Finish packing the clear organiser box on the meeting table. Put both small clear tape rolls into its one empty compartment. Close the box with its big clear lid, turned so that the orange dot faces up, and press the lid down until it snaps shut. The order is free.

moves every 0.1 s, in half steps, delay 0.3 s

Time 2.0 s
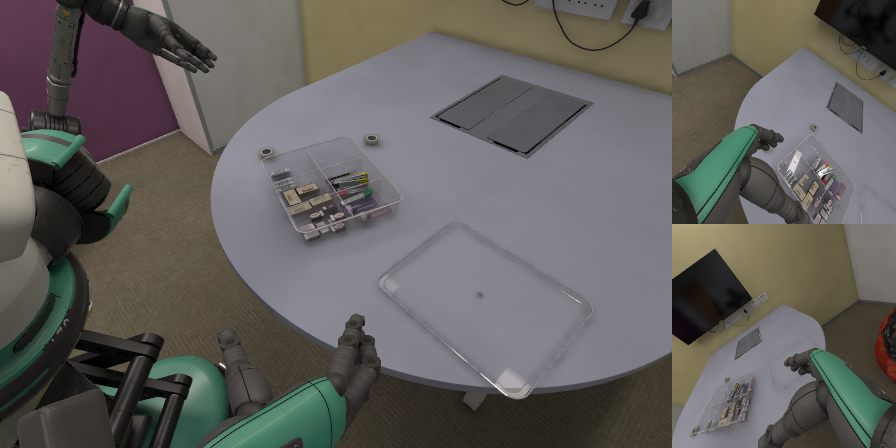C545 R482578291487541590599509510096t515488623i521606624m504606625r487607622l472604602e415616207 L423570442575557465488460409096t515512623i521394624m504394625r487393622l472396602e335604432

hold
Lm500502500
Li498500500m500519499r500511501l500502501
Li496500500m500544485r500542494l502524507
Li495500500m502555462r502564467l506554496
Lm502541456r503551448l507561468
Li498500500r502524456l505539455
Lr501504479l501511465
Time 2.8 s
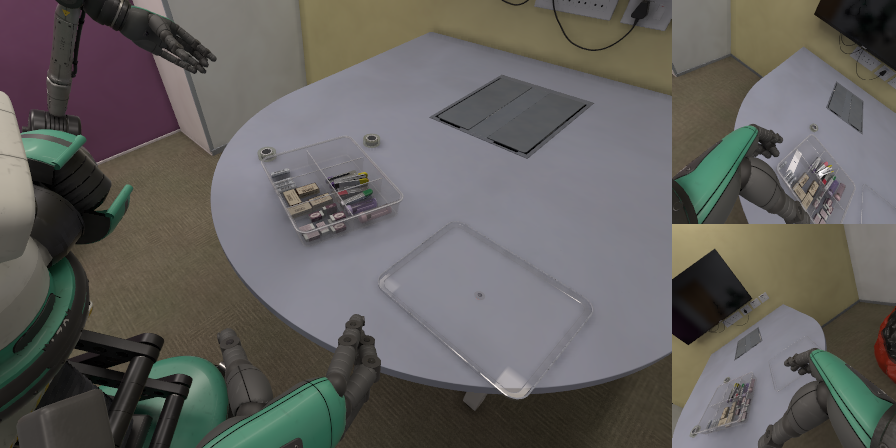C545 R482578291487541590599509510096t515488623i521606624m504606625r487607622l472604602e415616207 L423570442575556465488460409086t515512623i518395624m504427618r487422620l473410608e335604432

Lm500501493l500499483
Li500501500r500499495
L502502504502502501500t500494501i500506501l501500497
L506506509504504505500t500489501i500511501
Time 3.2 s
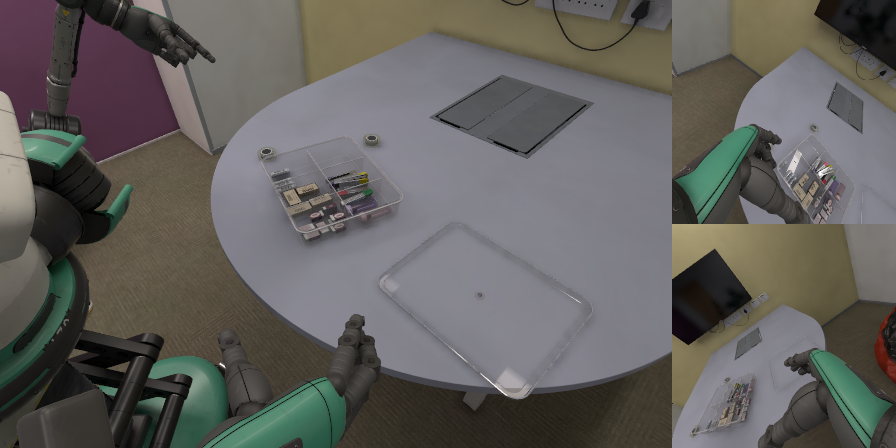C545 R482578291487541590599509510096t515488623i521606624m504606625r487607622l472604602e415616207 L423570442575556465488460409072t515512623i516395624m506457579r490461571l478461564e335604432

L511514519508508510500t500488501i500515501
L519522529513514513500t500487500i500514500
L526534533516518515500t500487500i500513500
L531546537519520519500t500487500i500512500
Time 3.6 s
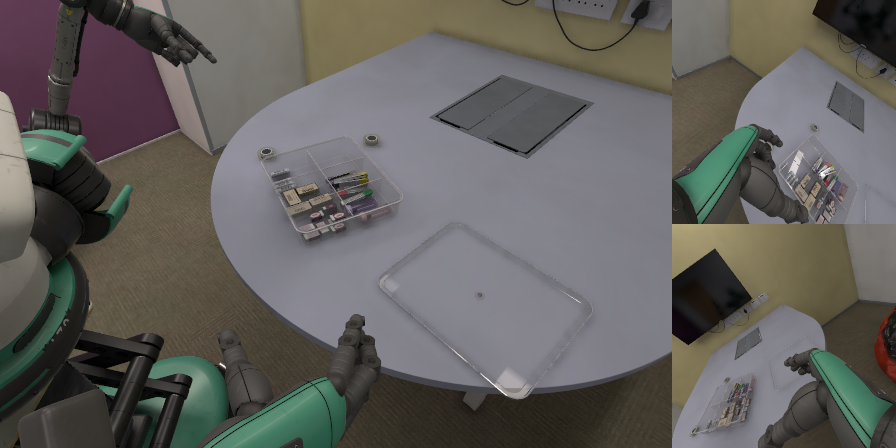C545 R482578291487541590599509510096t515488623i521606624m504606625r487607622l472604602e415616207 L424572443573559465487462409059t515504624i516404625m506457575r490460566l479461560e336604432

L532554535521522523500t500487500i500513500
L531560529522522521500t500489500i500512500
L530564524522522521500t500490500i500510500e508496505
R498498499 L527566522522522521500t500491500i499504500e508498505
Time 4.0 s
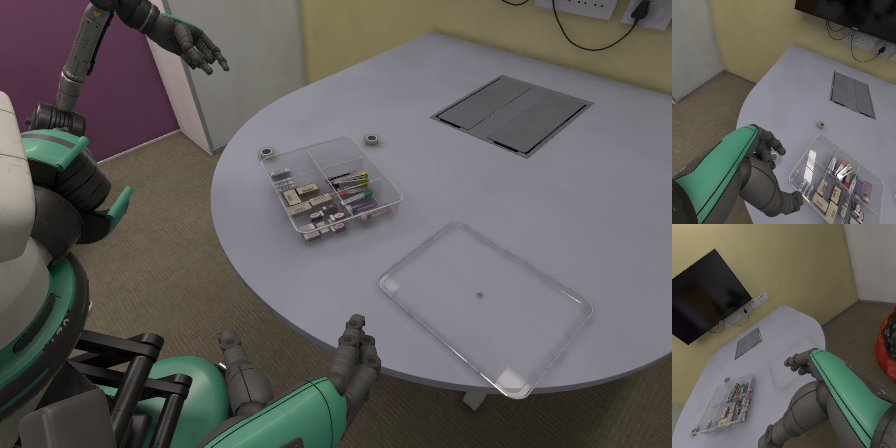C545 R482578291487541590599509510096t515488623i521606624m504606625r487607622l472604602e415616207 L429580451559572464478471407035t515489624i516421625m506457575r490460566l479461560e337602433

L527568522522522521500t500499500i499500500e507494504
L526568519522522521500t501493499i501510498m500500498r500500499l500500499e507490504
L524568518522522521500t500499500i500503500m500500499r500500499e508490505
L521566516522522521500t500495499i500505499e508488505
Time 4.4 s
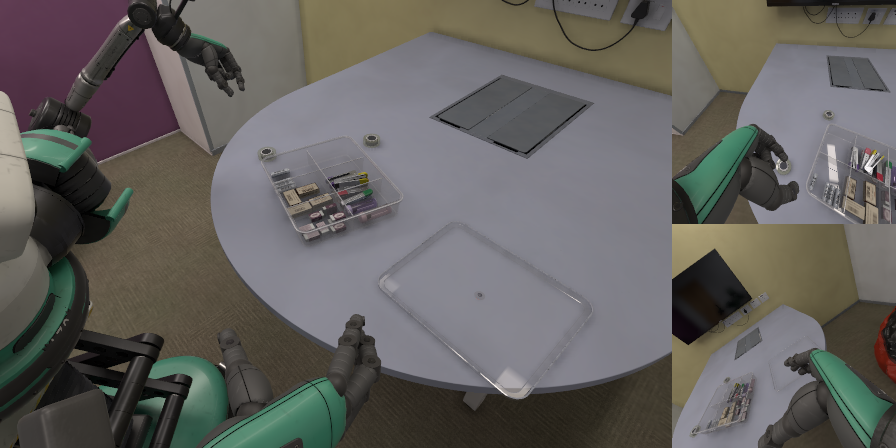C545 R482578291487541590599509510096t515488623i521606624m504606625r487607622l472604602e415616207 L435595456540585467466481408018t515477624i515431625m506457575r490460566l479461560e339600435

L518564516522522521500t501484496i502513496m500500498r500500498l500500498e508488505
L516562515522522521500t500497500i500502500m500500501r500500501l500500501e510486506
L517562514522522521500t501491498i501508498m500500499r500500499l500500499e512486508
L515558514522522521500t499508502i498490502m500500502r500500501l500500501e513486509
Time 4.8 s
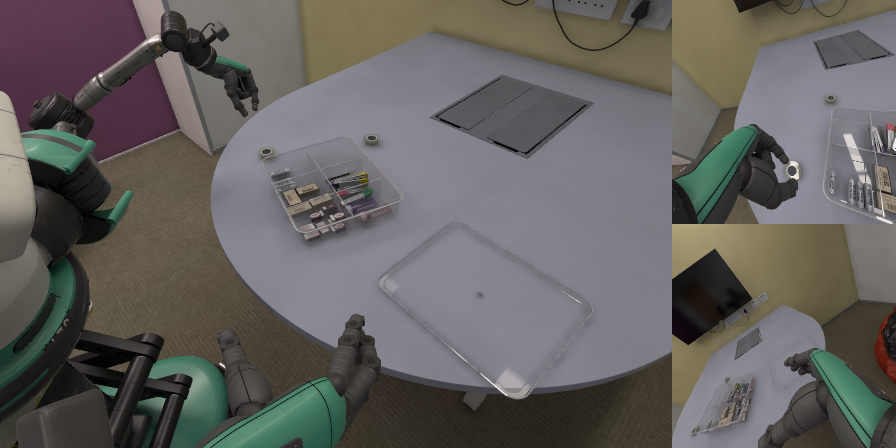C545 R482578291487541590599509510096t515488623i521606624m504606625r487607622l472604602e415616207 L439610460521595477453489413012t515473624i516436625m506457573r490460565l479461559e340598436

L515556517522522521500i498492502e520486510
L518552521522522521500r500500501e523486512
L520546525520520520500e529488514
L519538526519518519500i500499500
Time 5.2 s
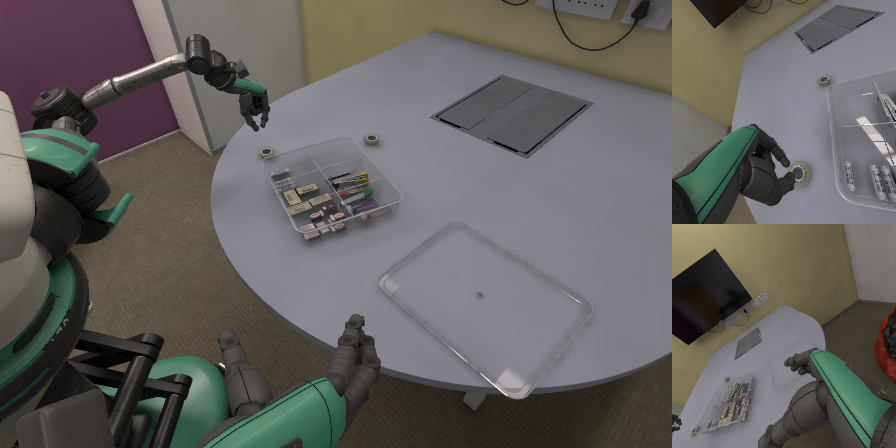C545 R482578291487541590599509510096t515488623i521606624m504606625r487607622l472604602e415616207 L442623464502599490440493420005t516468623i516439624m506457574r490460565l478461559e343595437

L515530521515514514500
L512518515509510508500
L505508510505506503500
hold
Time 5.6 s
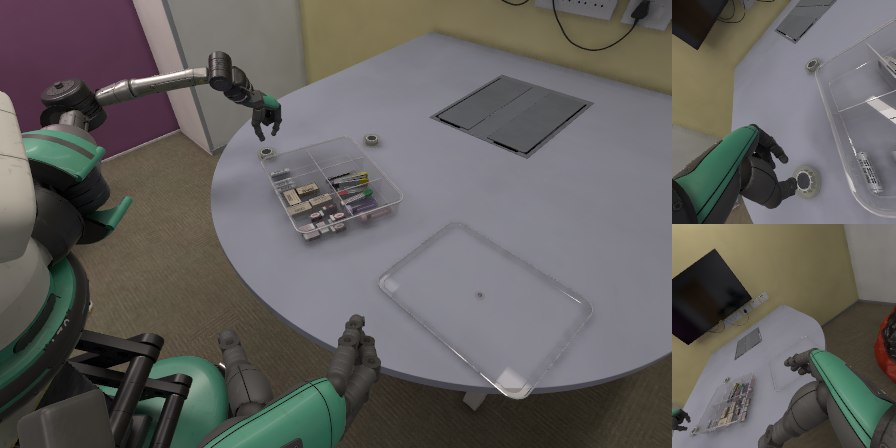C545 R482578291487541590599509510096t515488623i521606624m504606625r487607622l472604602e415616207 L445633470487599505430494429012t515473624i515434626m506457574r490460566l478461559e349593440

hold
hold
hold
L500500500
L498506499
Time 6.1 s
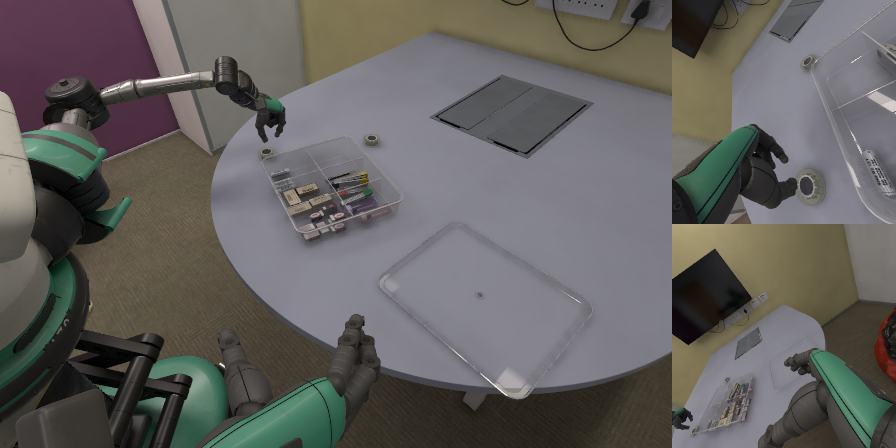C545 R482578291487541590599509510096t515488623i521606624m504606625r487607622l472604602e415616207 L446635472485598509427495432013t515473624i515434625m506457574r490460566l478461559e351592441

L497516498502500501500
L497526498
L498532496
L497532498
L497530501e500506500
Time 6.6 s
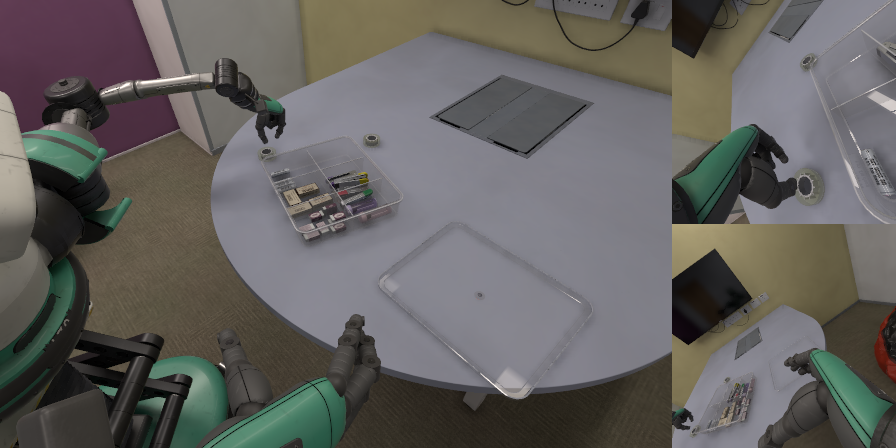C545 R482578291487541590599509510096t515488623i521606624m504606625r487607622l472604602e415616207 L446636471484598509427495432013t515473624i515434625m506457574r490460566l478461559e350592441

L500522500
L500514500
hold
hold
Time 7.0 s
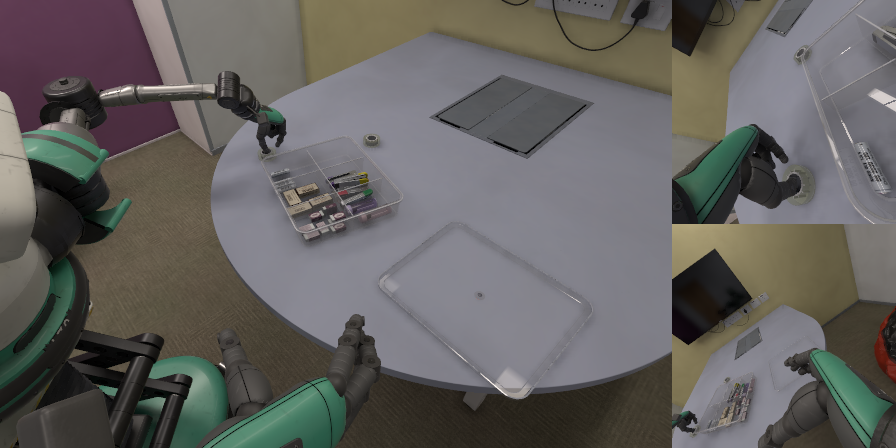C545 R482578291487541590599509510096t515488623i521606624m504606625r487607622l472604602e415616207 L445643471484598510427495432013t515473624i515434625m506457574r490460566l478461559e350592441

hold
Lt500496500i500505500
L500500500
Lt500496500i500505500
Lt500496500i501506500
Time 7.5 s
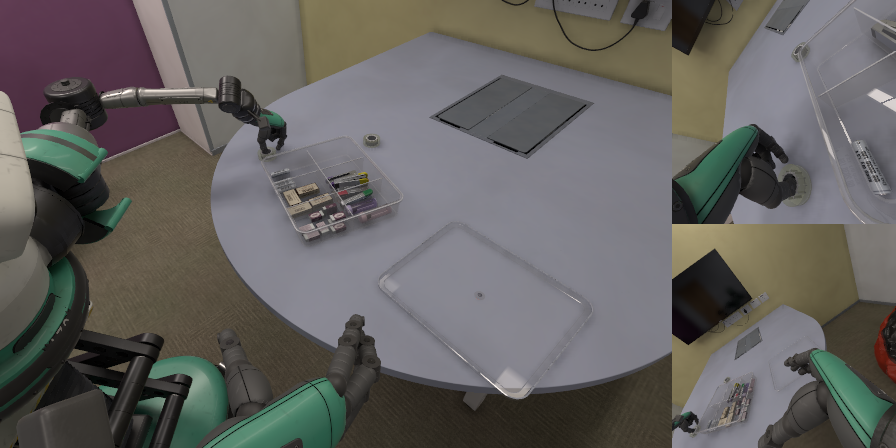C545 R482578291487541590599509510096t515488623i521606624m504606625r487607622l472604602e415616207 L445645471484598509427495432013t515473624i515434625m506457574r490460566l478461559e350592441

Li501505500
Lt500497500i501506500
Lt500498500i500503499
Lt501493498i501508497m500500498r500500498l501500499
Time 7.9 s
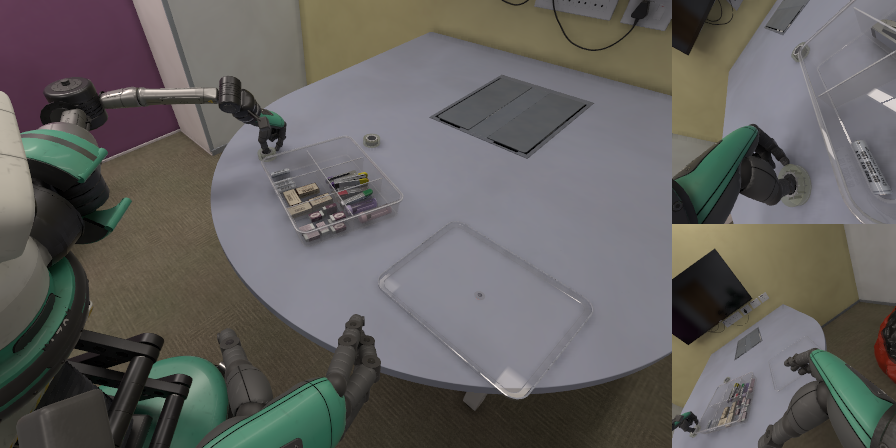C545 R482578291487541590599509510096t515488623i521606624m504606625r487607622l472604602e415616207 L446645471484598509427495432005t515468624i516440626m506457574r490460566l478461559e350592441

Lt501487496i502512495m500500497r500500497l501500497
Lt501485495i502513495m500500497
Lt501485495i502514495m500500497r500500497l501500497
Lm500500497r500500497l501500498
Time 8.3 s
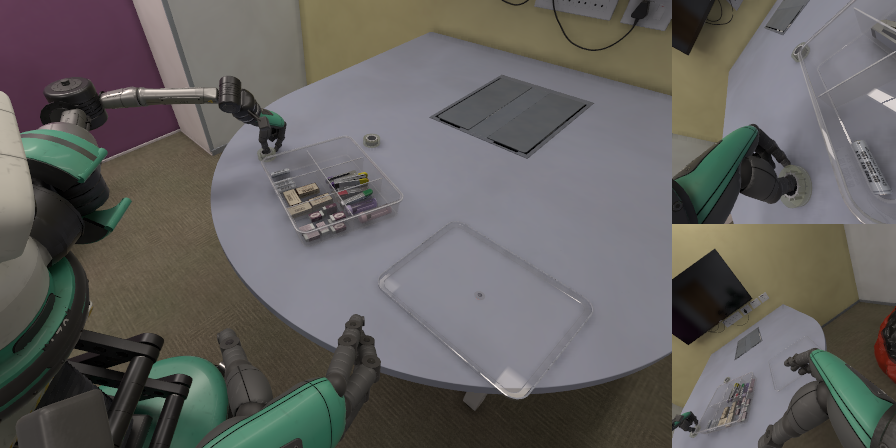C545 R482578291487541590599509510096t515488623i521606624m504606625r487607622l472604602e415616207 L446645471484598509427495432003t515468625i516443626m506457574r490460566l479461559e350592441

Lm500500497l500500498
Lm500500497r500500497l500500498
hold
L500494500m500500497r500499497l500499498
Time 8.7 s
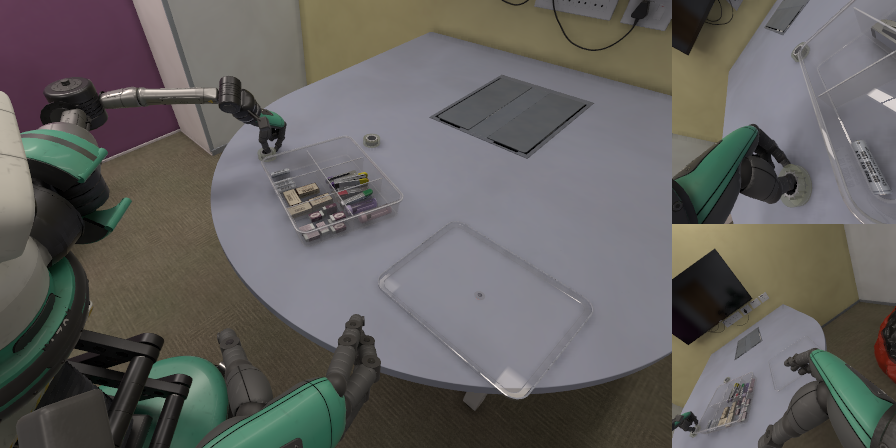C545 R482578291487541590599509510096t515488623i521606624m504606625r487607622l472604602e415616207 L446645471484598509427495432001t515466624i516443625m506456570r490460562l479461556e350592441

L500484500
L498468499m500500497l500499498
L498448499m500500497r500499499
L501434498e508504503
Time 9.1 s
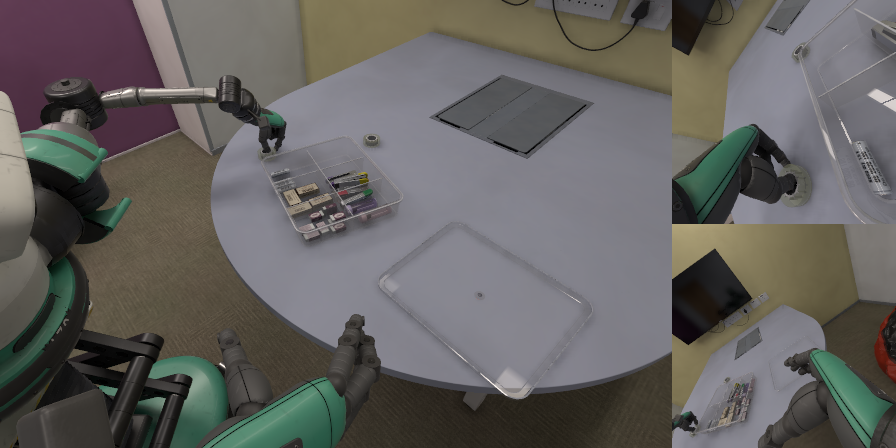C545 R482578291487541590599509510096t515488623i521606624m504606625r487607622l472604602e415616207 L446644471484598509427495432002t515466624i516443626m506456567r490460558l479460553e350592441

L507426497500502500500e511504505
L517430492500506500500m500499499r499499499l500499499e521502508
L534444484499514502500e536500514
L556466476499524502500e549500517
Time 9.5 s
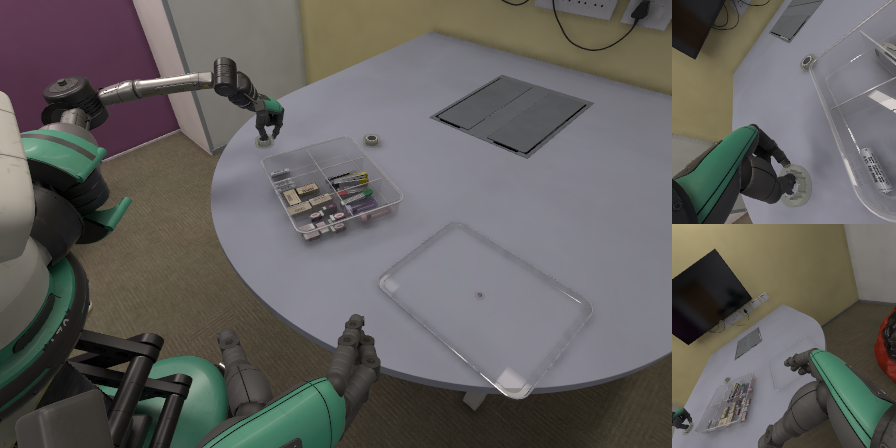C545 R482578291487541590599509510096t515488623i521606624m504606625r487607622l472604602e415616207 L446633471484598510427495432002t515466624i516443626m506456564r490459557l478459551e350592441

L574484469500532500500e556500517
L585494464501534498500e561500515
L589498462500536500500
L589500462500536500500
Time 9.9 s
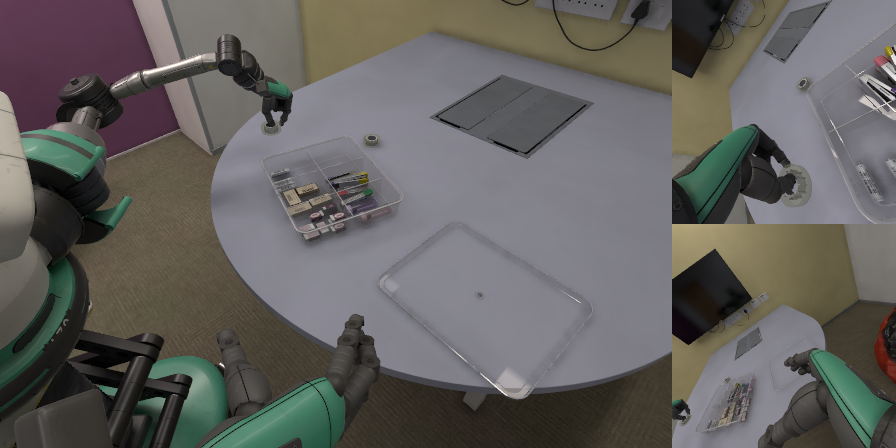C545 R482578291487541590599509510096t515488623i521606624m504606625r487607622l472604602e415616207 L455623467485598511419494442002t515466624i516443626m506455563r490458556l478458551e357592443

L586504462501532498500
L575508467501526498500
L562510473501518498500
L545510481501510498500
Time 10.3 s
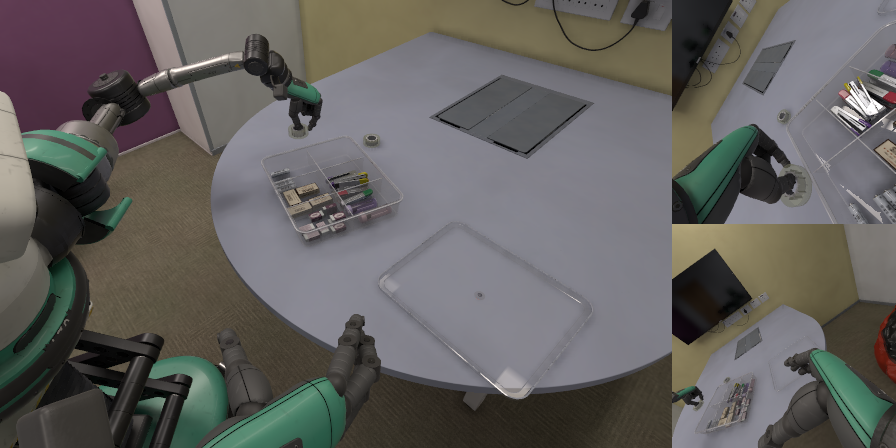C545 R482578291487541590599509510096t515488623i521606624m504606625r487607622l472604602e415616207 L474623459488598515407494465002t515466624i516443626m506455563r490458556l478458551e372592446

L526508488500504500500
L513504494
hold
L500500500499500497500
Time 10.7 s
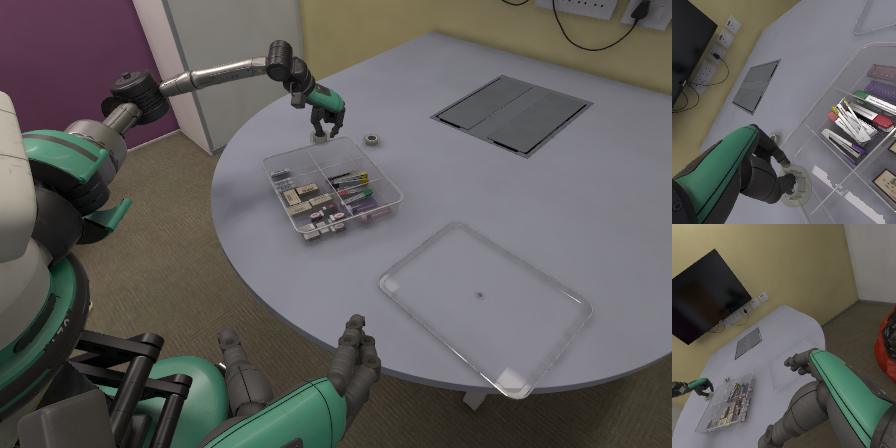C545 R482578291487541590599509510096t515488623i521606624m504606625r487607622l472604602e415616207 L486625454490598516403494476002t515466624i516443626m506455563r490458556l478458551e383592447

hold
hold
L498506499
L497514498
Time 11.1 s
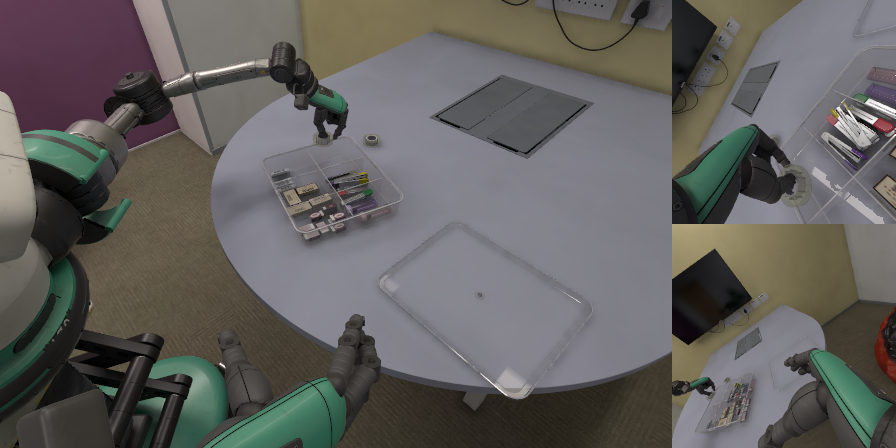C545 R482578291487541590599509510096t515488623i521606624m504606625r487607622l472604602e415616207 L487626453491598516403495476002t515466624i516443626m506455563r490458556l478458551e385592446

L495528497
L496542495
L498552496500502500500
L498554499
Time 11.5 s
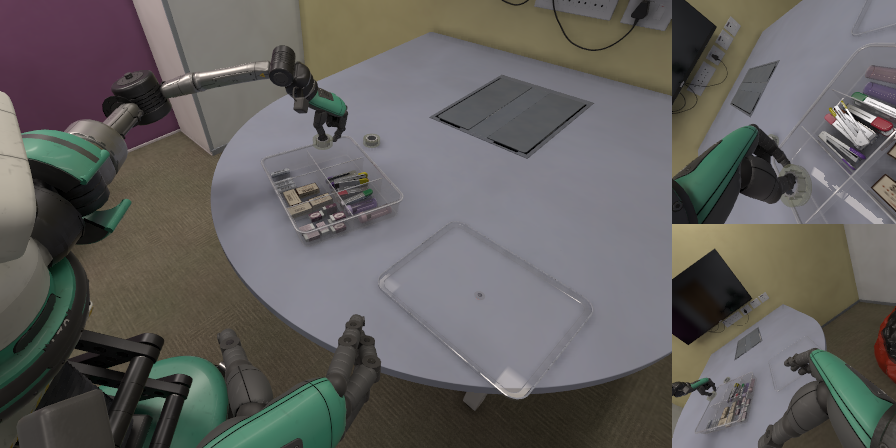C545 R482578291487541590599509510096t515488623i521606624m504606625r487607622l472604602e415616207 L487628453491598516403495476002t515466624i516443626m506455563r490458556l478458551e384592446

L500548500
L500538500
L500526500
L500514500
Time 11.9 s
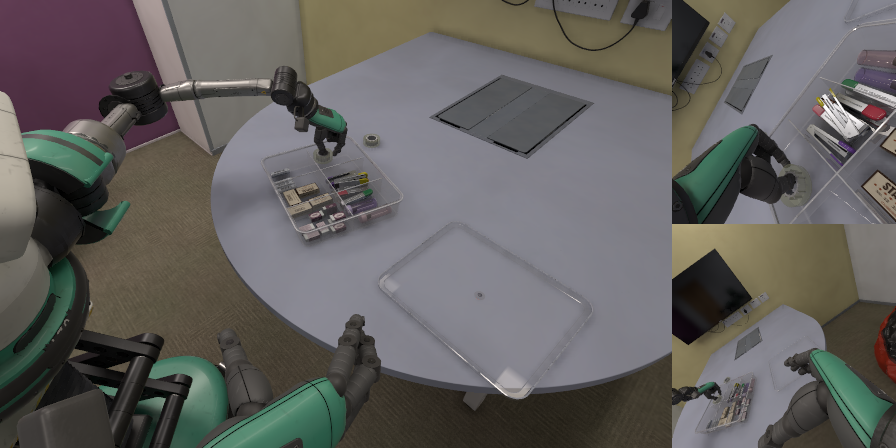C545 R482578291487541590599509510096t515488623i521606624m504606625r487607622l472604602e415616207 L486639453491598516403495477002t515466624i516443626m506455563r490458556l478458551e382592447

hold
L500500500
hold
hold
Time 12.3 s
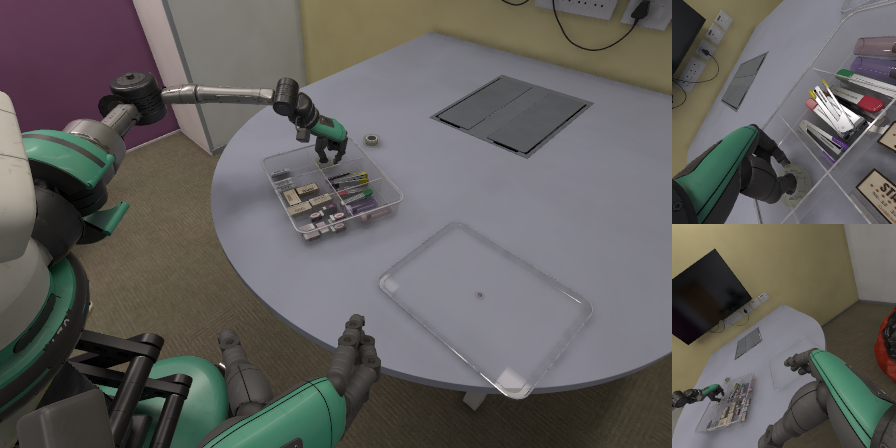C545 R482578291487541590599509510096t515488623i521606624m504606625r487607622l472604602e415616207 L486644453491598516403495477002t515466624i516443626m506455563r490458556l478458551e382592447

Lt500493498i501507498
Lt500499500i500501500
Lt500501500i500499500
Lt500502500i500499500
Lt500502500i500498500
Lt500502500i499497500
Lt500502500
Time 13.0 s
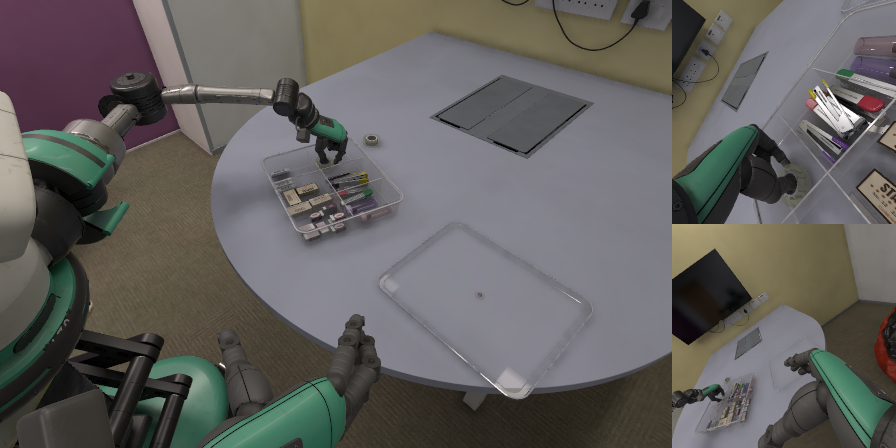C545 R482578291487541590599509510096t515488623i521606624m504606625r487607622l472604602e415616207 L487644453491598516403495477004t515467624i516442626m506455563r490458556l478458551e382592447

L498500499t500501500i499497500m500501504r500501504l500501503
hold
Lm500501508r501503504l501502506
L500494500m500500505r500501505l500501504
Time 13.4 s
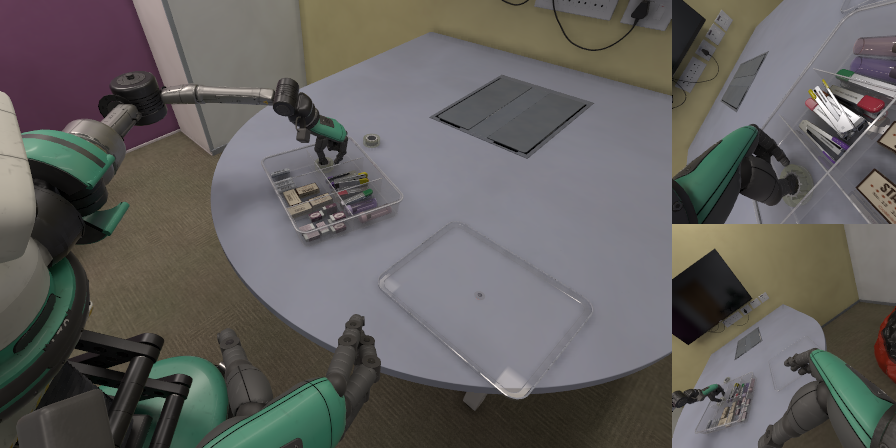C545 R482578291487541590599509510096t515488623i521606624m504606625r487607622l472604602e415616207 L487644453491598516403495477008t515470624i515439626m506455563r490458556l478458551e382592447

L500484500i500500499m500499504l500500503
L500468500m500500502r500499503l500500502
L500450500m500500502r500500502
L502438504498498499500m500500502r500500502l501500501
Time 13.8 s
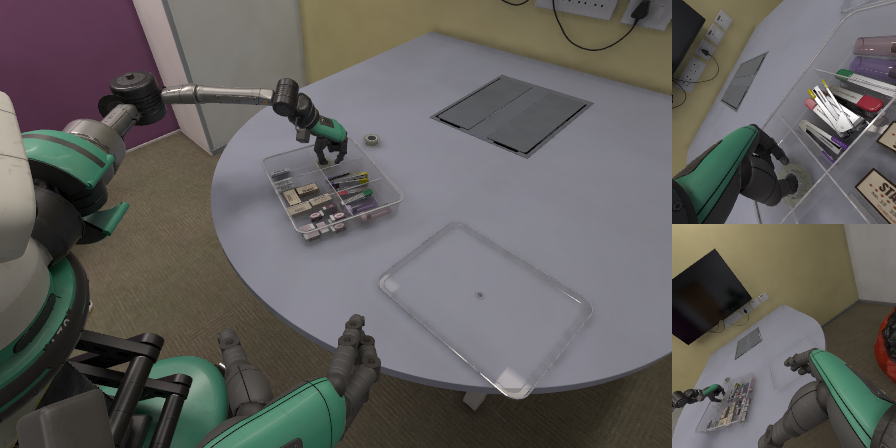C545 R482578291487541590599509510096t515488623i521606624m504606625r487607622l472604602e415616207 L486644453491598516403495477009t515470624i515437626m506457570r490461561l478460556e382592447

L506436509498496496500m500500502l501500501
L515446517495490492500t500503500i500496500
L528462530494486487500
L537478543492482483500i500497500l500501501
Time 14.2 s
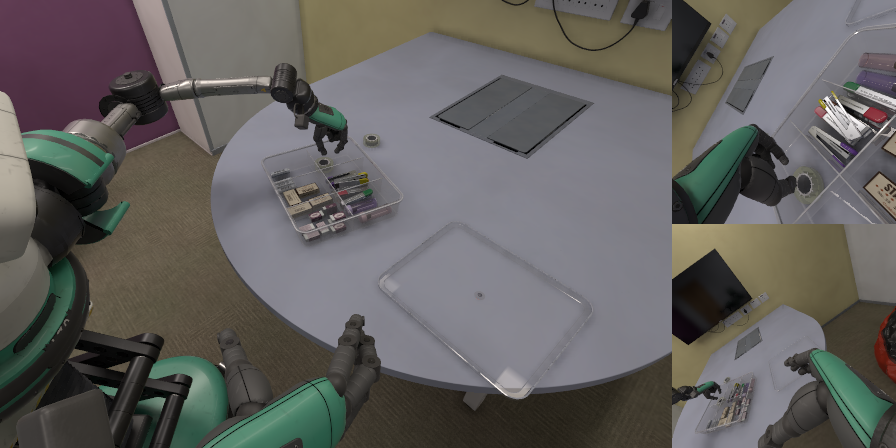C545 R482578291487541590599509510096t515488623i521606624m504606625r487607622l472604602e415616207 L487634453492598515403495477009t515470624i515437625m506456572r490460565l478460558e383592447

L544492550491478480500
L549500553491474477500
L551502554490474475500
L549506553490474475500
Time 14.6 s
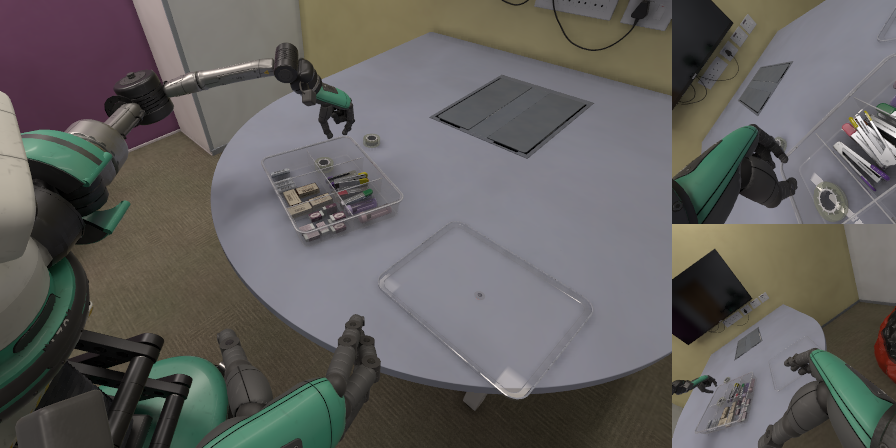C545 R482578291487541590599509510096t515488623i521606624m504606625r487607622l472604602e415616207 L493626459499599511405502467013t515473624i515433625m507456574r490460566l479461559e386592446

L547512549491476477500
L538520541493480481500
L528530530495486485500
L517532518498490489500
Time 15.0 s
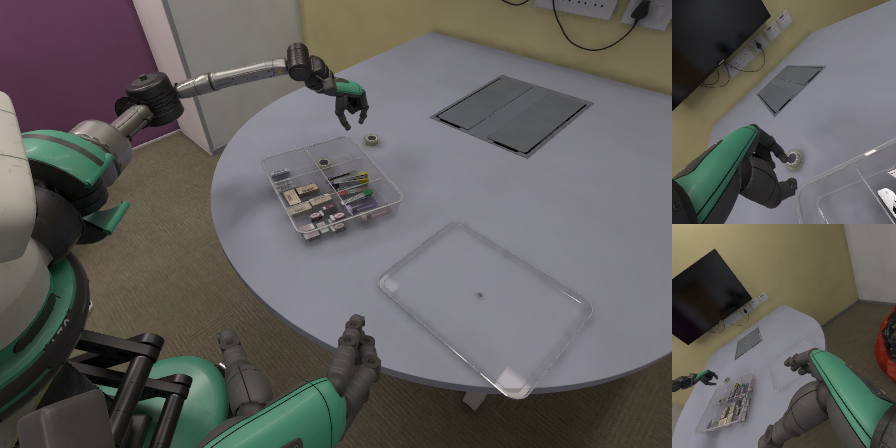C545 R482578291487541590599509510096t515488623i521606624m504606625r487607622l472604602e415616207 L504626470514599504415514450013t515473624i515433625m507456574r490460566l479461560e392593445

L508530510
L503520502
L500508500
hold
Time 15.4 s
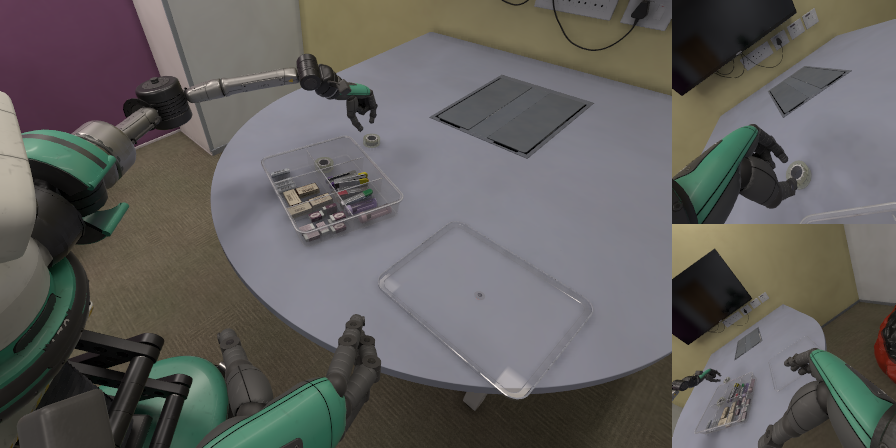C545 R482578291487541590599509510096t515488623i521606624m504606625r487607622l472604602e415616207 L511632476524597502423520440013t515473624i515433625m507456574r490460566l479461560e396595445

hold
hold
L500502500500504500500
L499506502500510500500
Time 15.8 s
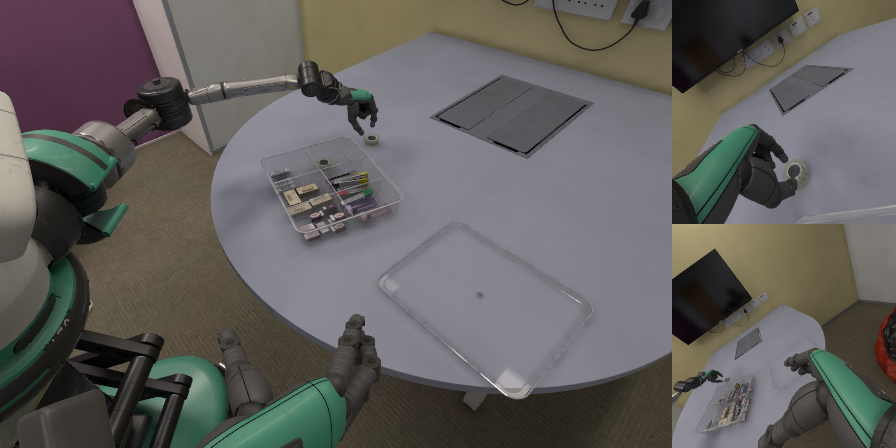C545 R482578291487541590599509510096t515488623i521606624m504606625r487607622l472604602e415616207 L511635477525597502423521439013t515473624i515433625m507456574r490460566l479461560e396595445

L498514503500518500500
L497520505500524500500
L497524505500522500500
L497526505500516500500
L499528502
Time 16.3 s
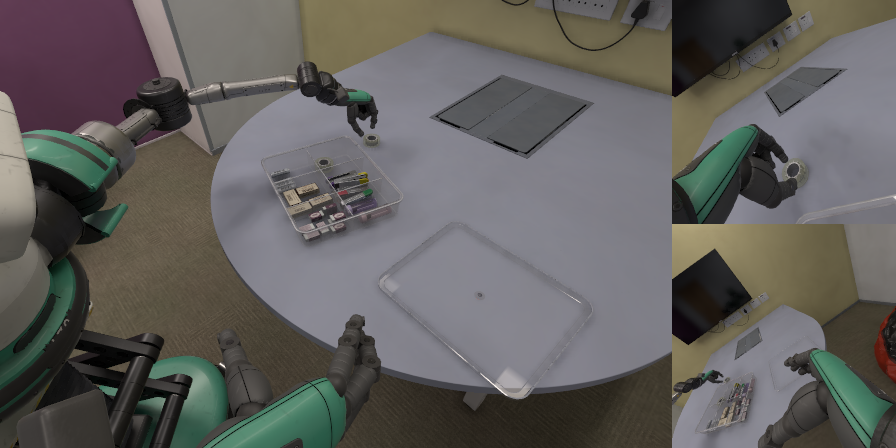C545 R482578291487541590599509510096t515488623i521606624m504606625r487607622l472604602e415616207 L511636477525597500419521445013t515473624i515433625m507456574r490460566l479461560e396595445

L498528499
L498520499
L500512500
L500506500500502500500
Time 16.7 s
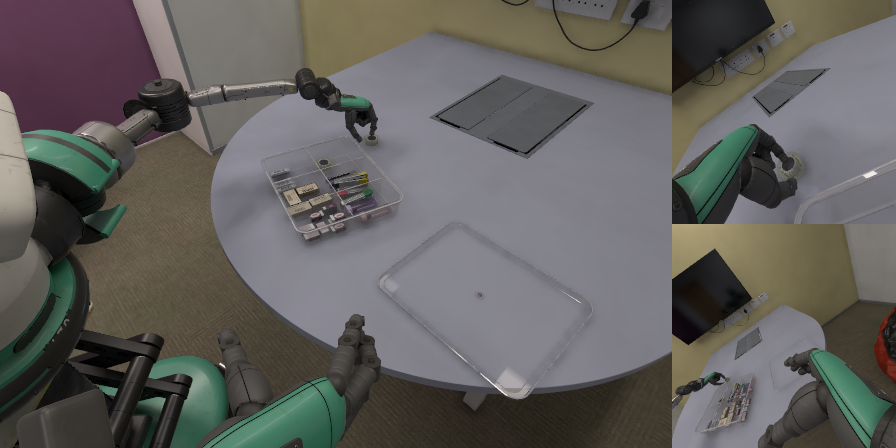C545 R482578291487541590599509510096t515488623i521606624m504606625r487607622l472604602e415616207 L511642478525597497413521455013t515473624i515433625m507456574r490460566l479461560e396596445

hold
L500498500500500500500
Lt500497500i500502500
Lt500495500i500504500
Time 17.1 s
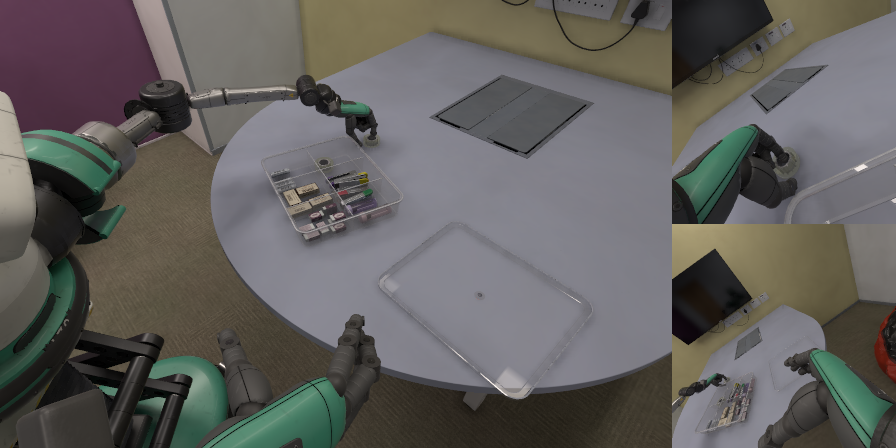C545 R482578291487541590599509510096t515488623i521606624m504606625r487607622l472604602e415616207 L511645478525597497413521455013t515473624i515433625m507456574r490460566l479461560e396597445

Lt500495500
Lt500496500i500504500
Lt500496500i500504500
Lt500496500i500504500
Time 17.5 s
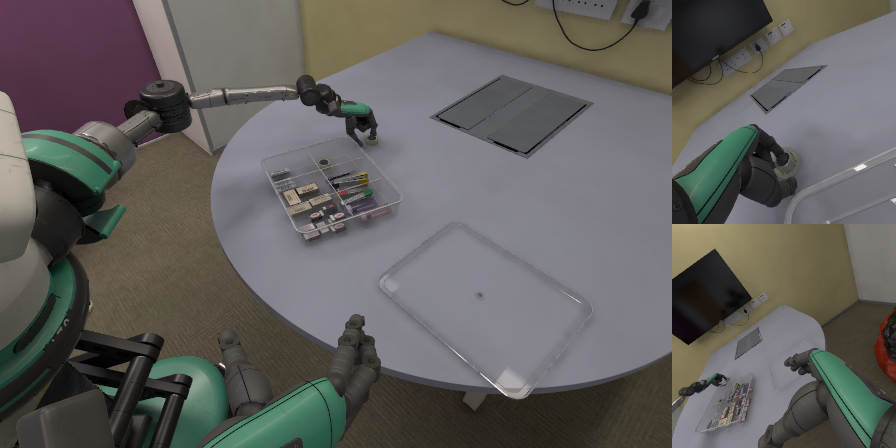C545 R482578291487541590599509510096t515488623i521606624m504606625r487607622l472604602e415616207 L511645478525597497413521455010t515471624i515435625m507456574r490460566l479461560e396597444

Lt500496500i500504500
Lt500496500i501505500
Lt501496499i501504499
Lt501491497i502509497m500500497r500499498l500499498
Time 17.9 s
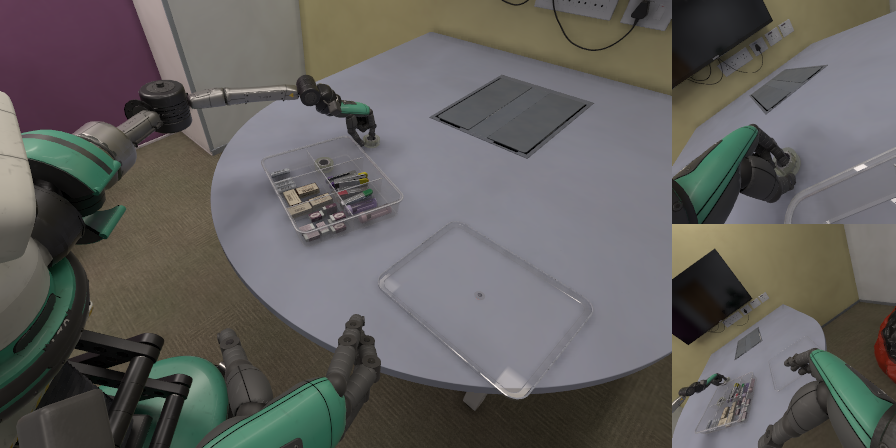C545 R482578291487541590599509510096t515488623i521606624m504606625r487607622l472604602e415616207 L511645478525597497413521455003t515466624i515439625m507456574r490460566l479461560e396597444

Lt501486495i502513495r500500497l501500497
Lm500500497l501499497
Lt502486495i502514495m500500497r500500497l501499497
Lm500500497r500500497
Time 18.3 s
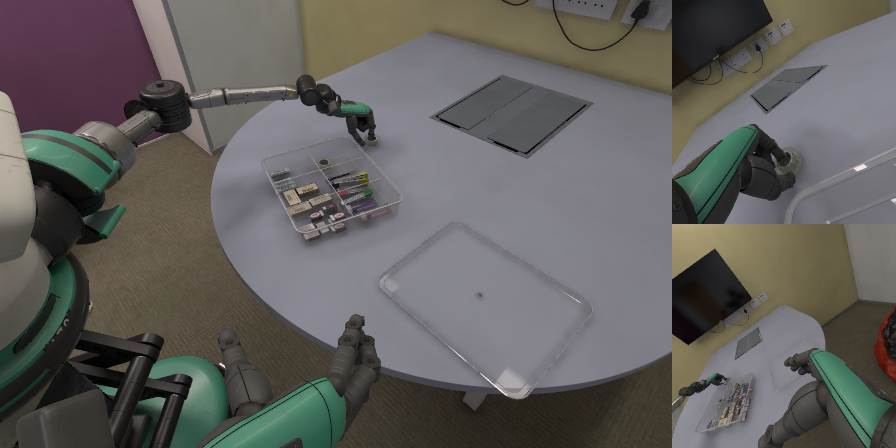C545 R482578291487541590599509510096t515488623i521606624m504606625r487607622l472604602e415616207 L511645478525597497413521455001t515464625i516441626m507456573r490460565l479461559e396597444

Lm500500497l500500498
Lm500500497r500500497l500500498
L499490502
L497478501m500500497r500499497l500499498
L498458499
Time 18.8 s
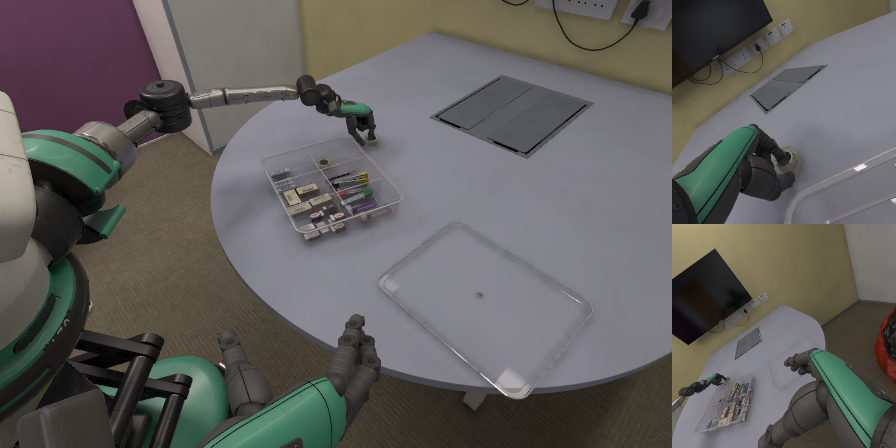C545 R482578291487541590599509510096t515488623i521606624m504606625r487607622l472604602e415616207 L511645478524597497413521455000t515463624i516442625m507456568r490460561l479460555e396597444

L499442497m500500497l500499498
L498428496m500499498r500499499
L494426491500498500500
L485436476500494500500
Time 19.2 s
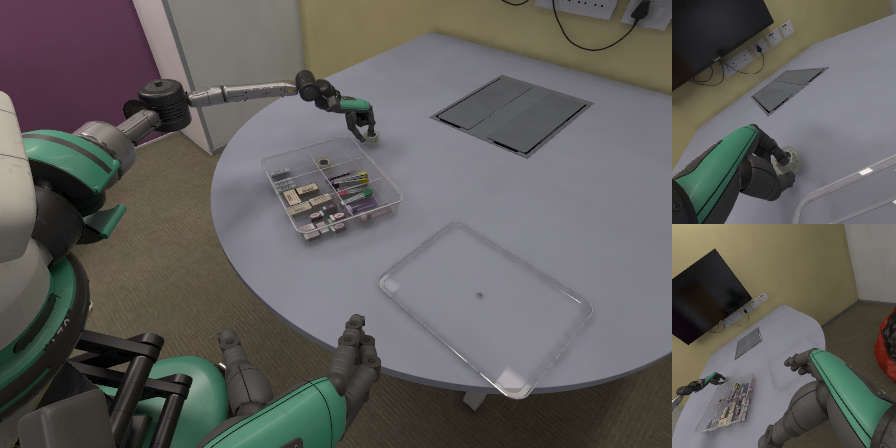C545 R482578291487541590599509510096t515488623i521606624m504606625r487607622l472604602e415616207 L510641478524597497413521455000t515463624i516442625m507456565r490459558l479459553e396596445

L472452458500490500500r499499499
L460472439500486500500
L454488423500484500500
L451500417500484500500
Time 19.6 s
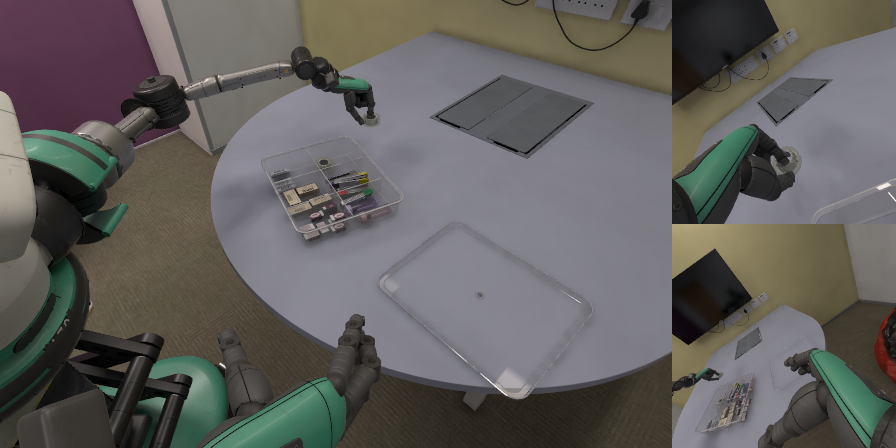C545 R482578291487541590599509510096t515488623i521606624m504606625r487607622l472604602e415616207 L509626475525597498414521454000t515463624i516442625m507455563r490458557l478459551e394594445

L452504419499486502500
L459510434497488501500
L468512449497492501500
L478512467499496502500e486504500
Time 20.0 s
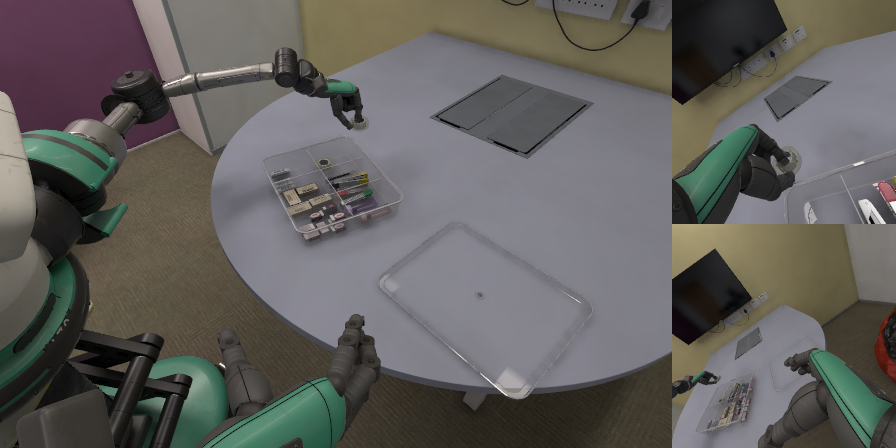C545 R482578291487541590599509510096t515488623i521606624m504606625r487607622l472604602e415616207 L500623460525597501420522444000t515463624i516442625m507455563r490458556l478459551e383591447

L489508481
hold
L499502497
hold
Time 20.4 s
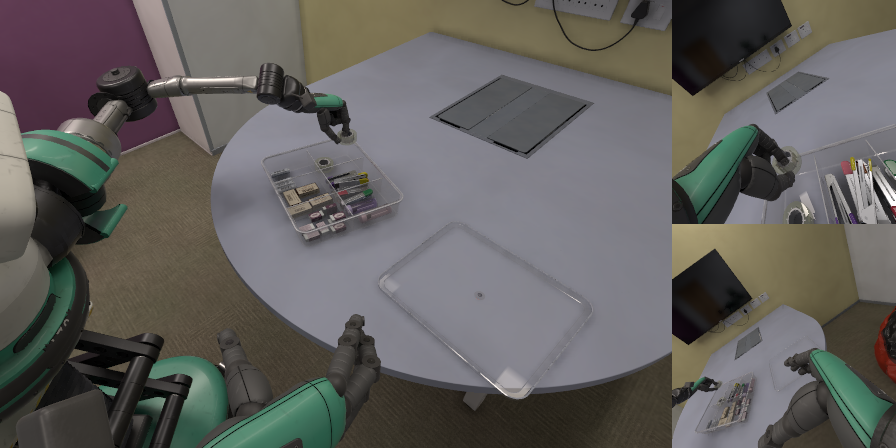C545 R482578291487541590599509510096t515488623i521606624m504606625r487607622l472604602e416616207 L493625449525597502424521439000t515463624i516442625m507455563r490458556l478459551e377590447

hold
L500506500
L498516499
L497532498
L497544498
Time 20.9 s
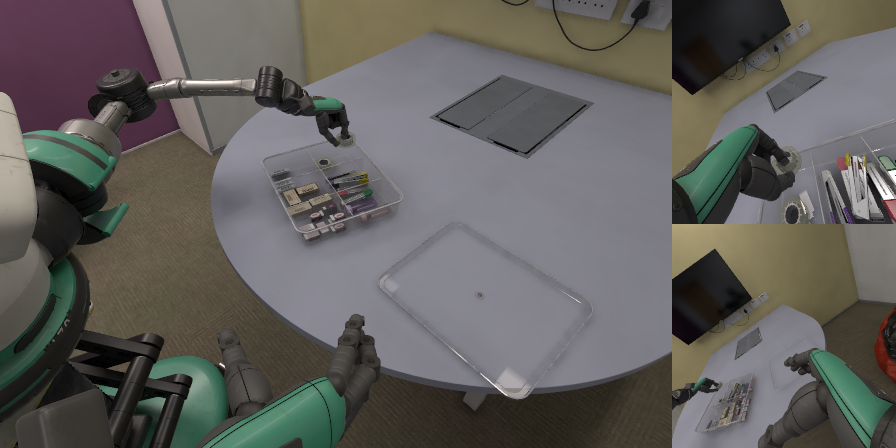C545 R482578291487541590599509510096t515488623i521606624m504606625r487607622l472604602e416616207 L492626448525597502423521439000t515463624i516442625m507455563r490458556l478459551e377590447

L498552499
L500554500t503486495r500499499
L500548500
L500540500
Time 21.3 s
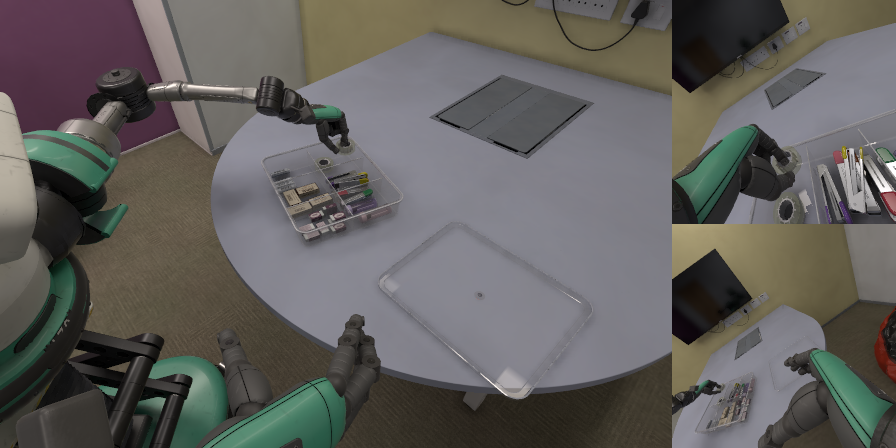C545 R482578291487541590599509510096t515488623i521606624m504606625r487607622l472604602e416616207 L492632448524597502423520439000t515463624i516442625m507455563r490458556l478459551e376590447

L500526500
L500514500
hold
hold
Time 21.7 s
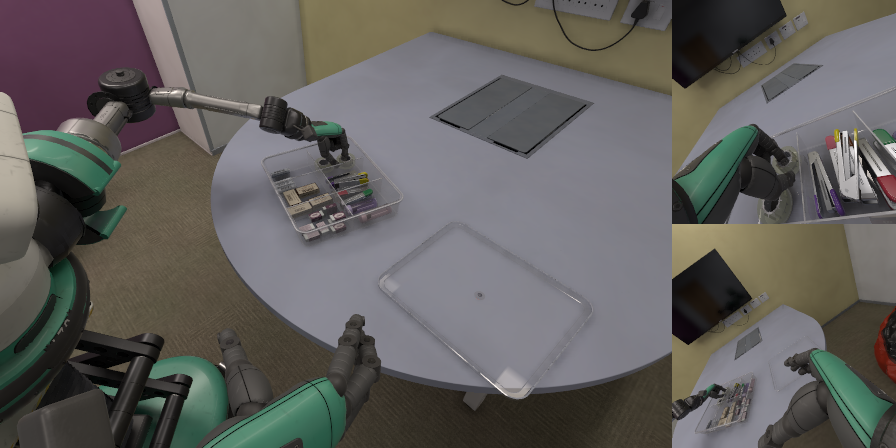C545 R482578291487541590599509510096t515488623i521606624m504606625r487607622l472604602e416616207 L492642448524597502423520439000t516463624i516442625m507455563r490457556l478459551e377590447

L498500499
hold
Lt502490497i501510497
Lt501497499i501504499
Lt500501500i500499500
Lt500501500i500499500
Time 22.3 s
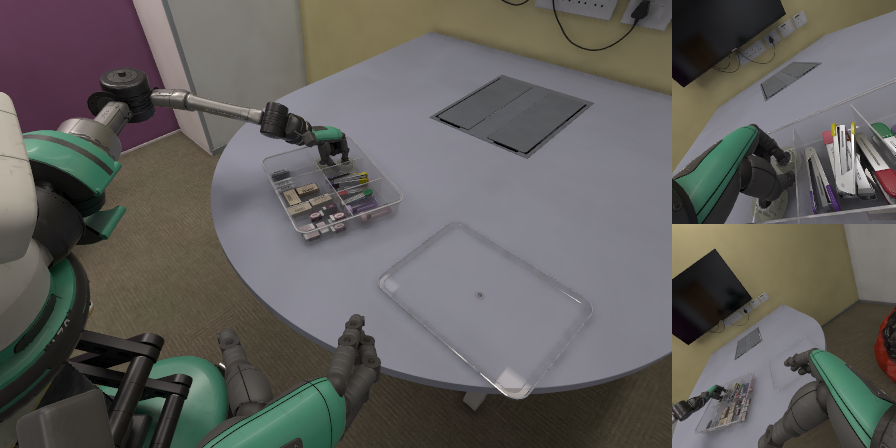C545 R482578291487541590599509510096t515488623i521606624m504606625r487607622l472604602e416616207 L492645448525597502423521439000t516463624i516442625m507455563r490457556l478459551e377590447

Lt500502500i500498500
Lt500502500i500498500
Lt500503500i500498500
Lt500503500m500500502r500501501l500501501
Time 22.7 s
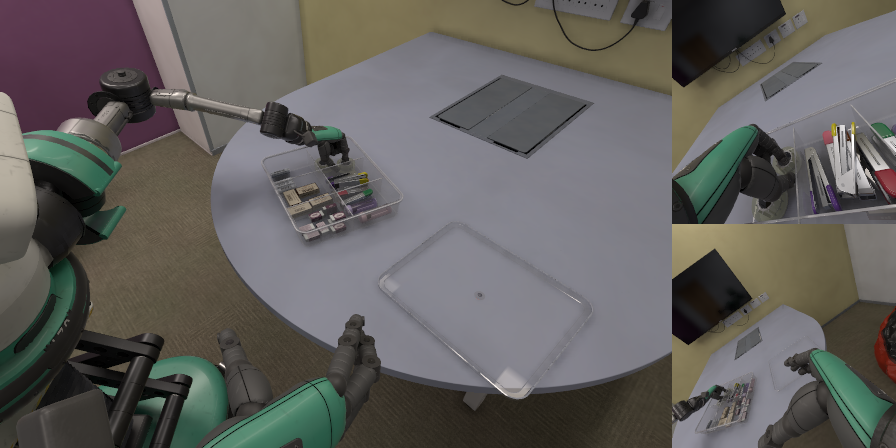C545 R482578291487541590599509510096t515488623i521606624m504606625r487607622l472604602e416616207 L492645448525597502423520439003t516465624i516440626m507455563r490457556l478459551e377590447

Li499499500m500499504r500501502l501502503
Lm500501506r500502506l501502505
Rt500502501i500498501m500497500r500497500l500498501 L500498500m500503506r500501504l500501503
R502500501502502504500t500508501i500492501m500492500r500492500l500494503 L500488500m499501506l500500502
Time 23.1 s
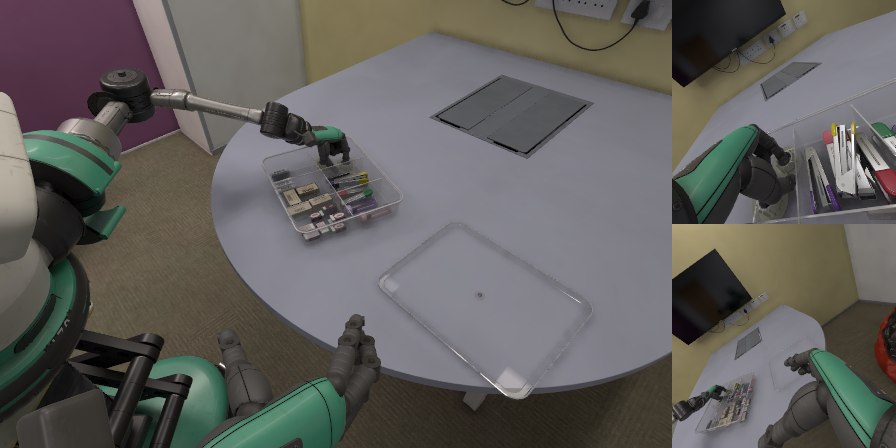C545 R482578291487541590599509510096t515488623i521606624m504606625r487607622l472604602e416616207 L492645448525597502423521439007t515468624i516437626m507455564r490458556l478459551e377590447

R506500502505504508500t500511501i500489501m500488500r500488500l500492504 L500476500m499500505r500502503l500500502
R513502506508506514500t500512500i500487500m500488500r500488500 L500458500m500500502r500502503
R517502506513510520500t500512500i500489500m500488500r500488500l500495502 L499442502m500500502r500501503
R521502508517512525500t500512500i500489500m500488500r500488500l501493503 L499430509501500498500r500500502l501500502
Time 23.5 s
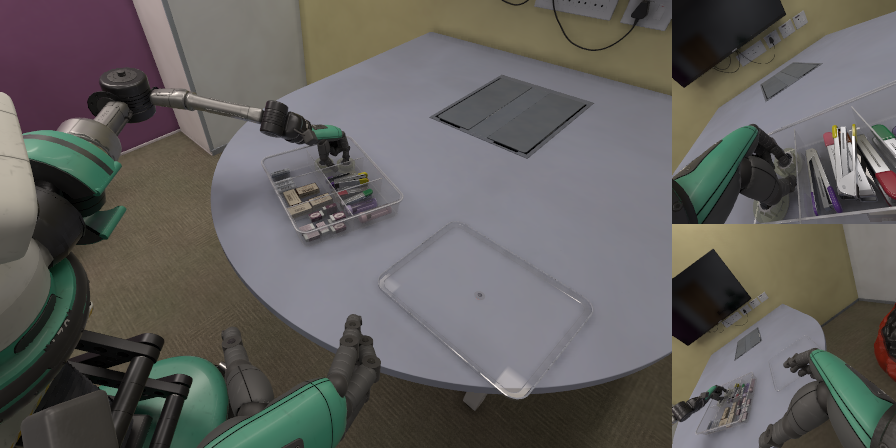C545 R483578291487540591599511509092t515493624i521600626m504601625r488601622l472600604e416616207 L492643448525597502423520439007t515469624i515437626m506457571r490459561l478461555e377590447

R522502510518514528500t500514500i500488500m500488500r500488500l501488503 L500426519502496497500
R526502512517516530500t500513500i500489500m500488500r500488500l500485502 L502432542504492493500r500499501
R527504510517516530500t500511500i500488500m500488500r500488500l500487500 L505446563506488490500r500499501l500500501e497506501
R524502511518514531500t500509500i500495500m500490500r500493500l500490499 L508456581510484488500r500499501l500500501
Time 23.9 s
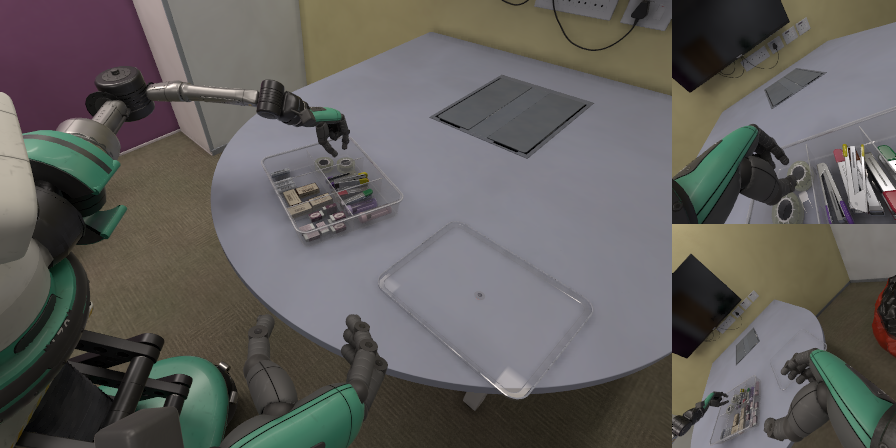C545 R487579293488529595597526504062t515508624i521585626m504585625r488585622l472592608e417616208 L492630449526597502424522439007t515469624i515437626m506457574r490461564l479461558e376589446

R524504511518514531500t500502500i500495500m500495500r500495500l500496500 L509464591512482484500
R524504511518516531500t500502500i500496500m500497500r500497500l500495500 L508466595513480483500
R524506511517516530500t500499500i500499500m500499500 L509466598512480481500
R524506511517514530500t500508498i500496499m500497499 L509466598511480483500
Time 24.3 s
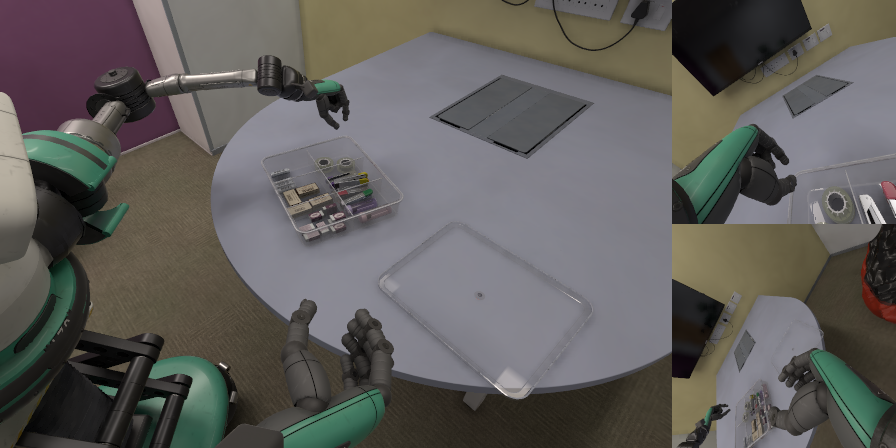C545 R492579295494514599588547498036t515522624i521573626m504571625r488573622l473575609e420616210 L494619463532594511432531433007t515469624i515437626m506457574r490460566l479461559e376590446

R524508511517514530500t500501500i500499500m500499500 L508468595512482484500
R523512512517516530500t500505500i500497500m500499500 L509472586512482484500
R523512512517516530500t501510498i500493499m500497499 L508474574511484486500
R523510512517516530500t500500501i500501500m500501500 L504482553508490491500
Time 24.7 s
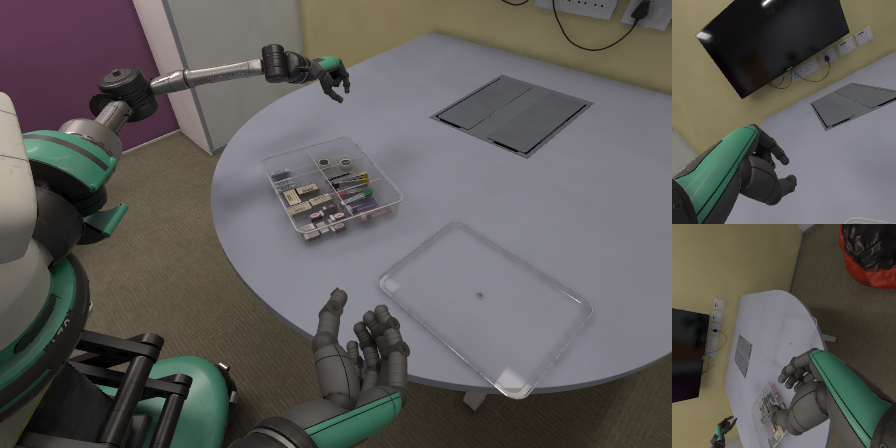C545 R498580298504501600575566497029t515525624i521569625m504569625r488570622l473572609e422617213 L496612485541588523447544428007t515469624i515437626m506457574r490460566l479461559e378590447

R524510511517516530500 L503488533504494493500
R523510512517516530500i500504501m500502501 L502494515
R523510512517516530500t500497500 L500498504501498498500
R523512512517516530500
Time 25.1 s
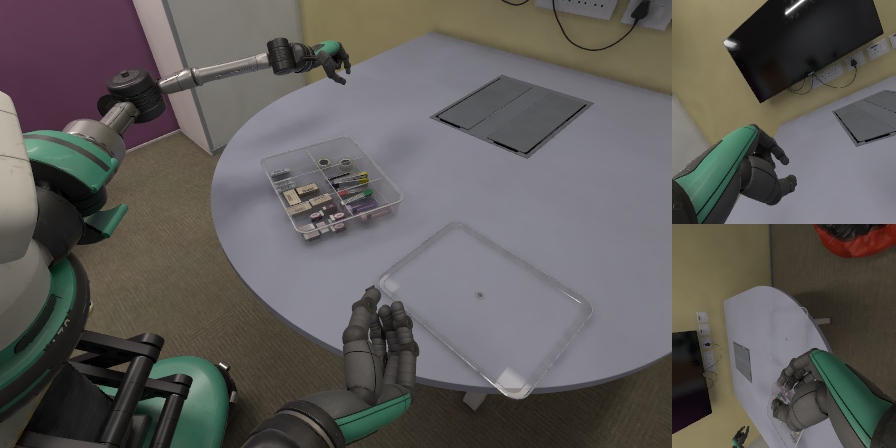C545 R504582300517491598559581498023t515529624i521566625m504568625r488570622l473572609e424617215 L498607499545583533457553427007t515469624i515437626m506457574r490460566l479461559e382591447

R523514512517516530500
R520516513516516531500
R519518515516516531500 L500498500
R519518515517518530500
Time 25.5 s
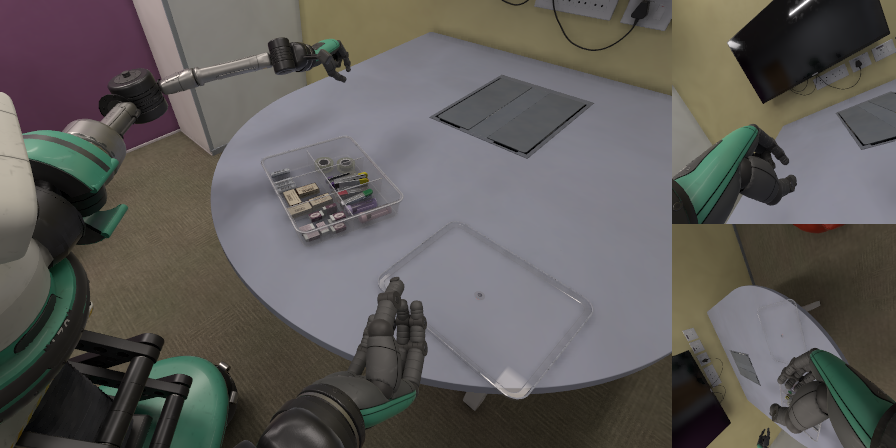C545 R510584303531484594539592503030t515524624i521569626m504569625r488570622l473572609e427617218 L498607501546582534459554426007t515469624i515437626m506457574r490460566l479461559e382591447

R518518516517518530500
R516520515516516531500
R517518513516516531500
R519518515516518531500
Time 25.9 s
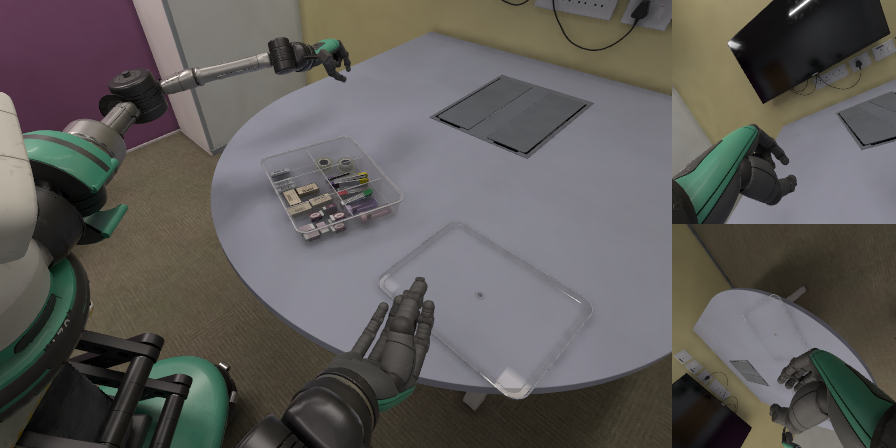C545 R514588306546482587519598511030t515524624i521569626m504569625r488570622l473572609e429618221 L498607501546582534459554426007t515469624i515437626m506457574r490460566l479461559e382591447

R518518516514518530500
R515520517515516529500
R514520516515518529500
R511524516514520530500
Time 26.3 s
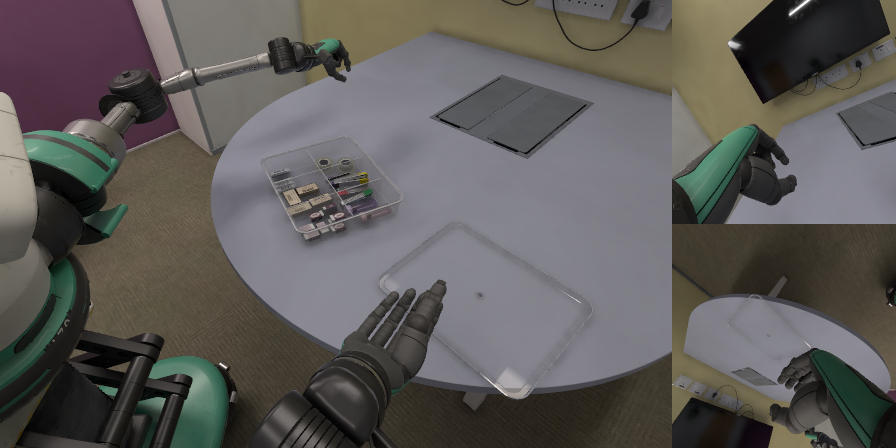C545 R519593308561485578498598521030t515524624i521569626m504569625r488570622l473572609e432618225 L498607501546582534459554426007t515469624i515437626m506457574r490460566l479461559e382591447

R510522518514518530500
R510522518514518530500
R510522518514520530500
R508522517515520529500
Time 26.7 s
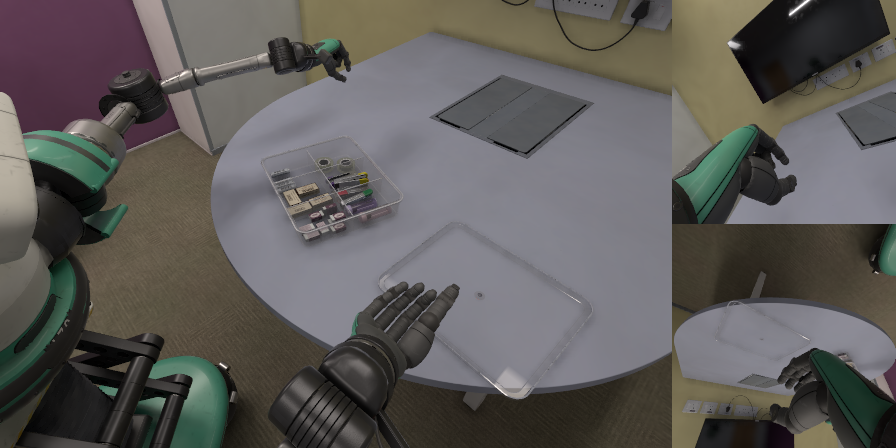C545 R522598312574492567481592533030t515524624i521569626m504569625r488570622l473572609e434619229 L498607501546582534459554426007t515469624i515437626m506457574r490460566l479461559e382591447

R508524517515518529500
R507524519514518530500
R506522520514520530500
R506522520513522527500
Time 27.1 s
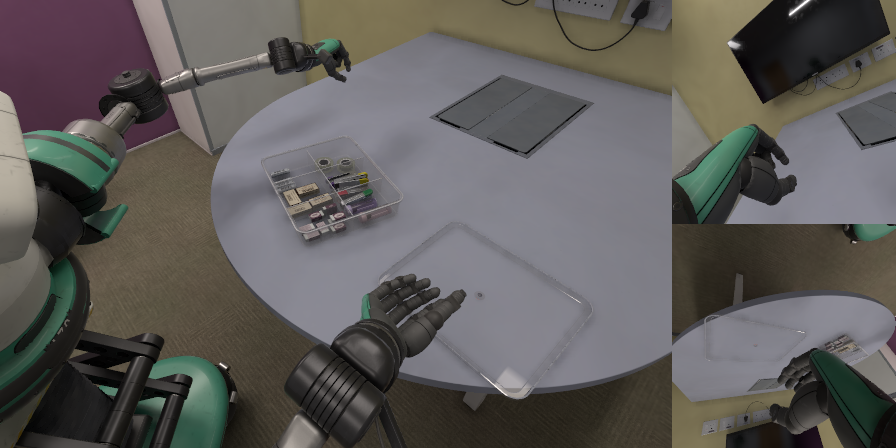C545 R525603315583502556467582546030t515524624i521569626m504569625r488570622l473572609e436619233 L498607501546582534459554426007t515469624i515437626m506457574r490460566l479461559e382591447

R503522521513522527500
R500522522513520527500e505508529
R499522521513520527500
R500524522513522527500
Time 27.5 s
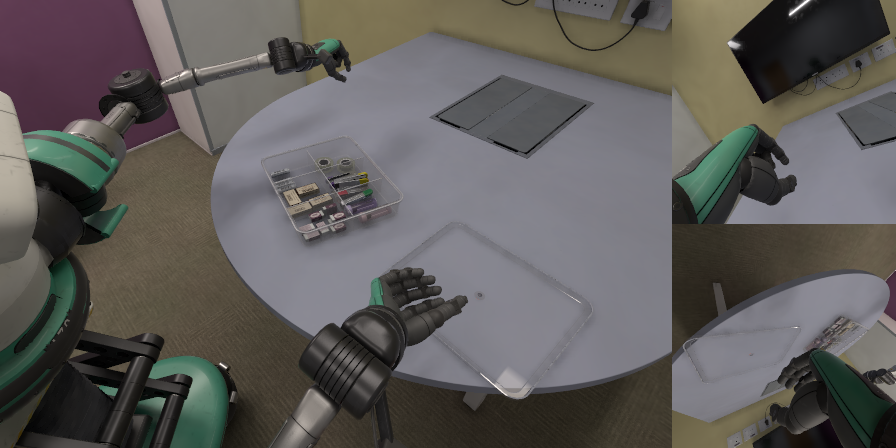C545 R527609319589516543459569560030t515524624i521569626m504569625r488570622l473572609e438620238 L498607501546582534459554426007t515469624i515437626m506457574r490460566l479461559e382591447

R500526522512522529500
R499522523512522529500
R498522522513522527500
R497520524513524527500
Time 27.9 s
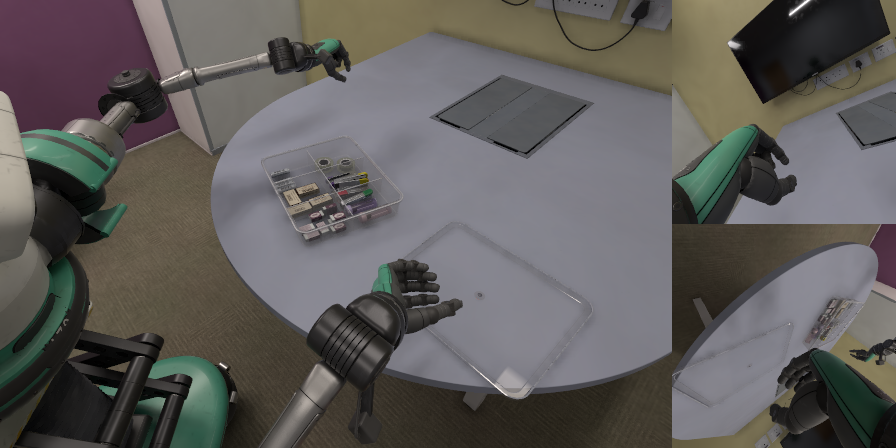C545 R527614323590531531457553573030t515524624i521569626m504569625r488570622l473572609e439621244 L498607501546582534459554426007t515469624i515437626m506457574r490460566l479461559e382591447

R497522524512524526500e507488512
R493520526513524525500e508486510
R492520523513524525500
R491520525513524527500
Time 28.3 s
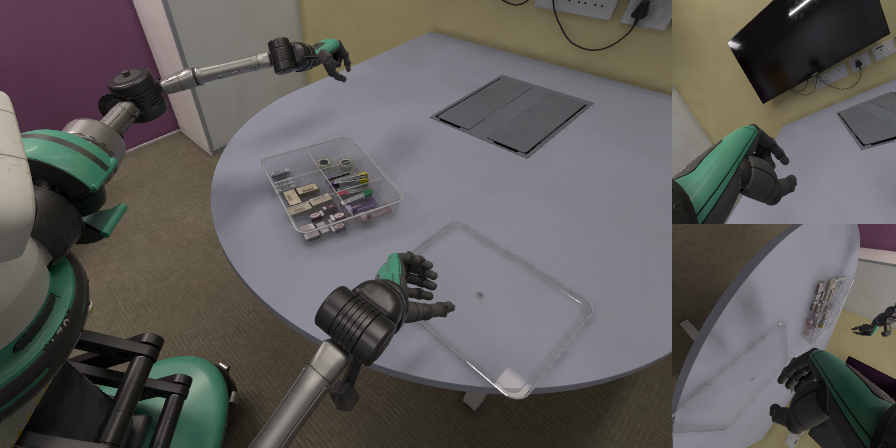C545 R527620328586547520461537584030t515524624i521569626m504569625r488570622l473572609e440621250 L498607501546582534459554426007t515469624i515437626m506457574r490460566l479461559e382591447

R493520526513524527500
R494522525513524525500
R492526523511524524500
R495530518509520520500
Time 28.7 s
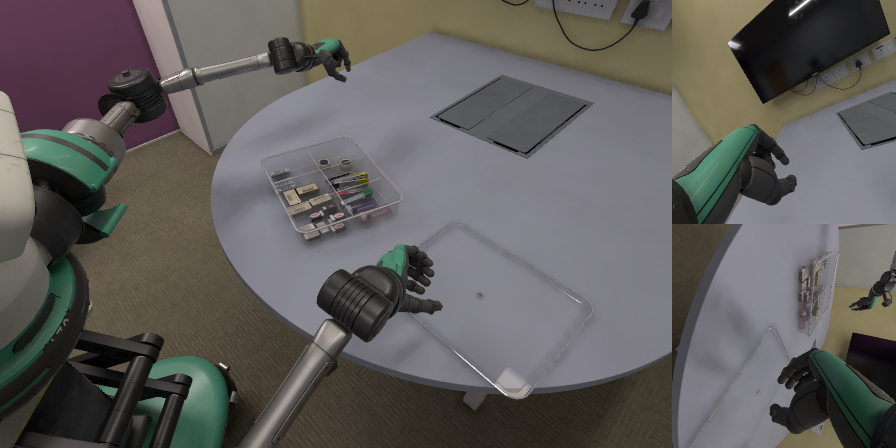C545 R525625333578562510471522593030t515524624i521569626m504569625r488570622l473572609e441620253 L498607501546582534459554426007t515469624i515437626m506457574r490460566l479461559e382591447

R496534514506512513500
R497530508503506507500
R498522503
R500512500502502501500
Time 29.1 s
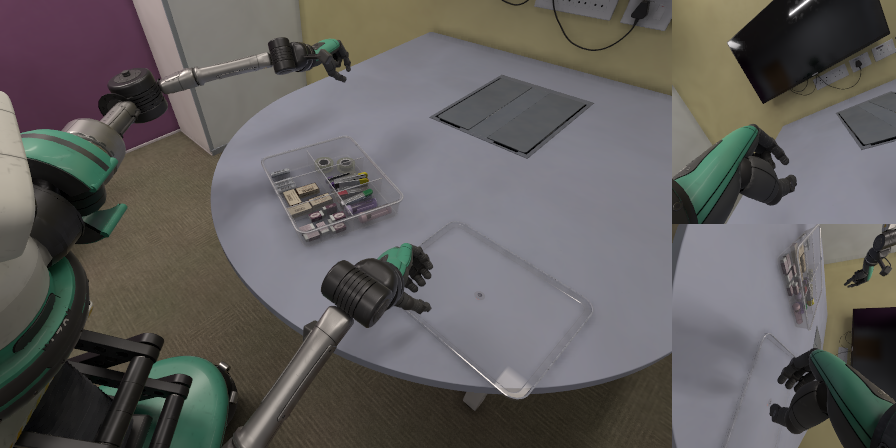C545 R523632337568573503484511598030t515524624i521569626m504569625r488570622l473572609e441621258 L498607501546582534459554426007t515469624i515437626m506457574r490460566l479461559e382591447

hold
hold
hold
hold
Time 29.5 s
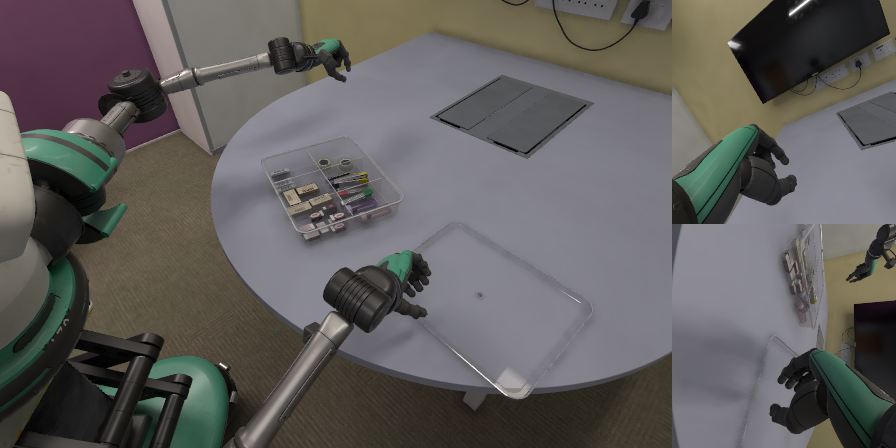C545 R523636338567575502486509599030t515524624i521569626m504569625r488570622l473572609e441623259 L498607501546582534459554426007t515469624i515437626m506457574r490460566l479461559e382591447

hold
R498498499
hold
hold
R500498500
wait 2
R508504495
R516510489
R521518485
R521526485501498498500
R513532487
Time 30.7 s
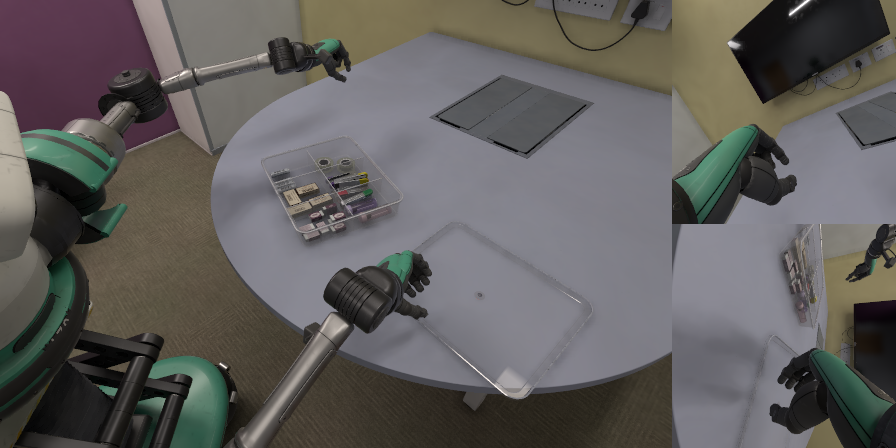C545 R524636337567574502486509599030t515524624i521569626m504569625r488570622l473572609e441623259 L498607501546582534459554426007t515469624i515437626m506457574r490460566l479461559e382591447

R502532489498500499500
R494522484
R487512475
R481504462
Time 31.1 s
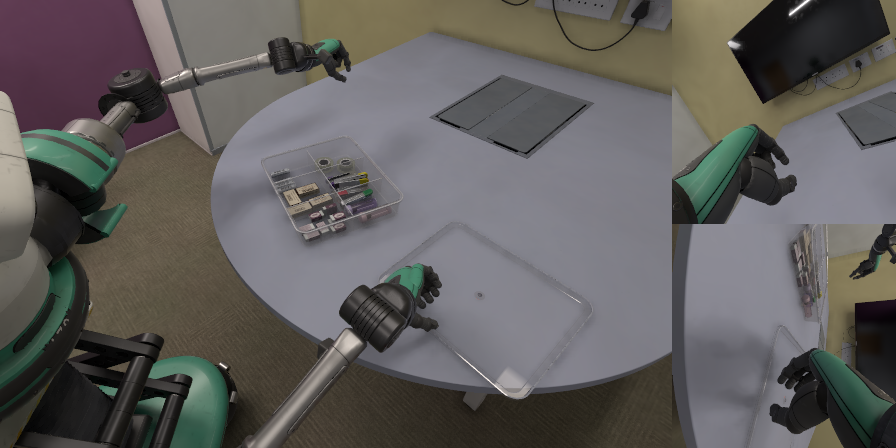C545 R528641334567574503485509598030t515524624i521569626m504569625r488570622l473572609e440624259 L498607501546582534459554426007t515469624i515437626m506457574r490460566l479461559e382591447

R476502452
R474500441
R470500436
R470500436i501500499
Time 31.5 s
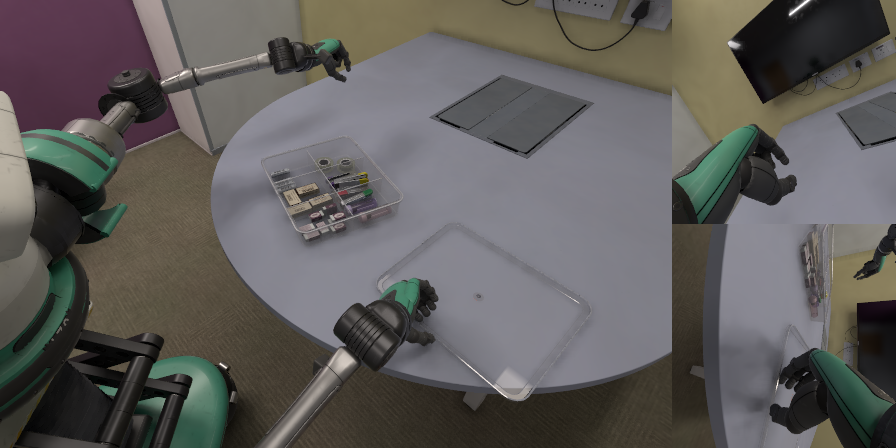C545 R525644329567574503485510598030t515524624i521569626m504569625r488570622l473572609e438628254 L498607501546582534459554426007t515469624i515437626m506457574r490460566l479461559e382591447

R470498436
R469498437
R469498437
R471498441
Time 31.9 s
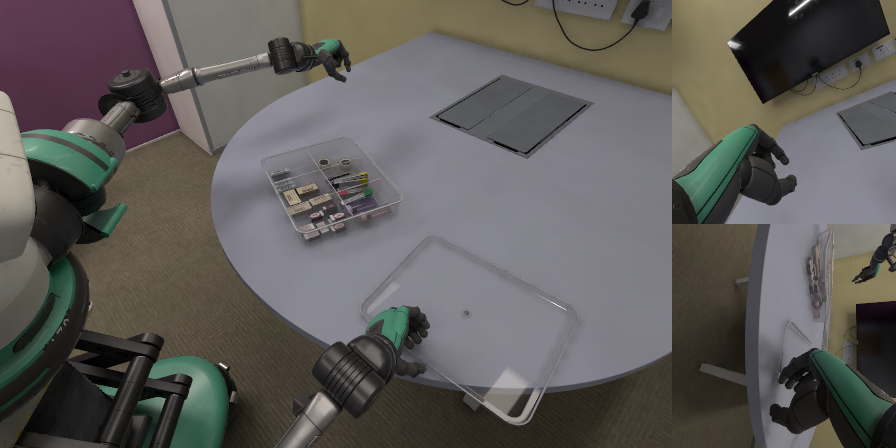C545 R519644316567574503485510598030t515524624i521569626m504569625r488570622l473572609e433631242 L498607501546582534459554426007t515469624i515437626m506457574r490460566l479461559e382591447

R476498449i499500501
R482500465
R490498479
R495500490i500499500
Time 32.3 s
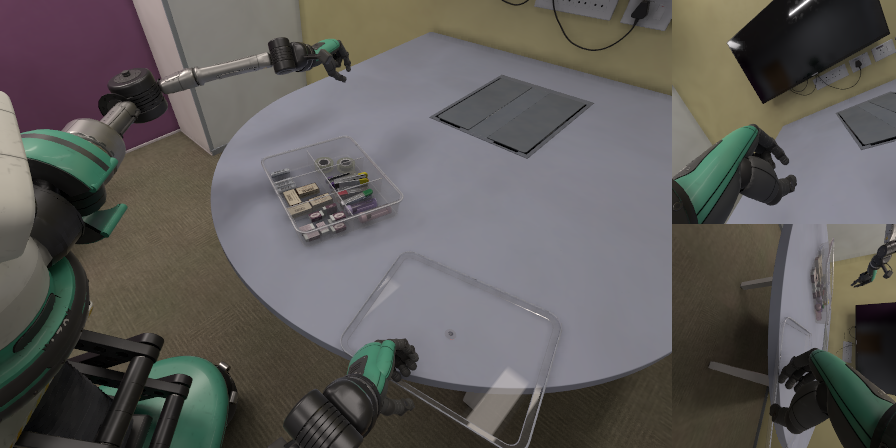C545 R513644303567574503485510598030t515524624i522570625m504569625r488570622l473572609e426634231 L498607501546582534459554426007t515469624i515437626m506457574r490460566l479461559e382591447

hold
hold
R500498500
hold
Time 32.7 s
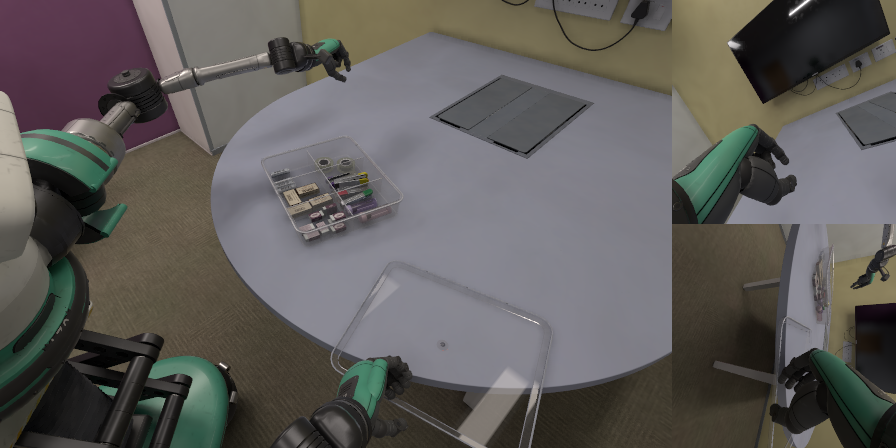C545 R510644298567574503485510598030t515524624i521570626m504569625r488570622l473572609e423634226 L498607501546582534459554426007t515469624i515437626m506457574r490460566l479461559e382591447

R500500500504500500500i501499499
R499500497510502499500
R500502496518504497500
R498502496525504497500i500501500
R498504496532506499500
R498504496534506498500
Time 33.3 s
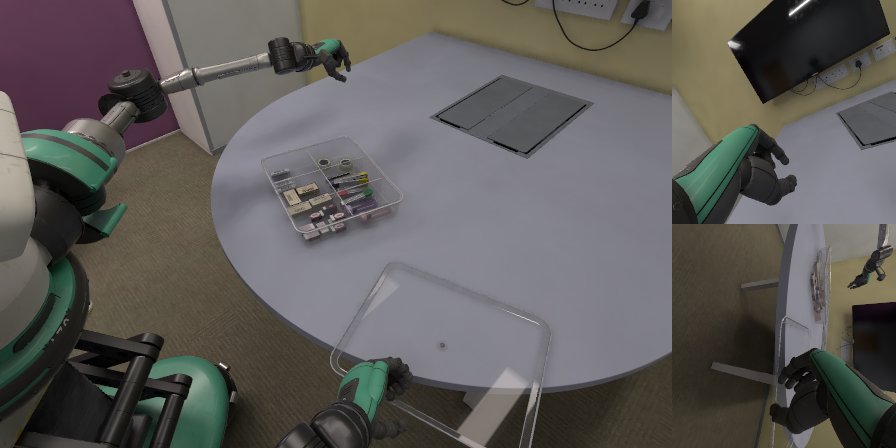C545 R510644298567574505486506599030t515524624i521569625m504569625r488570622l473572609e422635226 L498607501546582534459554426007t515469624i515437626m506457574r490460566l479461559e382591447

R499506497537506498500
R499506497537506498500
R499506497537508498500
R498506499537508498500
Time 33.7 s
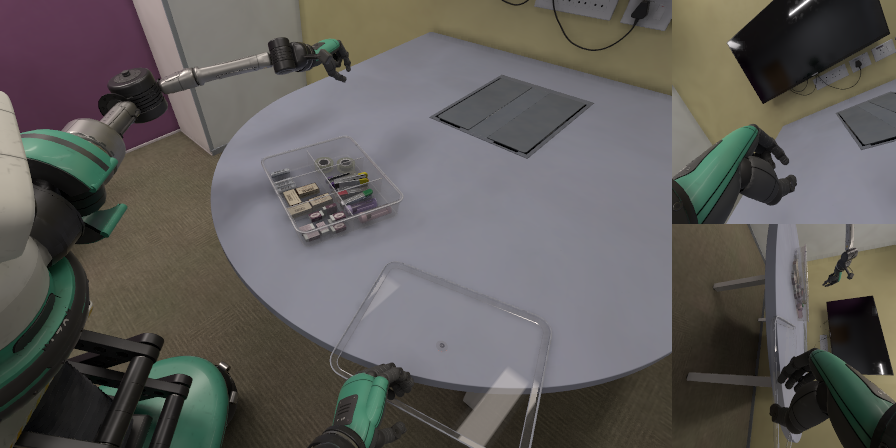C545 R510645297569571518490485598030t515524624i521569625m504569625r488570622l473572609e415640224 L498607501546582534459554426007t515469624i515437626m506457574r490460566l479461559e382591447

R497506501537506498500
R497506501537506498500
R497508501537506498500
R500508500537506498500
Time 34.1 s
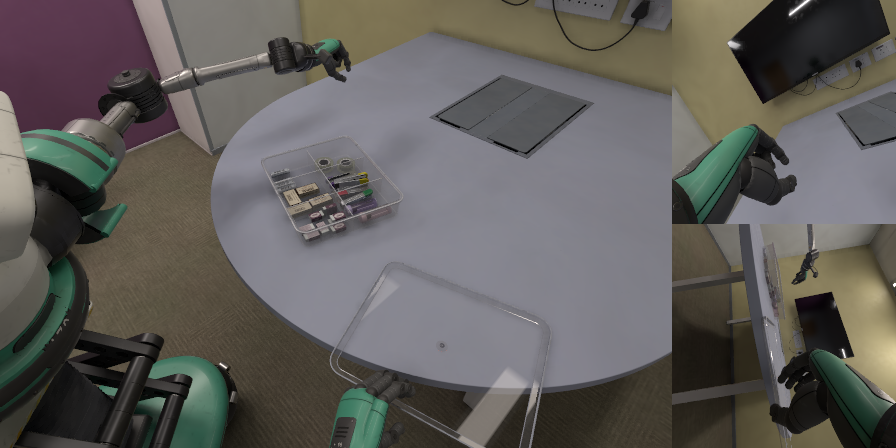C545 R510646298571562533495458591030t515524624i521569625m504569625r488570622l473572609e407647226 L498607501546582534459554426007t515469624i515437626m506457574r490460566l479461559e382591447

R500508500537508498500
R500508504537508498500
R500508507537506498500
R501506510537506498500
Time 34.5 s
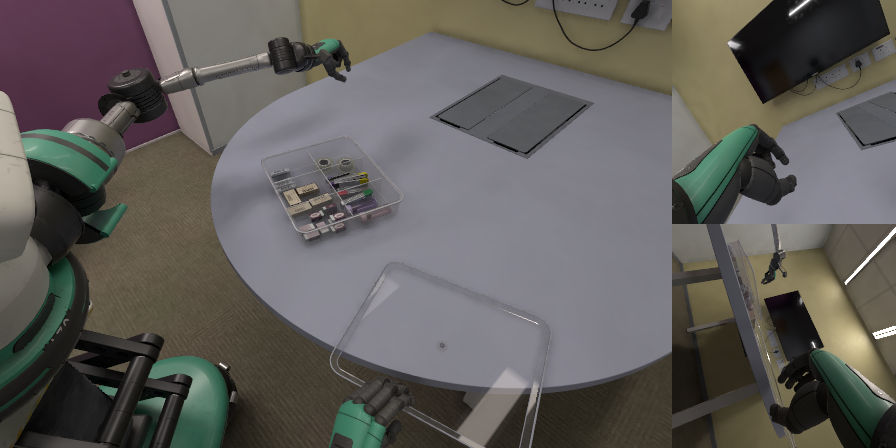C545 R509647298573550546497435576030t515524624i521569625m504569625r488570622l473572609e400655233 L498607501546582534459554426007t515469624i515437626m506457574r490460566l479461559e382591447

R501506513537508498500e482522558
R502508515537508498500e487516546
R504508517537506498500e490510541
R503506518537506498500e494508543
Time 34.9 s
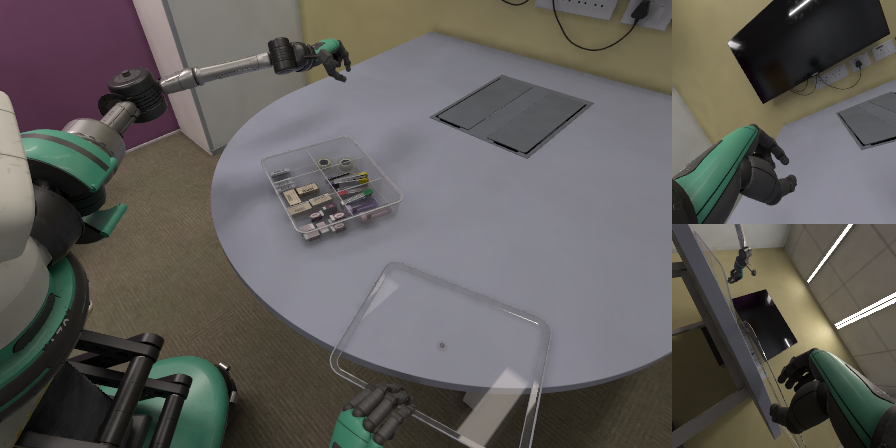C545 R510648300577535554500417555030t515524624i521569625m504569625r488570622l473572609e394662245 L498607501546582534459554426007t515469624i515437626m506457574r490460566l479461559e382591447

R503506518537508498500e495506544
R503506518535508496500e498504544
R504504517533506497500e502502542
R502502515529504499500e502500537
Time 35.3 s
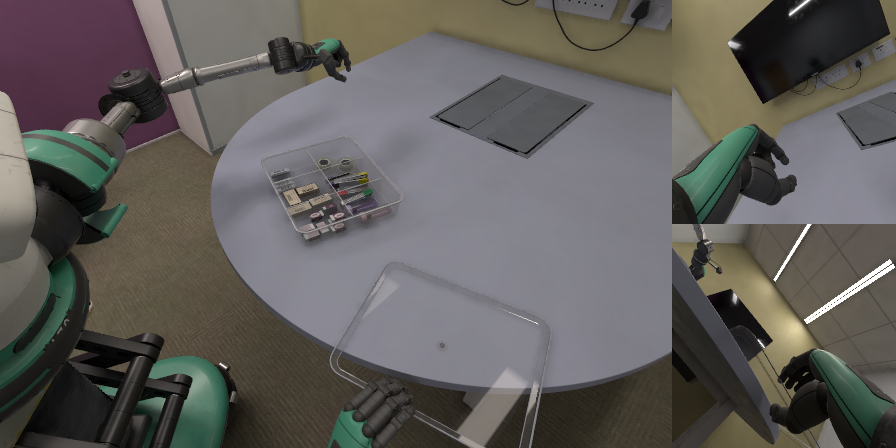C545 R510649303580519557501405530030t515524624i521570625m504569625r488570622l473572609e392664255 L498607501546582534459554426007t515469624i515437626m506457574r490460566l479461559e382591447

R502502511522504500500e503498525
R500500507513502499500e503498514
R501500503506502499500
hold
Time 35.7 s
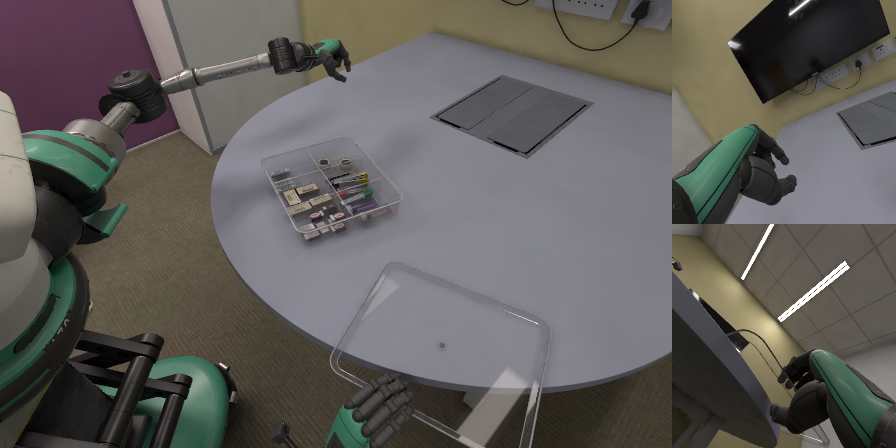C545 R511649307583504556500400506030t515524624i521569625m504569625r488570622l473572609e392665263 L498607501546582534459554426007t515469624i515437626m506457574r490460566l479461559e382591447

hold
Rt500503500i500499500m500497500r500497500l500497500
Rt500505500i500497500m500495500r500495500l500495500
Rm500495500r500495500l500495500
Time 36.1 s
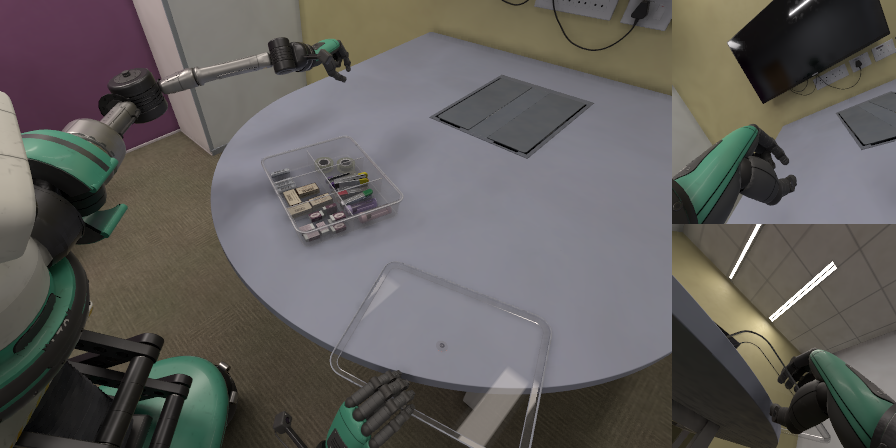C545 R512649308584500555499400500030t515524624i521569625m504569625r488570622l473572609e393665266 L498607501546582534459554426007t515469624i515437626m506457574r490460566l479461559e382591447

Rt500504500i500497500m500495500r500495500l500495500
Rt500504500i500496500m500495500r500495500l500495500
Rt500504500m500495500r500495500l500495500
Rt500504500i500496500m500494500r500495500l500495500
Rt500504500i500496500m500494500r500495500l500495500
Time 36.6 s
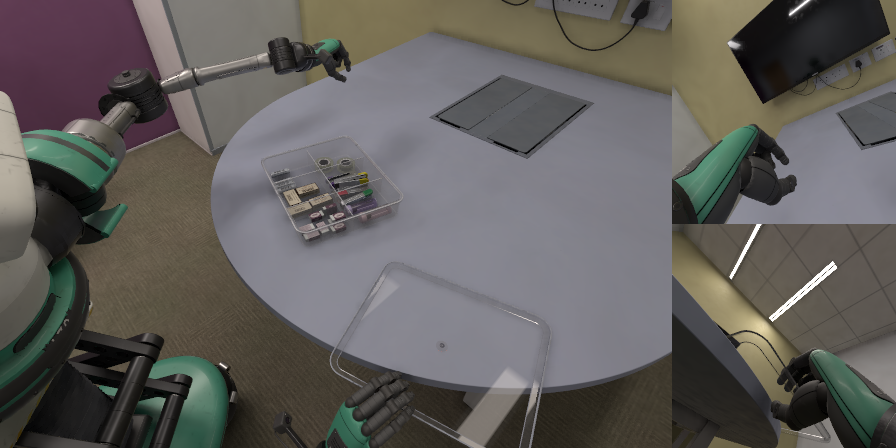C545 R511649308584500555500400500021t515529624i521567625m504564626r488565622l473566609e393665266 L498607501546582534459554426007t515469624i515437626m506457574r490460566l479461559e382591447

Rt500504500m500494499r500495500l500495500
Rt500504500i500496500m500494499r500494500l500501500
Rt500504500i500496500r500494500l500502500
Rt499504500i500496500m500501500
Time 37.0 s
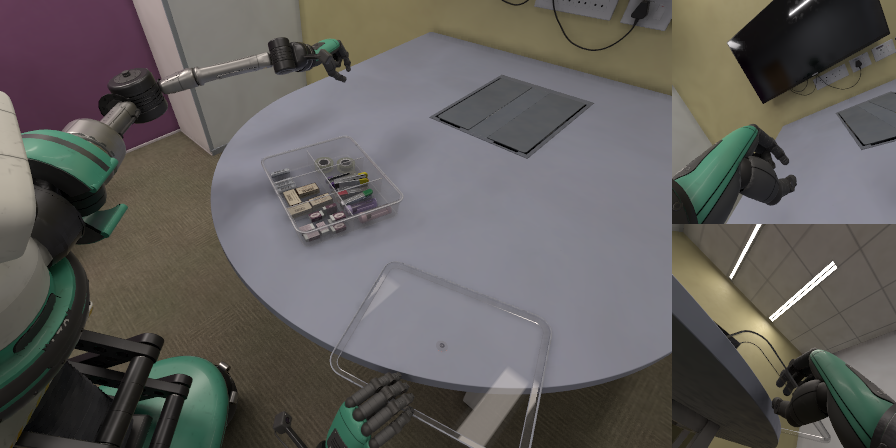C545 R511649308584500555500400500010t515534624i521562625m504557626r488558622l472560609e393665266 L498607501546582534459554426007t515469624i515437626m506457574r490460566l479461559e382591447

Ri500496500r500499499
Rt500499500i500496501r500500499
Rt500499500i500496500m500499500
Rt500503500m500499500
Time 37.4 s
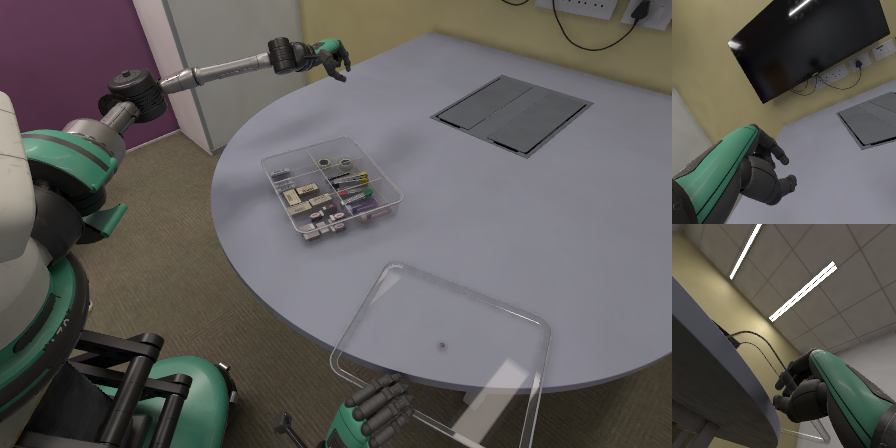C545 R511649308584500555499400500003t515538625i521557625m504553626r487553622l472561609e393665266 L498607501546582534459554426007t515469624i515437626m506457574r490460566l479461559e382591447

Rt501515495i499494497m500497498r501497499l500499500
Rt503526489i498489495m500494497r501496498
Rt504532483i498484492m501491495r501495498l501498500
Rt504530485
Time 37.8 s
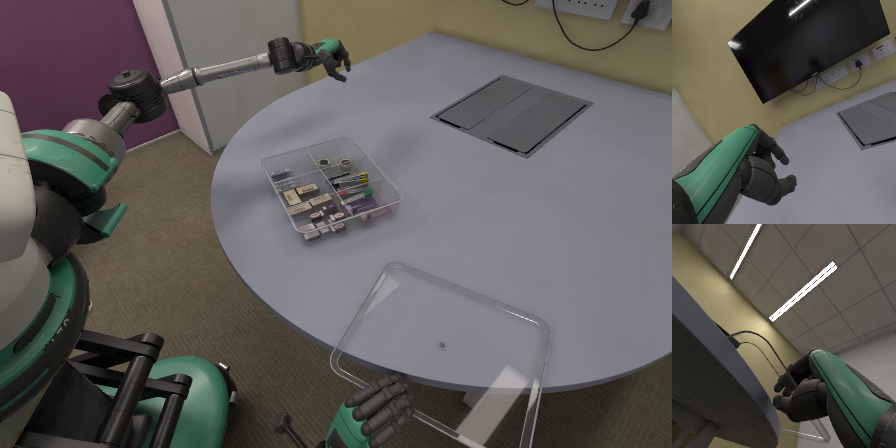C545 R511649308584500555499400500002t515538625i522554626m504554626r487554622l472561609e393665266 L498607501546582534459554426007t515469624i515437626m506457574r490460566l479461559e382591447

Ri500483492l500498499
hold
Rt504530485
R498498499i503483492
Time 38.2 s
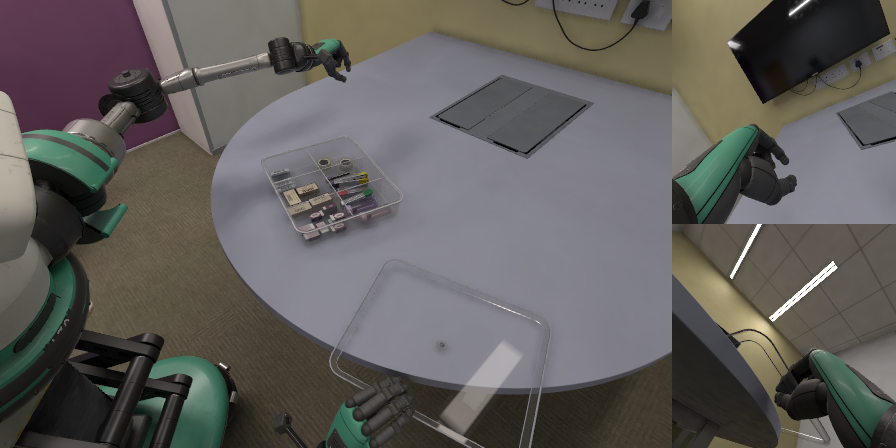C545 R512649308584500555499400501000t515542624i518554625m505554625r488553622l473559609e393665266 L498607501546582534459554426007t515469624i515437626m506457574r490460566l479461559e382591447

R498490499
R499480502e501500484
R498464503497500498500e504500472
R496450502493500493500e508498465
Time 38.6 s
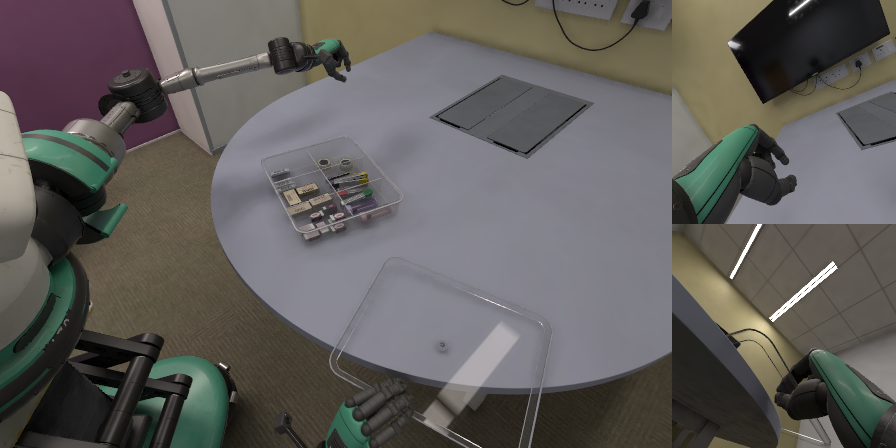C545 R511649308584500555499400501000t515541624i517553625m505553624r488552621l472558608e392665266 L498607501546582534459554426007t515469624i515437626m506457574r490460566l479461559e382591447

R493440507487500487500e512496463
R491432513483500482500i503481491
R488428519479498477500
R488428519474498474500
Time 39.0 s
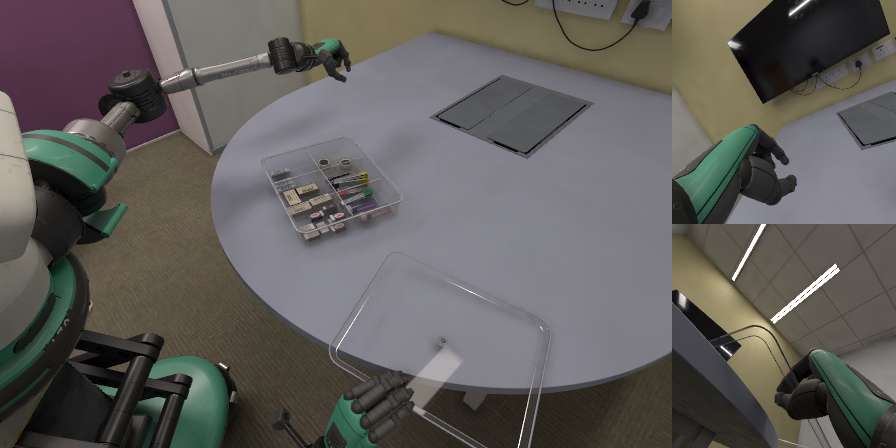C545 R511643308584500555497400503000t515542624i517554625m505553624r488552621l472558608e393665260 L498607501546582534459554426007t515469624i515437626m506457574r490460566l479461559e382591447

R488428519472500473500
R486428517472500473500
R484430521473500471500
R486432522472500473500
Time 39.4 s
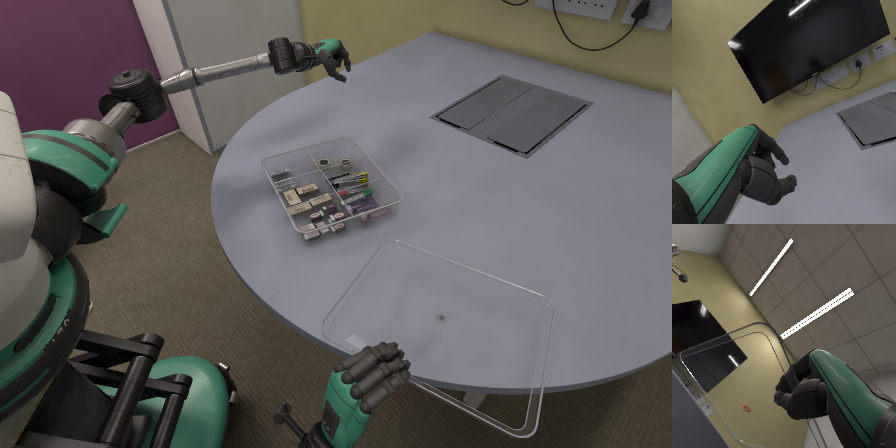C545 R509628312583496556482403519000t516542624i519554625m505553624r488551621l472558608e397663253 L498607501546582534459554426007t515469624i515437626m506457574r490460566l479461559e382591447

R485436524472500473500t502529485i500481491
R482442524471500475500
R481450526470500476500
R481454530470500476500t500529485i498484492
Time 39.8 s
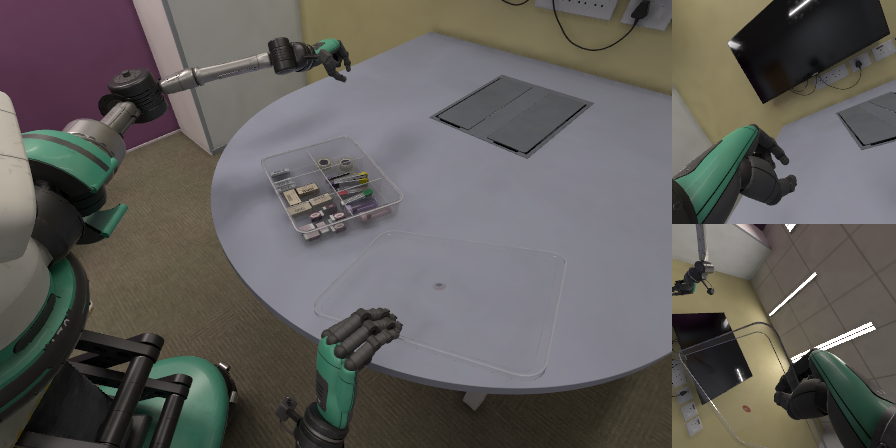C545 R506613316582491557464415538000t516542624i519554625m505553624r488551621l472558608e404658246 L498607501546582534459554426007t515469624i515437626m506457574r490460566l479461559e382591447

R481456530470500476500
R481456530470500476500i496485493l501500500
R479454529470500476500i495486494m499492496r500496498
R478456531470500476500
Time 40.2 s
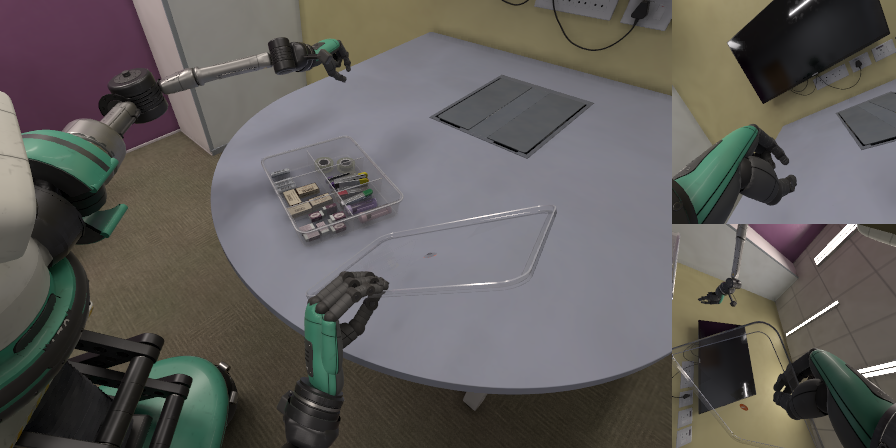C545 R503602322580489559450433556000t517542624i524554625m505553624r488552621l472558608e412651237 L498607501546582534459554426007t515469624i515437626m506457574r490460566l479461559e382591447

R480456532470500476500t499528486i499481492
R480458532470500476500
R477464533470500476500i500480491m502493497l500501500e534434484
R476472534470500476500t500527486i503477488r500499500e531440492
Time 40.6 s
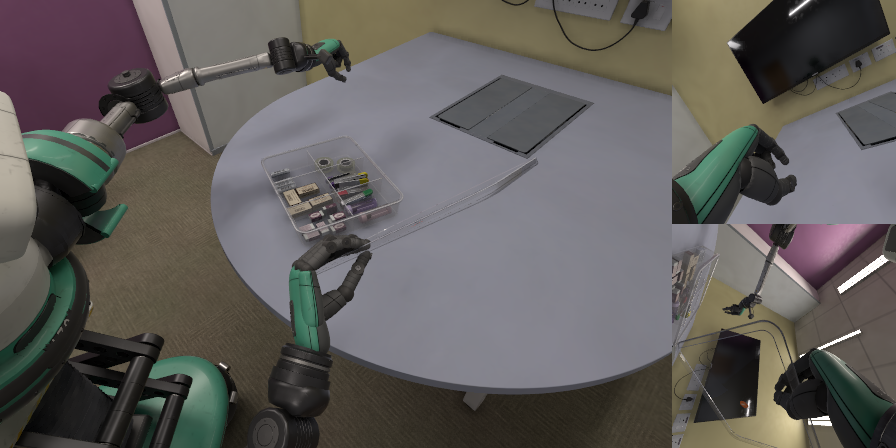C545 R498593329578489561441457568000t517543624i521555626m503553625r487551621l473558608e421639229 L498607501546582534459554426007t515469624i515437626m506457574r490460566l479461559e382591447

R474482540470498476500
R473494542470498476500t498527486i499481491m500492496
R472498544471498475500i498483493r501496498
R471500546471498475500i499482492
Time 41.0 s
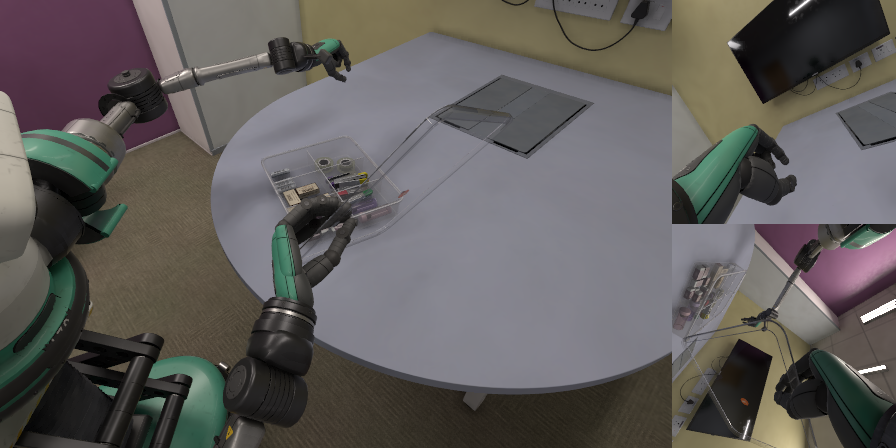C545 R494586336577489563436484575000t517543624i521555625m504553625r487551621l473559608e428624225 L498607501546582534459554426007t515469624i515437626m506457574r490460566l479461559e382591447

R470502547470498476500i501479490
R470504547470498476500
R471504546470498476500
R469506544471498475500t497527486i499481491r500498499
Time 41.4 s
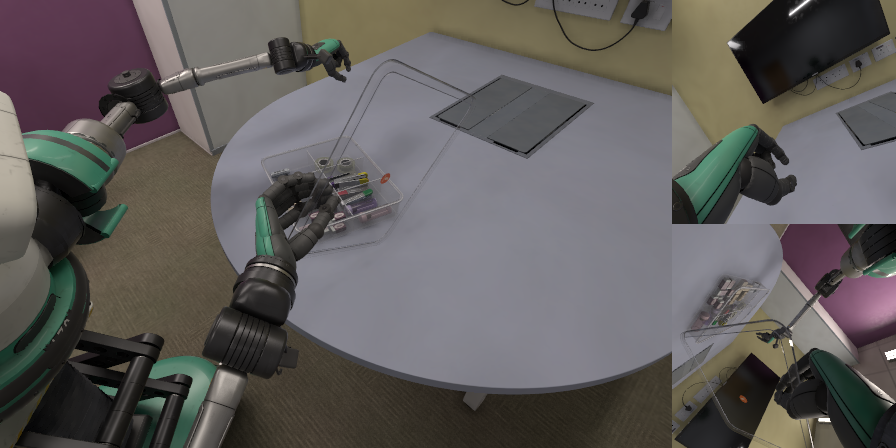C545 R488585346574490567435513575000t516543624i519556626m503553625r487550621l473559608e434611225 L498607501546582534459554426007t515469624i515437626m506457574r490460566l479461559e382591447

R468510546471498475500
R469516549471498475500
R469522549471498475500
R469528549472498473500
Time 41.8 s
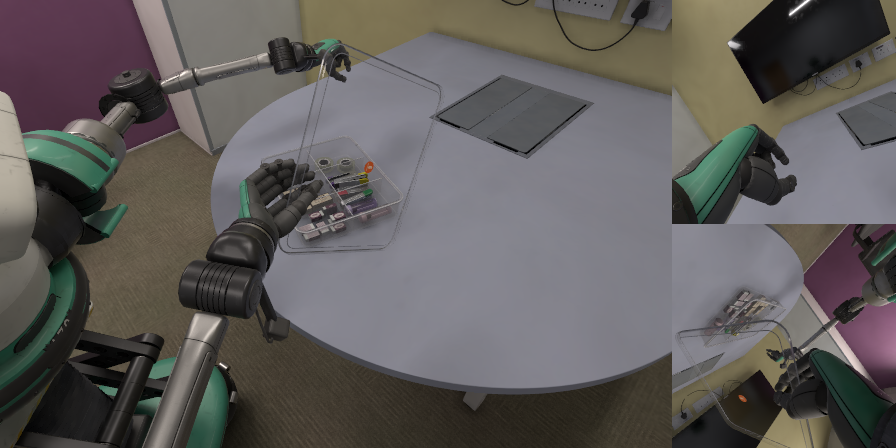C545 R482587356571492570439540568000t517543624i521555625m503553625r487551621l473559608e439598229 L498607501546582534459554426007t515469624i515437626m506457574r490460566l479461559e382591447

R469530549472496473500
R469530549472496473500
R469530549472496473500
R469530549473496476500t496527486i498482492
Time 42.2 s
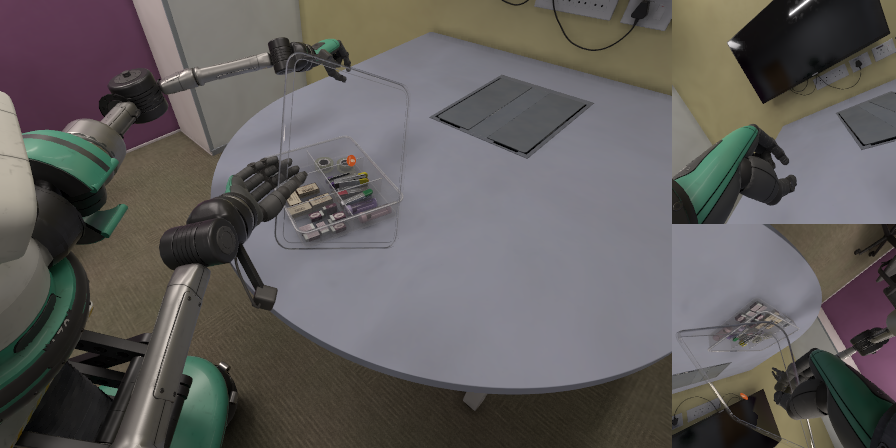C545 R476592366569493572448565556000t517542624i521555625m503553625r487551621l473559608e443590238 L498607501546582534459554426007t515469624i515437626m506457574r490460566l479461559e382591447

R469528549473498476500
R468530546472498473500e502464568
R469528544473496471500e498464567
R473526542475496472500e494468565
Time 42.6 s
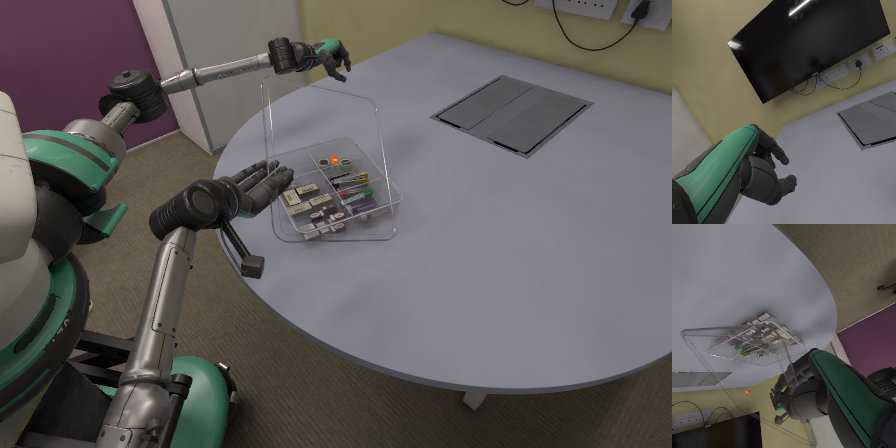C545 R469598377565495576461584539000t516542624i521555625m503553625r487551621l473559608e445584250 L498607501546582534459554426007t515469624i515437626m506457574r490460566l479461559e382591447

R474524540475496472500
R476524537475498472500t495527486i499481491
R476522534475498472500e488488564
R477522533478496472500i498482492r500499500e490504560
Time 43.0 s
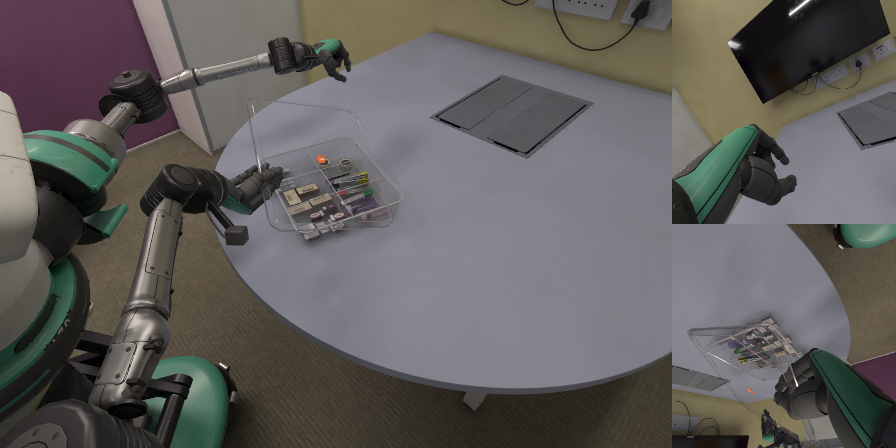C545 R463605387563498578479596520000t516542624i520555625m503553625r487550621l473559608e445577265 L498607501546582534459554426007t515469624i515437626m506457574r490460566l479461559e382591447

R481520530478496474500t495529485i496488495e490506553
R483518527481498478500e490512548
R487512520486500484500i497486494e492514538
R490508512492500490500i498484492r501498499e496512521
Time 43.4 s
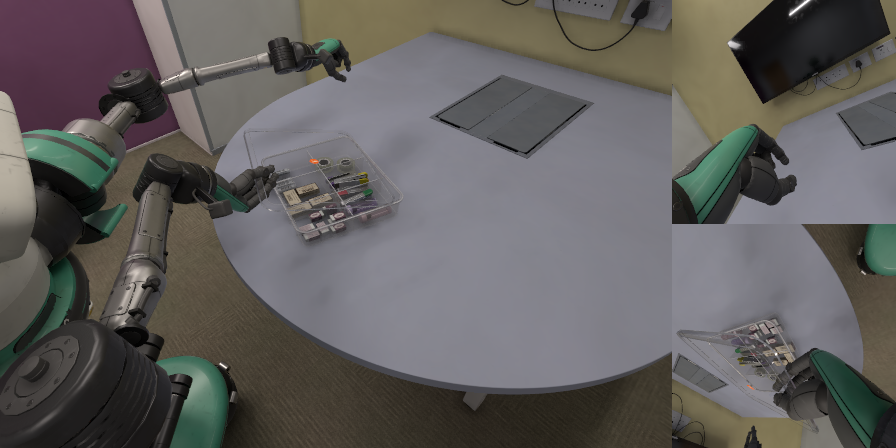C545 R458610395561499580500600502000t516540624i524553625m503553625r487551621l473559608e443574278 L498607501546582534459554426007t515469624i515437626m506457574r490460566l479461559e382591447

R495502504497498493500e499510509
hold
Ri501480491
hold
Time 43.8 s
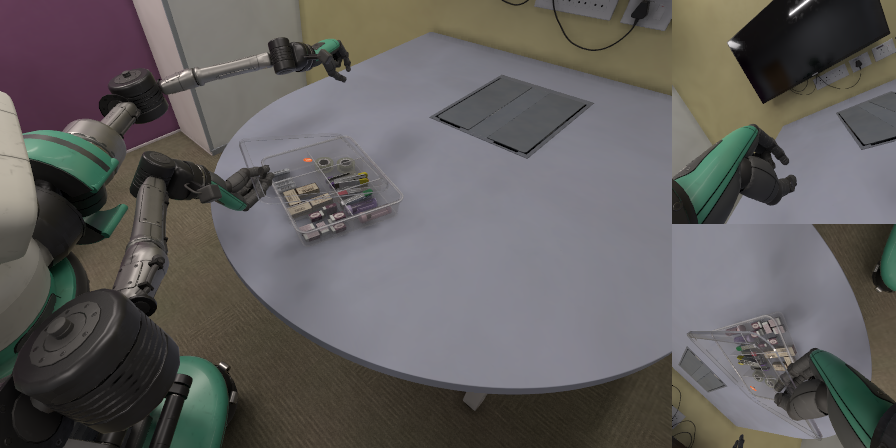C545 R455613399560501580512599490000t514541624i521554625m503553625r487551621l473559608e441577286 L498607501546582534459554426007t515469624i515437626m506457574r490460566l479461559e382591447

R500500500
R502502501502500504500t499529486i500482492r500499500
R503506502504502505500
R505512503508502510500
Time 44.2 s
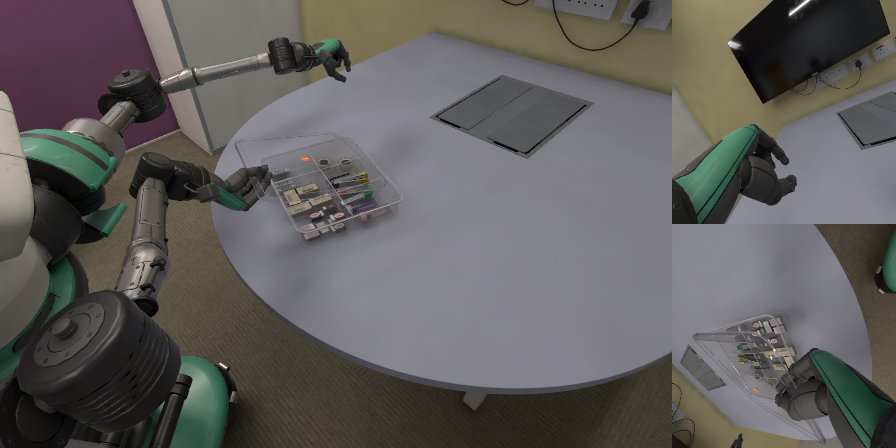C545 R455613400559500581513599490000t513541624i520554625m503553625r488551621l473559608e441578286 L498607501546582534459554426007t515469624i515437626m506457574r490460566l479461559e382591447

R507518504509500513500
R508516503507500512500
R505510503506500509500
hold
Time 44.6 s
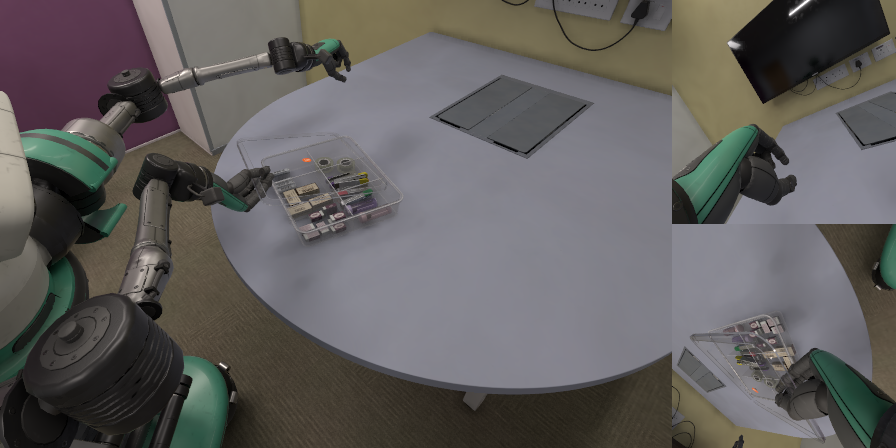C545 R456615400560500580509599493000t513541624i519554625m503553625r487551621l473559608e442580286 L498607501546582534459554426007t515469624i515437626m506457574r490460566l479461559e382591447

hold
hold
R498500499503498499500
R497504498
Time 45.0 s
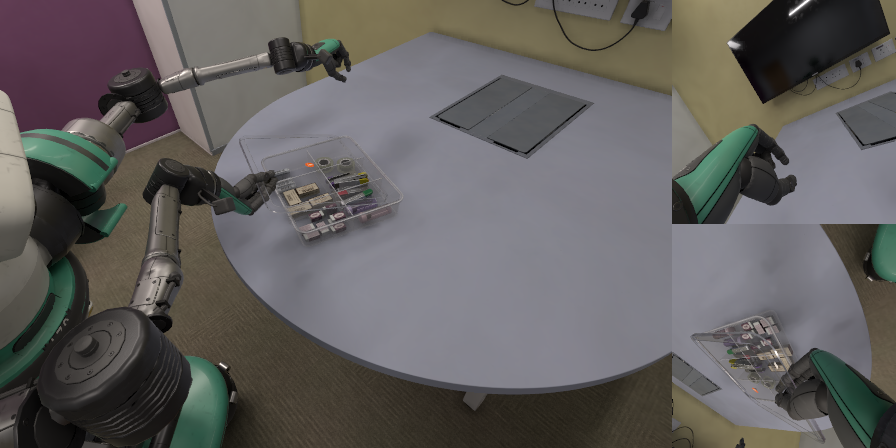C545 R457617401560501580502600497000t513541624i519554625m503553625r487551621l473559608e443583285 L498607501546582534459554426007t515469624i515437626m506457574r490460566l479461559e382591447

R496510495504498500500
R496514495506496502500e508526488
R498520496e508544491
R498528496e506556494
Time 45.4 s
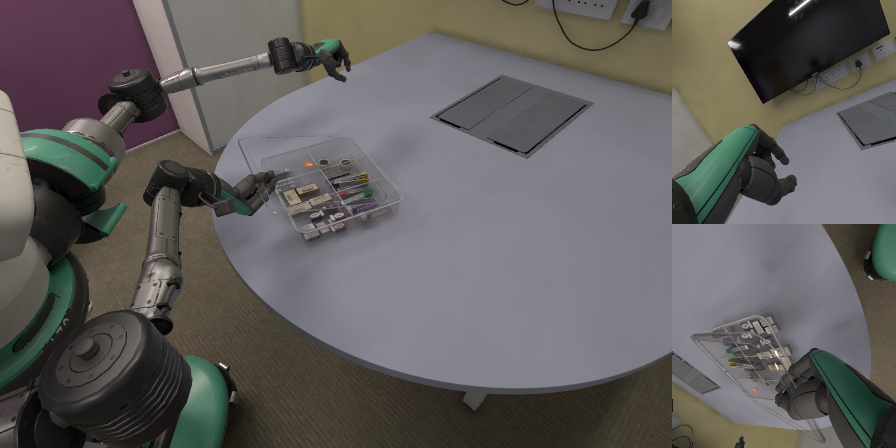C545 R457618401559500581502600498000t513541624i519554625m503553625r487551621l473559608e443583284 L498607501546582534459554426007t515469624i515437626m506457574r490460566l479461559e382591447

R497534498e502556497
R497536498e501544498
R498534499e498542499
R500530500502500501500t500529485e497546498
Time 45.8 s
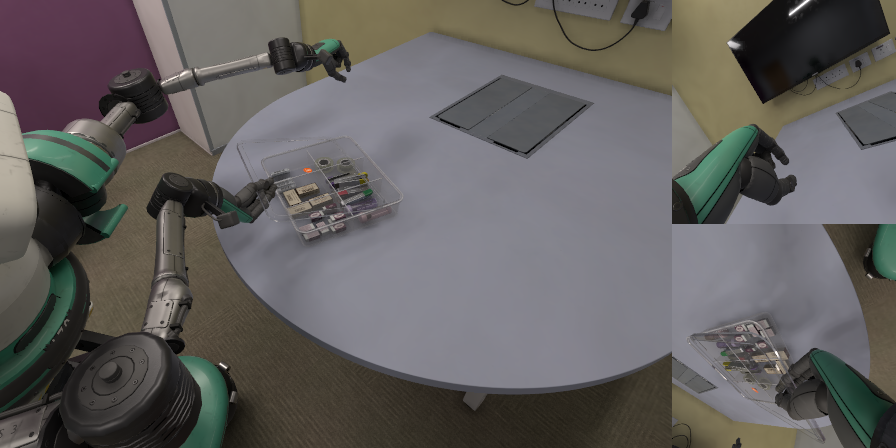C545 R456622400558499582501600501000t513541624i519554625m503553625r487551621l473559608e444591282 L498607501546582534459554426007t515469624i515437626m506457574r490460566l479461559e382591447

R500528500e496542500
R500528500e496538500
R501522498e496532500
R501514498e496526500
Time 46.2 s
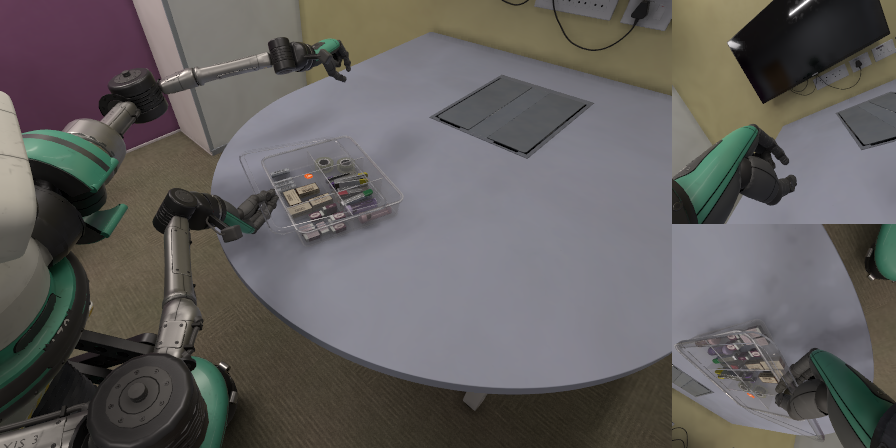C545 R456629400557499582501600501000t513541624i519553625m503553625r487552622l473559608e444601282 L498607501546582534459554426007t515469624i515437626m506457574r490460566l479461559e382591447

Re497514501
Rt501529486r500495498l499500500
hold
hold
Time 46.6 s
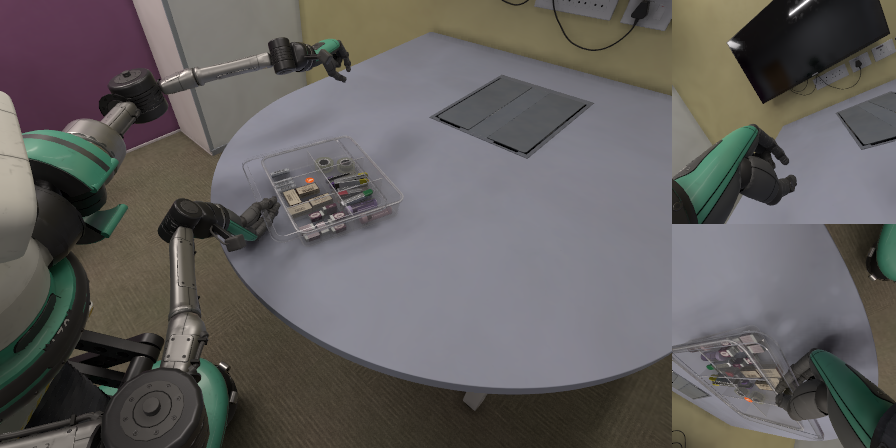C545 R456634400557499582501600501000t513541624i519553625m503553625r487553622l473560609e443608282 L498607501546582534459554426007t515469624i515437626m506457574r490460566l479461559e382591447

hold
hold
hold
hold
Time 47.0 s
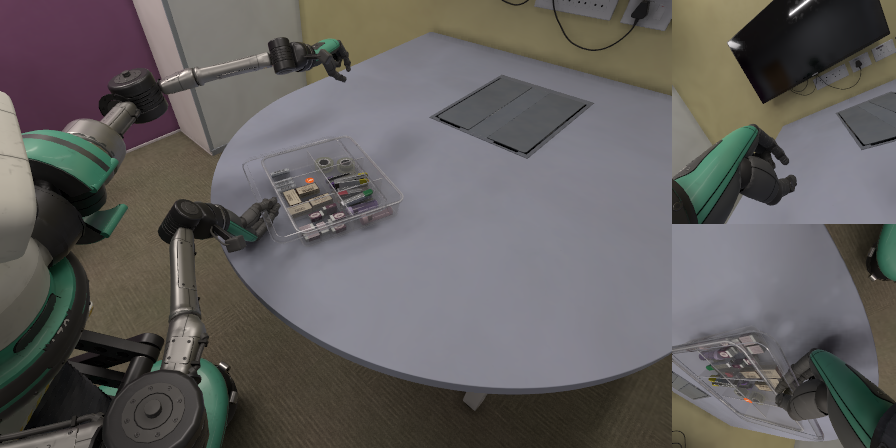C545 R456635400557498582501600501000t513541624i519553625m503553625r486553622l472560609e443608282 L498607501546582534459554426007t515469624i515437626m506457574r490460566l479461559e382591447

hold
Rt502529486i501484493m502493497l500499500
hold
Rt502529486i499487494m501493496
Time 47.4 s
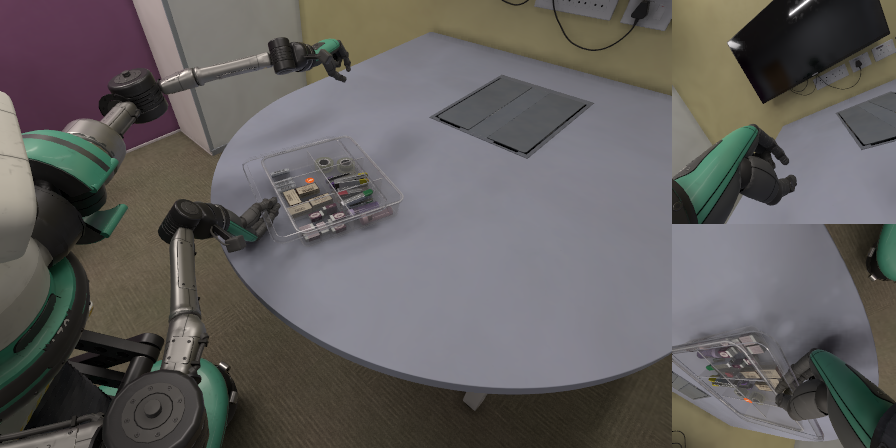C545 R456635400557498582501600501000t513541624i519553625m503553625r486553622l472560609e443608282 L498607501546582534459554426007t515469624i515437626m506457574r490460566l479461559e382591447

Rt501530485i494495497l500499500
hold
Ri496489495
Rt502528486i498485494m501492496r502494498l501498500
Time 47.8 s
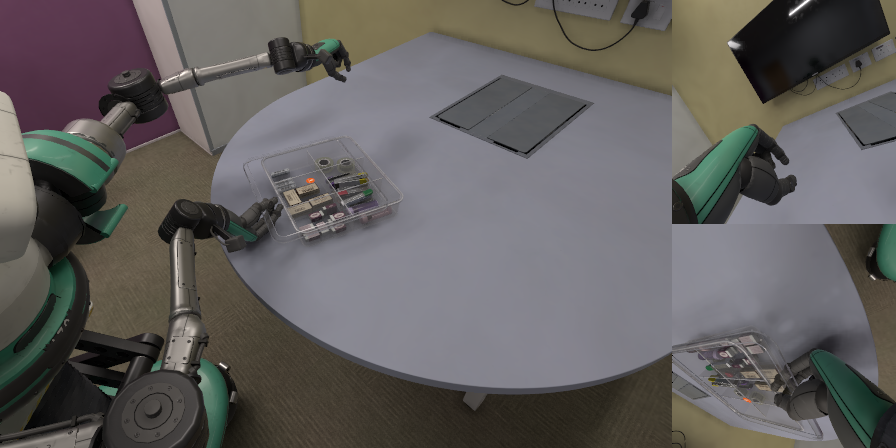C545 R456635400557499582501600501000t514540624i527552625m504553625r486553622l472560609e443608282 L498607501546582534459554426007t515469624i515437626m506457574r490460566l479461559e382591447

hold
hold
Rt502528486i496488494r502493497l502497499
hold
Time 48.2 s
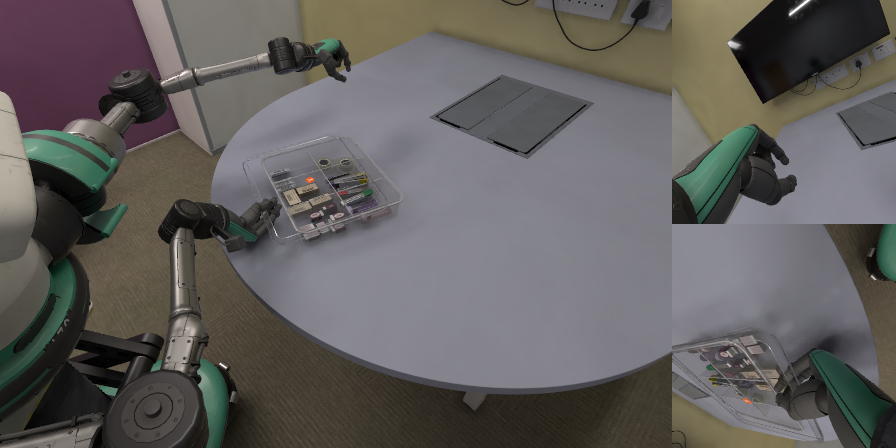C545 R456635400558498582501600501000t513542624i522554625m503554625r486554623l471560609e443608282 L498607501546582534459554426007t515469624i515437626m506457574r490460566l479461559e382591447

hold
R499500502t503528486i499485493
R499500502501498503500
R499500502
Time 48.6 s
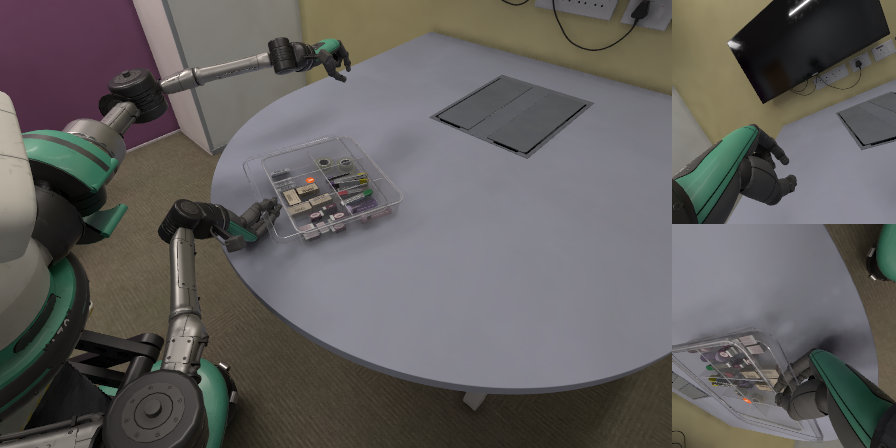C545 R456635400557499582501600501000t513541624i521554625m504554625r487553623l472560609e443608282 L498607501546582534459554426007t515469624i515437626m506457574r490460566l479461559e382591447

R499498502500498500500i496489495
R499498502500498500500i495490496m501493497l502498500
hold
Ri498487494r501493496l502498499
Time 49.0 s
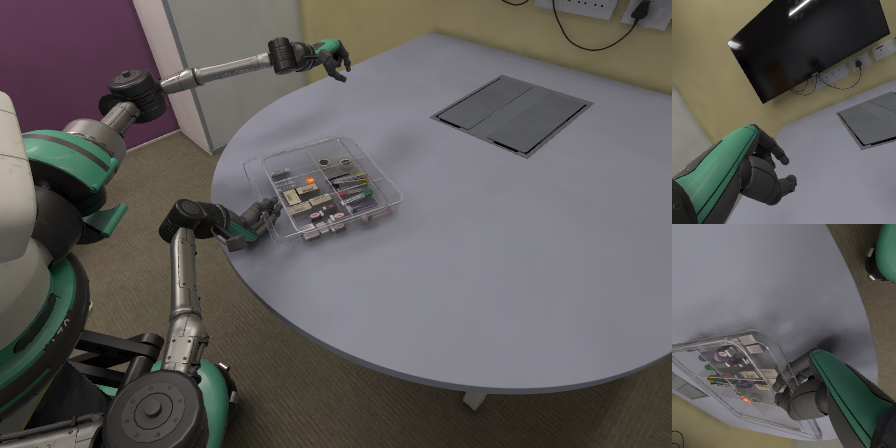C545 R456635400557499582500600501000t514541624i525553625m504554625r487553623l472559609e443608282 L498607501546582534459554426007t515469624i515437626m506457574r490460566l479461559e382591447

Rt503528487i499485494m500492496l502497499
hold
Ri498487494l501498499
Rt503529486i497489495m501493497r501494497
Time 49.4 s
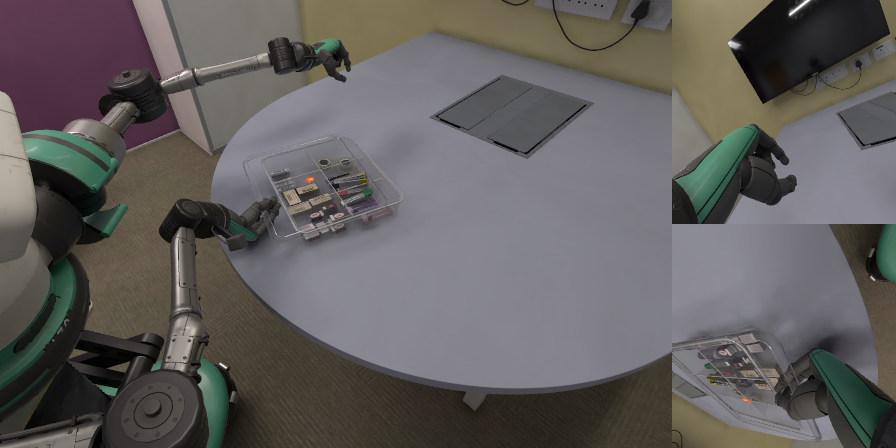C545 R456635400556499583501600501000t514541624i521554625m504554625r487553623l473560609e443608282 L498607501546582534459554426007t515469624i515437626m506457574r490460566l479461559e382591447

hold
hold
Rt504529486i498487494l501499500
hold
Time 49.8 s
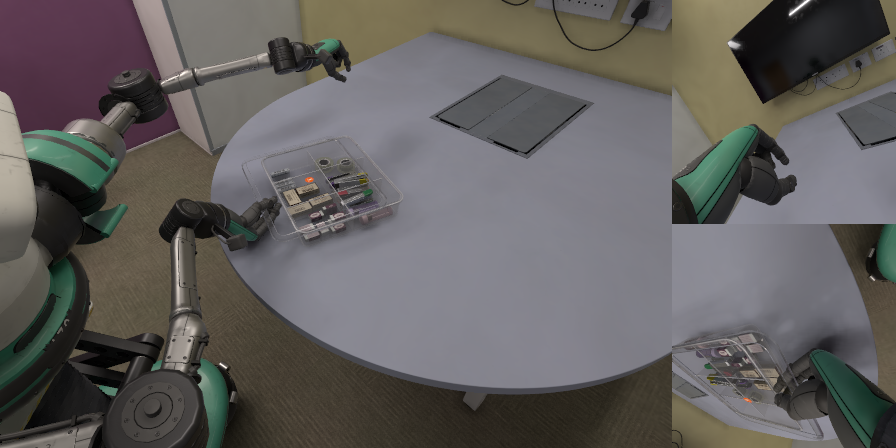C545 R456635400556499583501600501000t514541624i522553625m504553625r487553622l473559609e443608282 L498607501546582534459554426007t515469624i515437626m506457574r490460566l479461559e382591447

hold
hold
hold
hold
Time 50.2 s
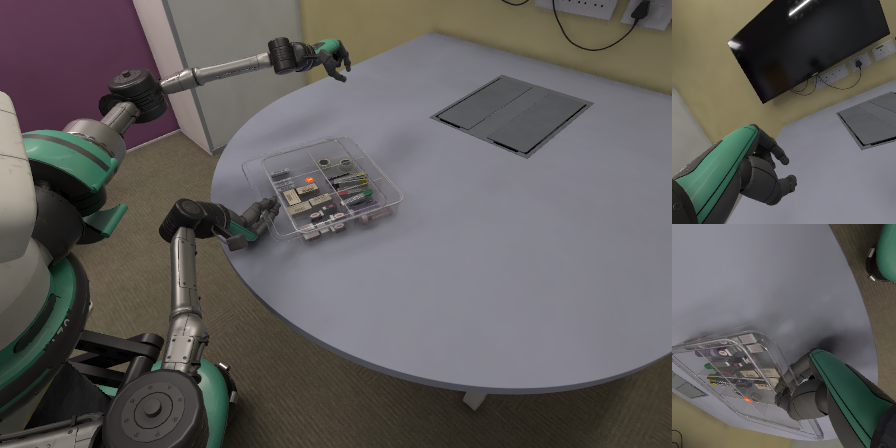C545 R456635400556499583501600501000t514541624i520553625m504553625r487553622l473560609e443608282 L498607501546582534459554426007t515469624i515437626m506457574r490460566l479461559e382591447

hold
hold
hold
hold
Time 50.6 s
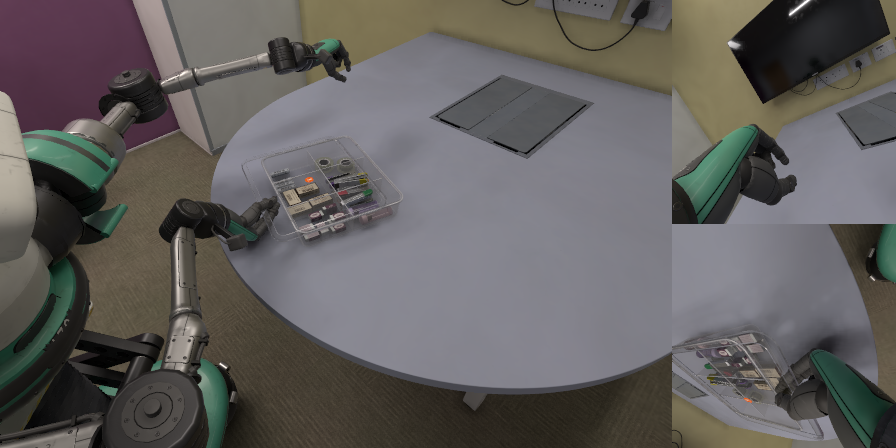C545 R456635401556499583501600501000t514541624i519553625m504553625r486553622l473560609e443608282 L498607501546582534459554426007t515469624i515437626m506457574r490460566l479461559e382591447

hold
hold
hold
hold
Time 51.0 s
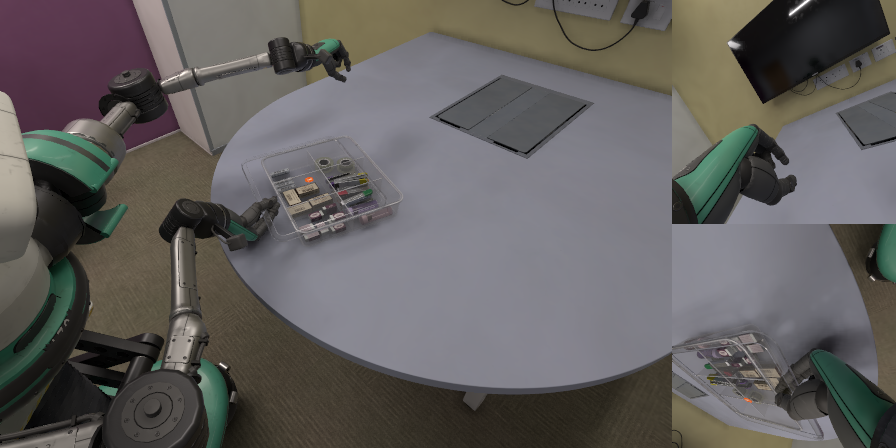C545 R456635400556499583501600501000t514541624i519553625m504553625r486553622l473560609e443608282 L498607501546582534459554426007t515469624i515437626m506457574r490460566l479461559e382591447

hold
hold
hold
hold
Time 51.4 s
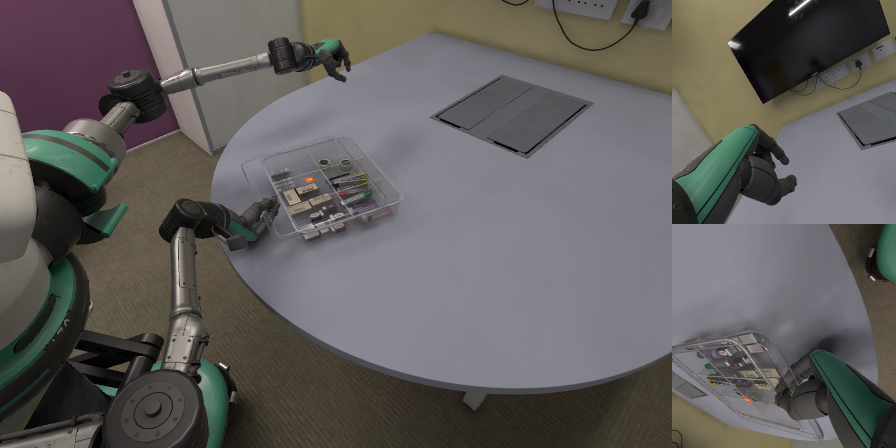C545 R456635400556499583501600501000t514541624i519553625m504553625r486553622l473560609e443608282 L498607501546582534459554426007t515469624i515437626m506457574r490460566l479461559e382591447

hold
hold
Rt505529486l500498499
hold
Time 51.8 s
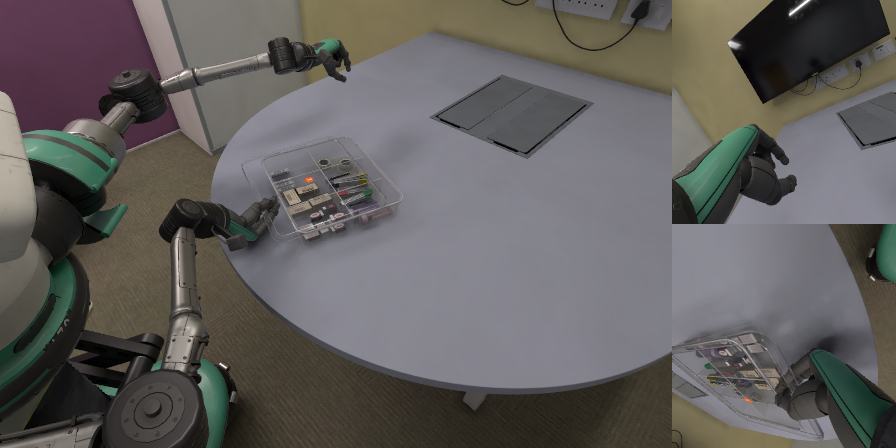C545 R456635400556499583501600501000t514541624i519553625m504553625r486553622l473560609e443608282 L498607501546582534459554426007t515469624i515437626m506457574r490460566l479461559e382591447

hold
hold
hold
hold
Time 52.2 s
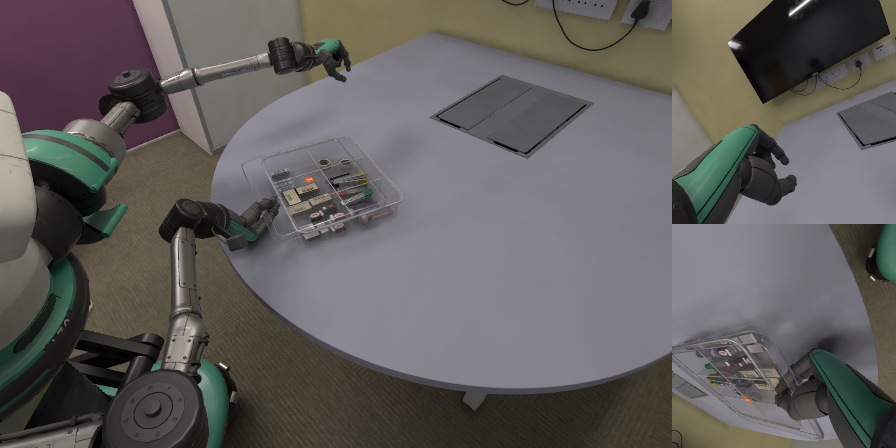C545 R456635400556499583501600501000t514541624i519553625m504553625r486553622l472560608e443608282 L498607501546582534459554426007t515469624i515437626m506457574r490460566l479461559e382591447

hold
hold
hold
hold
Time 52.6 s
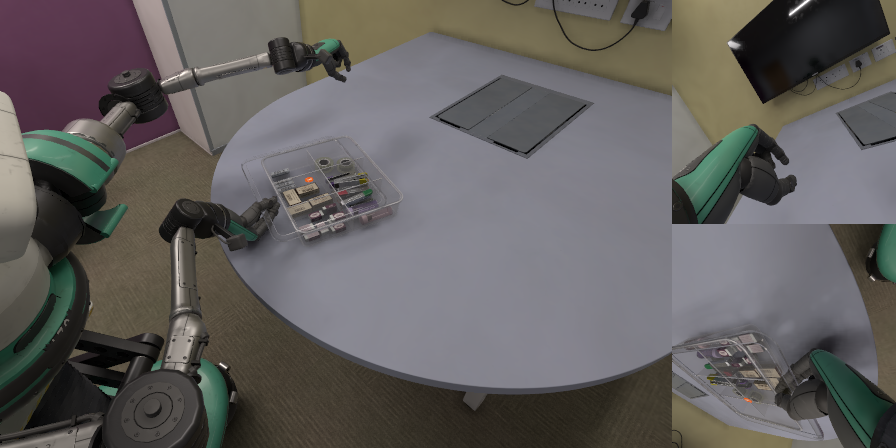C545 R456635400556499583501600501000t514541624i519553625m504553625r486553622l472559608e443608282 L498607501546582534459554426007t515469624i515437626m506457574r490460566l479461559e382591447

hold
hold
hold
hold
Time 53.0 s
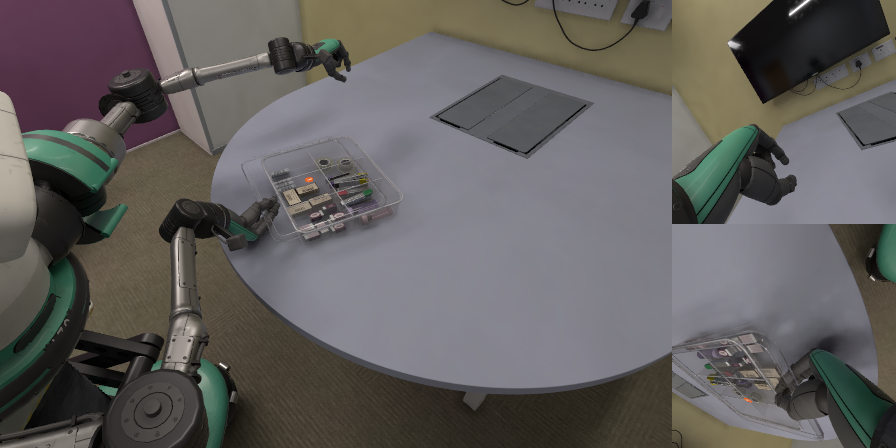C545 R456635400556499583501600501000t514541624i519553625m504553625r486553622l472559608e443608282 L498607501546582534459554426007t515469624i515437626m506457574r490460566l479461559e382591447

hold
hold
hold
hold
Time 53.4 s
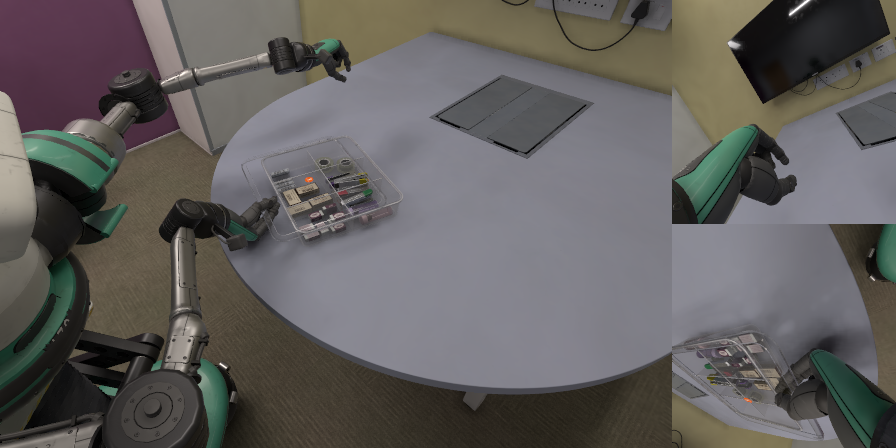C545 R456635400556499583501600501000t514541624i519553625m504553625r486553622l472559608e443608282 L498607501546582534459554426007t515469624i515437626m506457574r490460566l479461559e382591447

hold
Rt505526488i500488495m500494497
Rt502512496i500495498m500497499r501497499l500499500
Rt500499500i500501500m500501500r500501500l500501500
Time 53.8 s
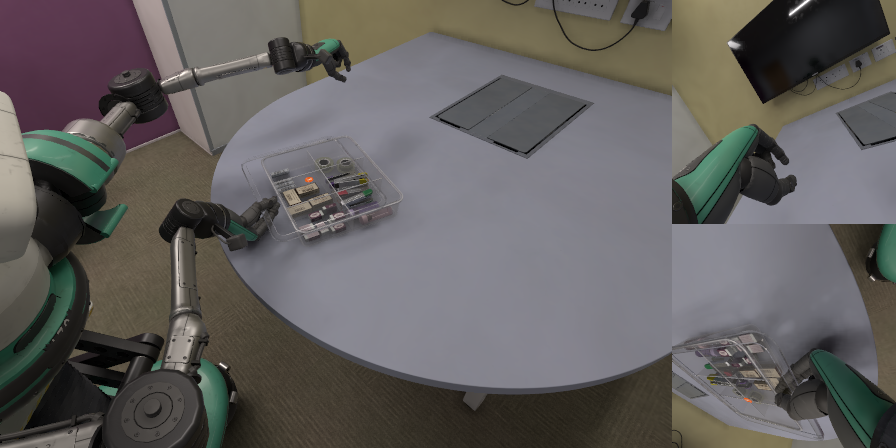C545 R456635400556499583501600501000t514541624i519553625m504553625r486553622l472559608e443608282 L498607501546582534459554426007t515469624i515437626m506457574r490460566l479461559e382591447

hold
R500500500500500500500t500499500i500502500m500502500r500502500l500502500
Rt500499500i500502500m500502500r500502500l500503500
Rt500497500i500504500m500504500r500504500l500504500
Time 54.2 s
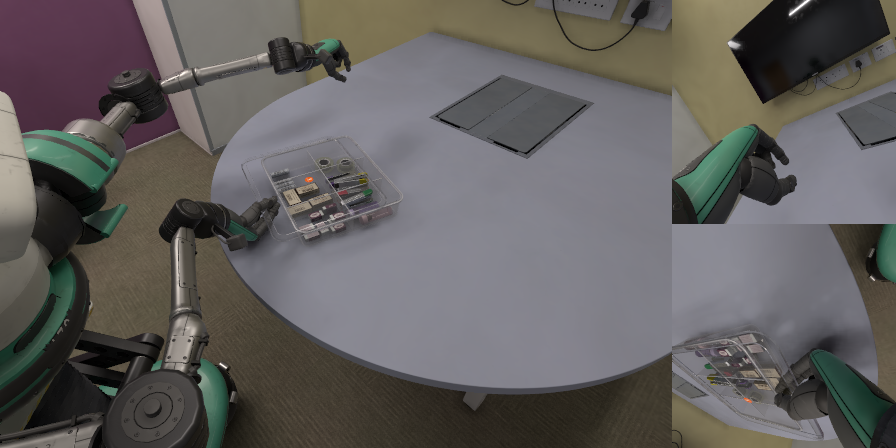C545 R456635401556499583501600501000t514539625i519554625m504554626r487554622l472560608e443608282 L498607501546582534459554426007t515469624i515437626m506457574r490460566l479461559e382591447

Rt501490500i500510500m500509500r501507499l500510500
Rt501488500i501512500m500511500r501512499l500512501
Rm500509500r500511500l501509501
Rr500506500l501503500
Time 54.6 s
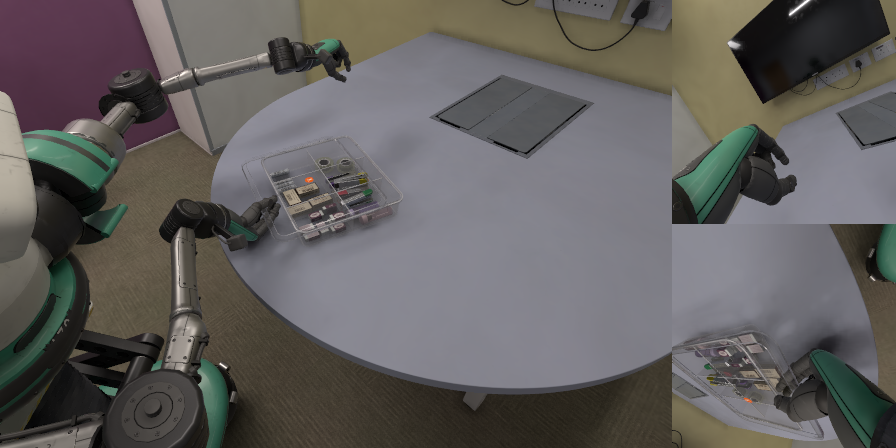C545 R456635401556499583501600501004t514537625i519557625m504557626r486557622l472563608e443608282 L498607501546582534459554426007t515469624i515437626m506457574r490460566l479461559e382591447

Rl501498500
R498500499l500497500
R492500495500498500500
R483500489500496500500
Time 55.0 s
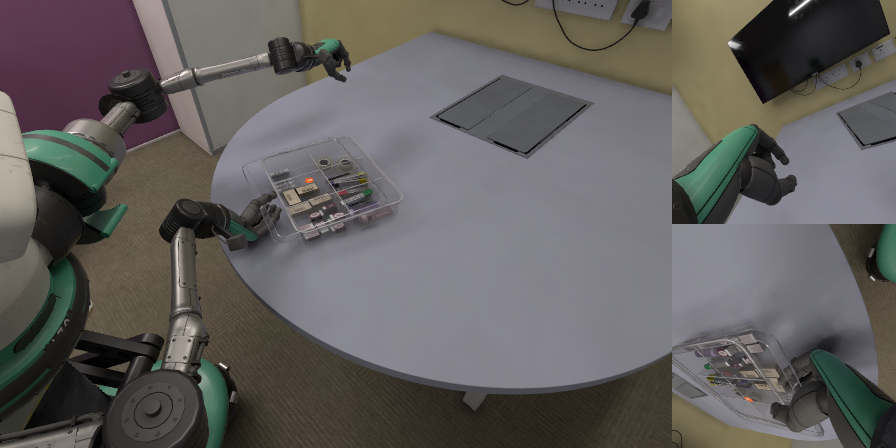C545 R456635401556499583501600501027t515526625i520568625m504568625r487569622l472574609e443608282 L498607501546582534459554426007t515469624i515437626m506457574r490460566l479461559e382591447

R470500483500494500500
R455500478500492500500
R451496488499490502500
R455492504497492501500
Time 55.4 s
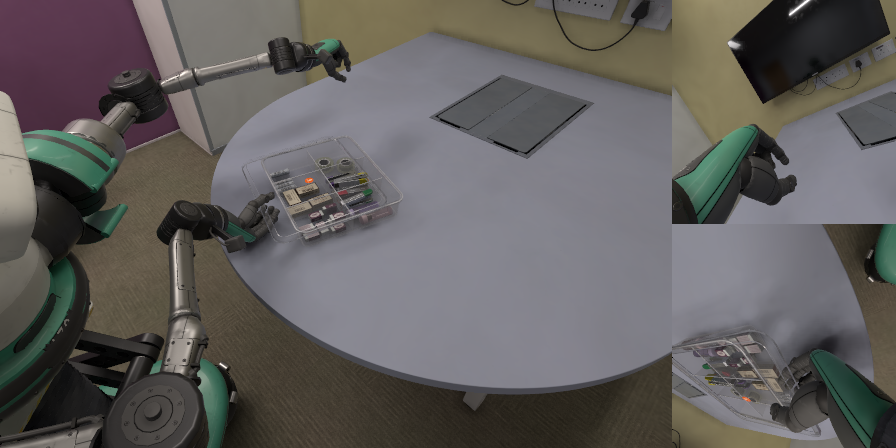C545 R454635399555499584500600501028t515526625i520569625m504568626r487569621l472571609e443608281 L498607501546582534459554426007t515469624i515437626m506457574r490460566l479461559e382591447

R463486521497494501500
R470482533496496502500
R482482536496498502500
R497486531496500502500
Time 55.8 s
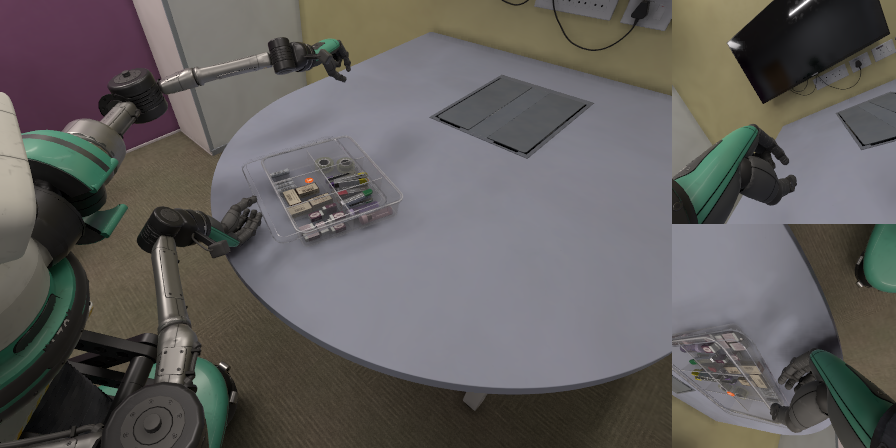C545 R444634397550500587500600500028t515525625i520569625m504568626r487569621l472571609e444609279 L498607500546582534459554426007t515469624i515437626m506457574r490460566l479461559e382591447

R515492524497500501500
R529496518
R534498514
R535500513
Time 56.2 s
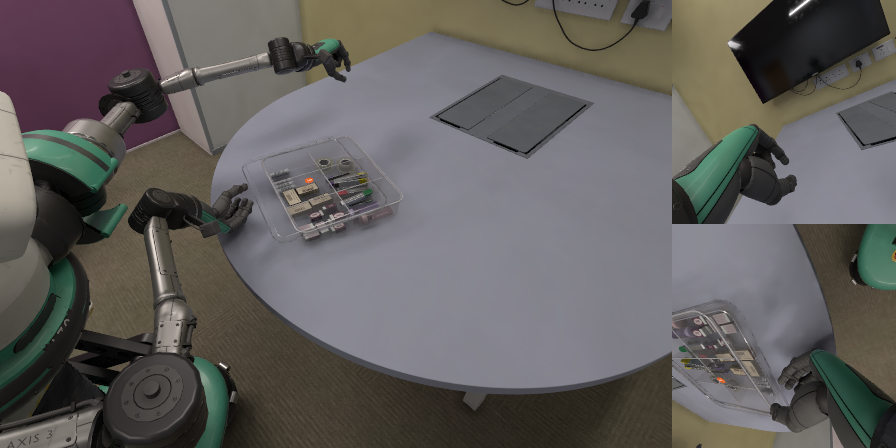C545 R440631404548503587498600497028t515525625i520569625m504568626r487569621l472571609e442607287 L498607501546582534459554426007t515469624i515437626m506457574r490460566l479461559e382591447

R530500512e501492503
R524500511
R517500506
R511498505
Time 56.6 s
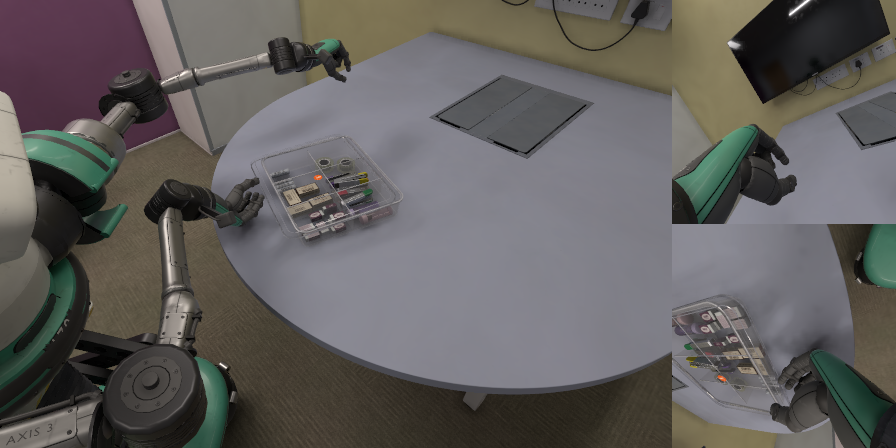C545 R447631408548504587498600497028t515525625i520568625m504568626r487569621l472571609e441606289 L498607501546582534459554426007t515469624i515437626m506457574r490460566l479461559e382591447

R505498503
hold
hold
hold
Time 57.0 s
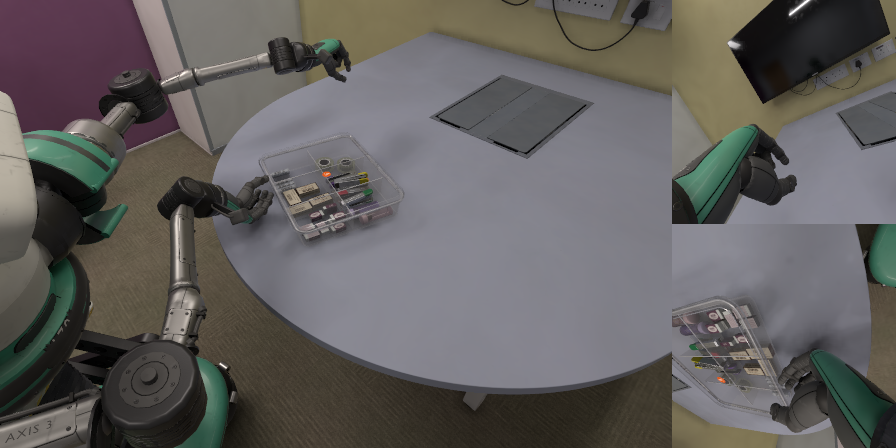C545 R451631410548504587498600497028t515525625i520569625m504568626r487569621l472571609e441605289 L498607501546582534459554426007t515469624i515437626m506457574r490460566l479461559e382591447

R493498496 L500502488501502503500
R485498490 L502504475498506506500
R477492481499498502500 L505508456496510510500
R471484467500496504500t500497500i501502501m500503500r500503500l500502500 L505510437496514514500
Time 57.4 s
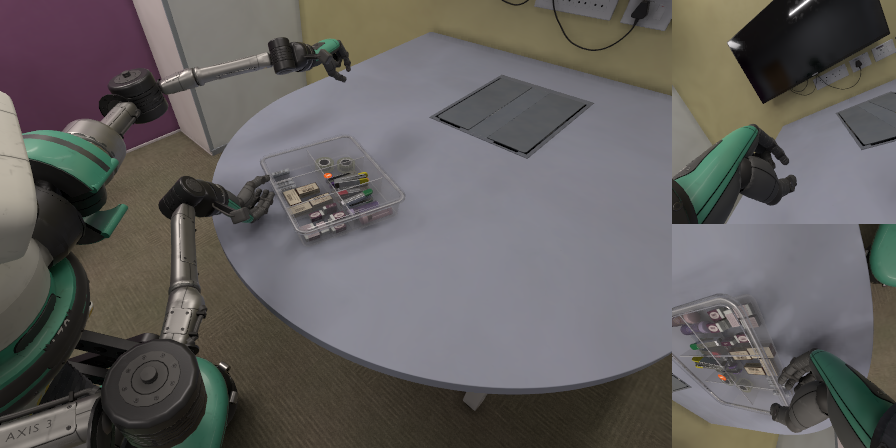C545 R452631410548503588498600497028t515525625i520569625m504568626r487569621l472571609e441605289 L498607501546582534459554426007t515469624i515437626m506457574r490460566l479461559e382591447

R473470450496496510500t500492500i501508501m500508500r500508500l500508500e515478458 L506514421493518519500
R478456434496494514500t500489500i500510500m500510500r500511500l500510500e522446443 L504516408490522522500e500504500
R487444423494490517500m500508500e522414424 L501518401490524522500
R493440417493490519500e514404414 L500518400492524523500
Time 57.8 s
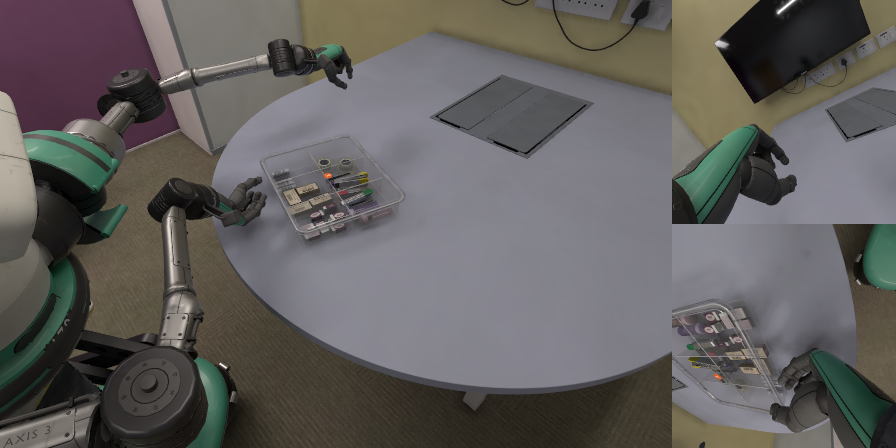C545 R447629406547505588497600496029t515525625i521569625m504569626r487569621l472572609e442605286 L499609492542586530450549429007t515469624i515437626m506457574r490460566l479461559e382591447

R497440422493490519500e505426418 L496516402492524523500
R497448434494492517500 L493516403492522523500
R498462451495494511500 L491516402490522522500
R499476471497496508500 L490514401490524522500
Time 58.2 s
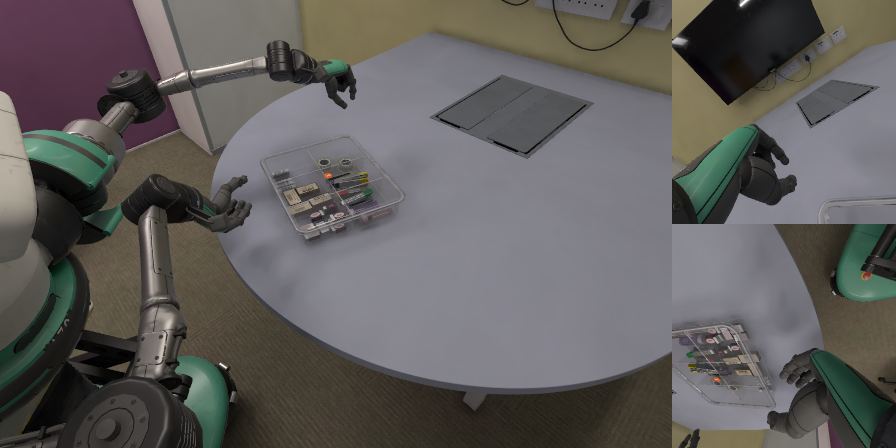C545 R444619390541514590486599492049t515515625i521579625m504579626r487580621l472581609e446590271 L499613471531593518432535436007t515469624i515437626m506457574r490460566l479461559e382591447

R499488487 L486512403492524523500
R500494496 L484512407492522523500
L484516417492520521500
L485524431493516519500
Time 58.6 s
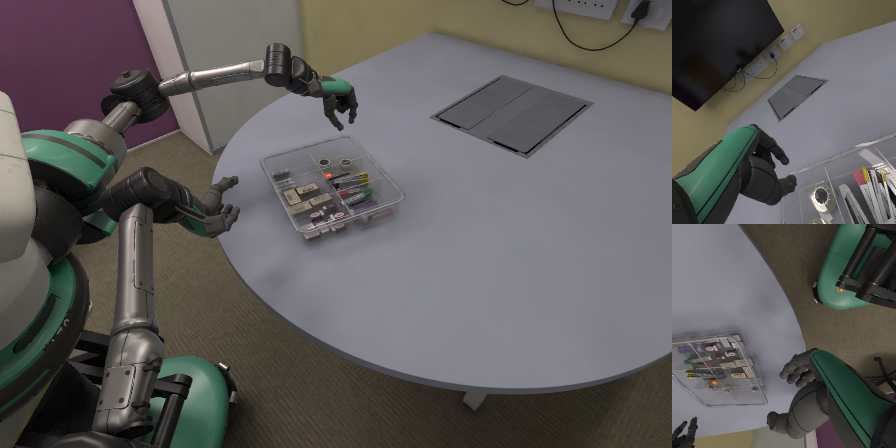C545 R443611379535520591477597487050t515514625i521579625m504579626r487580621l472581609e446585260 L496617449518598508417519447007t515469624i515437626m506457574r490460566l479461559e384591446

L488530452494512513500
L492530471496508507500
L496526488
L499518497
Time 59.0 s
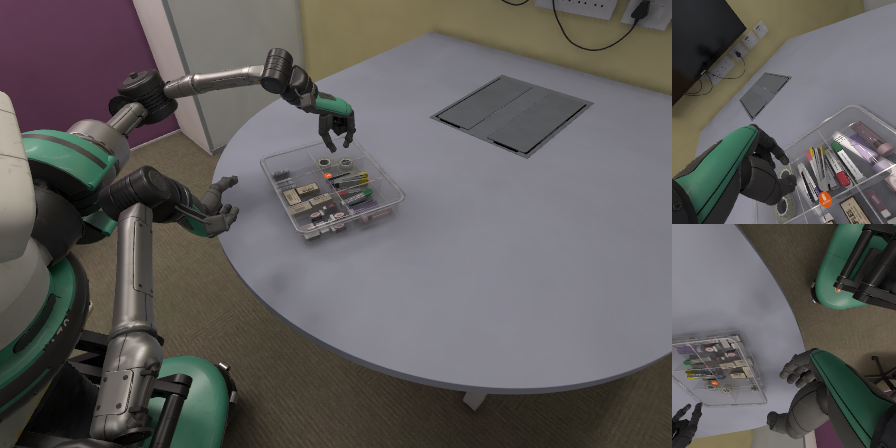C545 R443610379535521591476596487050t515514625i521579625m504579626r487580621l472581609e446585260 L492621431503600502409504459007t515469624i515437626m506457574r490460566l479461559e388592446

L500508500
L500502500
hold
hold
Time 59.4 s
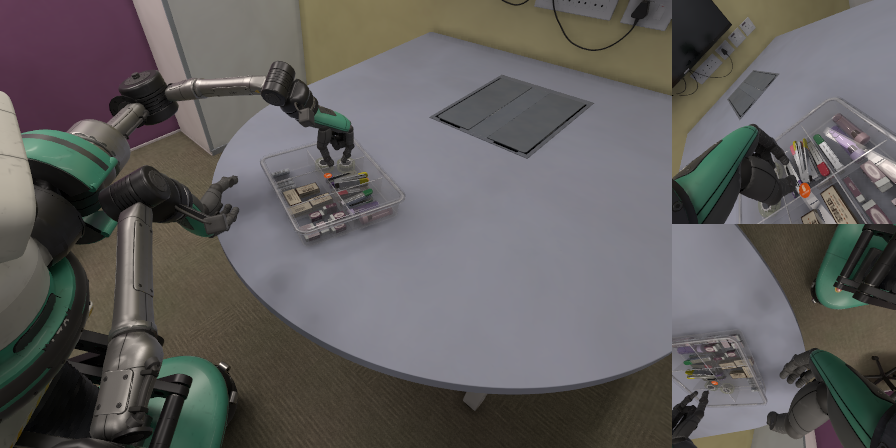C545 R443610379535521591476596487050t515514625i521579625m504579626r487580621l472581609e446585260 L491626427500600500407500463007t515469624i515437626m506457574r490460566l479461559e388592446

L500506500
L498512499
L498520499
L498522499
L498522499
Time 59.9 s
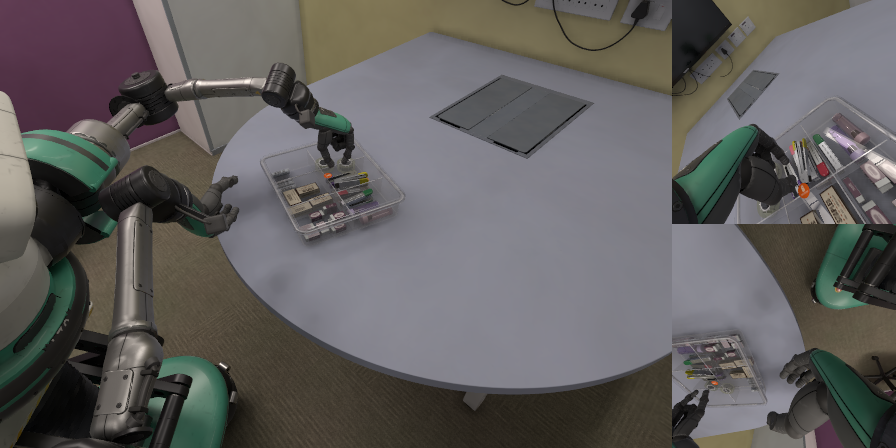C545 R443610379535521591476596487050t515514625i521579625m504579626r487580621l472581609e446585260 L491627427500600500407500462007t515469624i515437626m506457574r490460566l479461559e388592446

L500518500
L500518500
L500524500t500501500
L500528500
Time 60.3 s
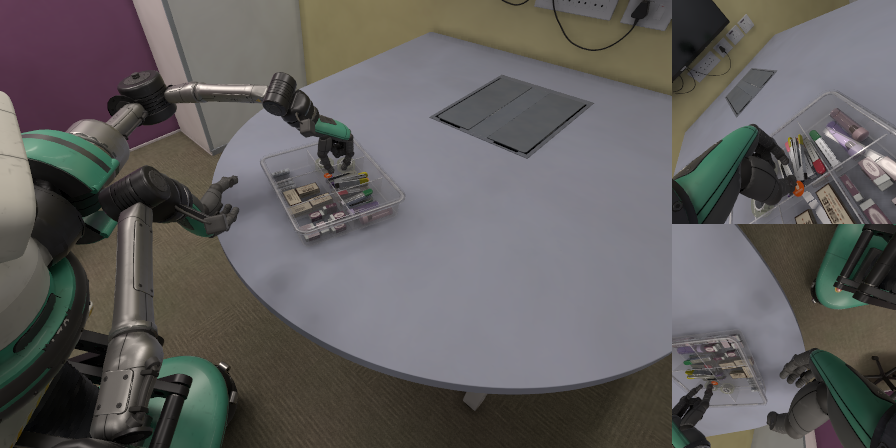C545 R443610379535521591476596487050t515514625i521579625m504579626r487580621l472581609e446585260 L491631427500600500407500462007t515469624i515437626m506457574r490460566l479461559e387592446

L500530500t500501501
hold
L500530500t500502501
Li500500499
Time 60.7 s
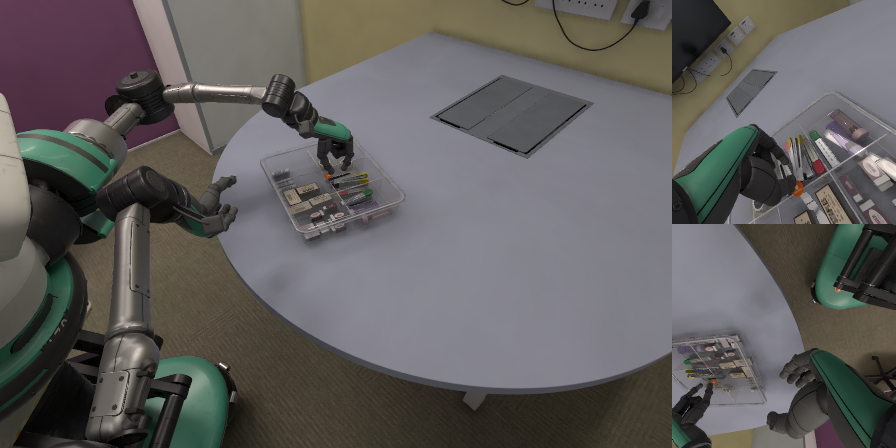C545 R443610379535520591477596487050t515514625i521579625m504579626r487580621l472581609e446585260 L491632427502600500407501462007t515469624i515437626m506457574r490460566l479461559e387592446

hold
hold
L502532501
Lt501497500i501504499m500500499r500500499l500500499
L502534501t501492498i501509498m500500497r500500497l500500497
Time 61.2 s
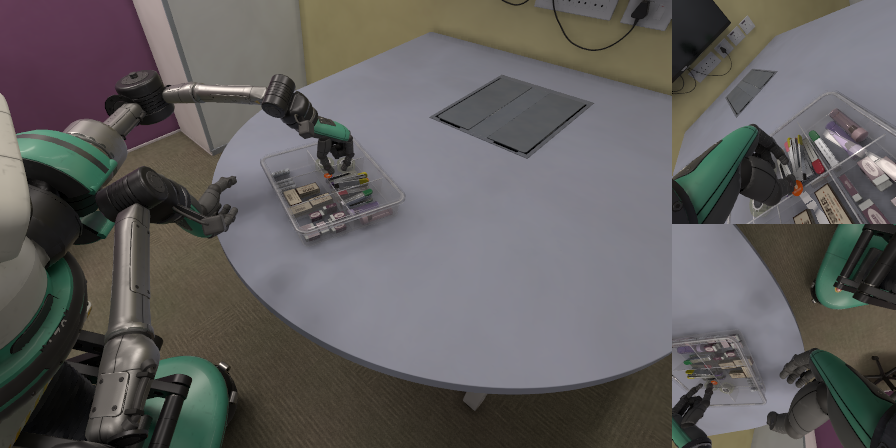C545 R443610378535520591477596488050t515514625i521579625m504579626r487580621l472581609e446585260 L491632427501600499407501462006t515468624i515437625m506456574r490460566l479461559e387592446

Lt502489497i502512497l501500497
L502534504m500500497r500500497l501499497
Lt501505502i499492502m500500502r500500502l500500502
Lt501509503r500500502l500500502
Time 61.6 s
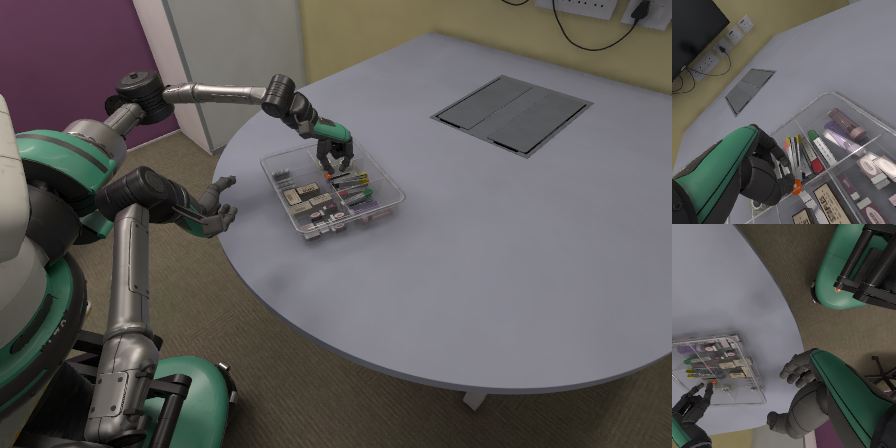C545 R442610378535520591477596488050t515514625i521579625m504579626r487580621l472581609e446585260 L490632426501600499407500462001t514466623i516443623m506456572r490460564l478461558e387592446

Lt501512504i498488503l500501503
Lt501513504i498489503m500500501r500500502
Lt500514504i497489503r500500501
Lt500515504i497489503
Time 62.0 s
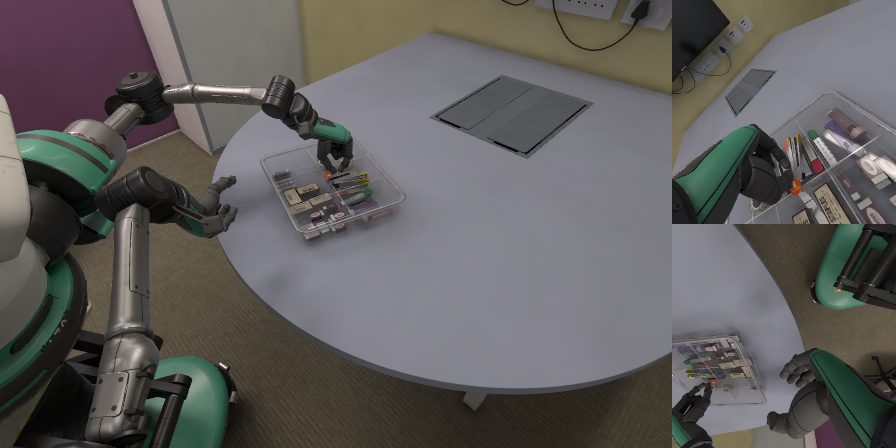C545 R443610378535520591477596488050t515514625i521579625m504579626r487580621l472581609e446585260 L491632427501600499407501462000t515462621i517444623m506456573r490460565l479461558e387592446

L502528501t500516505i497488503
L499518502t501517505i498488503
L497502501t501518504i498488502
L497480501t500518503i498491501
L498458499t499515501i499497500
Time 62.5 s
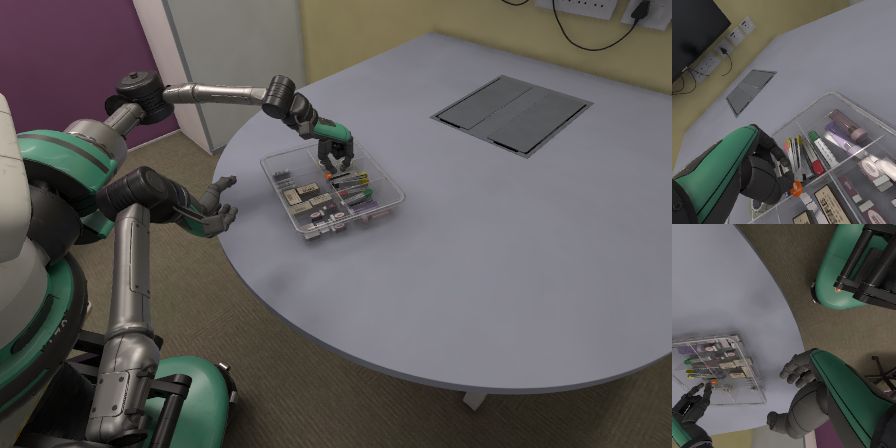C545 R443610378535520591477596488050t515514625i521579625m504579626r487580621l472581609e446585260 L491632427502600499407501462001t515464623i516440625m506456574r490460566l479461559e387592446

L498438499t499499499i501505499
R498500499 L498446499t499490498i501508499
L500464500t500489498
L500482500t500492499
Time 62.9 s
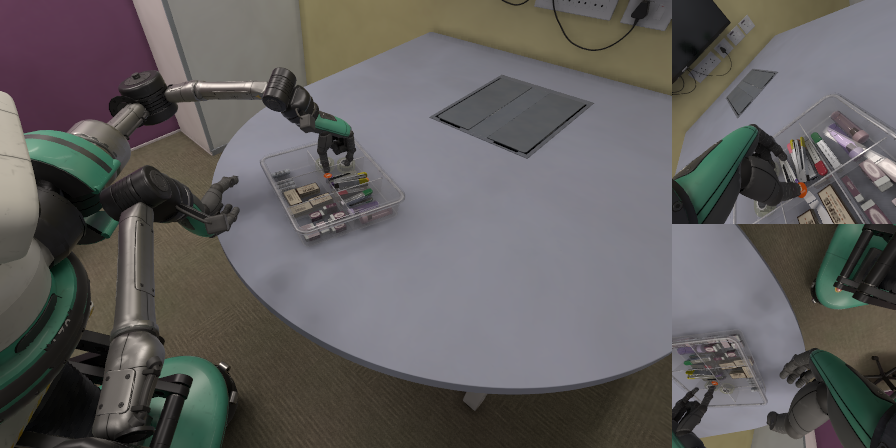C545 R443610379535521591476596487050t515514625i521579625m504579626r487580621l472581609e446585260 L491627427500600499407500462024t515481627i514429627m506456574r490460566l479461559e388592446

L500492500
hold
hold
hold
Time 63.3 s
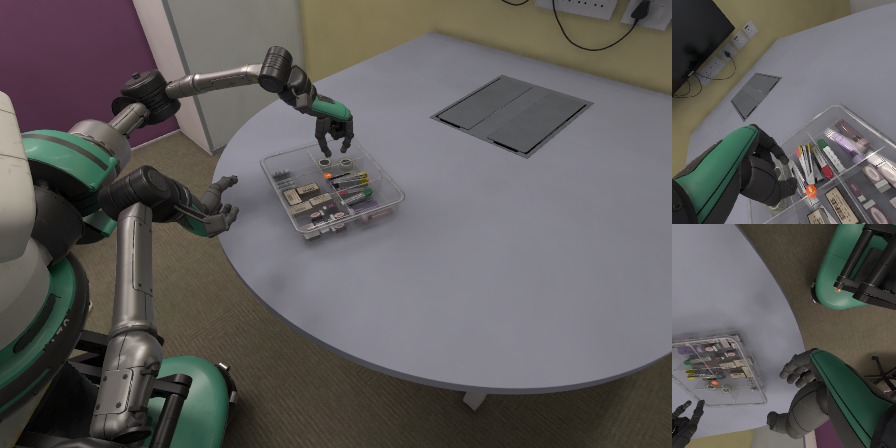C545 R443610379535521591477596487050t515514625i521579625m504579626r487580621l472581609e446585260 L491619427500600500407500462010t515471625i515436626m506456574r490460566l479461559e389592446

R517502511499500497500 L500504504t500505500i500496500
R536504521500500496500 L497506508t500510500i500490500
R562508537503502492500 L496510517t500510500i500490500
R582512550502502489500 L495512523
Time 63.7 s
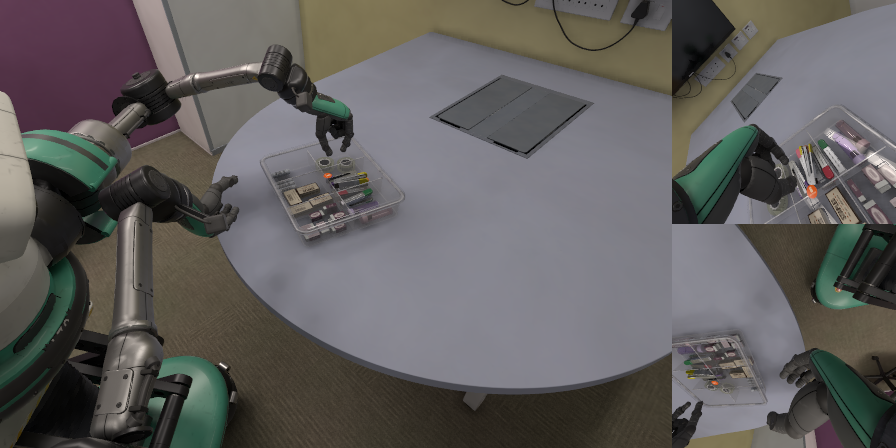C545 R443610379535520591477596487050t515514625i521579625m504579626r487580621l472581609e446585260 L491618427500600500407500462009t515470625i515436626m506456574r490460566l479461559e390592446

R590514555500502488500e499502547 L494514525
R592512556501502487500e495482549 L494514525
R595510556503504488500e492486554 L492514523
R596510554503504488500e490504560 L493514526
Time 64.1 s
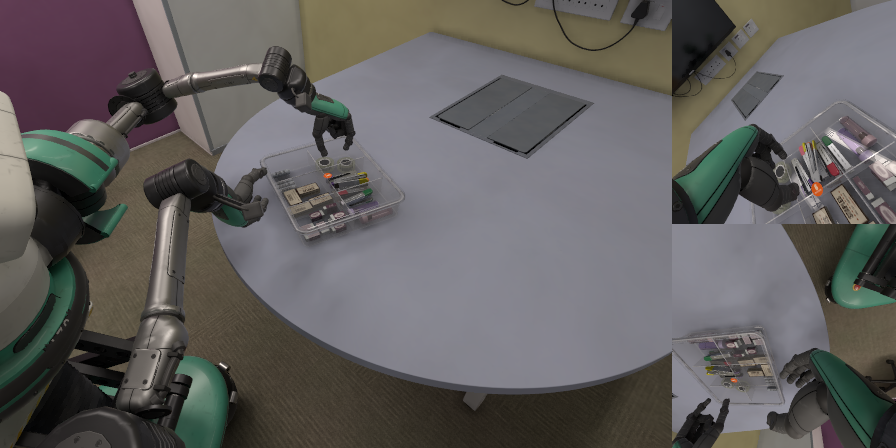C545 R458612388537518591483598488050t515514625i521579625m504579626r487580621l472581609e447587265 L490620431500600500407500462024t515480625i515426626m506456574r490460566l479461559e387591446

R588514551503502488500 L493514526e486500503
R580516546502502489500 L494516525e489504502
R555522533502502494500 L494516520e490504501
R528524515500502496500 L495518516
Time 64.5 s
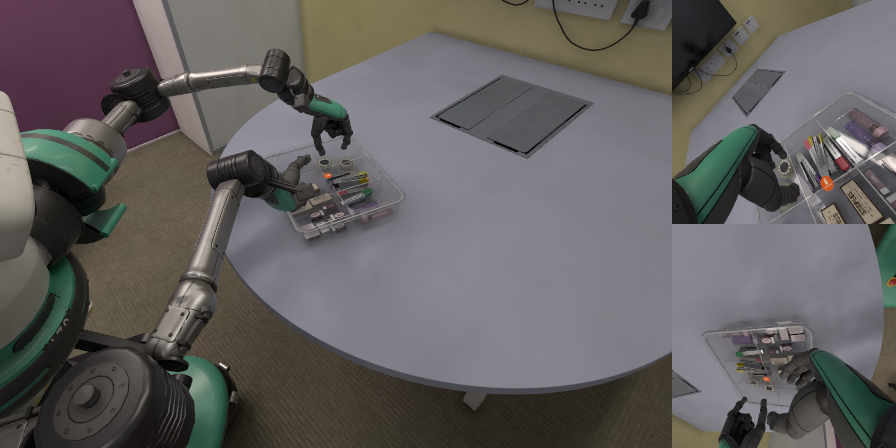C545 R478615400540513591491599490050t515514625i521579625m504579626r487580621l472581609e445585277 L489624436500600500407500462024t515480625i515426626m506456574r490460566l479461559e384590446

R508528505 L496524510
R503526499 L500526504
R500524500 L500526500
R500526500 L500524500
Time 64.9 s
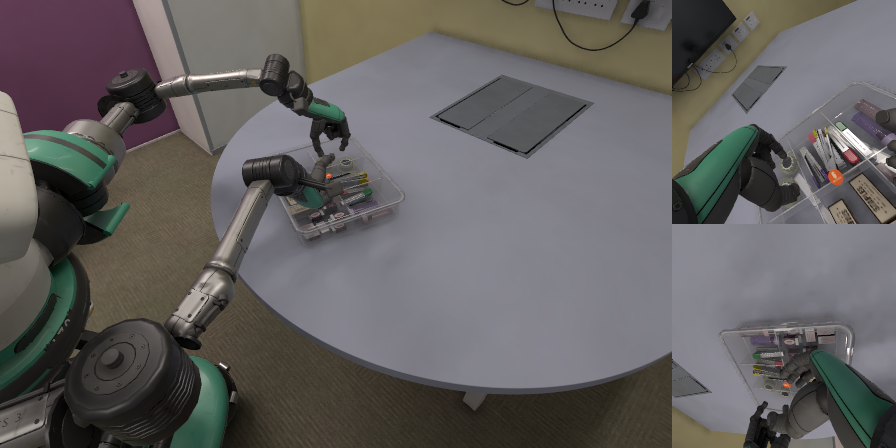C545 R488620406541511590496599490050t515514625i521579625m504579626r487580621l472581609e443590286 L488628440500600500407500462024t515480625i515426626m506456574r490460566l479461559e381591447

R501528503m500508500e500520500 L502522501
R502528504m500512500 L503524502
Rm499515500 L503526502t500501500
Rm499517500 L503530502
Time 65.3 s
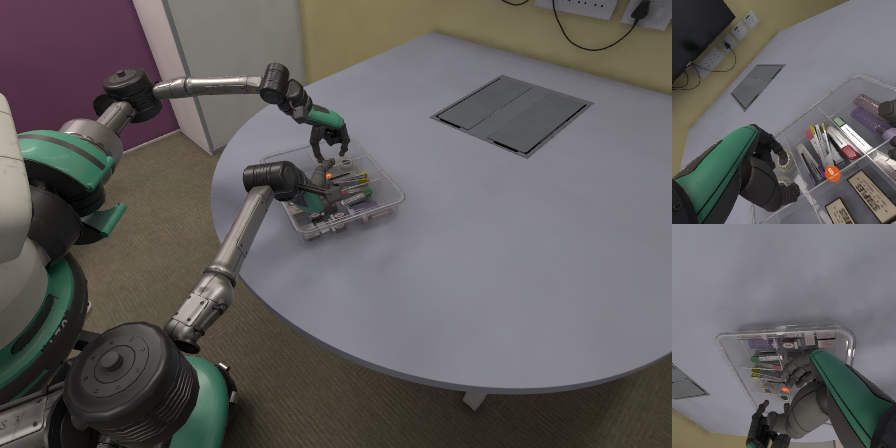C545 R488622405541511590496599490045t515514625i521579625m504569625r487580621l472581609e443591287 L487631440501600500407501462025t515480625i515426626m506456574r490460566l479461559e381591447

Rm499519500
Rm499522500 Lt501501500
Rm499524500
Rm498526500
Rm498528499
Rm498529499 Lt502501501
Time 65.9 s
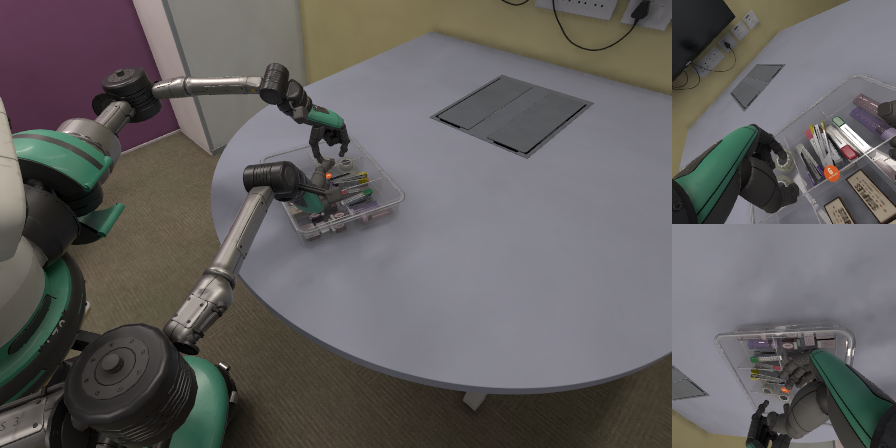C545 R488622405541511590495599490044t515514625i521579625m505568624r487580621l472581609e443592287 L487631440501600499407500462024t514480624i515426626m506456574r490460566l479461559e381591447

R503532502m498529498 L502530504501500503500
R503534502m498529497
R503536502m497529497 L505532503i500500499
hold
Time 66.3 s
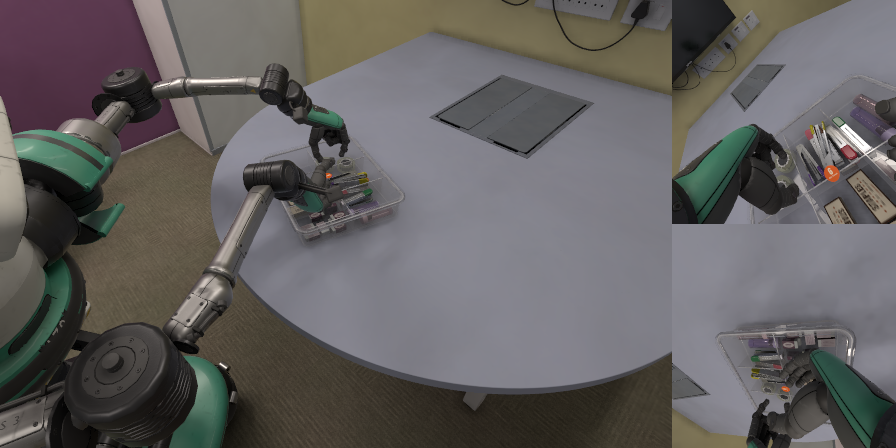C545 R488621405541511591496599490047t515514625i521579625m505573625r487580621l472581609e443592288 L487631440501600500407501462025t514481624i515426626m506456574r490460566l479461559e381591447

R502538501
Lt502501502
Li500500501
Lt502501501
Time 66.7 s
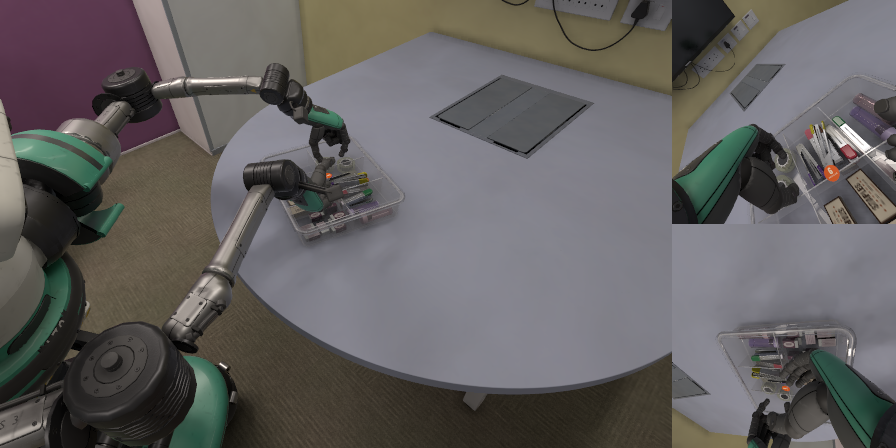C545 R488621405541511591496599490048t515514625i521579625m504575625r487580621l472581609e442592288 L487632440500600499407500462024t514480624i515426625m506456574r490460566l479461559e381591447

Lt501493499i500507499m500500499r500500499l500499499
Rm497527496 Lt501501500i499500500m500500501r500500501l500499500
Li500499500r500500501
Lt502502501m500500501r500500501l500500501
R503532502 L504524505
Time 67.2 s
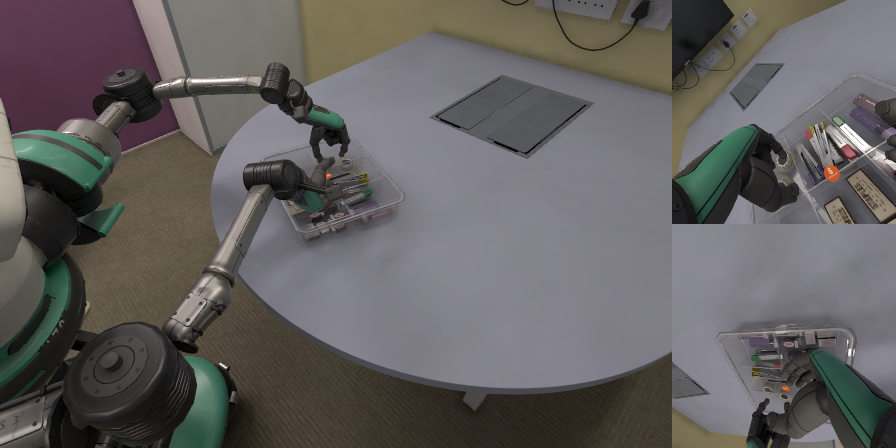C545 R488621405541511591496599490048t515514625i521579625m504575625r487580621l472581609e443592288 L487631440500600499407500462024t514480624i515426625m506456574r490460566l479461559e381591447

R502522501 L504514505t502502501i500497501
R500504500m496528498 L504492505
R494488494 L502468504i499497501
R477474483502500501500 L502442504502500497500
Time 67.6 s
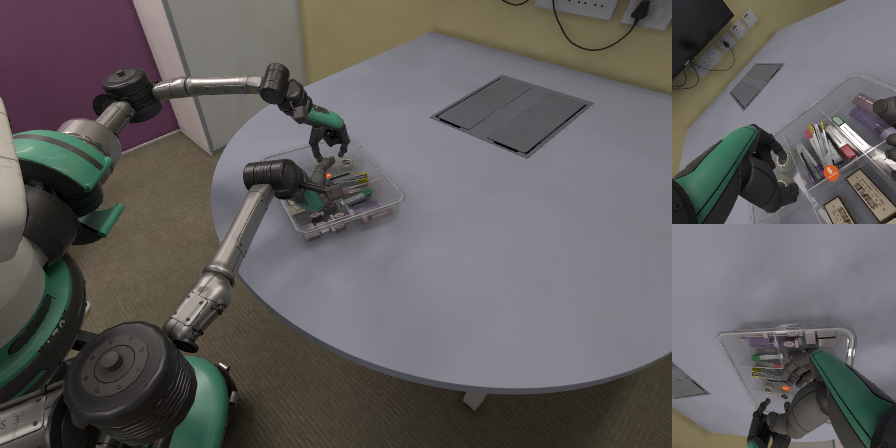C545 R488621406541511591496599490048t515514625i521579625m504575624r487580621l472581609e442592288 L487631440500600499407499462023t514480624i515427625m506457575r490460567l478461560e381591447

R458466473502500504500m499511498 L504430509503500495500t500499500i500501500
R438468463503498507500m502493501 L508432524505500489500
R423482453501498510500m503482503e511472438 L514444542506500483500t499501499i500500499
R413490447498498511500m503481502e508470439 L520454562510500478500t499505499i500496499
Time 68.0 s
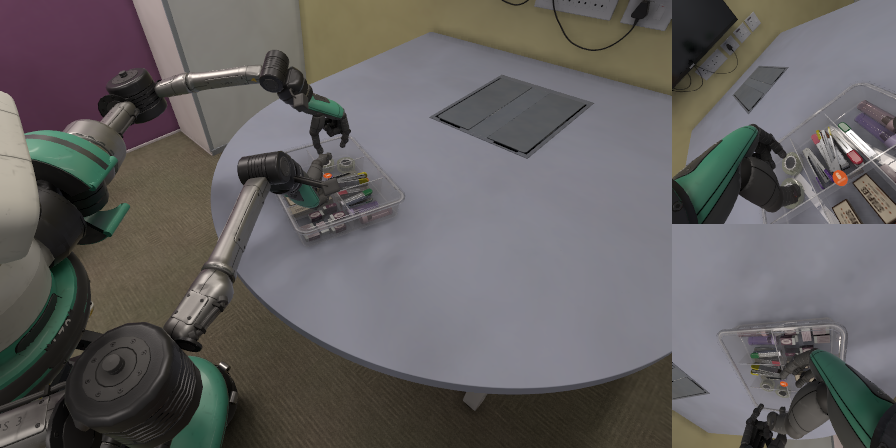C545 R485617404541512590494599489061t515514625i521579625m501600623r487580621l472581609e443590286 L488623441501600500407501462027t516482625i515424626m506457575r490460567l478461560e381591447

R407492445497496512500m501487501e505478439 L524460574513500473500
R405494444499496513500e503486443 L525466573513500473500t500503500
R407494445499498513500 L521474563512500474500
R416494449498498511500 L516482546507500481500
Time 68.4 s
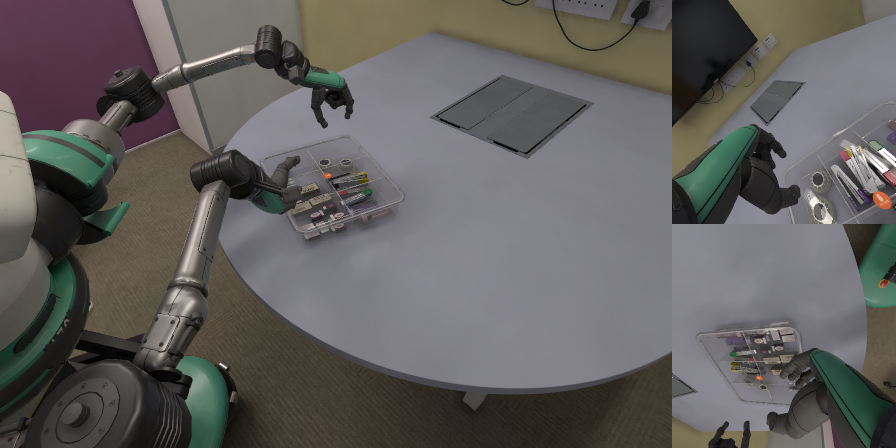C545 R468612394539515591488599489052t515514625i521579625m504583625r487580621l472581609e445584273 L492611452514599506408515463029t515484624i515423625m506457575r490460567l478461560e381590447

R426496455498498511500 L510490530505500489500
R447496468
R465498480500498504500 L502502504501498498500
R484500492
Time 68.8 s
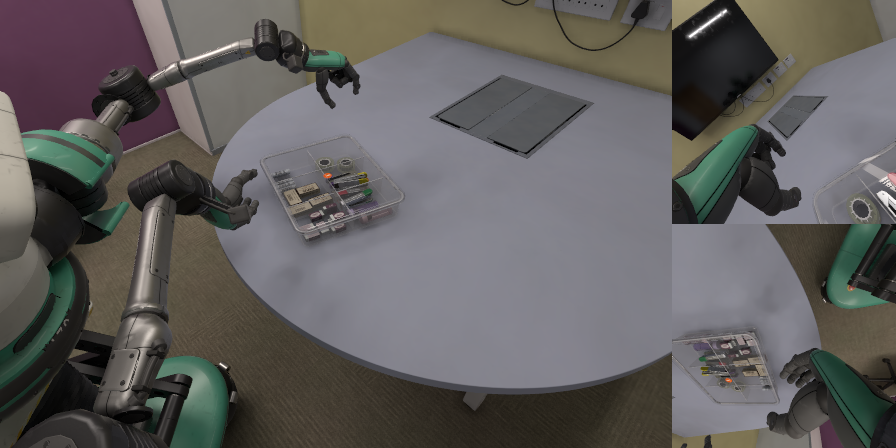C545 R450611383536519591480597488050t515514625i521579625m504580625r487580621l472581609e446581263 L496605464530595512412532465032t515486624i515421625m506457575r490460567l478461560e378590447

R495502497
hold
hold
hold
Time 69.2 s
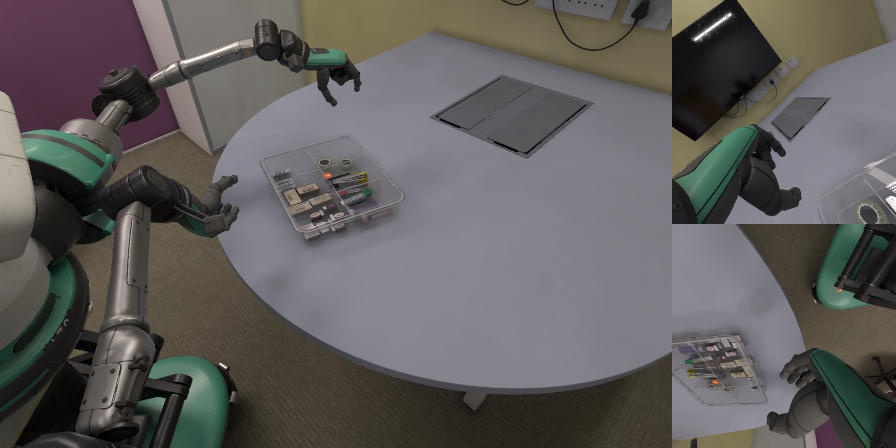C545 R443610379535520591477597487050t515514625i521579625m504580625r487580621l472581609e446581259 L497605465531594513413534464032t515486624i515421625m506457575r490460567l478461560e378590447

hold
R500502500
hold
R500502500
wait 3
R501510510499502497500t500504500i500495500m500495500r500495500l500496500
R504524524502504494500
R506540542502508489500t500504500l500496500
R511552554504510486500t501504500
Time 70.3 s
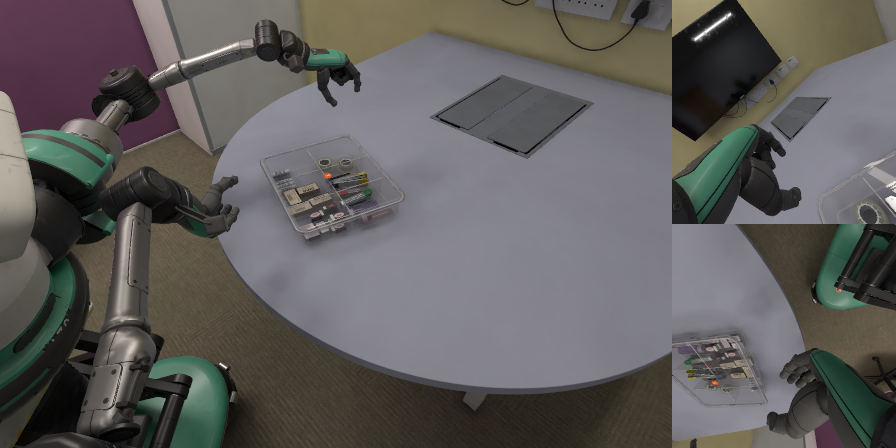C545 R443611379535520591477596487050t515514625i521579625m504580625r487580621l472581609e446581259 L497605465531594513413534464032t515486624i515421625m506457575r490460567l478461560e378590447

R512560562505512482500t501510498i500495499m500497499
R513564565505512482500t500501500i501500500m501500500e496552573
R514558564504512483500i500501500e494580569
R517550556504510486500e488588559
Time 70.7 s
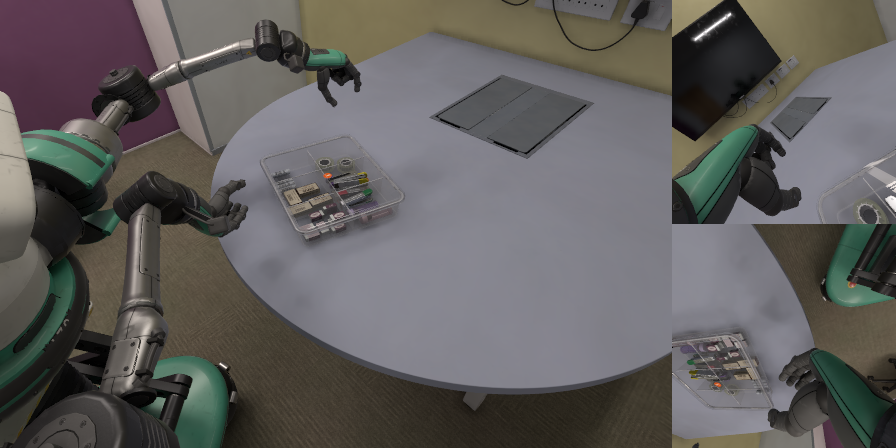C545 R445618387541516590483598490041t515518625i521574625m504575625r487575621l472577609e446583268 L497605465531594513413534464032t515486624i515421625m506457575r490460567l478461560e378590447

R520536546503506492500e486570544
R523522534500502496500e488538530
R521510523m499500500 L498498499
R519504515
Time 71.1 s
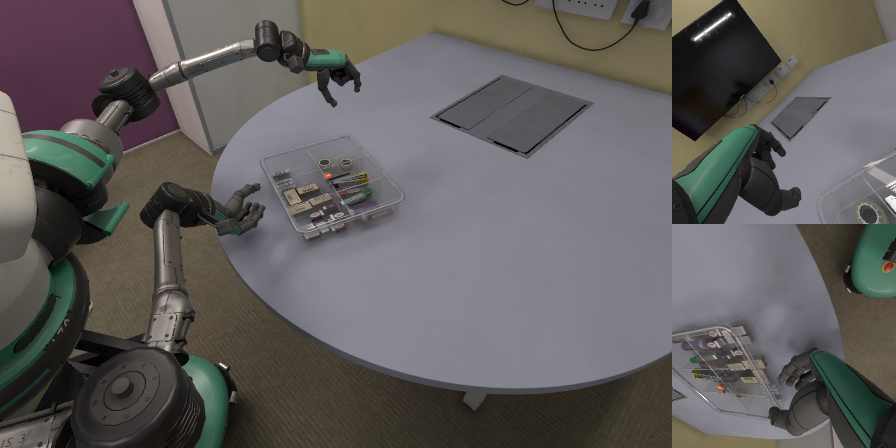C545 R449630400549508587495600494039t515520625i521574625m505575625r487575621l472577609e444596282 L497605465531594513413534464032t515486624i515421625m506457575r490460567l478461560e378590447

R513502509
R508500505
hold
hold
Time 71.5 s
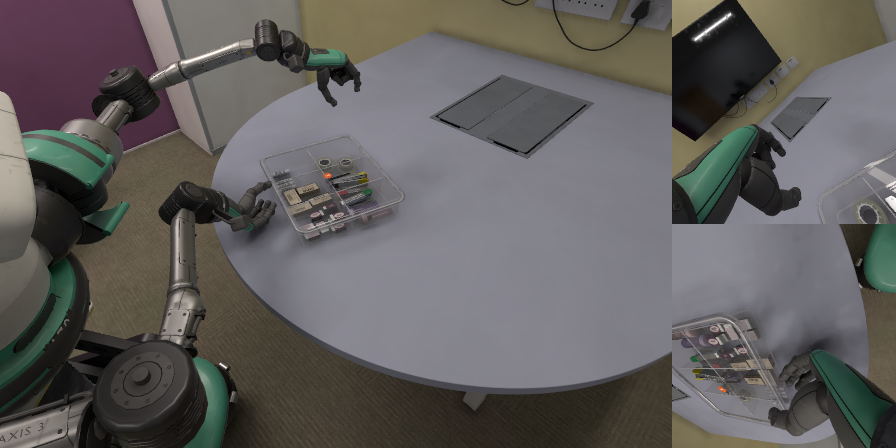C545 R453633406550507586497600494040t515520625i521574625m504575625r487575621l472577609e443601287 L497605465531594513413534464032t515486624i515421625m506457575r490460567l478461560e378590447

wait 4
R499498497
hold
R500498500
hold
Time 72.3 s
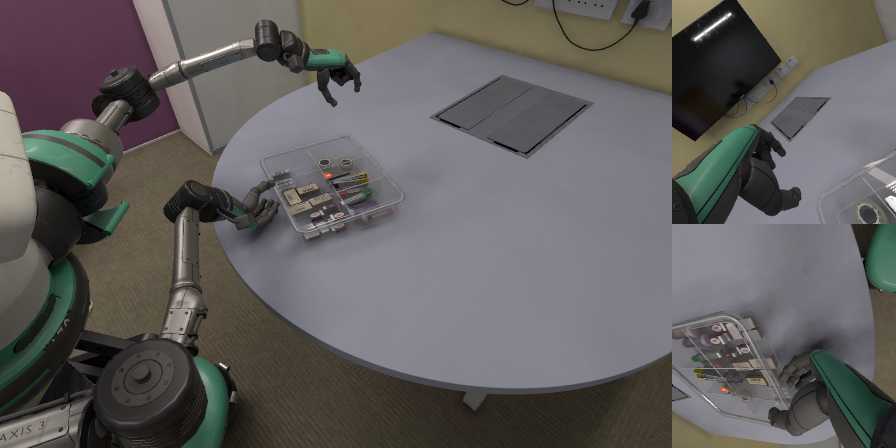C545 R454633407550507586497600494040t515520625i521574625m504575625r487575621l472577609e442601287 L497605465531594513413534464032t515486624i515421625m506457575r490460567l478461560e378590447

hold
R500498500
R502496501
R503494502
R503494502
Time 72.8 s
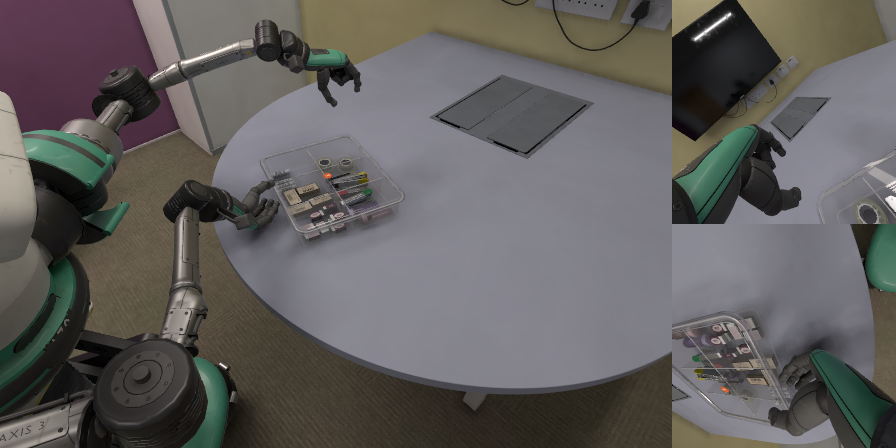C545 R454633406550507586497600494040t515520625i521574625m504575625r487575621l472577609e442601287 L497605465531594513413534464032t515486624i515421625m506457575r490460567l478461560e378590447

R503492499
R501492498
R500492500
R500492500
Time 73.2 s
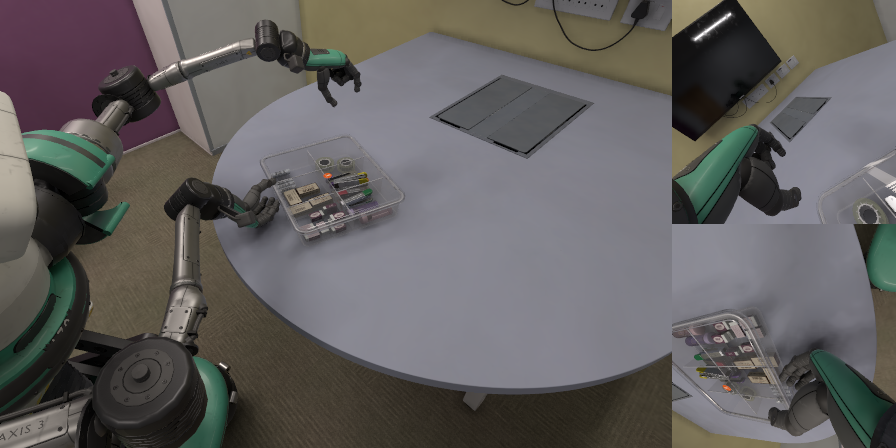C545 R455632407550507586497600494040t515520625i521574625m504575625r487575621l472577609e442601287 L497605465531594513413534464032t515486624i515421625m506457575r490460567l478461560e378590447

R500492500
R500492500i501497500
Ri501495500
hold
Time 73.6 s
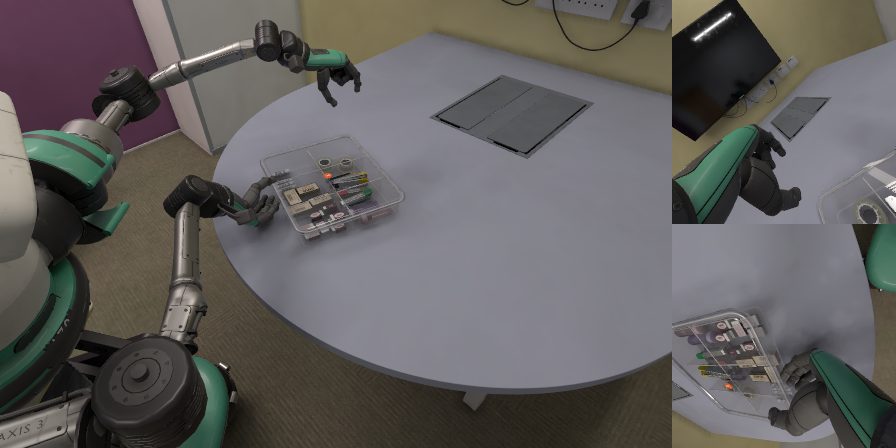C545 R455631407550507586497600494041t515520625i521577625m504575625r487575621l472577609e442600287 L497605465531594513413534464032t515486624i515421625m506457575r490460567l478461560e378590447

Ri500492500
Ri499491499
Ri499491499
Ri499491499
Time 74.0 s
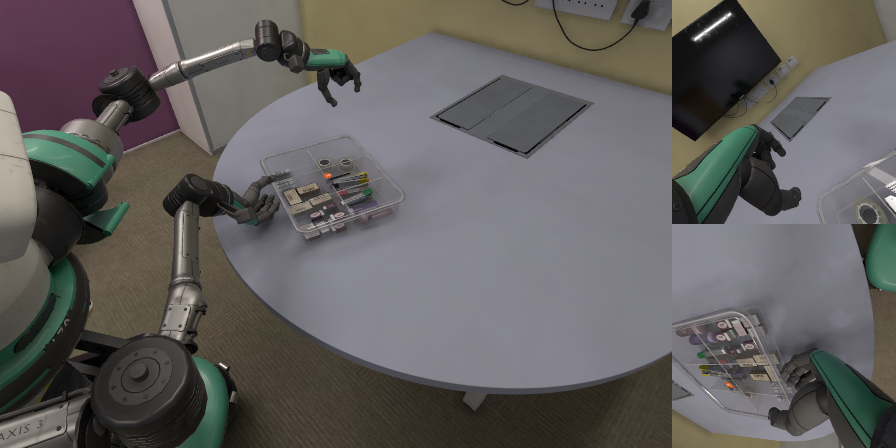C545 R455630407550507586497600494042t515520625i522579626m504575625r487575621l472577609e442600287 L497605465531594513413534464032t515486624i515421625m506457575r490460567l478461560e378590447

Ri500491499
Ri500491499
hold
hold
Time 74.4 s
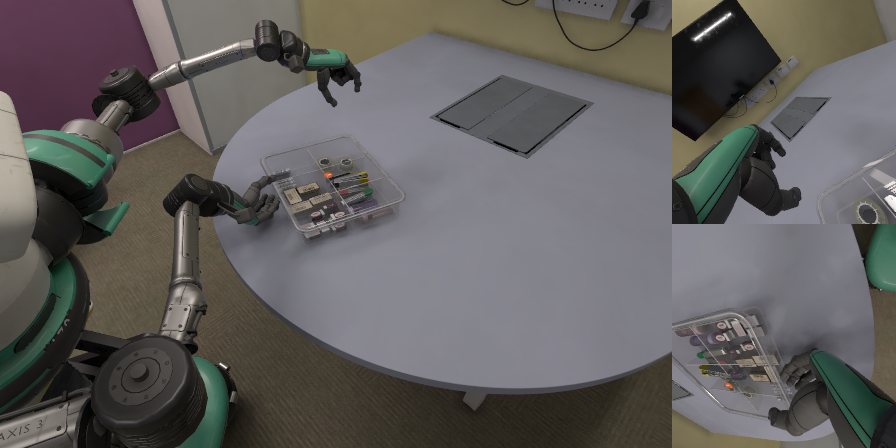C545 R455630407550507586497600494041t515520625i521576626m504575625r487575621l472577609e442600287 L497605465531594513413534464032t515486624i515421625m506457575r490460567l478461560e378590447

R498496499
R497496498i500493498
R497494498
R497494498
R498494499
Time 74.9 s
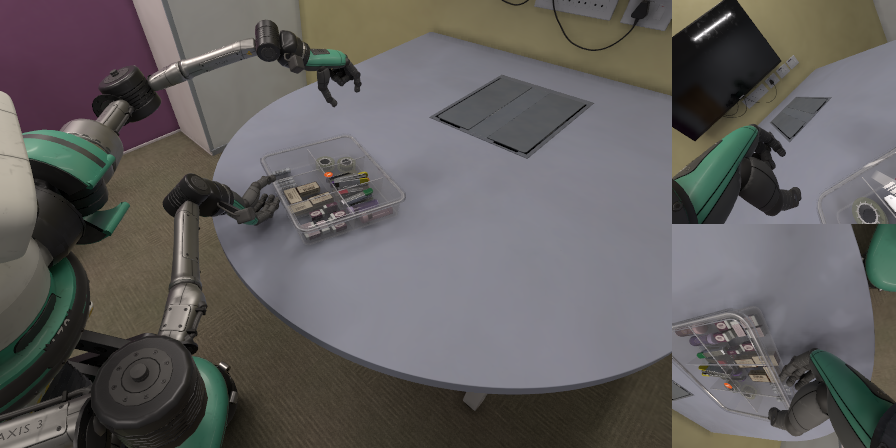C545 R455630407550507586497600494040t515520625i521574626m504575625r487575621l472577609e442600287 L497605465531594513413534464032t515486624i515421625m506457575r490460567l478461560e378590447

R496496500
hold
hold
hold
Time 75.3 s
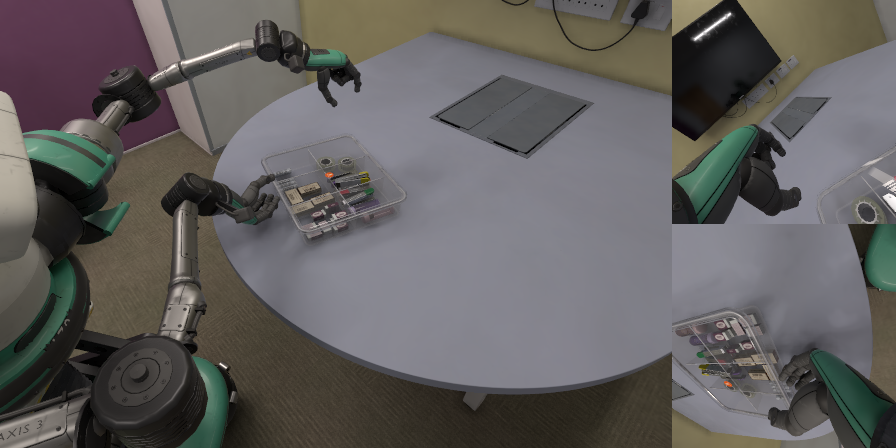C545 R455629407550507586496600494040t515519625i521574625m504575625r487575621l472577609e443600287 L497605465531594513413534464032t515486624i515421625m506457575r490460567l478461560e378590447

R493496496
R487496491i499493499
R477492483
R471486475501498503500t500497500i499496500m500503500r500502500l500503500
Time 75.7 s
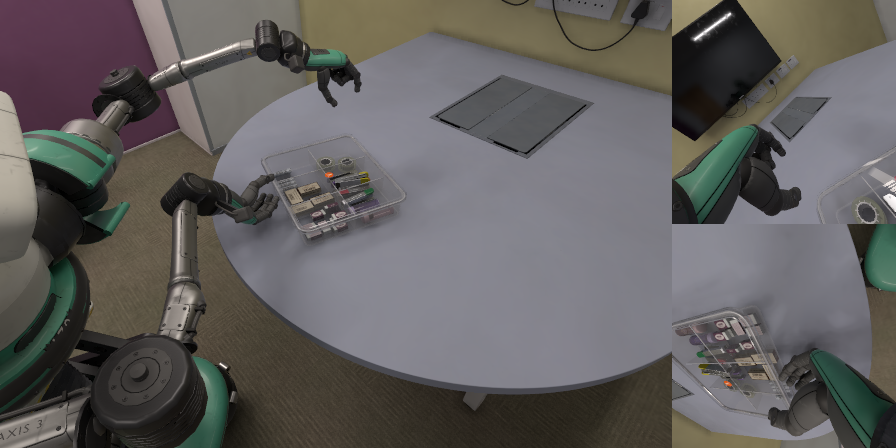C545 R455630407550507586497600494040t515519625i521574625m504575625r487575621l472577609e443600287 L497605465531594513413534464032t515486624i515421625m506457575r490460567l478461560e378590447

R471474460499496509500t500495500i500498500m500505500r500505500l500505500
R476462444497492512500i500498500e514476448
R479450432496488514500i500497499e515444431
R482442427496488517500e512420422 Le500506500
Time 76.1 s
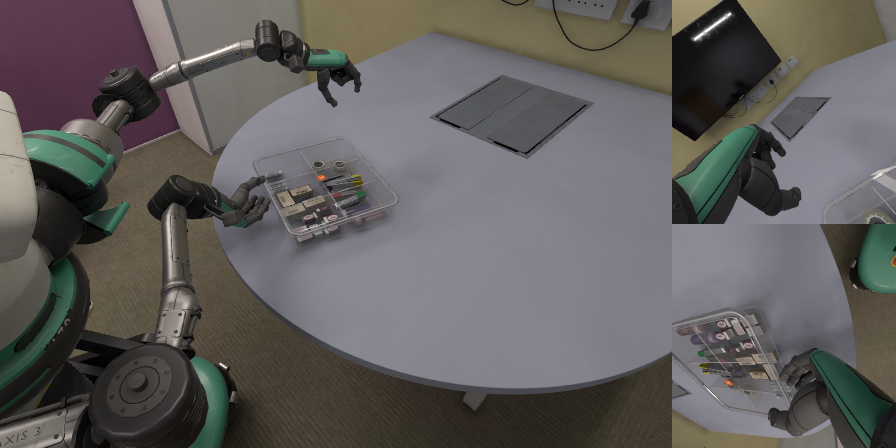C545 R450628402549508587495600494043t515518625i521577626m504576625r487576621l472578609e443600285 L497605465531594513413534464032t515486624i515421625m506457575r490460567l478461560e378590447

R484442428496488517500e506436423
R487448435496490517500e502468430
R492462450497492512500i500499500
R494476468497494508500i500503500
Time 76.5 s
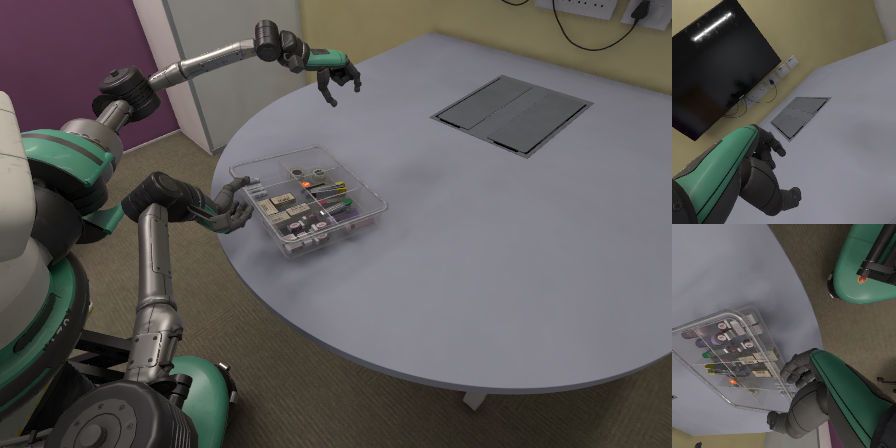C545 R445618388541516590484598490051t515515625i521581626m504579625r487580621l472582609e446589271 L497605465531594513413534464032t515486624i515421625m506457575r490460567l478461560e378590447

R497490486i500504500
hold
hold
hold
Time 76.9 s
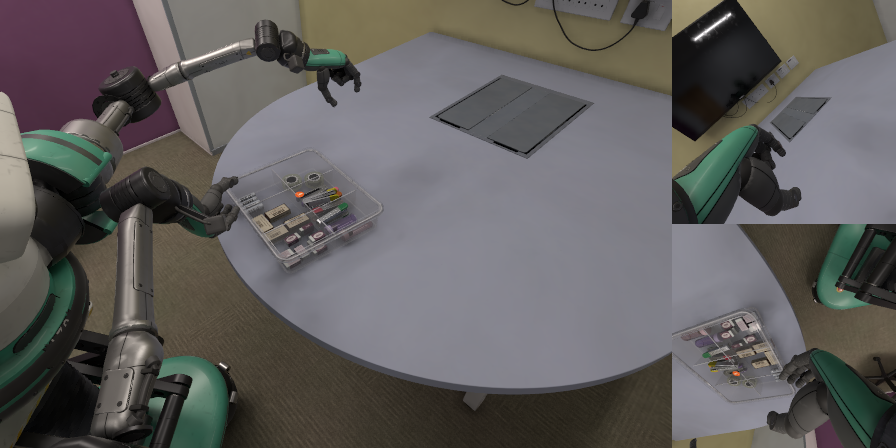C545 R443611379535520592477597487049t515515625i521577625m504579625r487580621l472582609e446585260 L497605465531594513413534464032t515486624i515421625m506457575r490460567l478461560e378590447

R498498499
R497504501t500505500i500495500m500495500r500495500l500496500
R493514503502504494500i500490500m500490500r500490500l500490500
R483528508504508486500t500505500i500495500m500495500r500495500l500496500
R474544512504512479500t500505500i500496500m500495500r500495500l500496500
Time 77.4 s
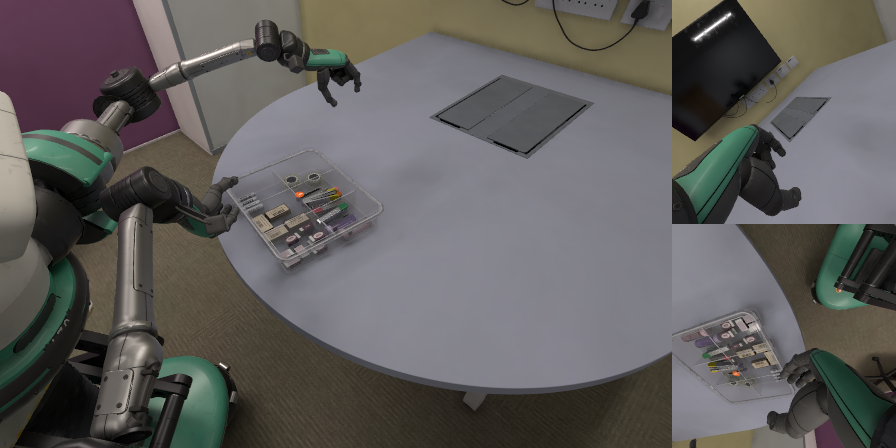C545 R443611379535520591477596487050t515515625i521579625m504579625r487580621l472582609e446585260 L497605465531594513413534464032t515486624i515421625m506457575r490460567l478461560e378590447

R471556515506512475500t500505500i500498500r500497500l500497500
R476560515507510478500t500501500i501500500m501500500
R489556514504508486500t501507498i500496499m500498499e500546533
R502546511503504492500t500502500i500499500m500499500e500560519
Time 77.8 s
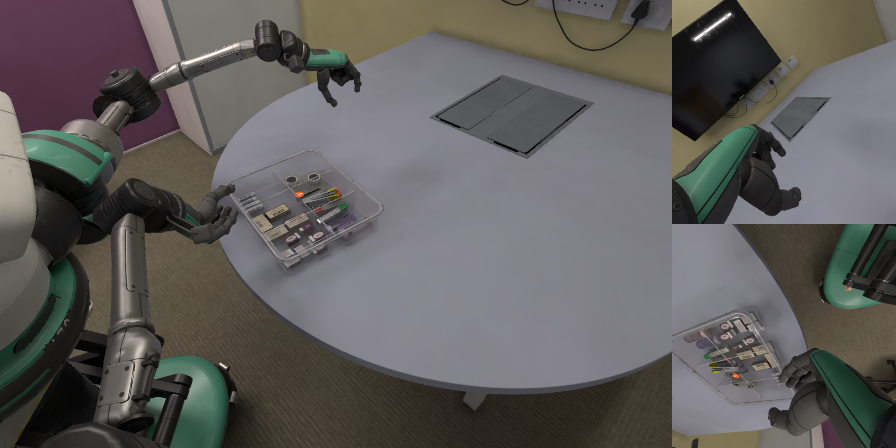C545 R440616380541515590485598490037t515520625i521572625m504572625r487573621l472575609e446585263 L497605465531594513413534464032t515486624i515421625m506457575r490460567l478461560e378590447

R514532511t500505499i500498500m500498500e499556509
R517518514t500510498i500496500m500497500e498542506
R518506516t500498500i500500501m500499500e497524508
R518502521m500501500
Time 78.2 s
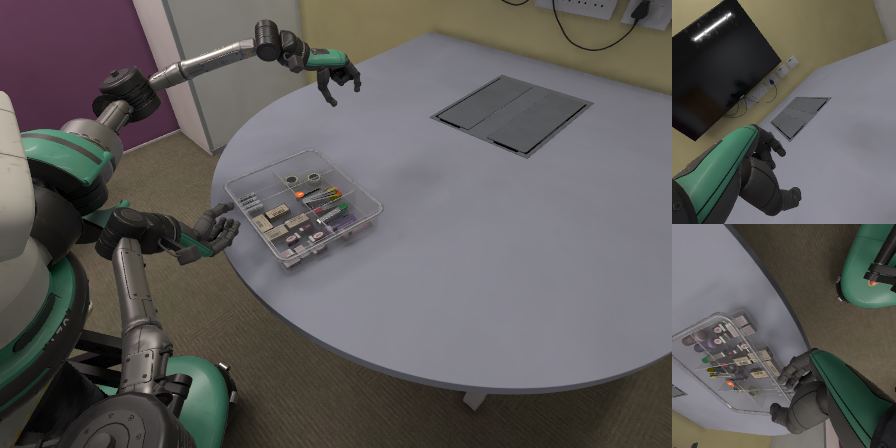C545 R438628384547507588497600494028t515526624i521569625m504570625r487570621l472572609e447594269 L497605465531594513413534464032t515486624i515421625m506457575r490460567l478461560e378590447

R517500522
R516500527i500503500
R515498529
R515498529
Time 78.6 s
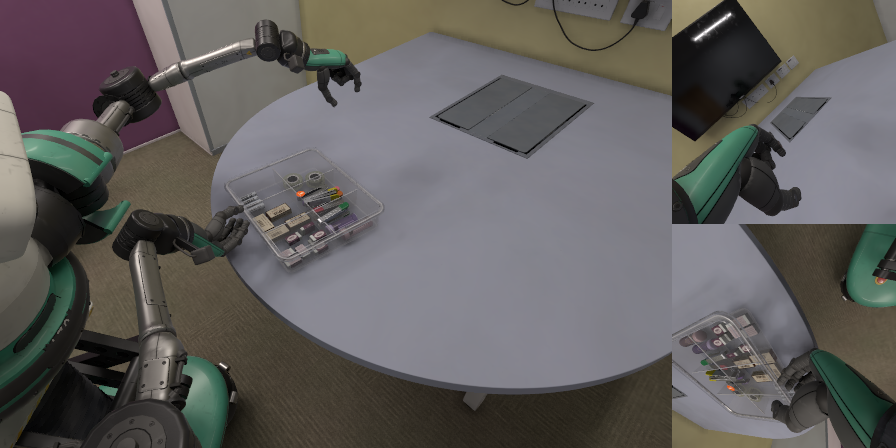C545 R442630387547506588497600494026t515527624i521567625m504568625r487570621l472572609e446600271 L497605465531594513413534464032t515486624i515421625m506457575r490460567l478461560e378590447

R515500529
R516500527
R515500529
R515500529
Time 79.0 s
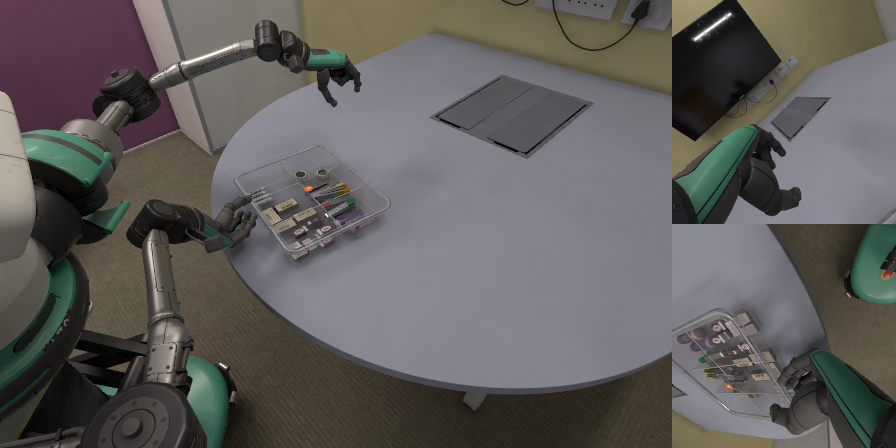C545 R445630393547507588497600494030t515524624i521569625m504570625r487570621l472572609e446600275 L497605465531594513413534464032t515486624i515421625m506457575r490460567l478461560e378590447

R515498529i501501500
R516498527
R514498526
R514500526
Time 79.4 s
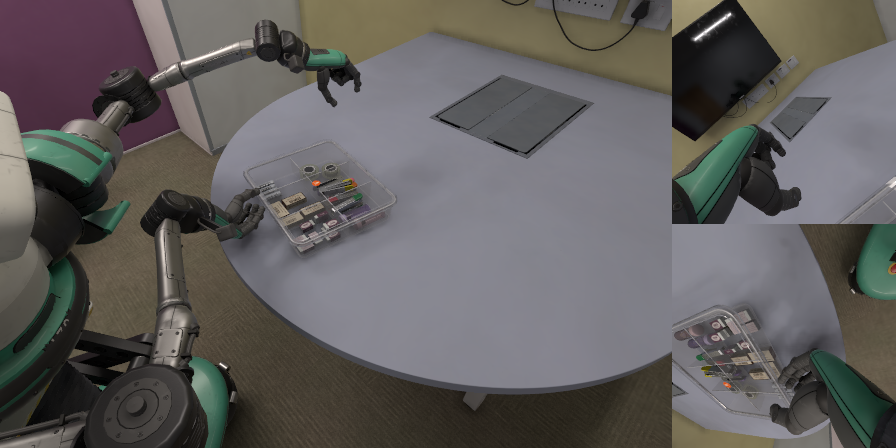C545 R448631399547507588497600494030t515524624i521569625m504570625r487570621l472572609e445600280 L497605465531594513413534464032t515486624i515421625m506457575r490460567l478461560e378590447

R512500522
R508500517
R505498510i500500501
hold
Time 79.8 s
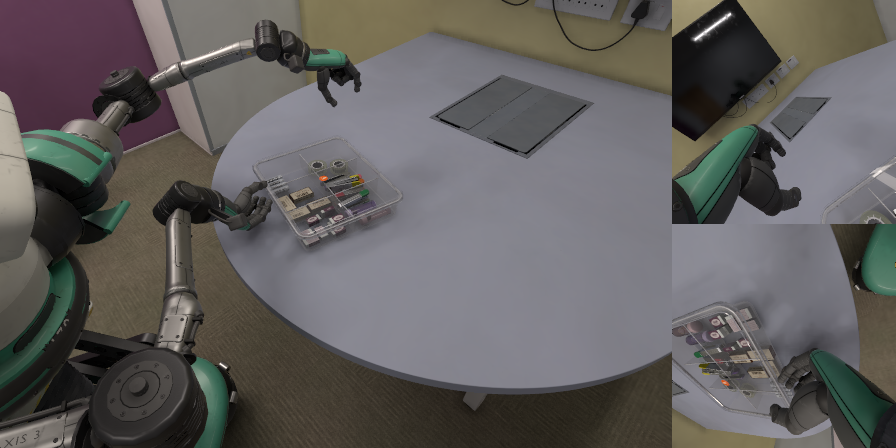C545 R451630404547507588497600494031t515524624i522570625m504570625r487570621l472572609e443600285 L497605465531594513413534464032t515486624i515421625m506457575r490460567l478461560e378590447

hold
Ri499500500
Ri499499500
hold
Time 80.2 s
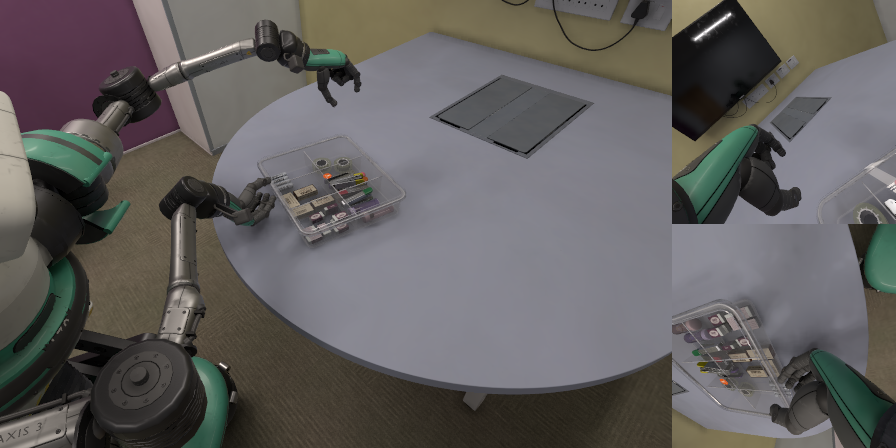C545 R453630407547507588497600494031t515524624i521570626m504570625r487570621l472572609e443600287 L497605465531594513413534464032t515486624i515421625m506457575r490460567l478461560e378590447

R495500497
R489500491
R485500483
R478500479
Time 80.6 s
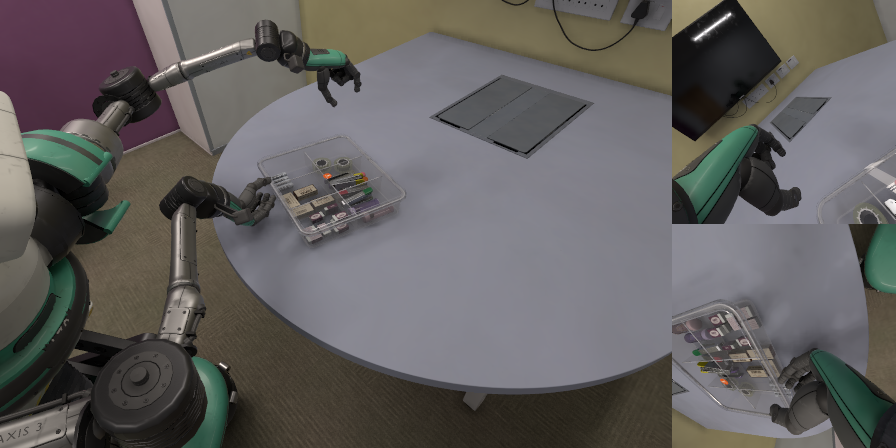C545 R453630407547507588497600494031t515524624i521570626m504570625r487570621l472572609e443600287 L497605465531594513413534464032t515486624i515421625m506457575r490460567l478461560e378590447

R480500480
R484498485e503492492
R491498492
hold
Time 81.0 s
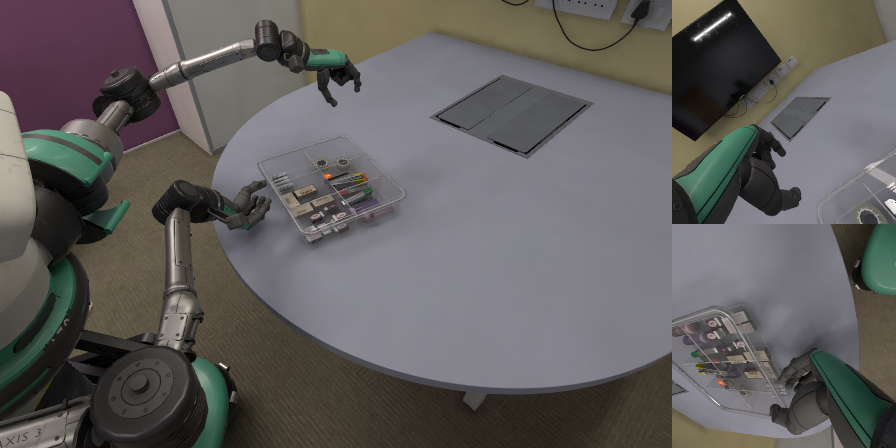C545 R450630404547506588497600494030t515524624i520569626m504570625r487570621l472572609e443601284 L497605465531594513413534464032t515486624i515421625m506457575r490460567l478461560e378590447

hold
R500500500
Rt500498500i501502499m500502500r500502500l500502500
R496498495t500493500i501507499m500507500r500508500l500508500
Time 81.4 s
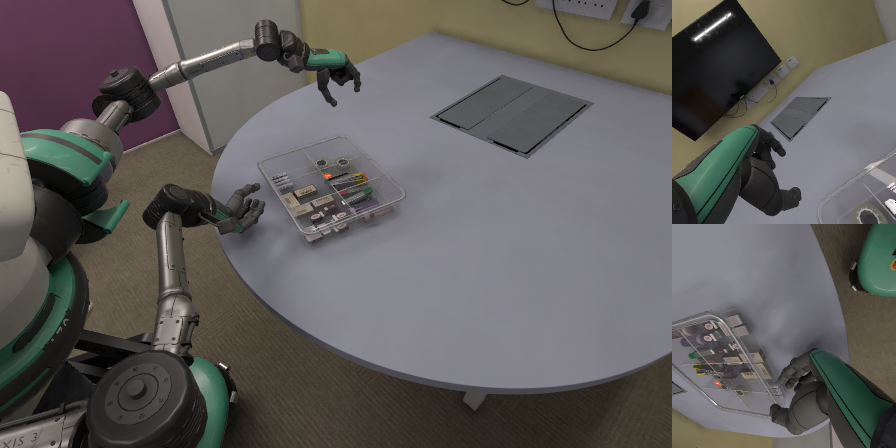C545 R447630402547506588497600494030t515524624i520569626m504570625r487570621l472572609e444600283 L497605465531594513413534464032t515486624i515421625m506457575r490460567l478461560e378590447

R492494490t500488500i500513499m500512500r500512500l501512500
R492484479498500503500t500487500i500513500m500512500r500513500l501513500
R496472462497498508500m500508500
R505458444497496512500
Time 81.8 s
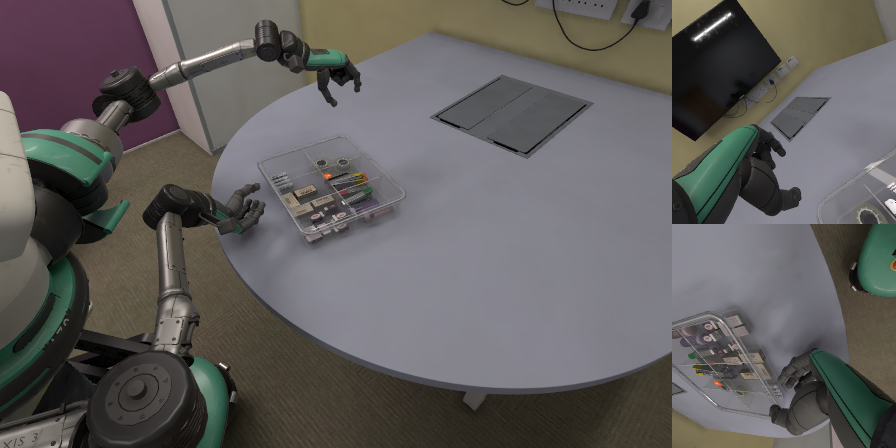C545 R447630401547507588497600494035t515522624i521571625m504572625r487572621l472574610e444600283 L497605465531594513413534464032t515486624i515421625m506457575r490460567l478461560e378590447

R514448433495492518500e513454428
R520444432494492520500e509444423
R520444435497492519500e503462428
R516456449498494515500
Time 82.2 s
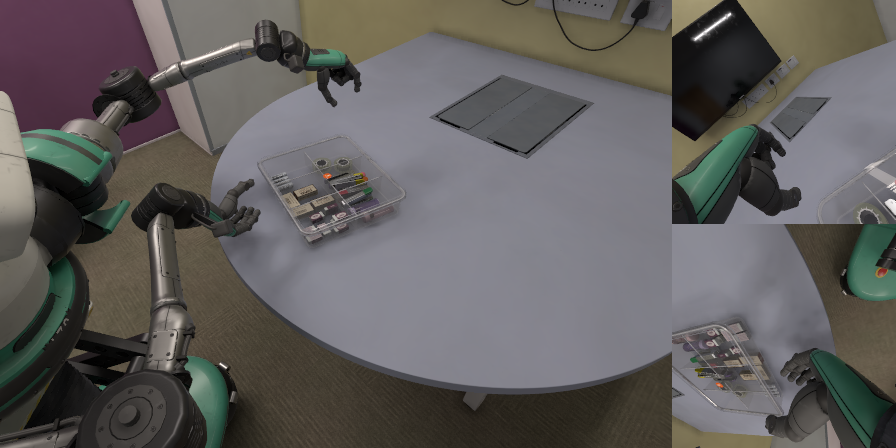C545 R446625394546510588492599493059t515510624i521584625m504584625r487585621l473587610e446598275 L497605465531594513413534464032t515486624i515421625m506457575r490460567l478461560e378590447

R513470465498496511500
R506484483498498506500
R502494494
hold
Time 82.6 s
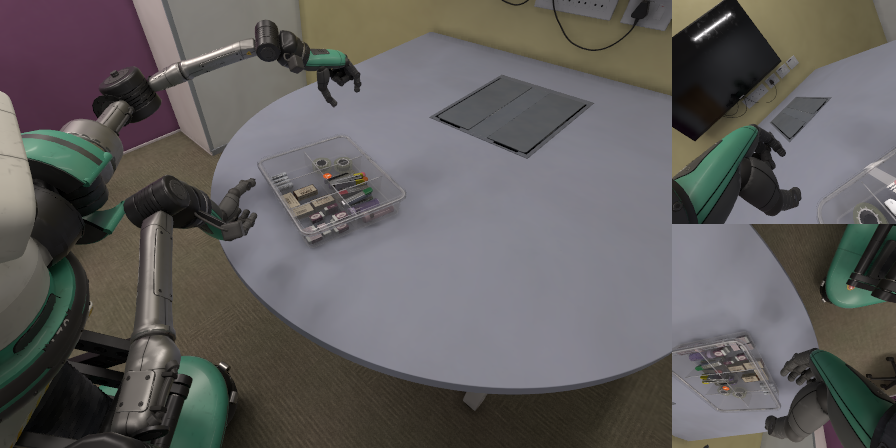C545 R450615380539519590479597489060t515509624i521584625m504584625r487585621l473587610e447590261 L497605465531594513413534464032t515486624i515421625m506457575r490460567l478461560e378590447

hold
hold
hold
hold
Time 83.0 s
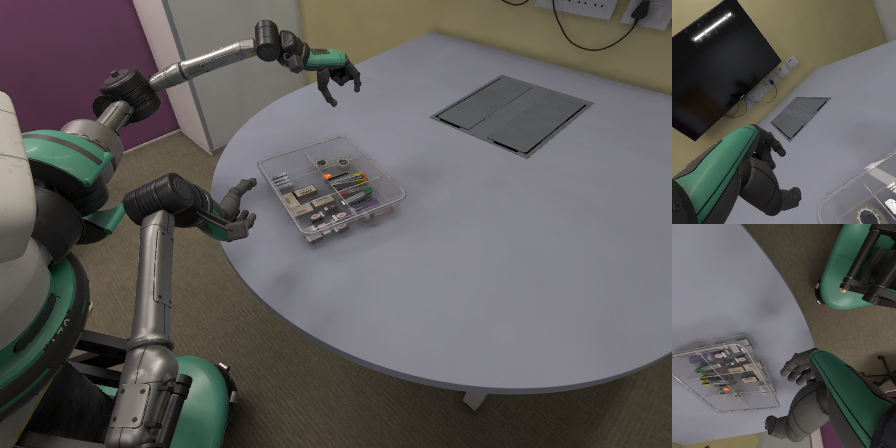C545 R451613378538521590476596488060t515509624i521584625m504584625r487585621l473587610e447589258 L497605465531594513413534464032t515486624i515421625m506457575r490460567l478461560e378590447

hold
hold
hold
hold
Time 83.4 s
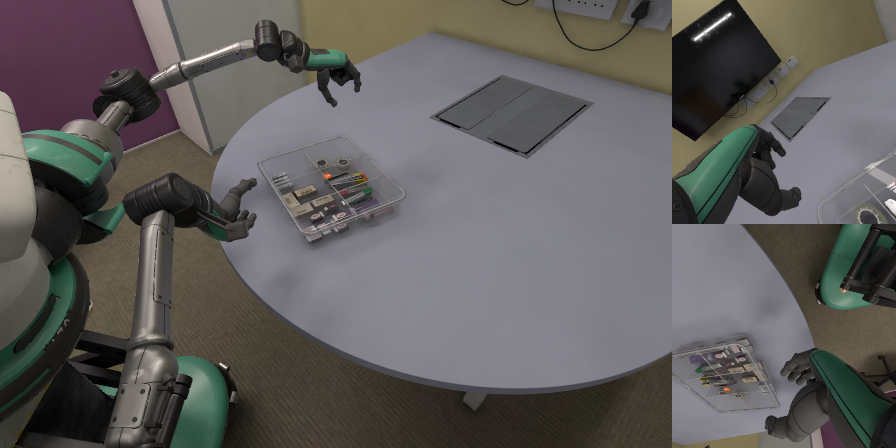C545 R451613378538521590476596488060t515509624i521584625m504584625r487585621l473587610e447589258 L497605465531594513413534464032t515486624i515421625m506457575r490460567l478461560e378590447

hold
hold
hold
hold
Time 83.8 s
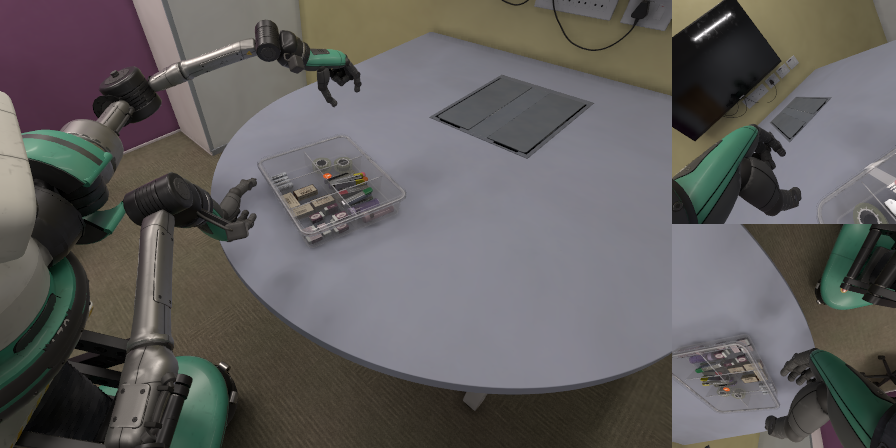C545 R451613378538521590476596488060t515509624i521584625m504584625r487585621l473587610e447589258 L497605465531594513413534464032t515486624i515421625m506457575r490460567l478461560e378590447

done
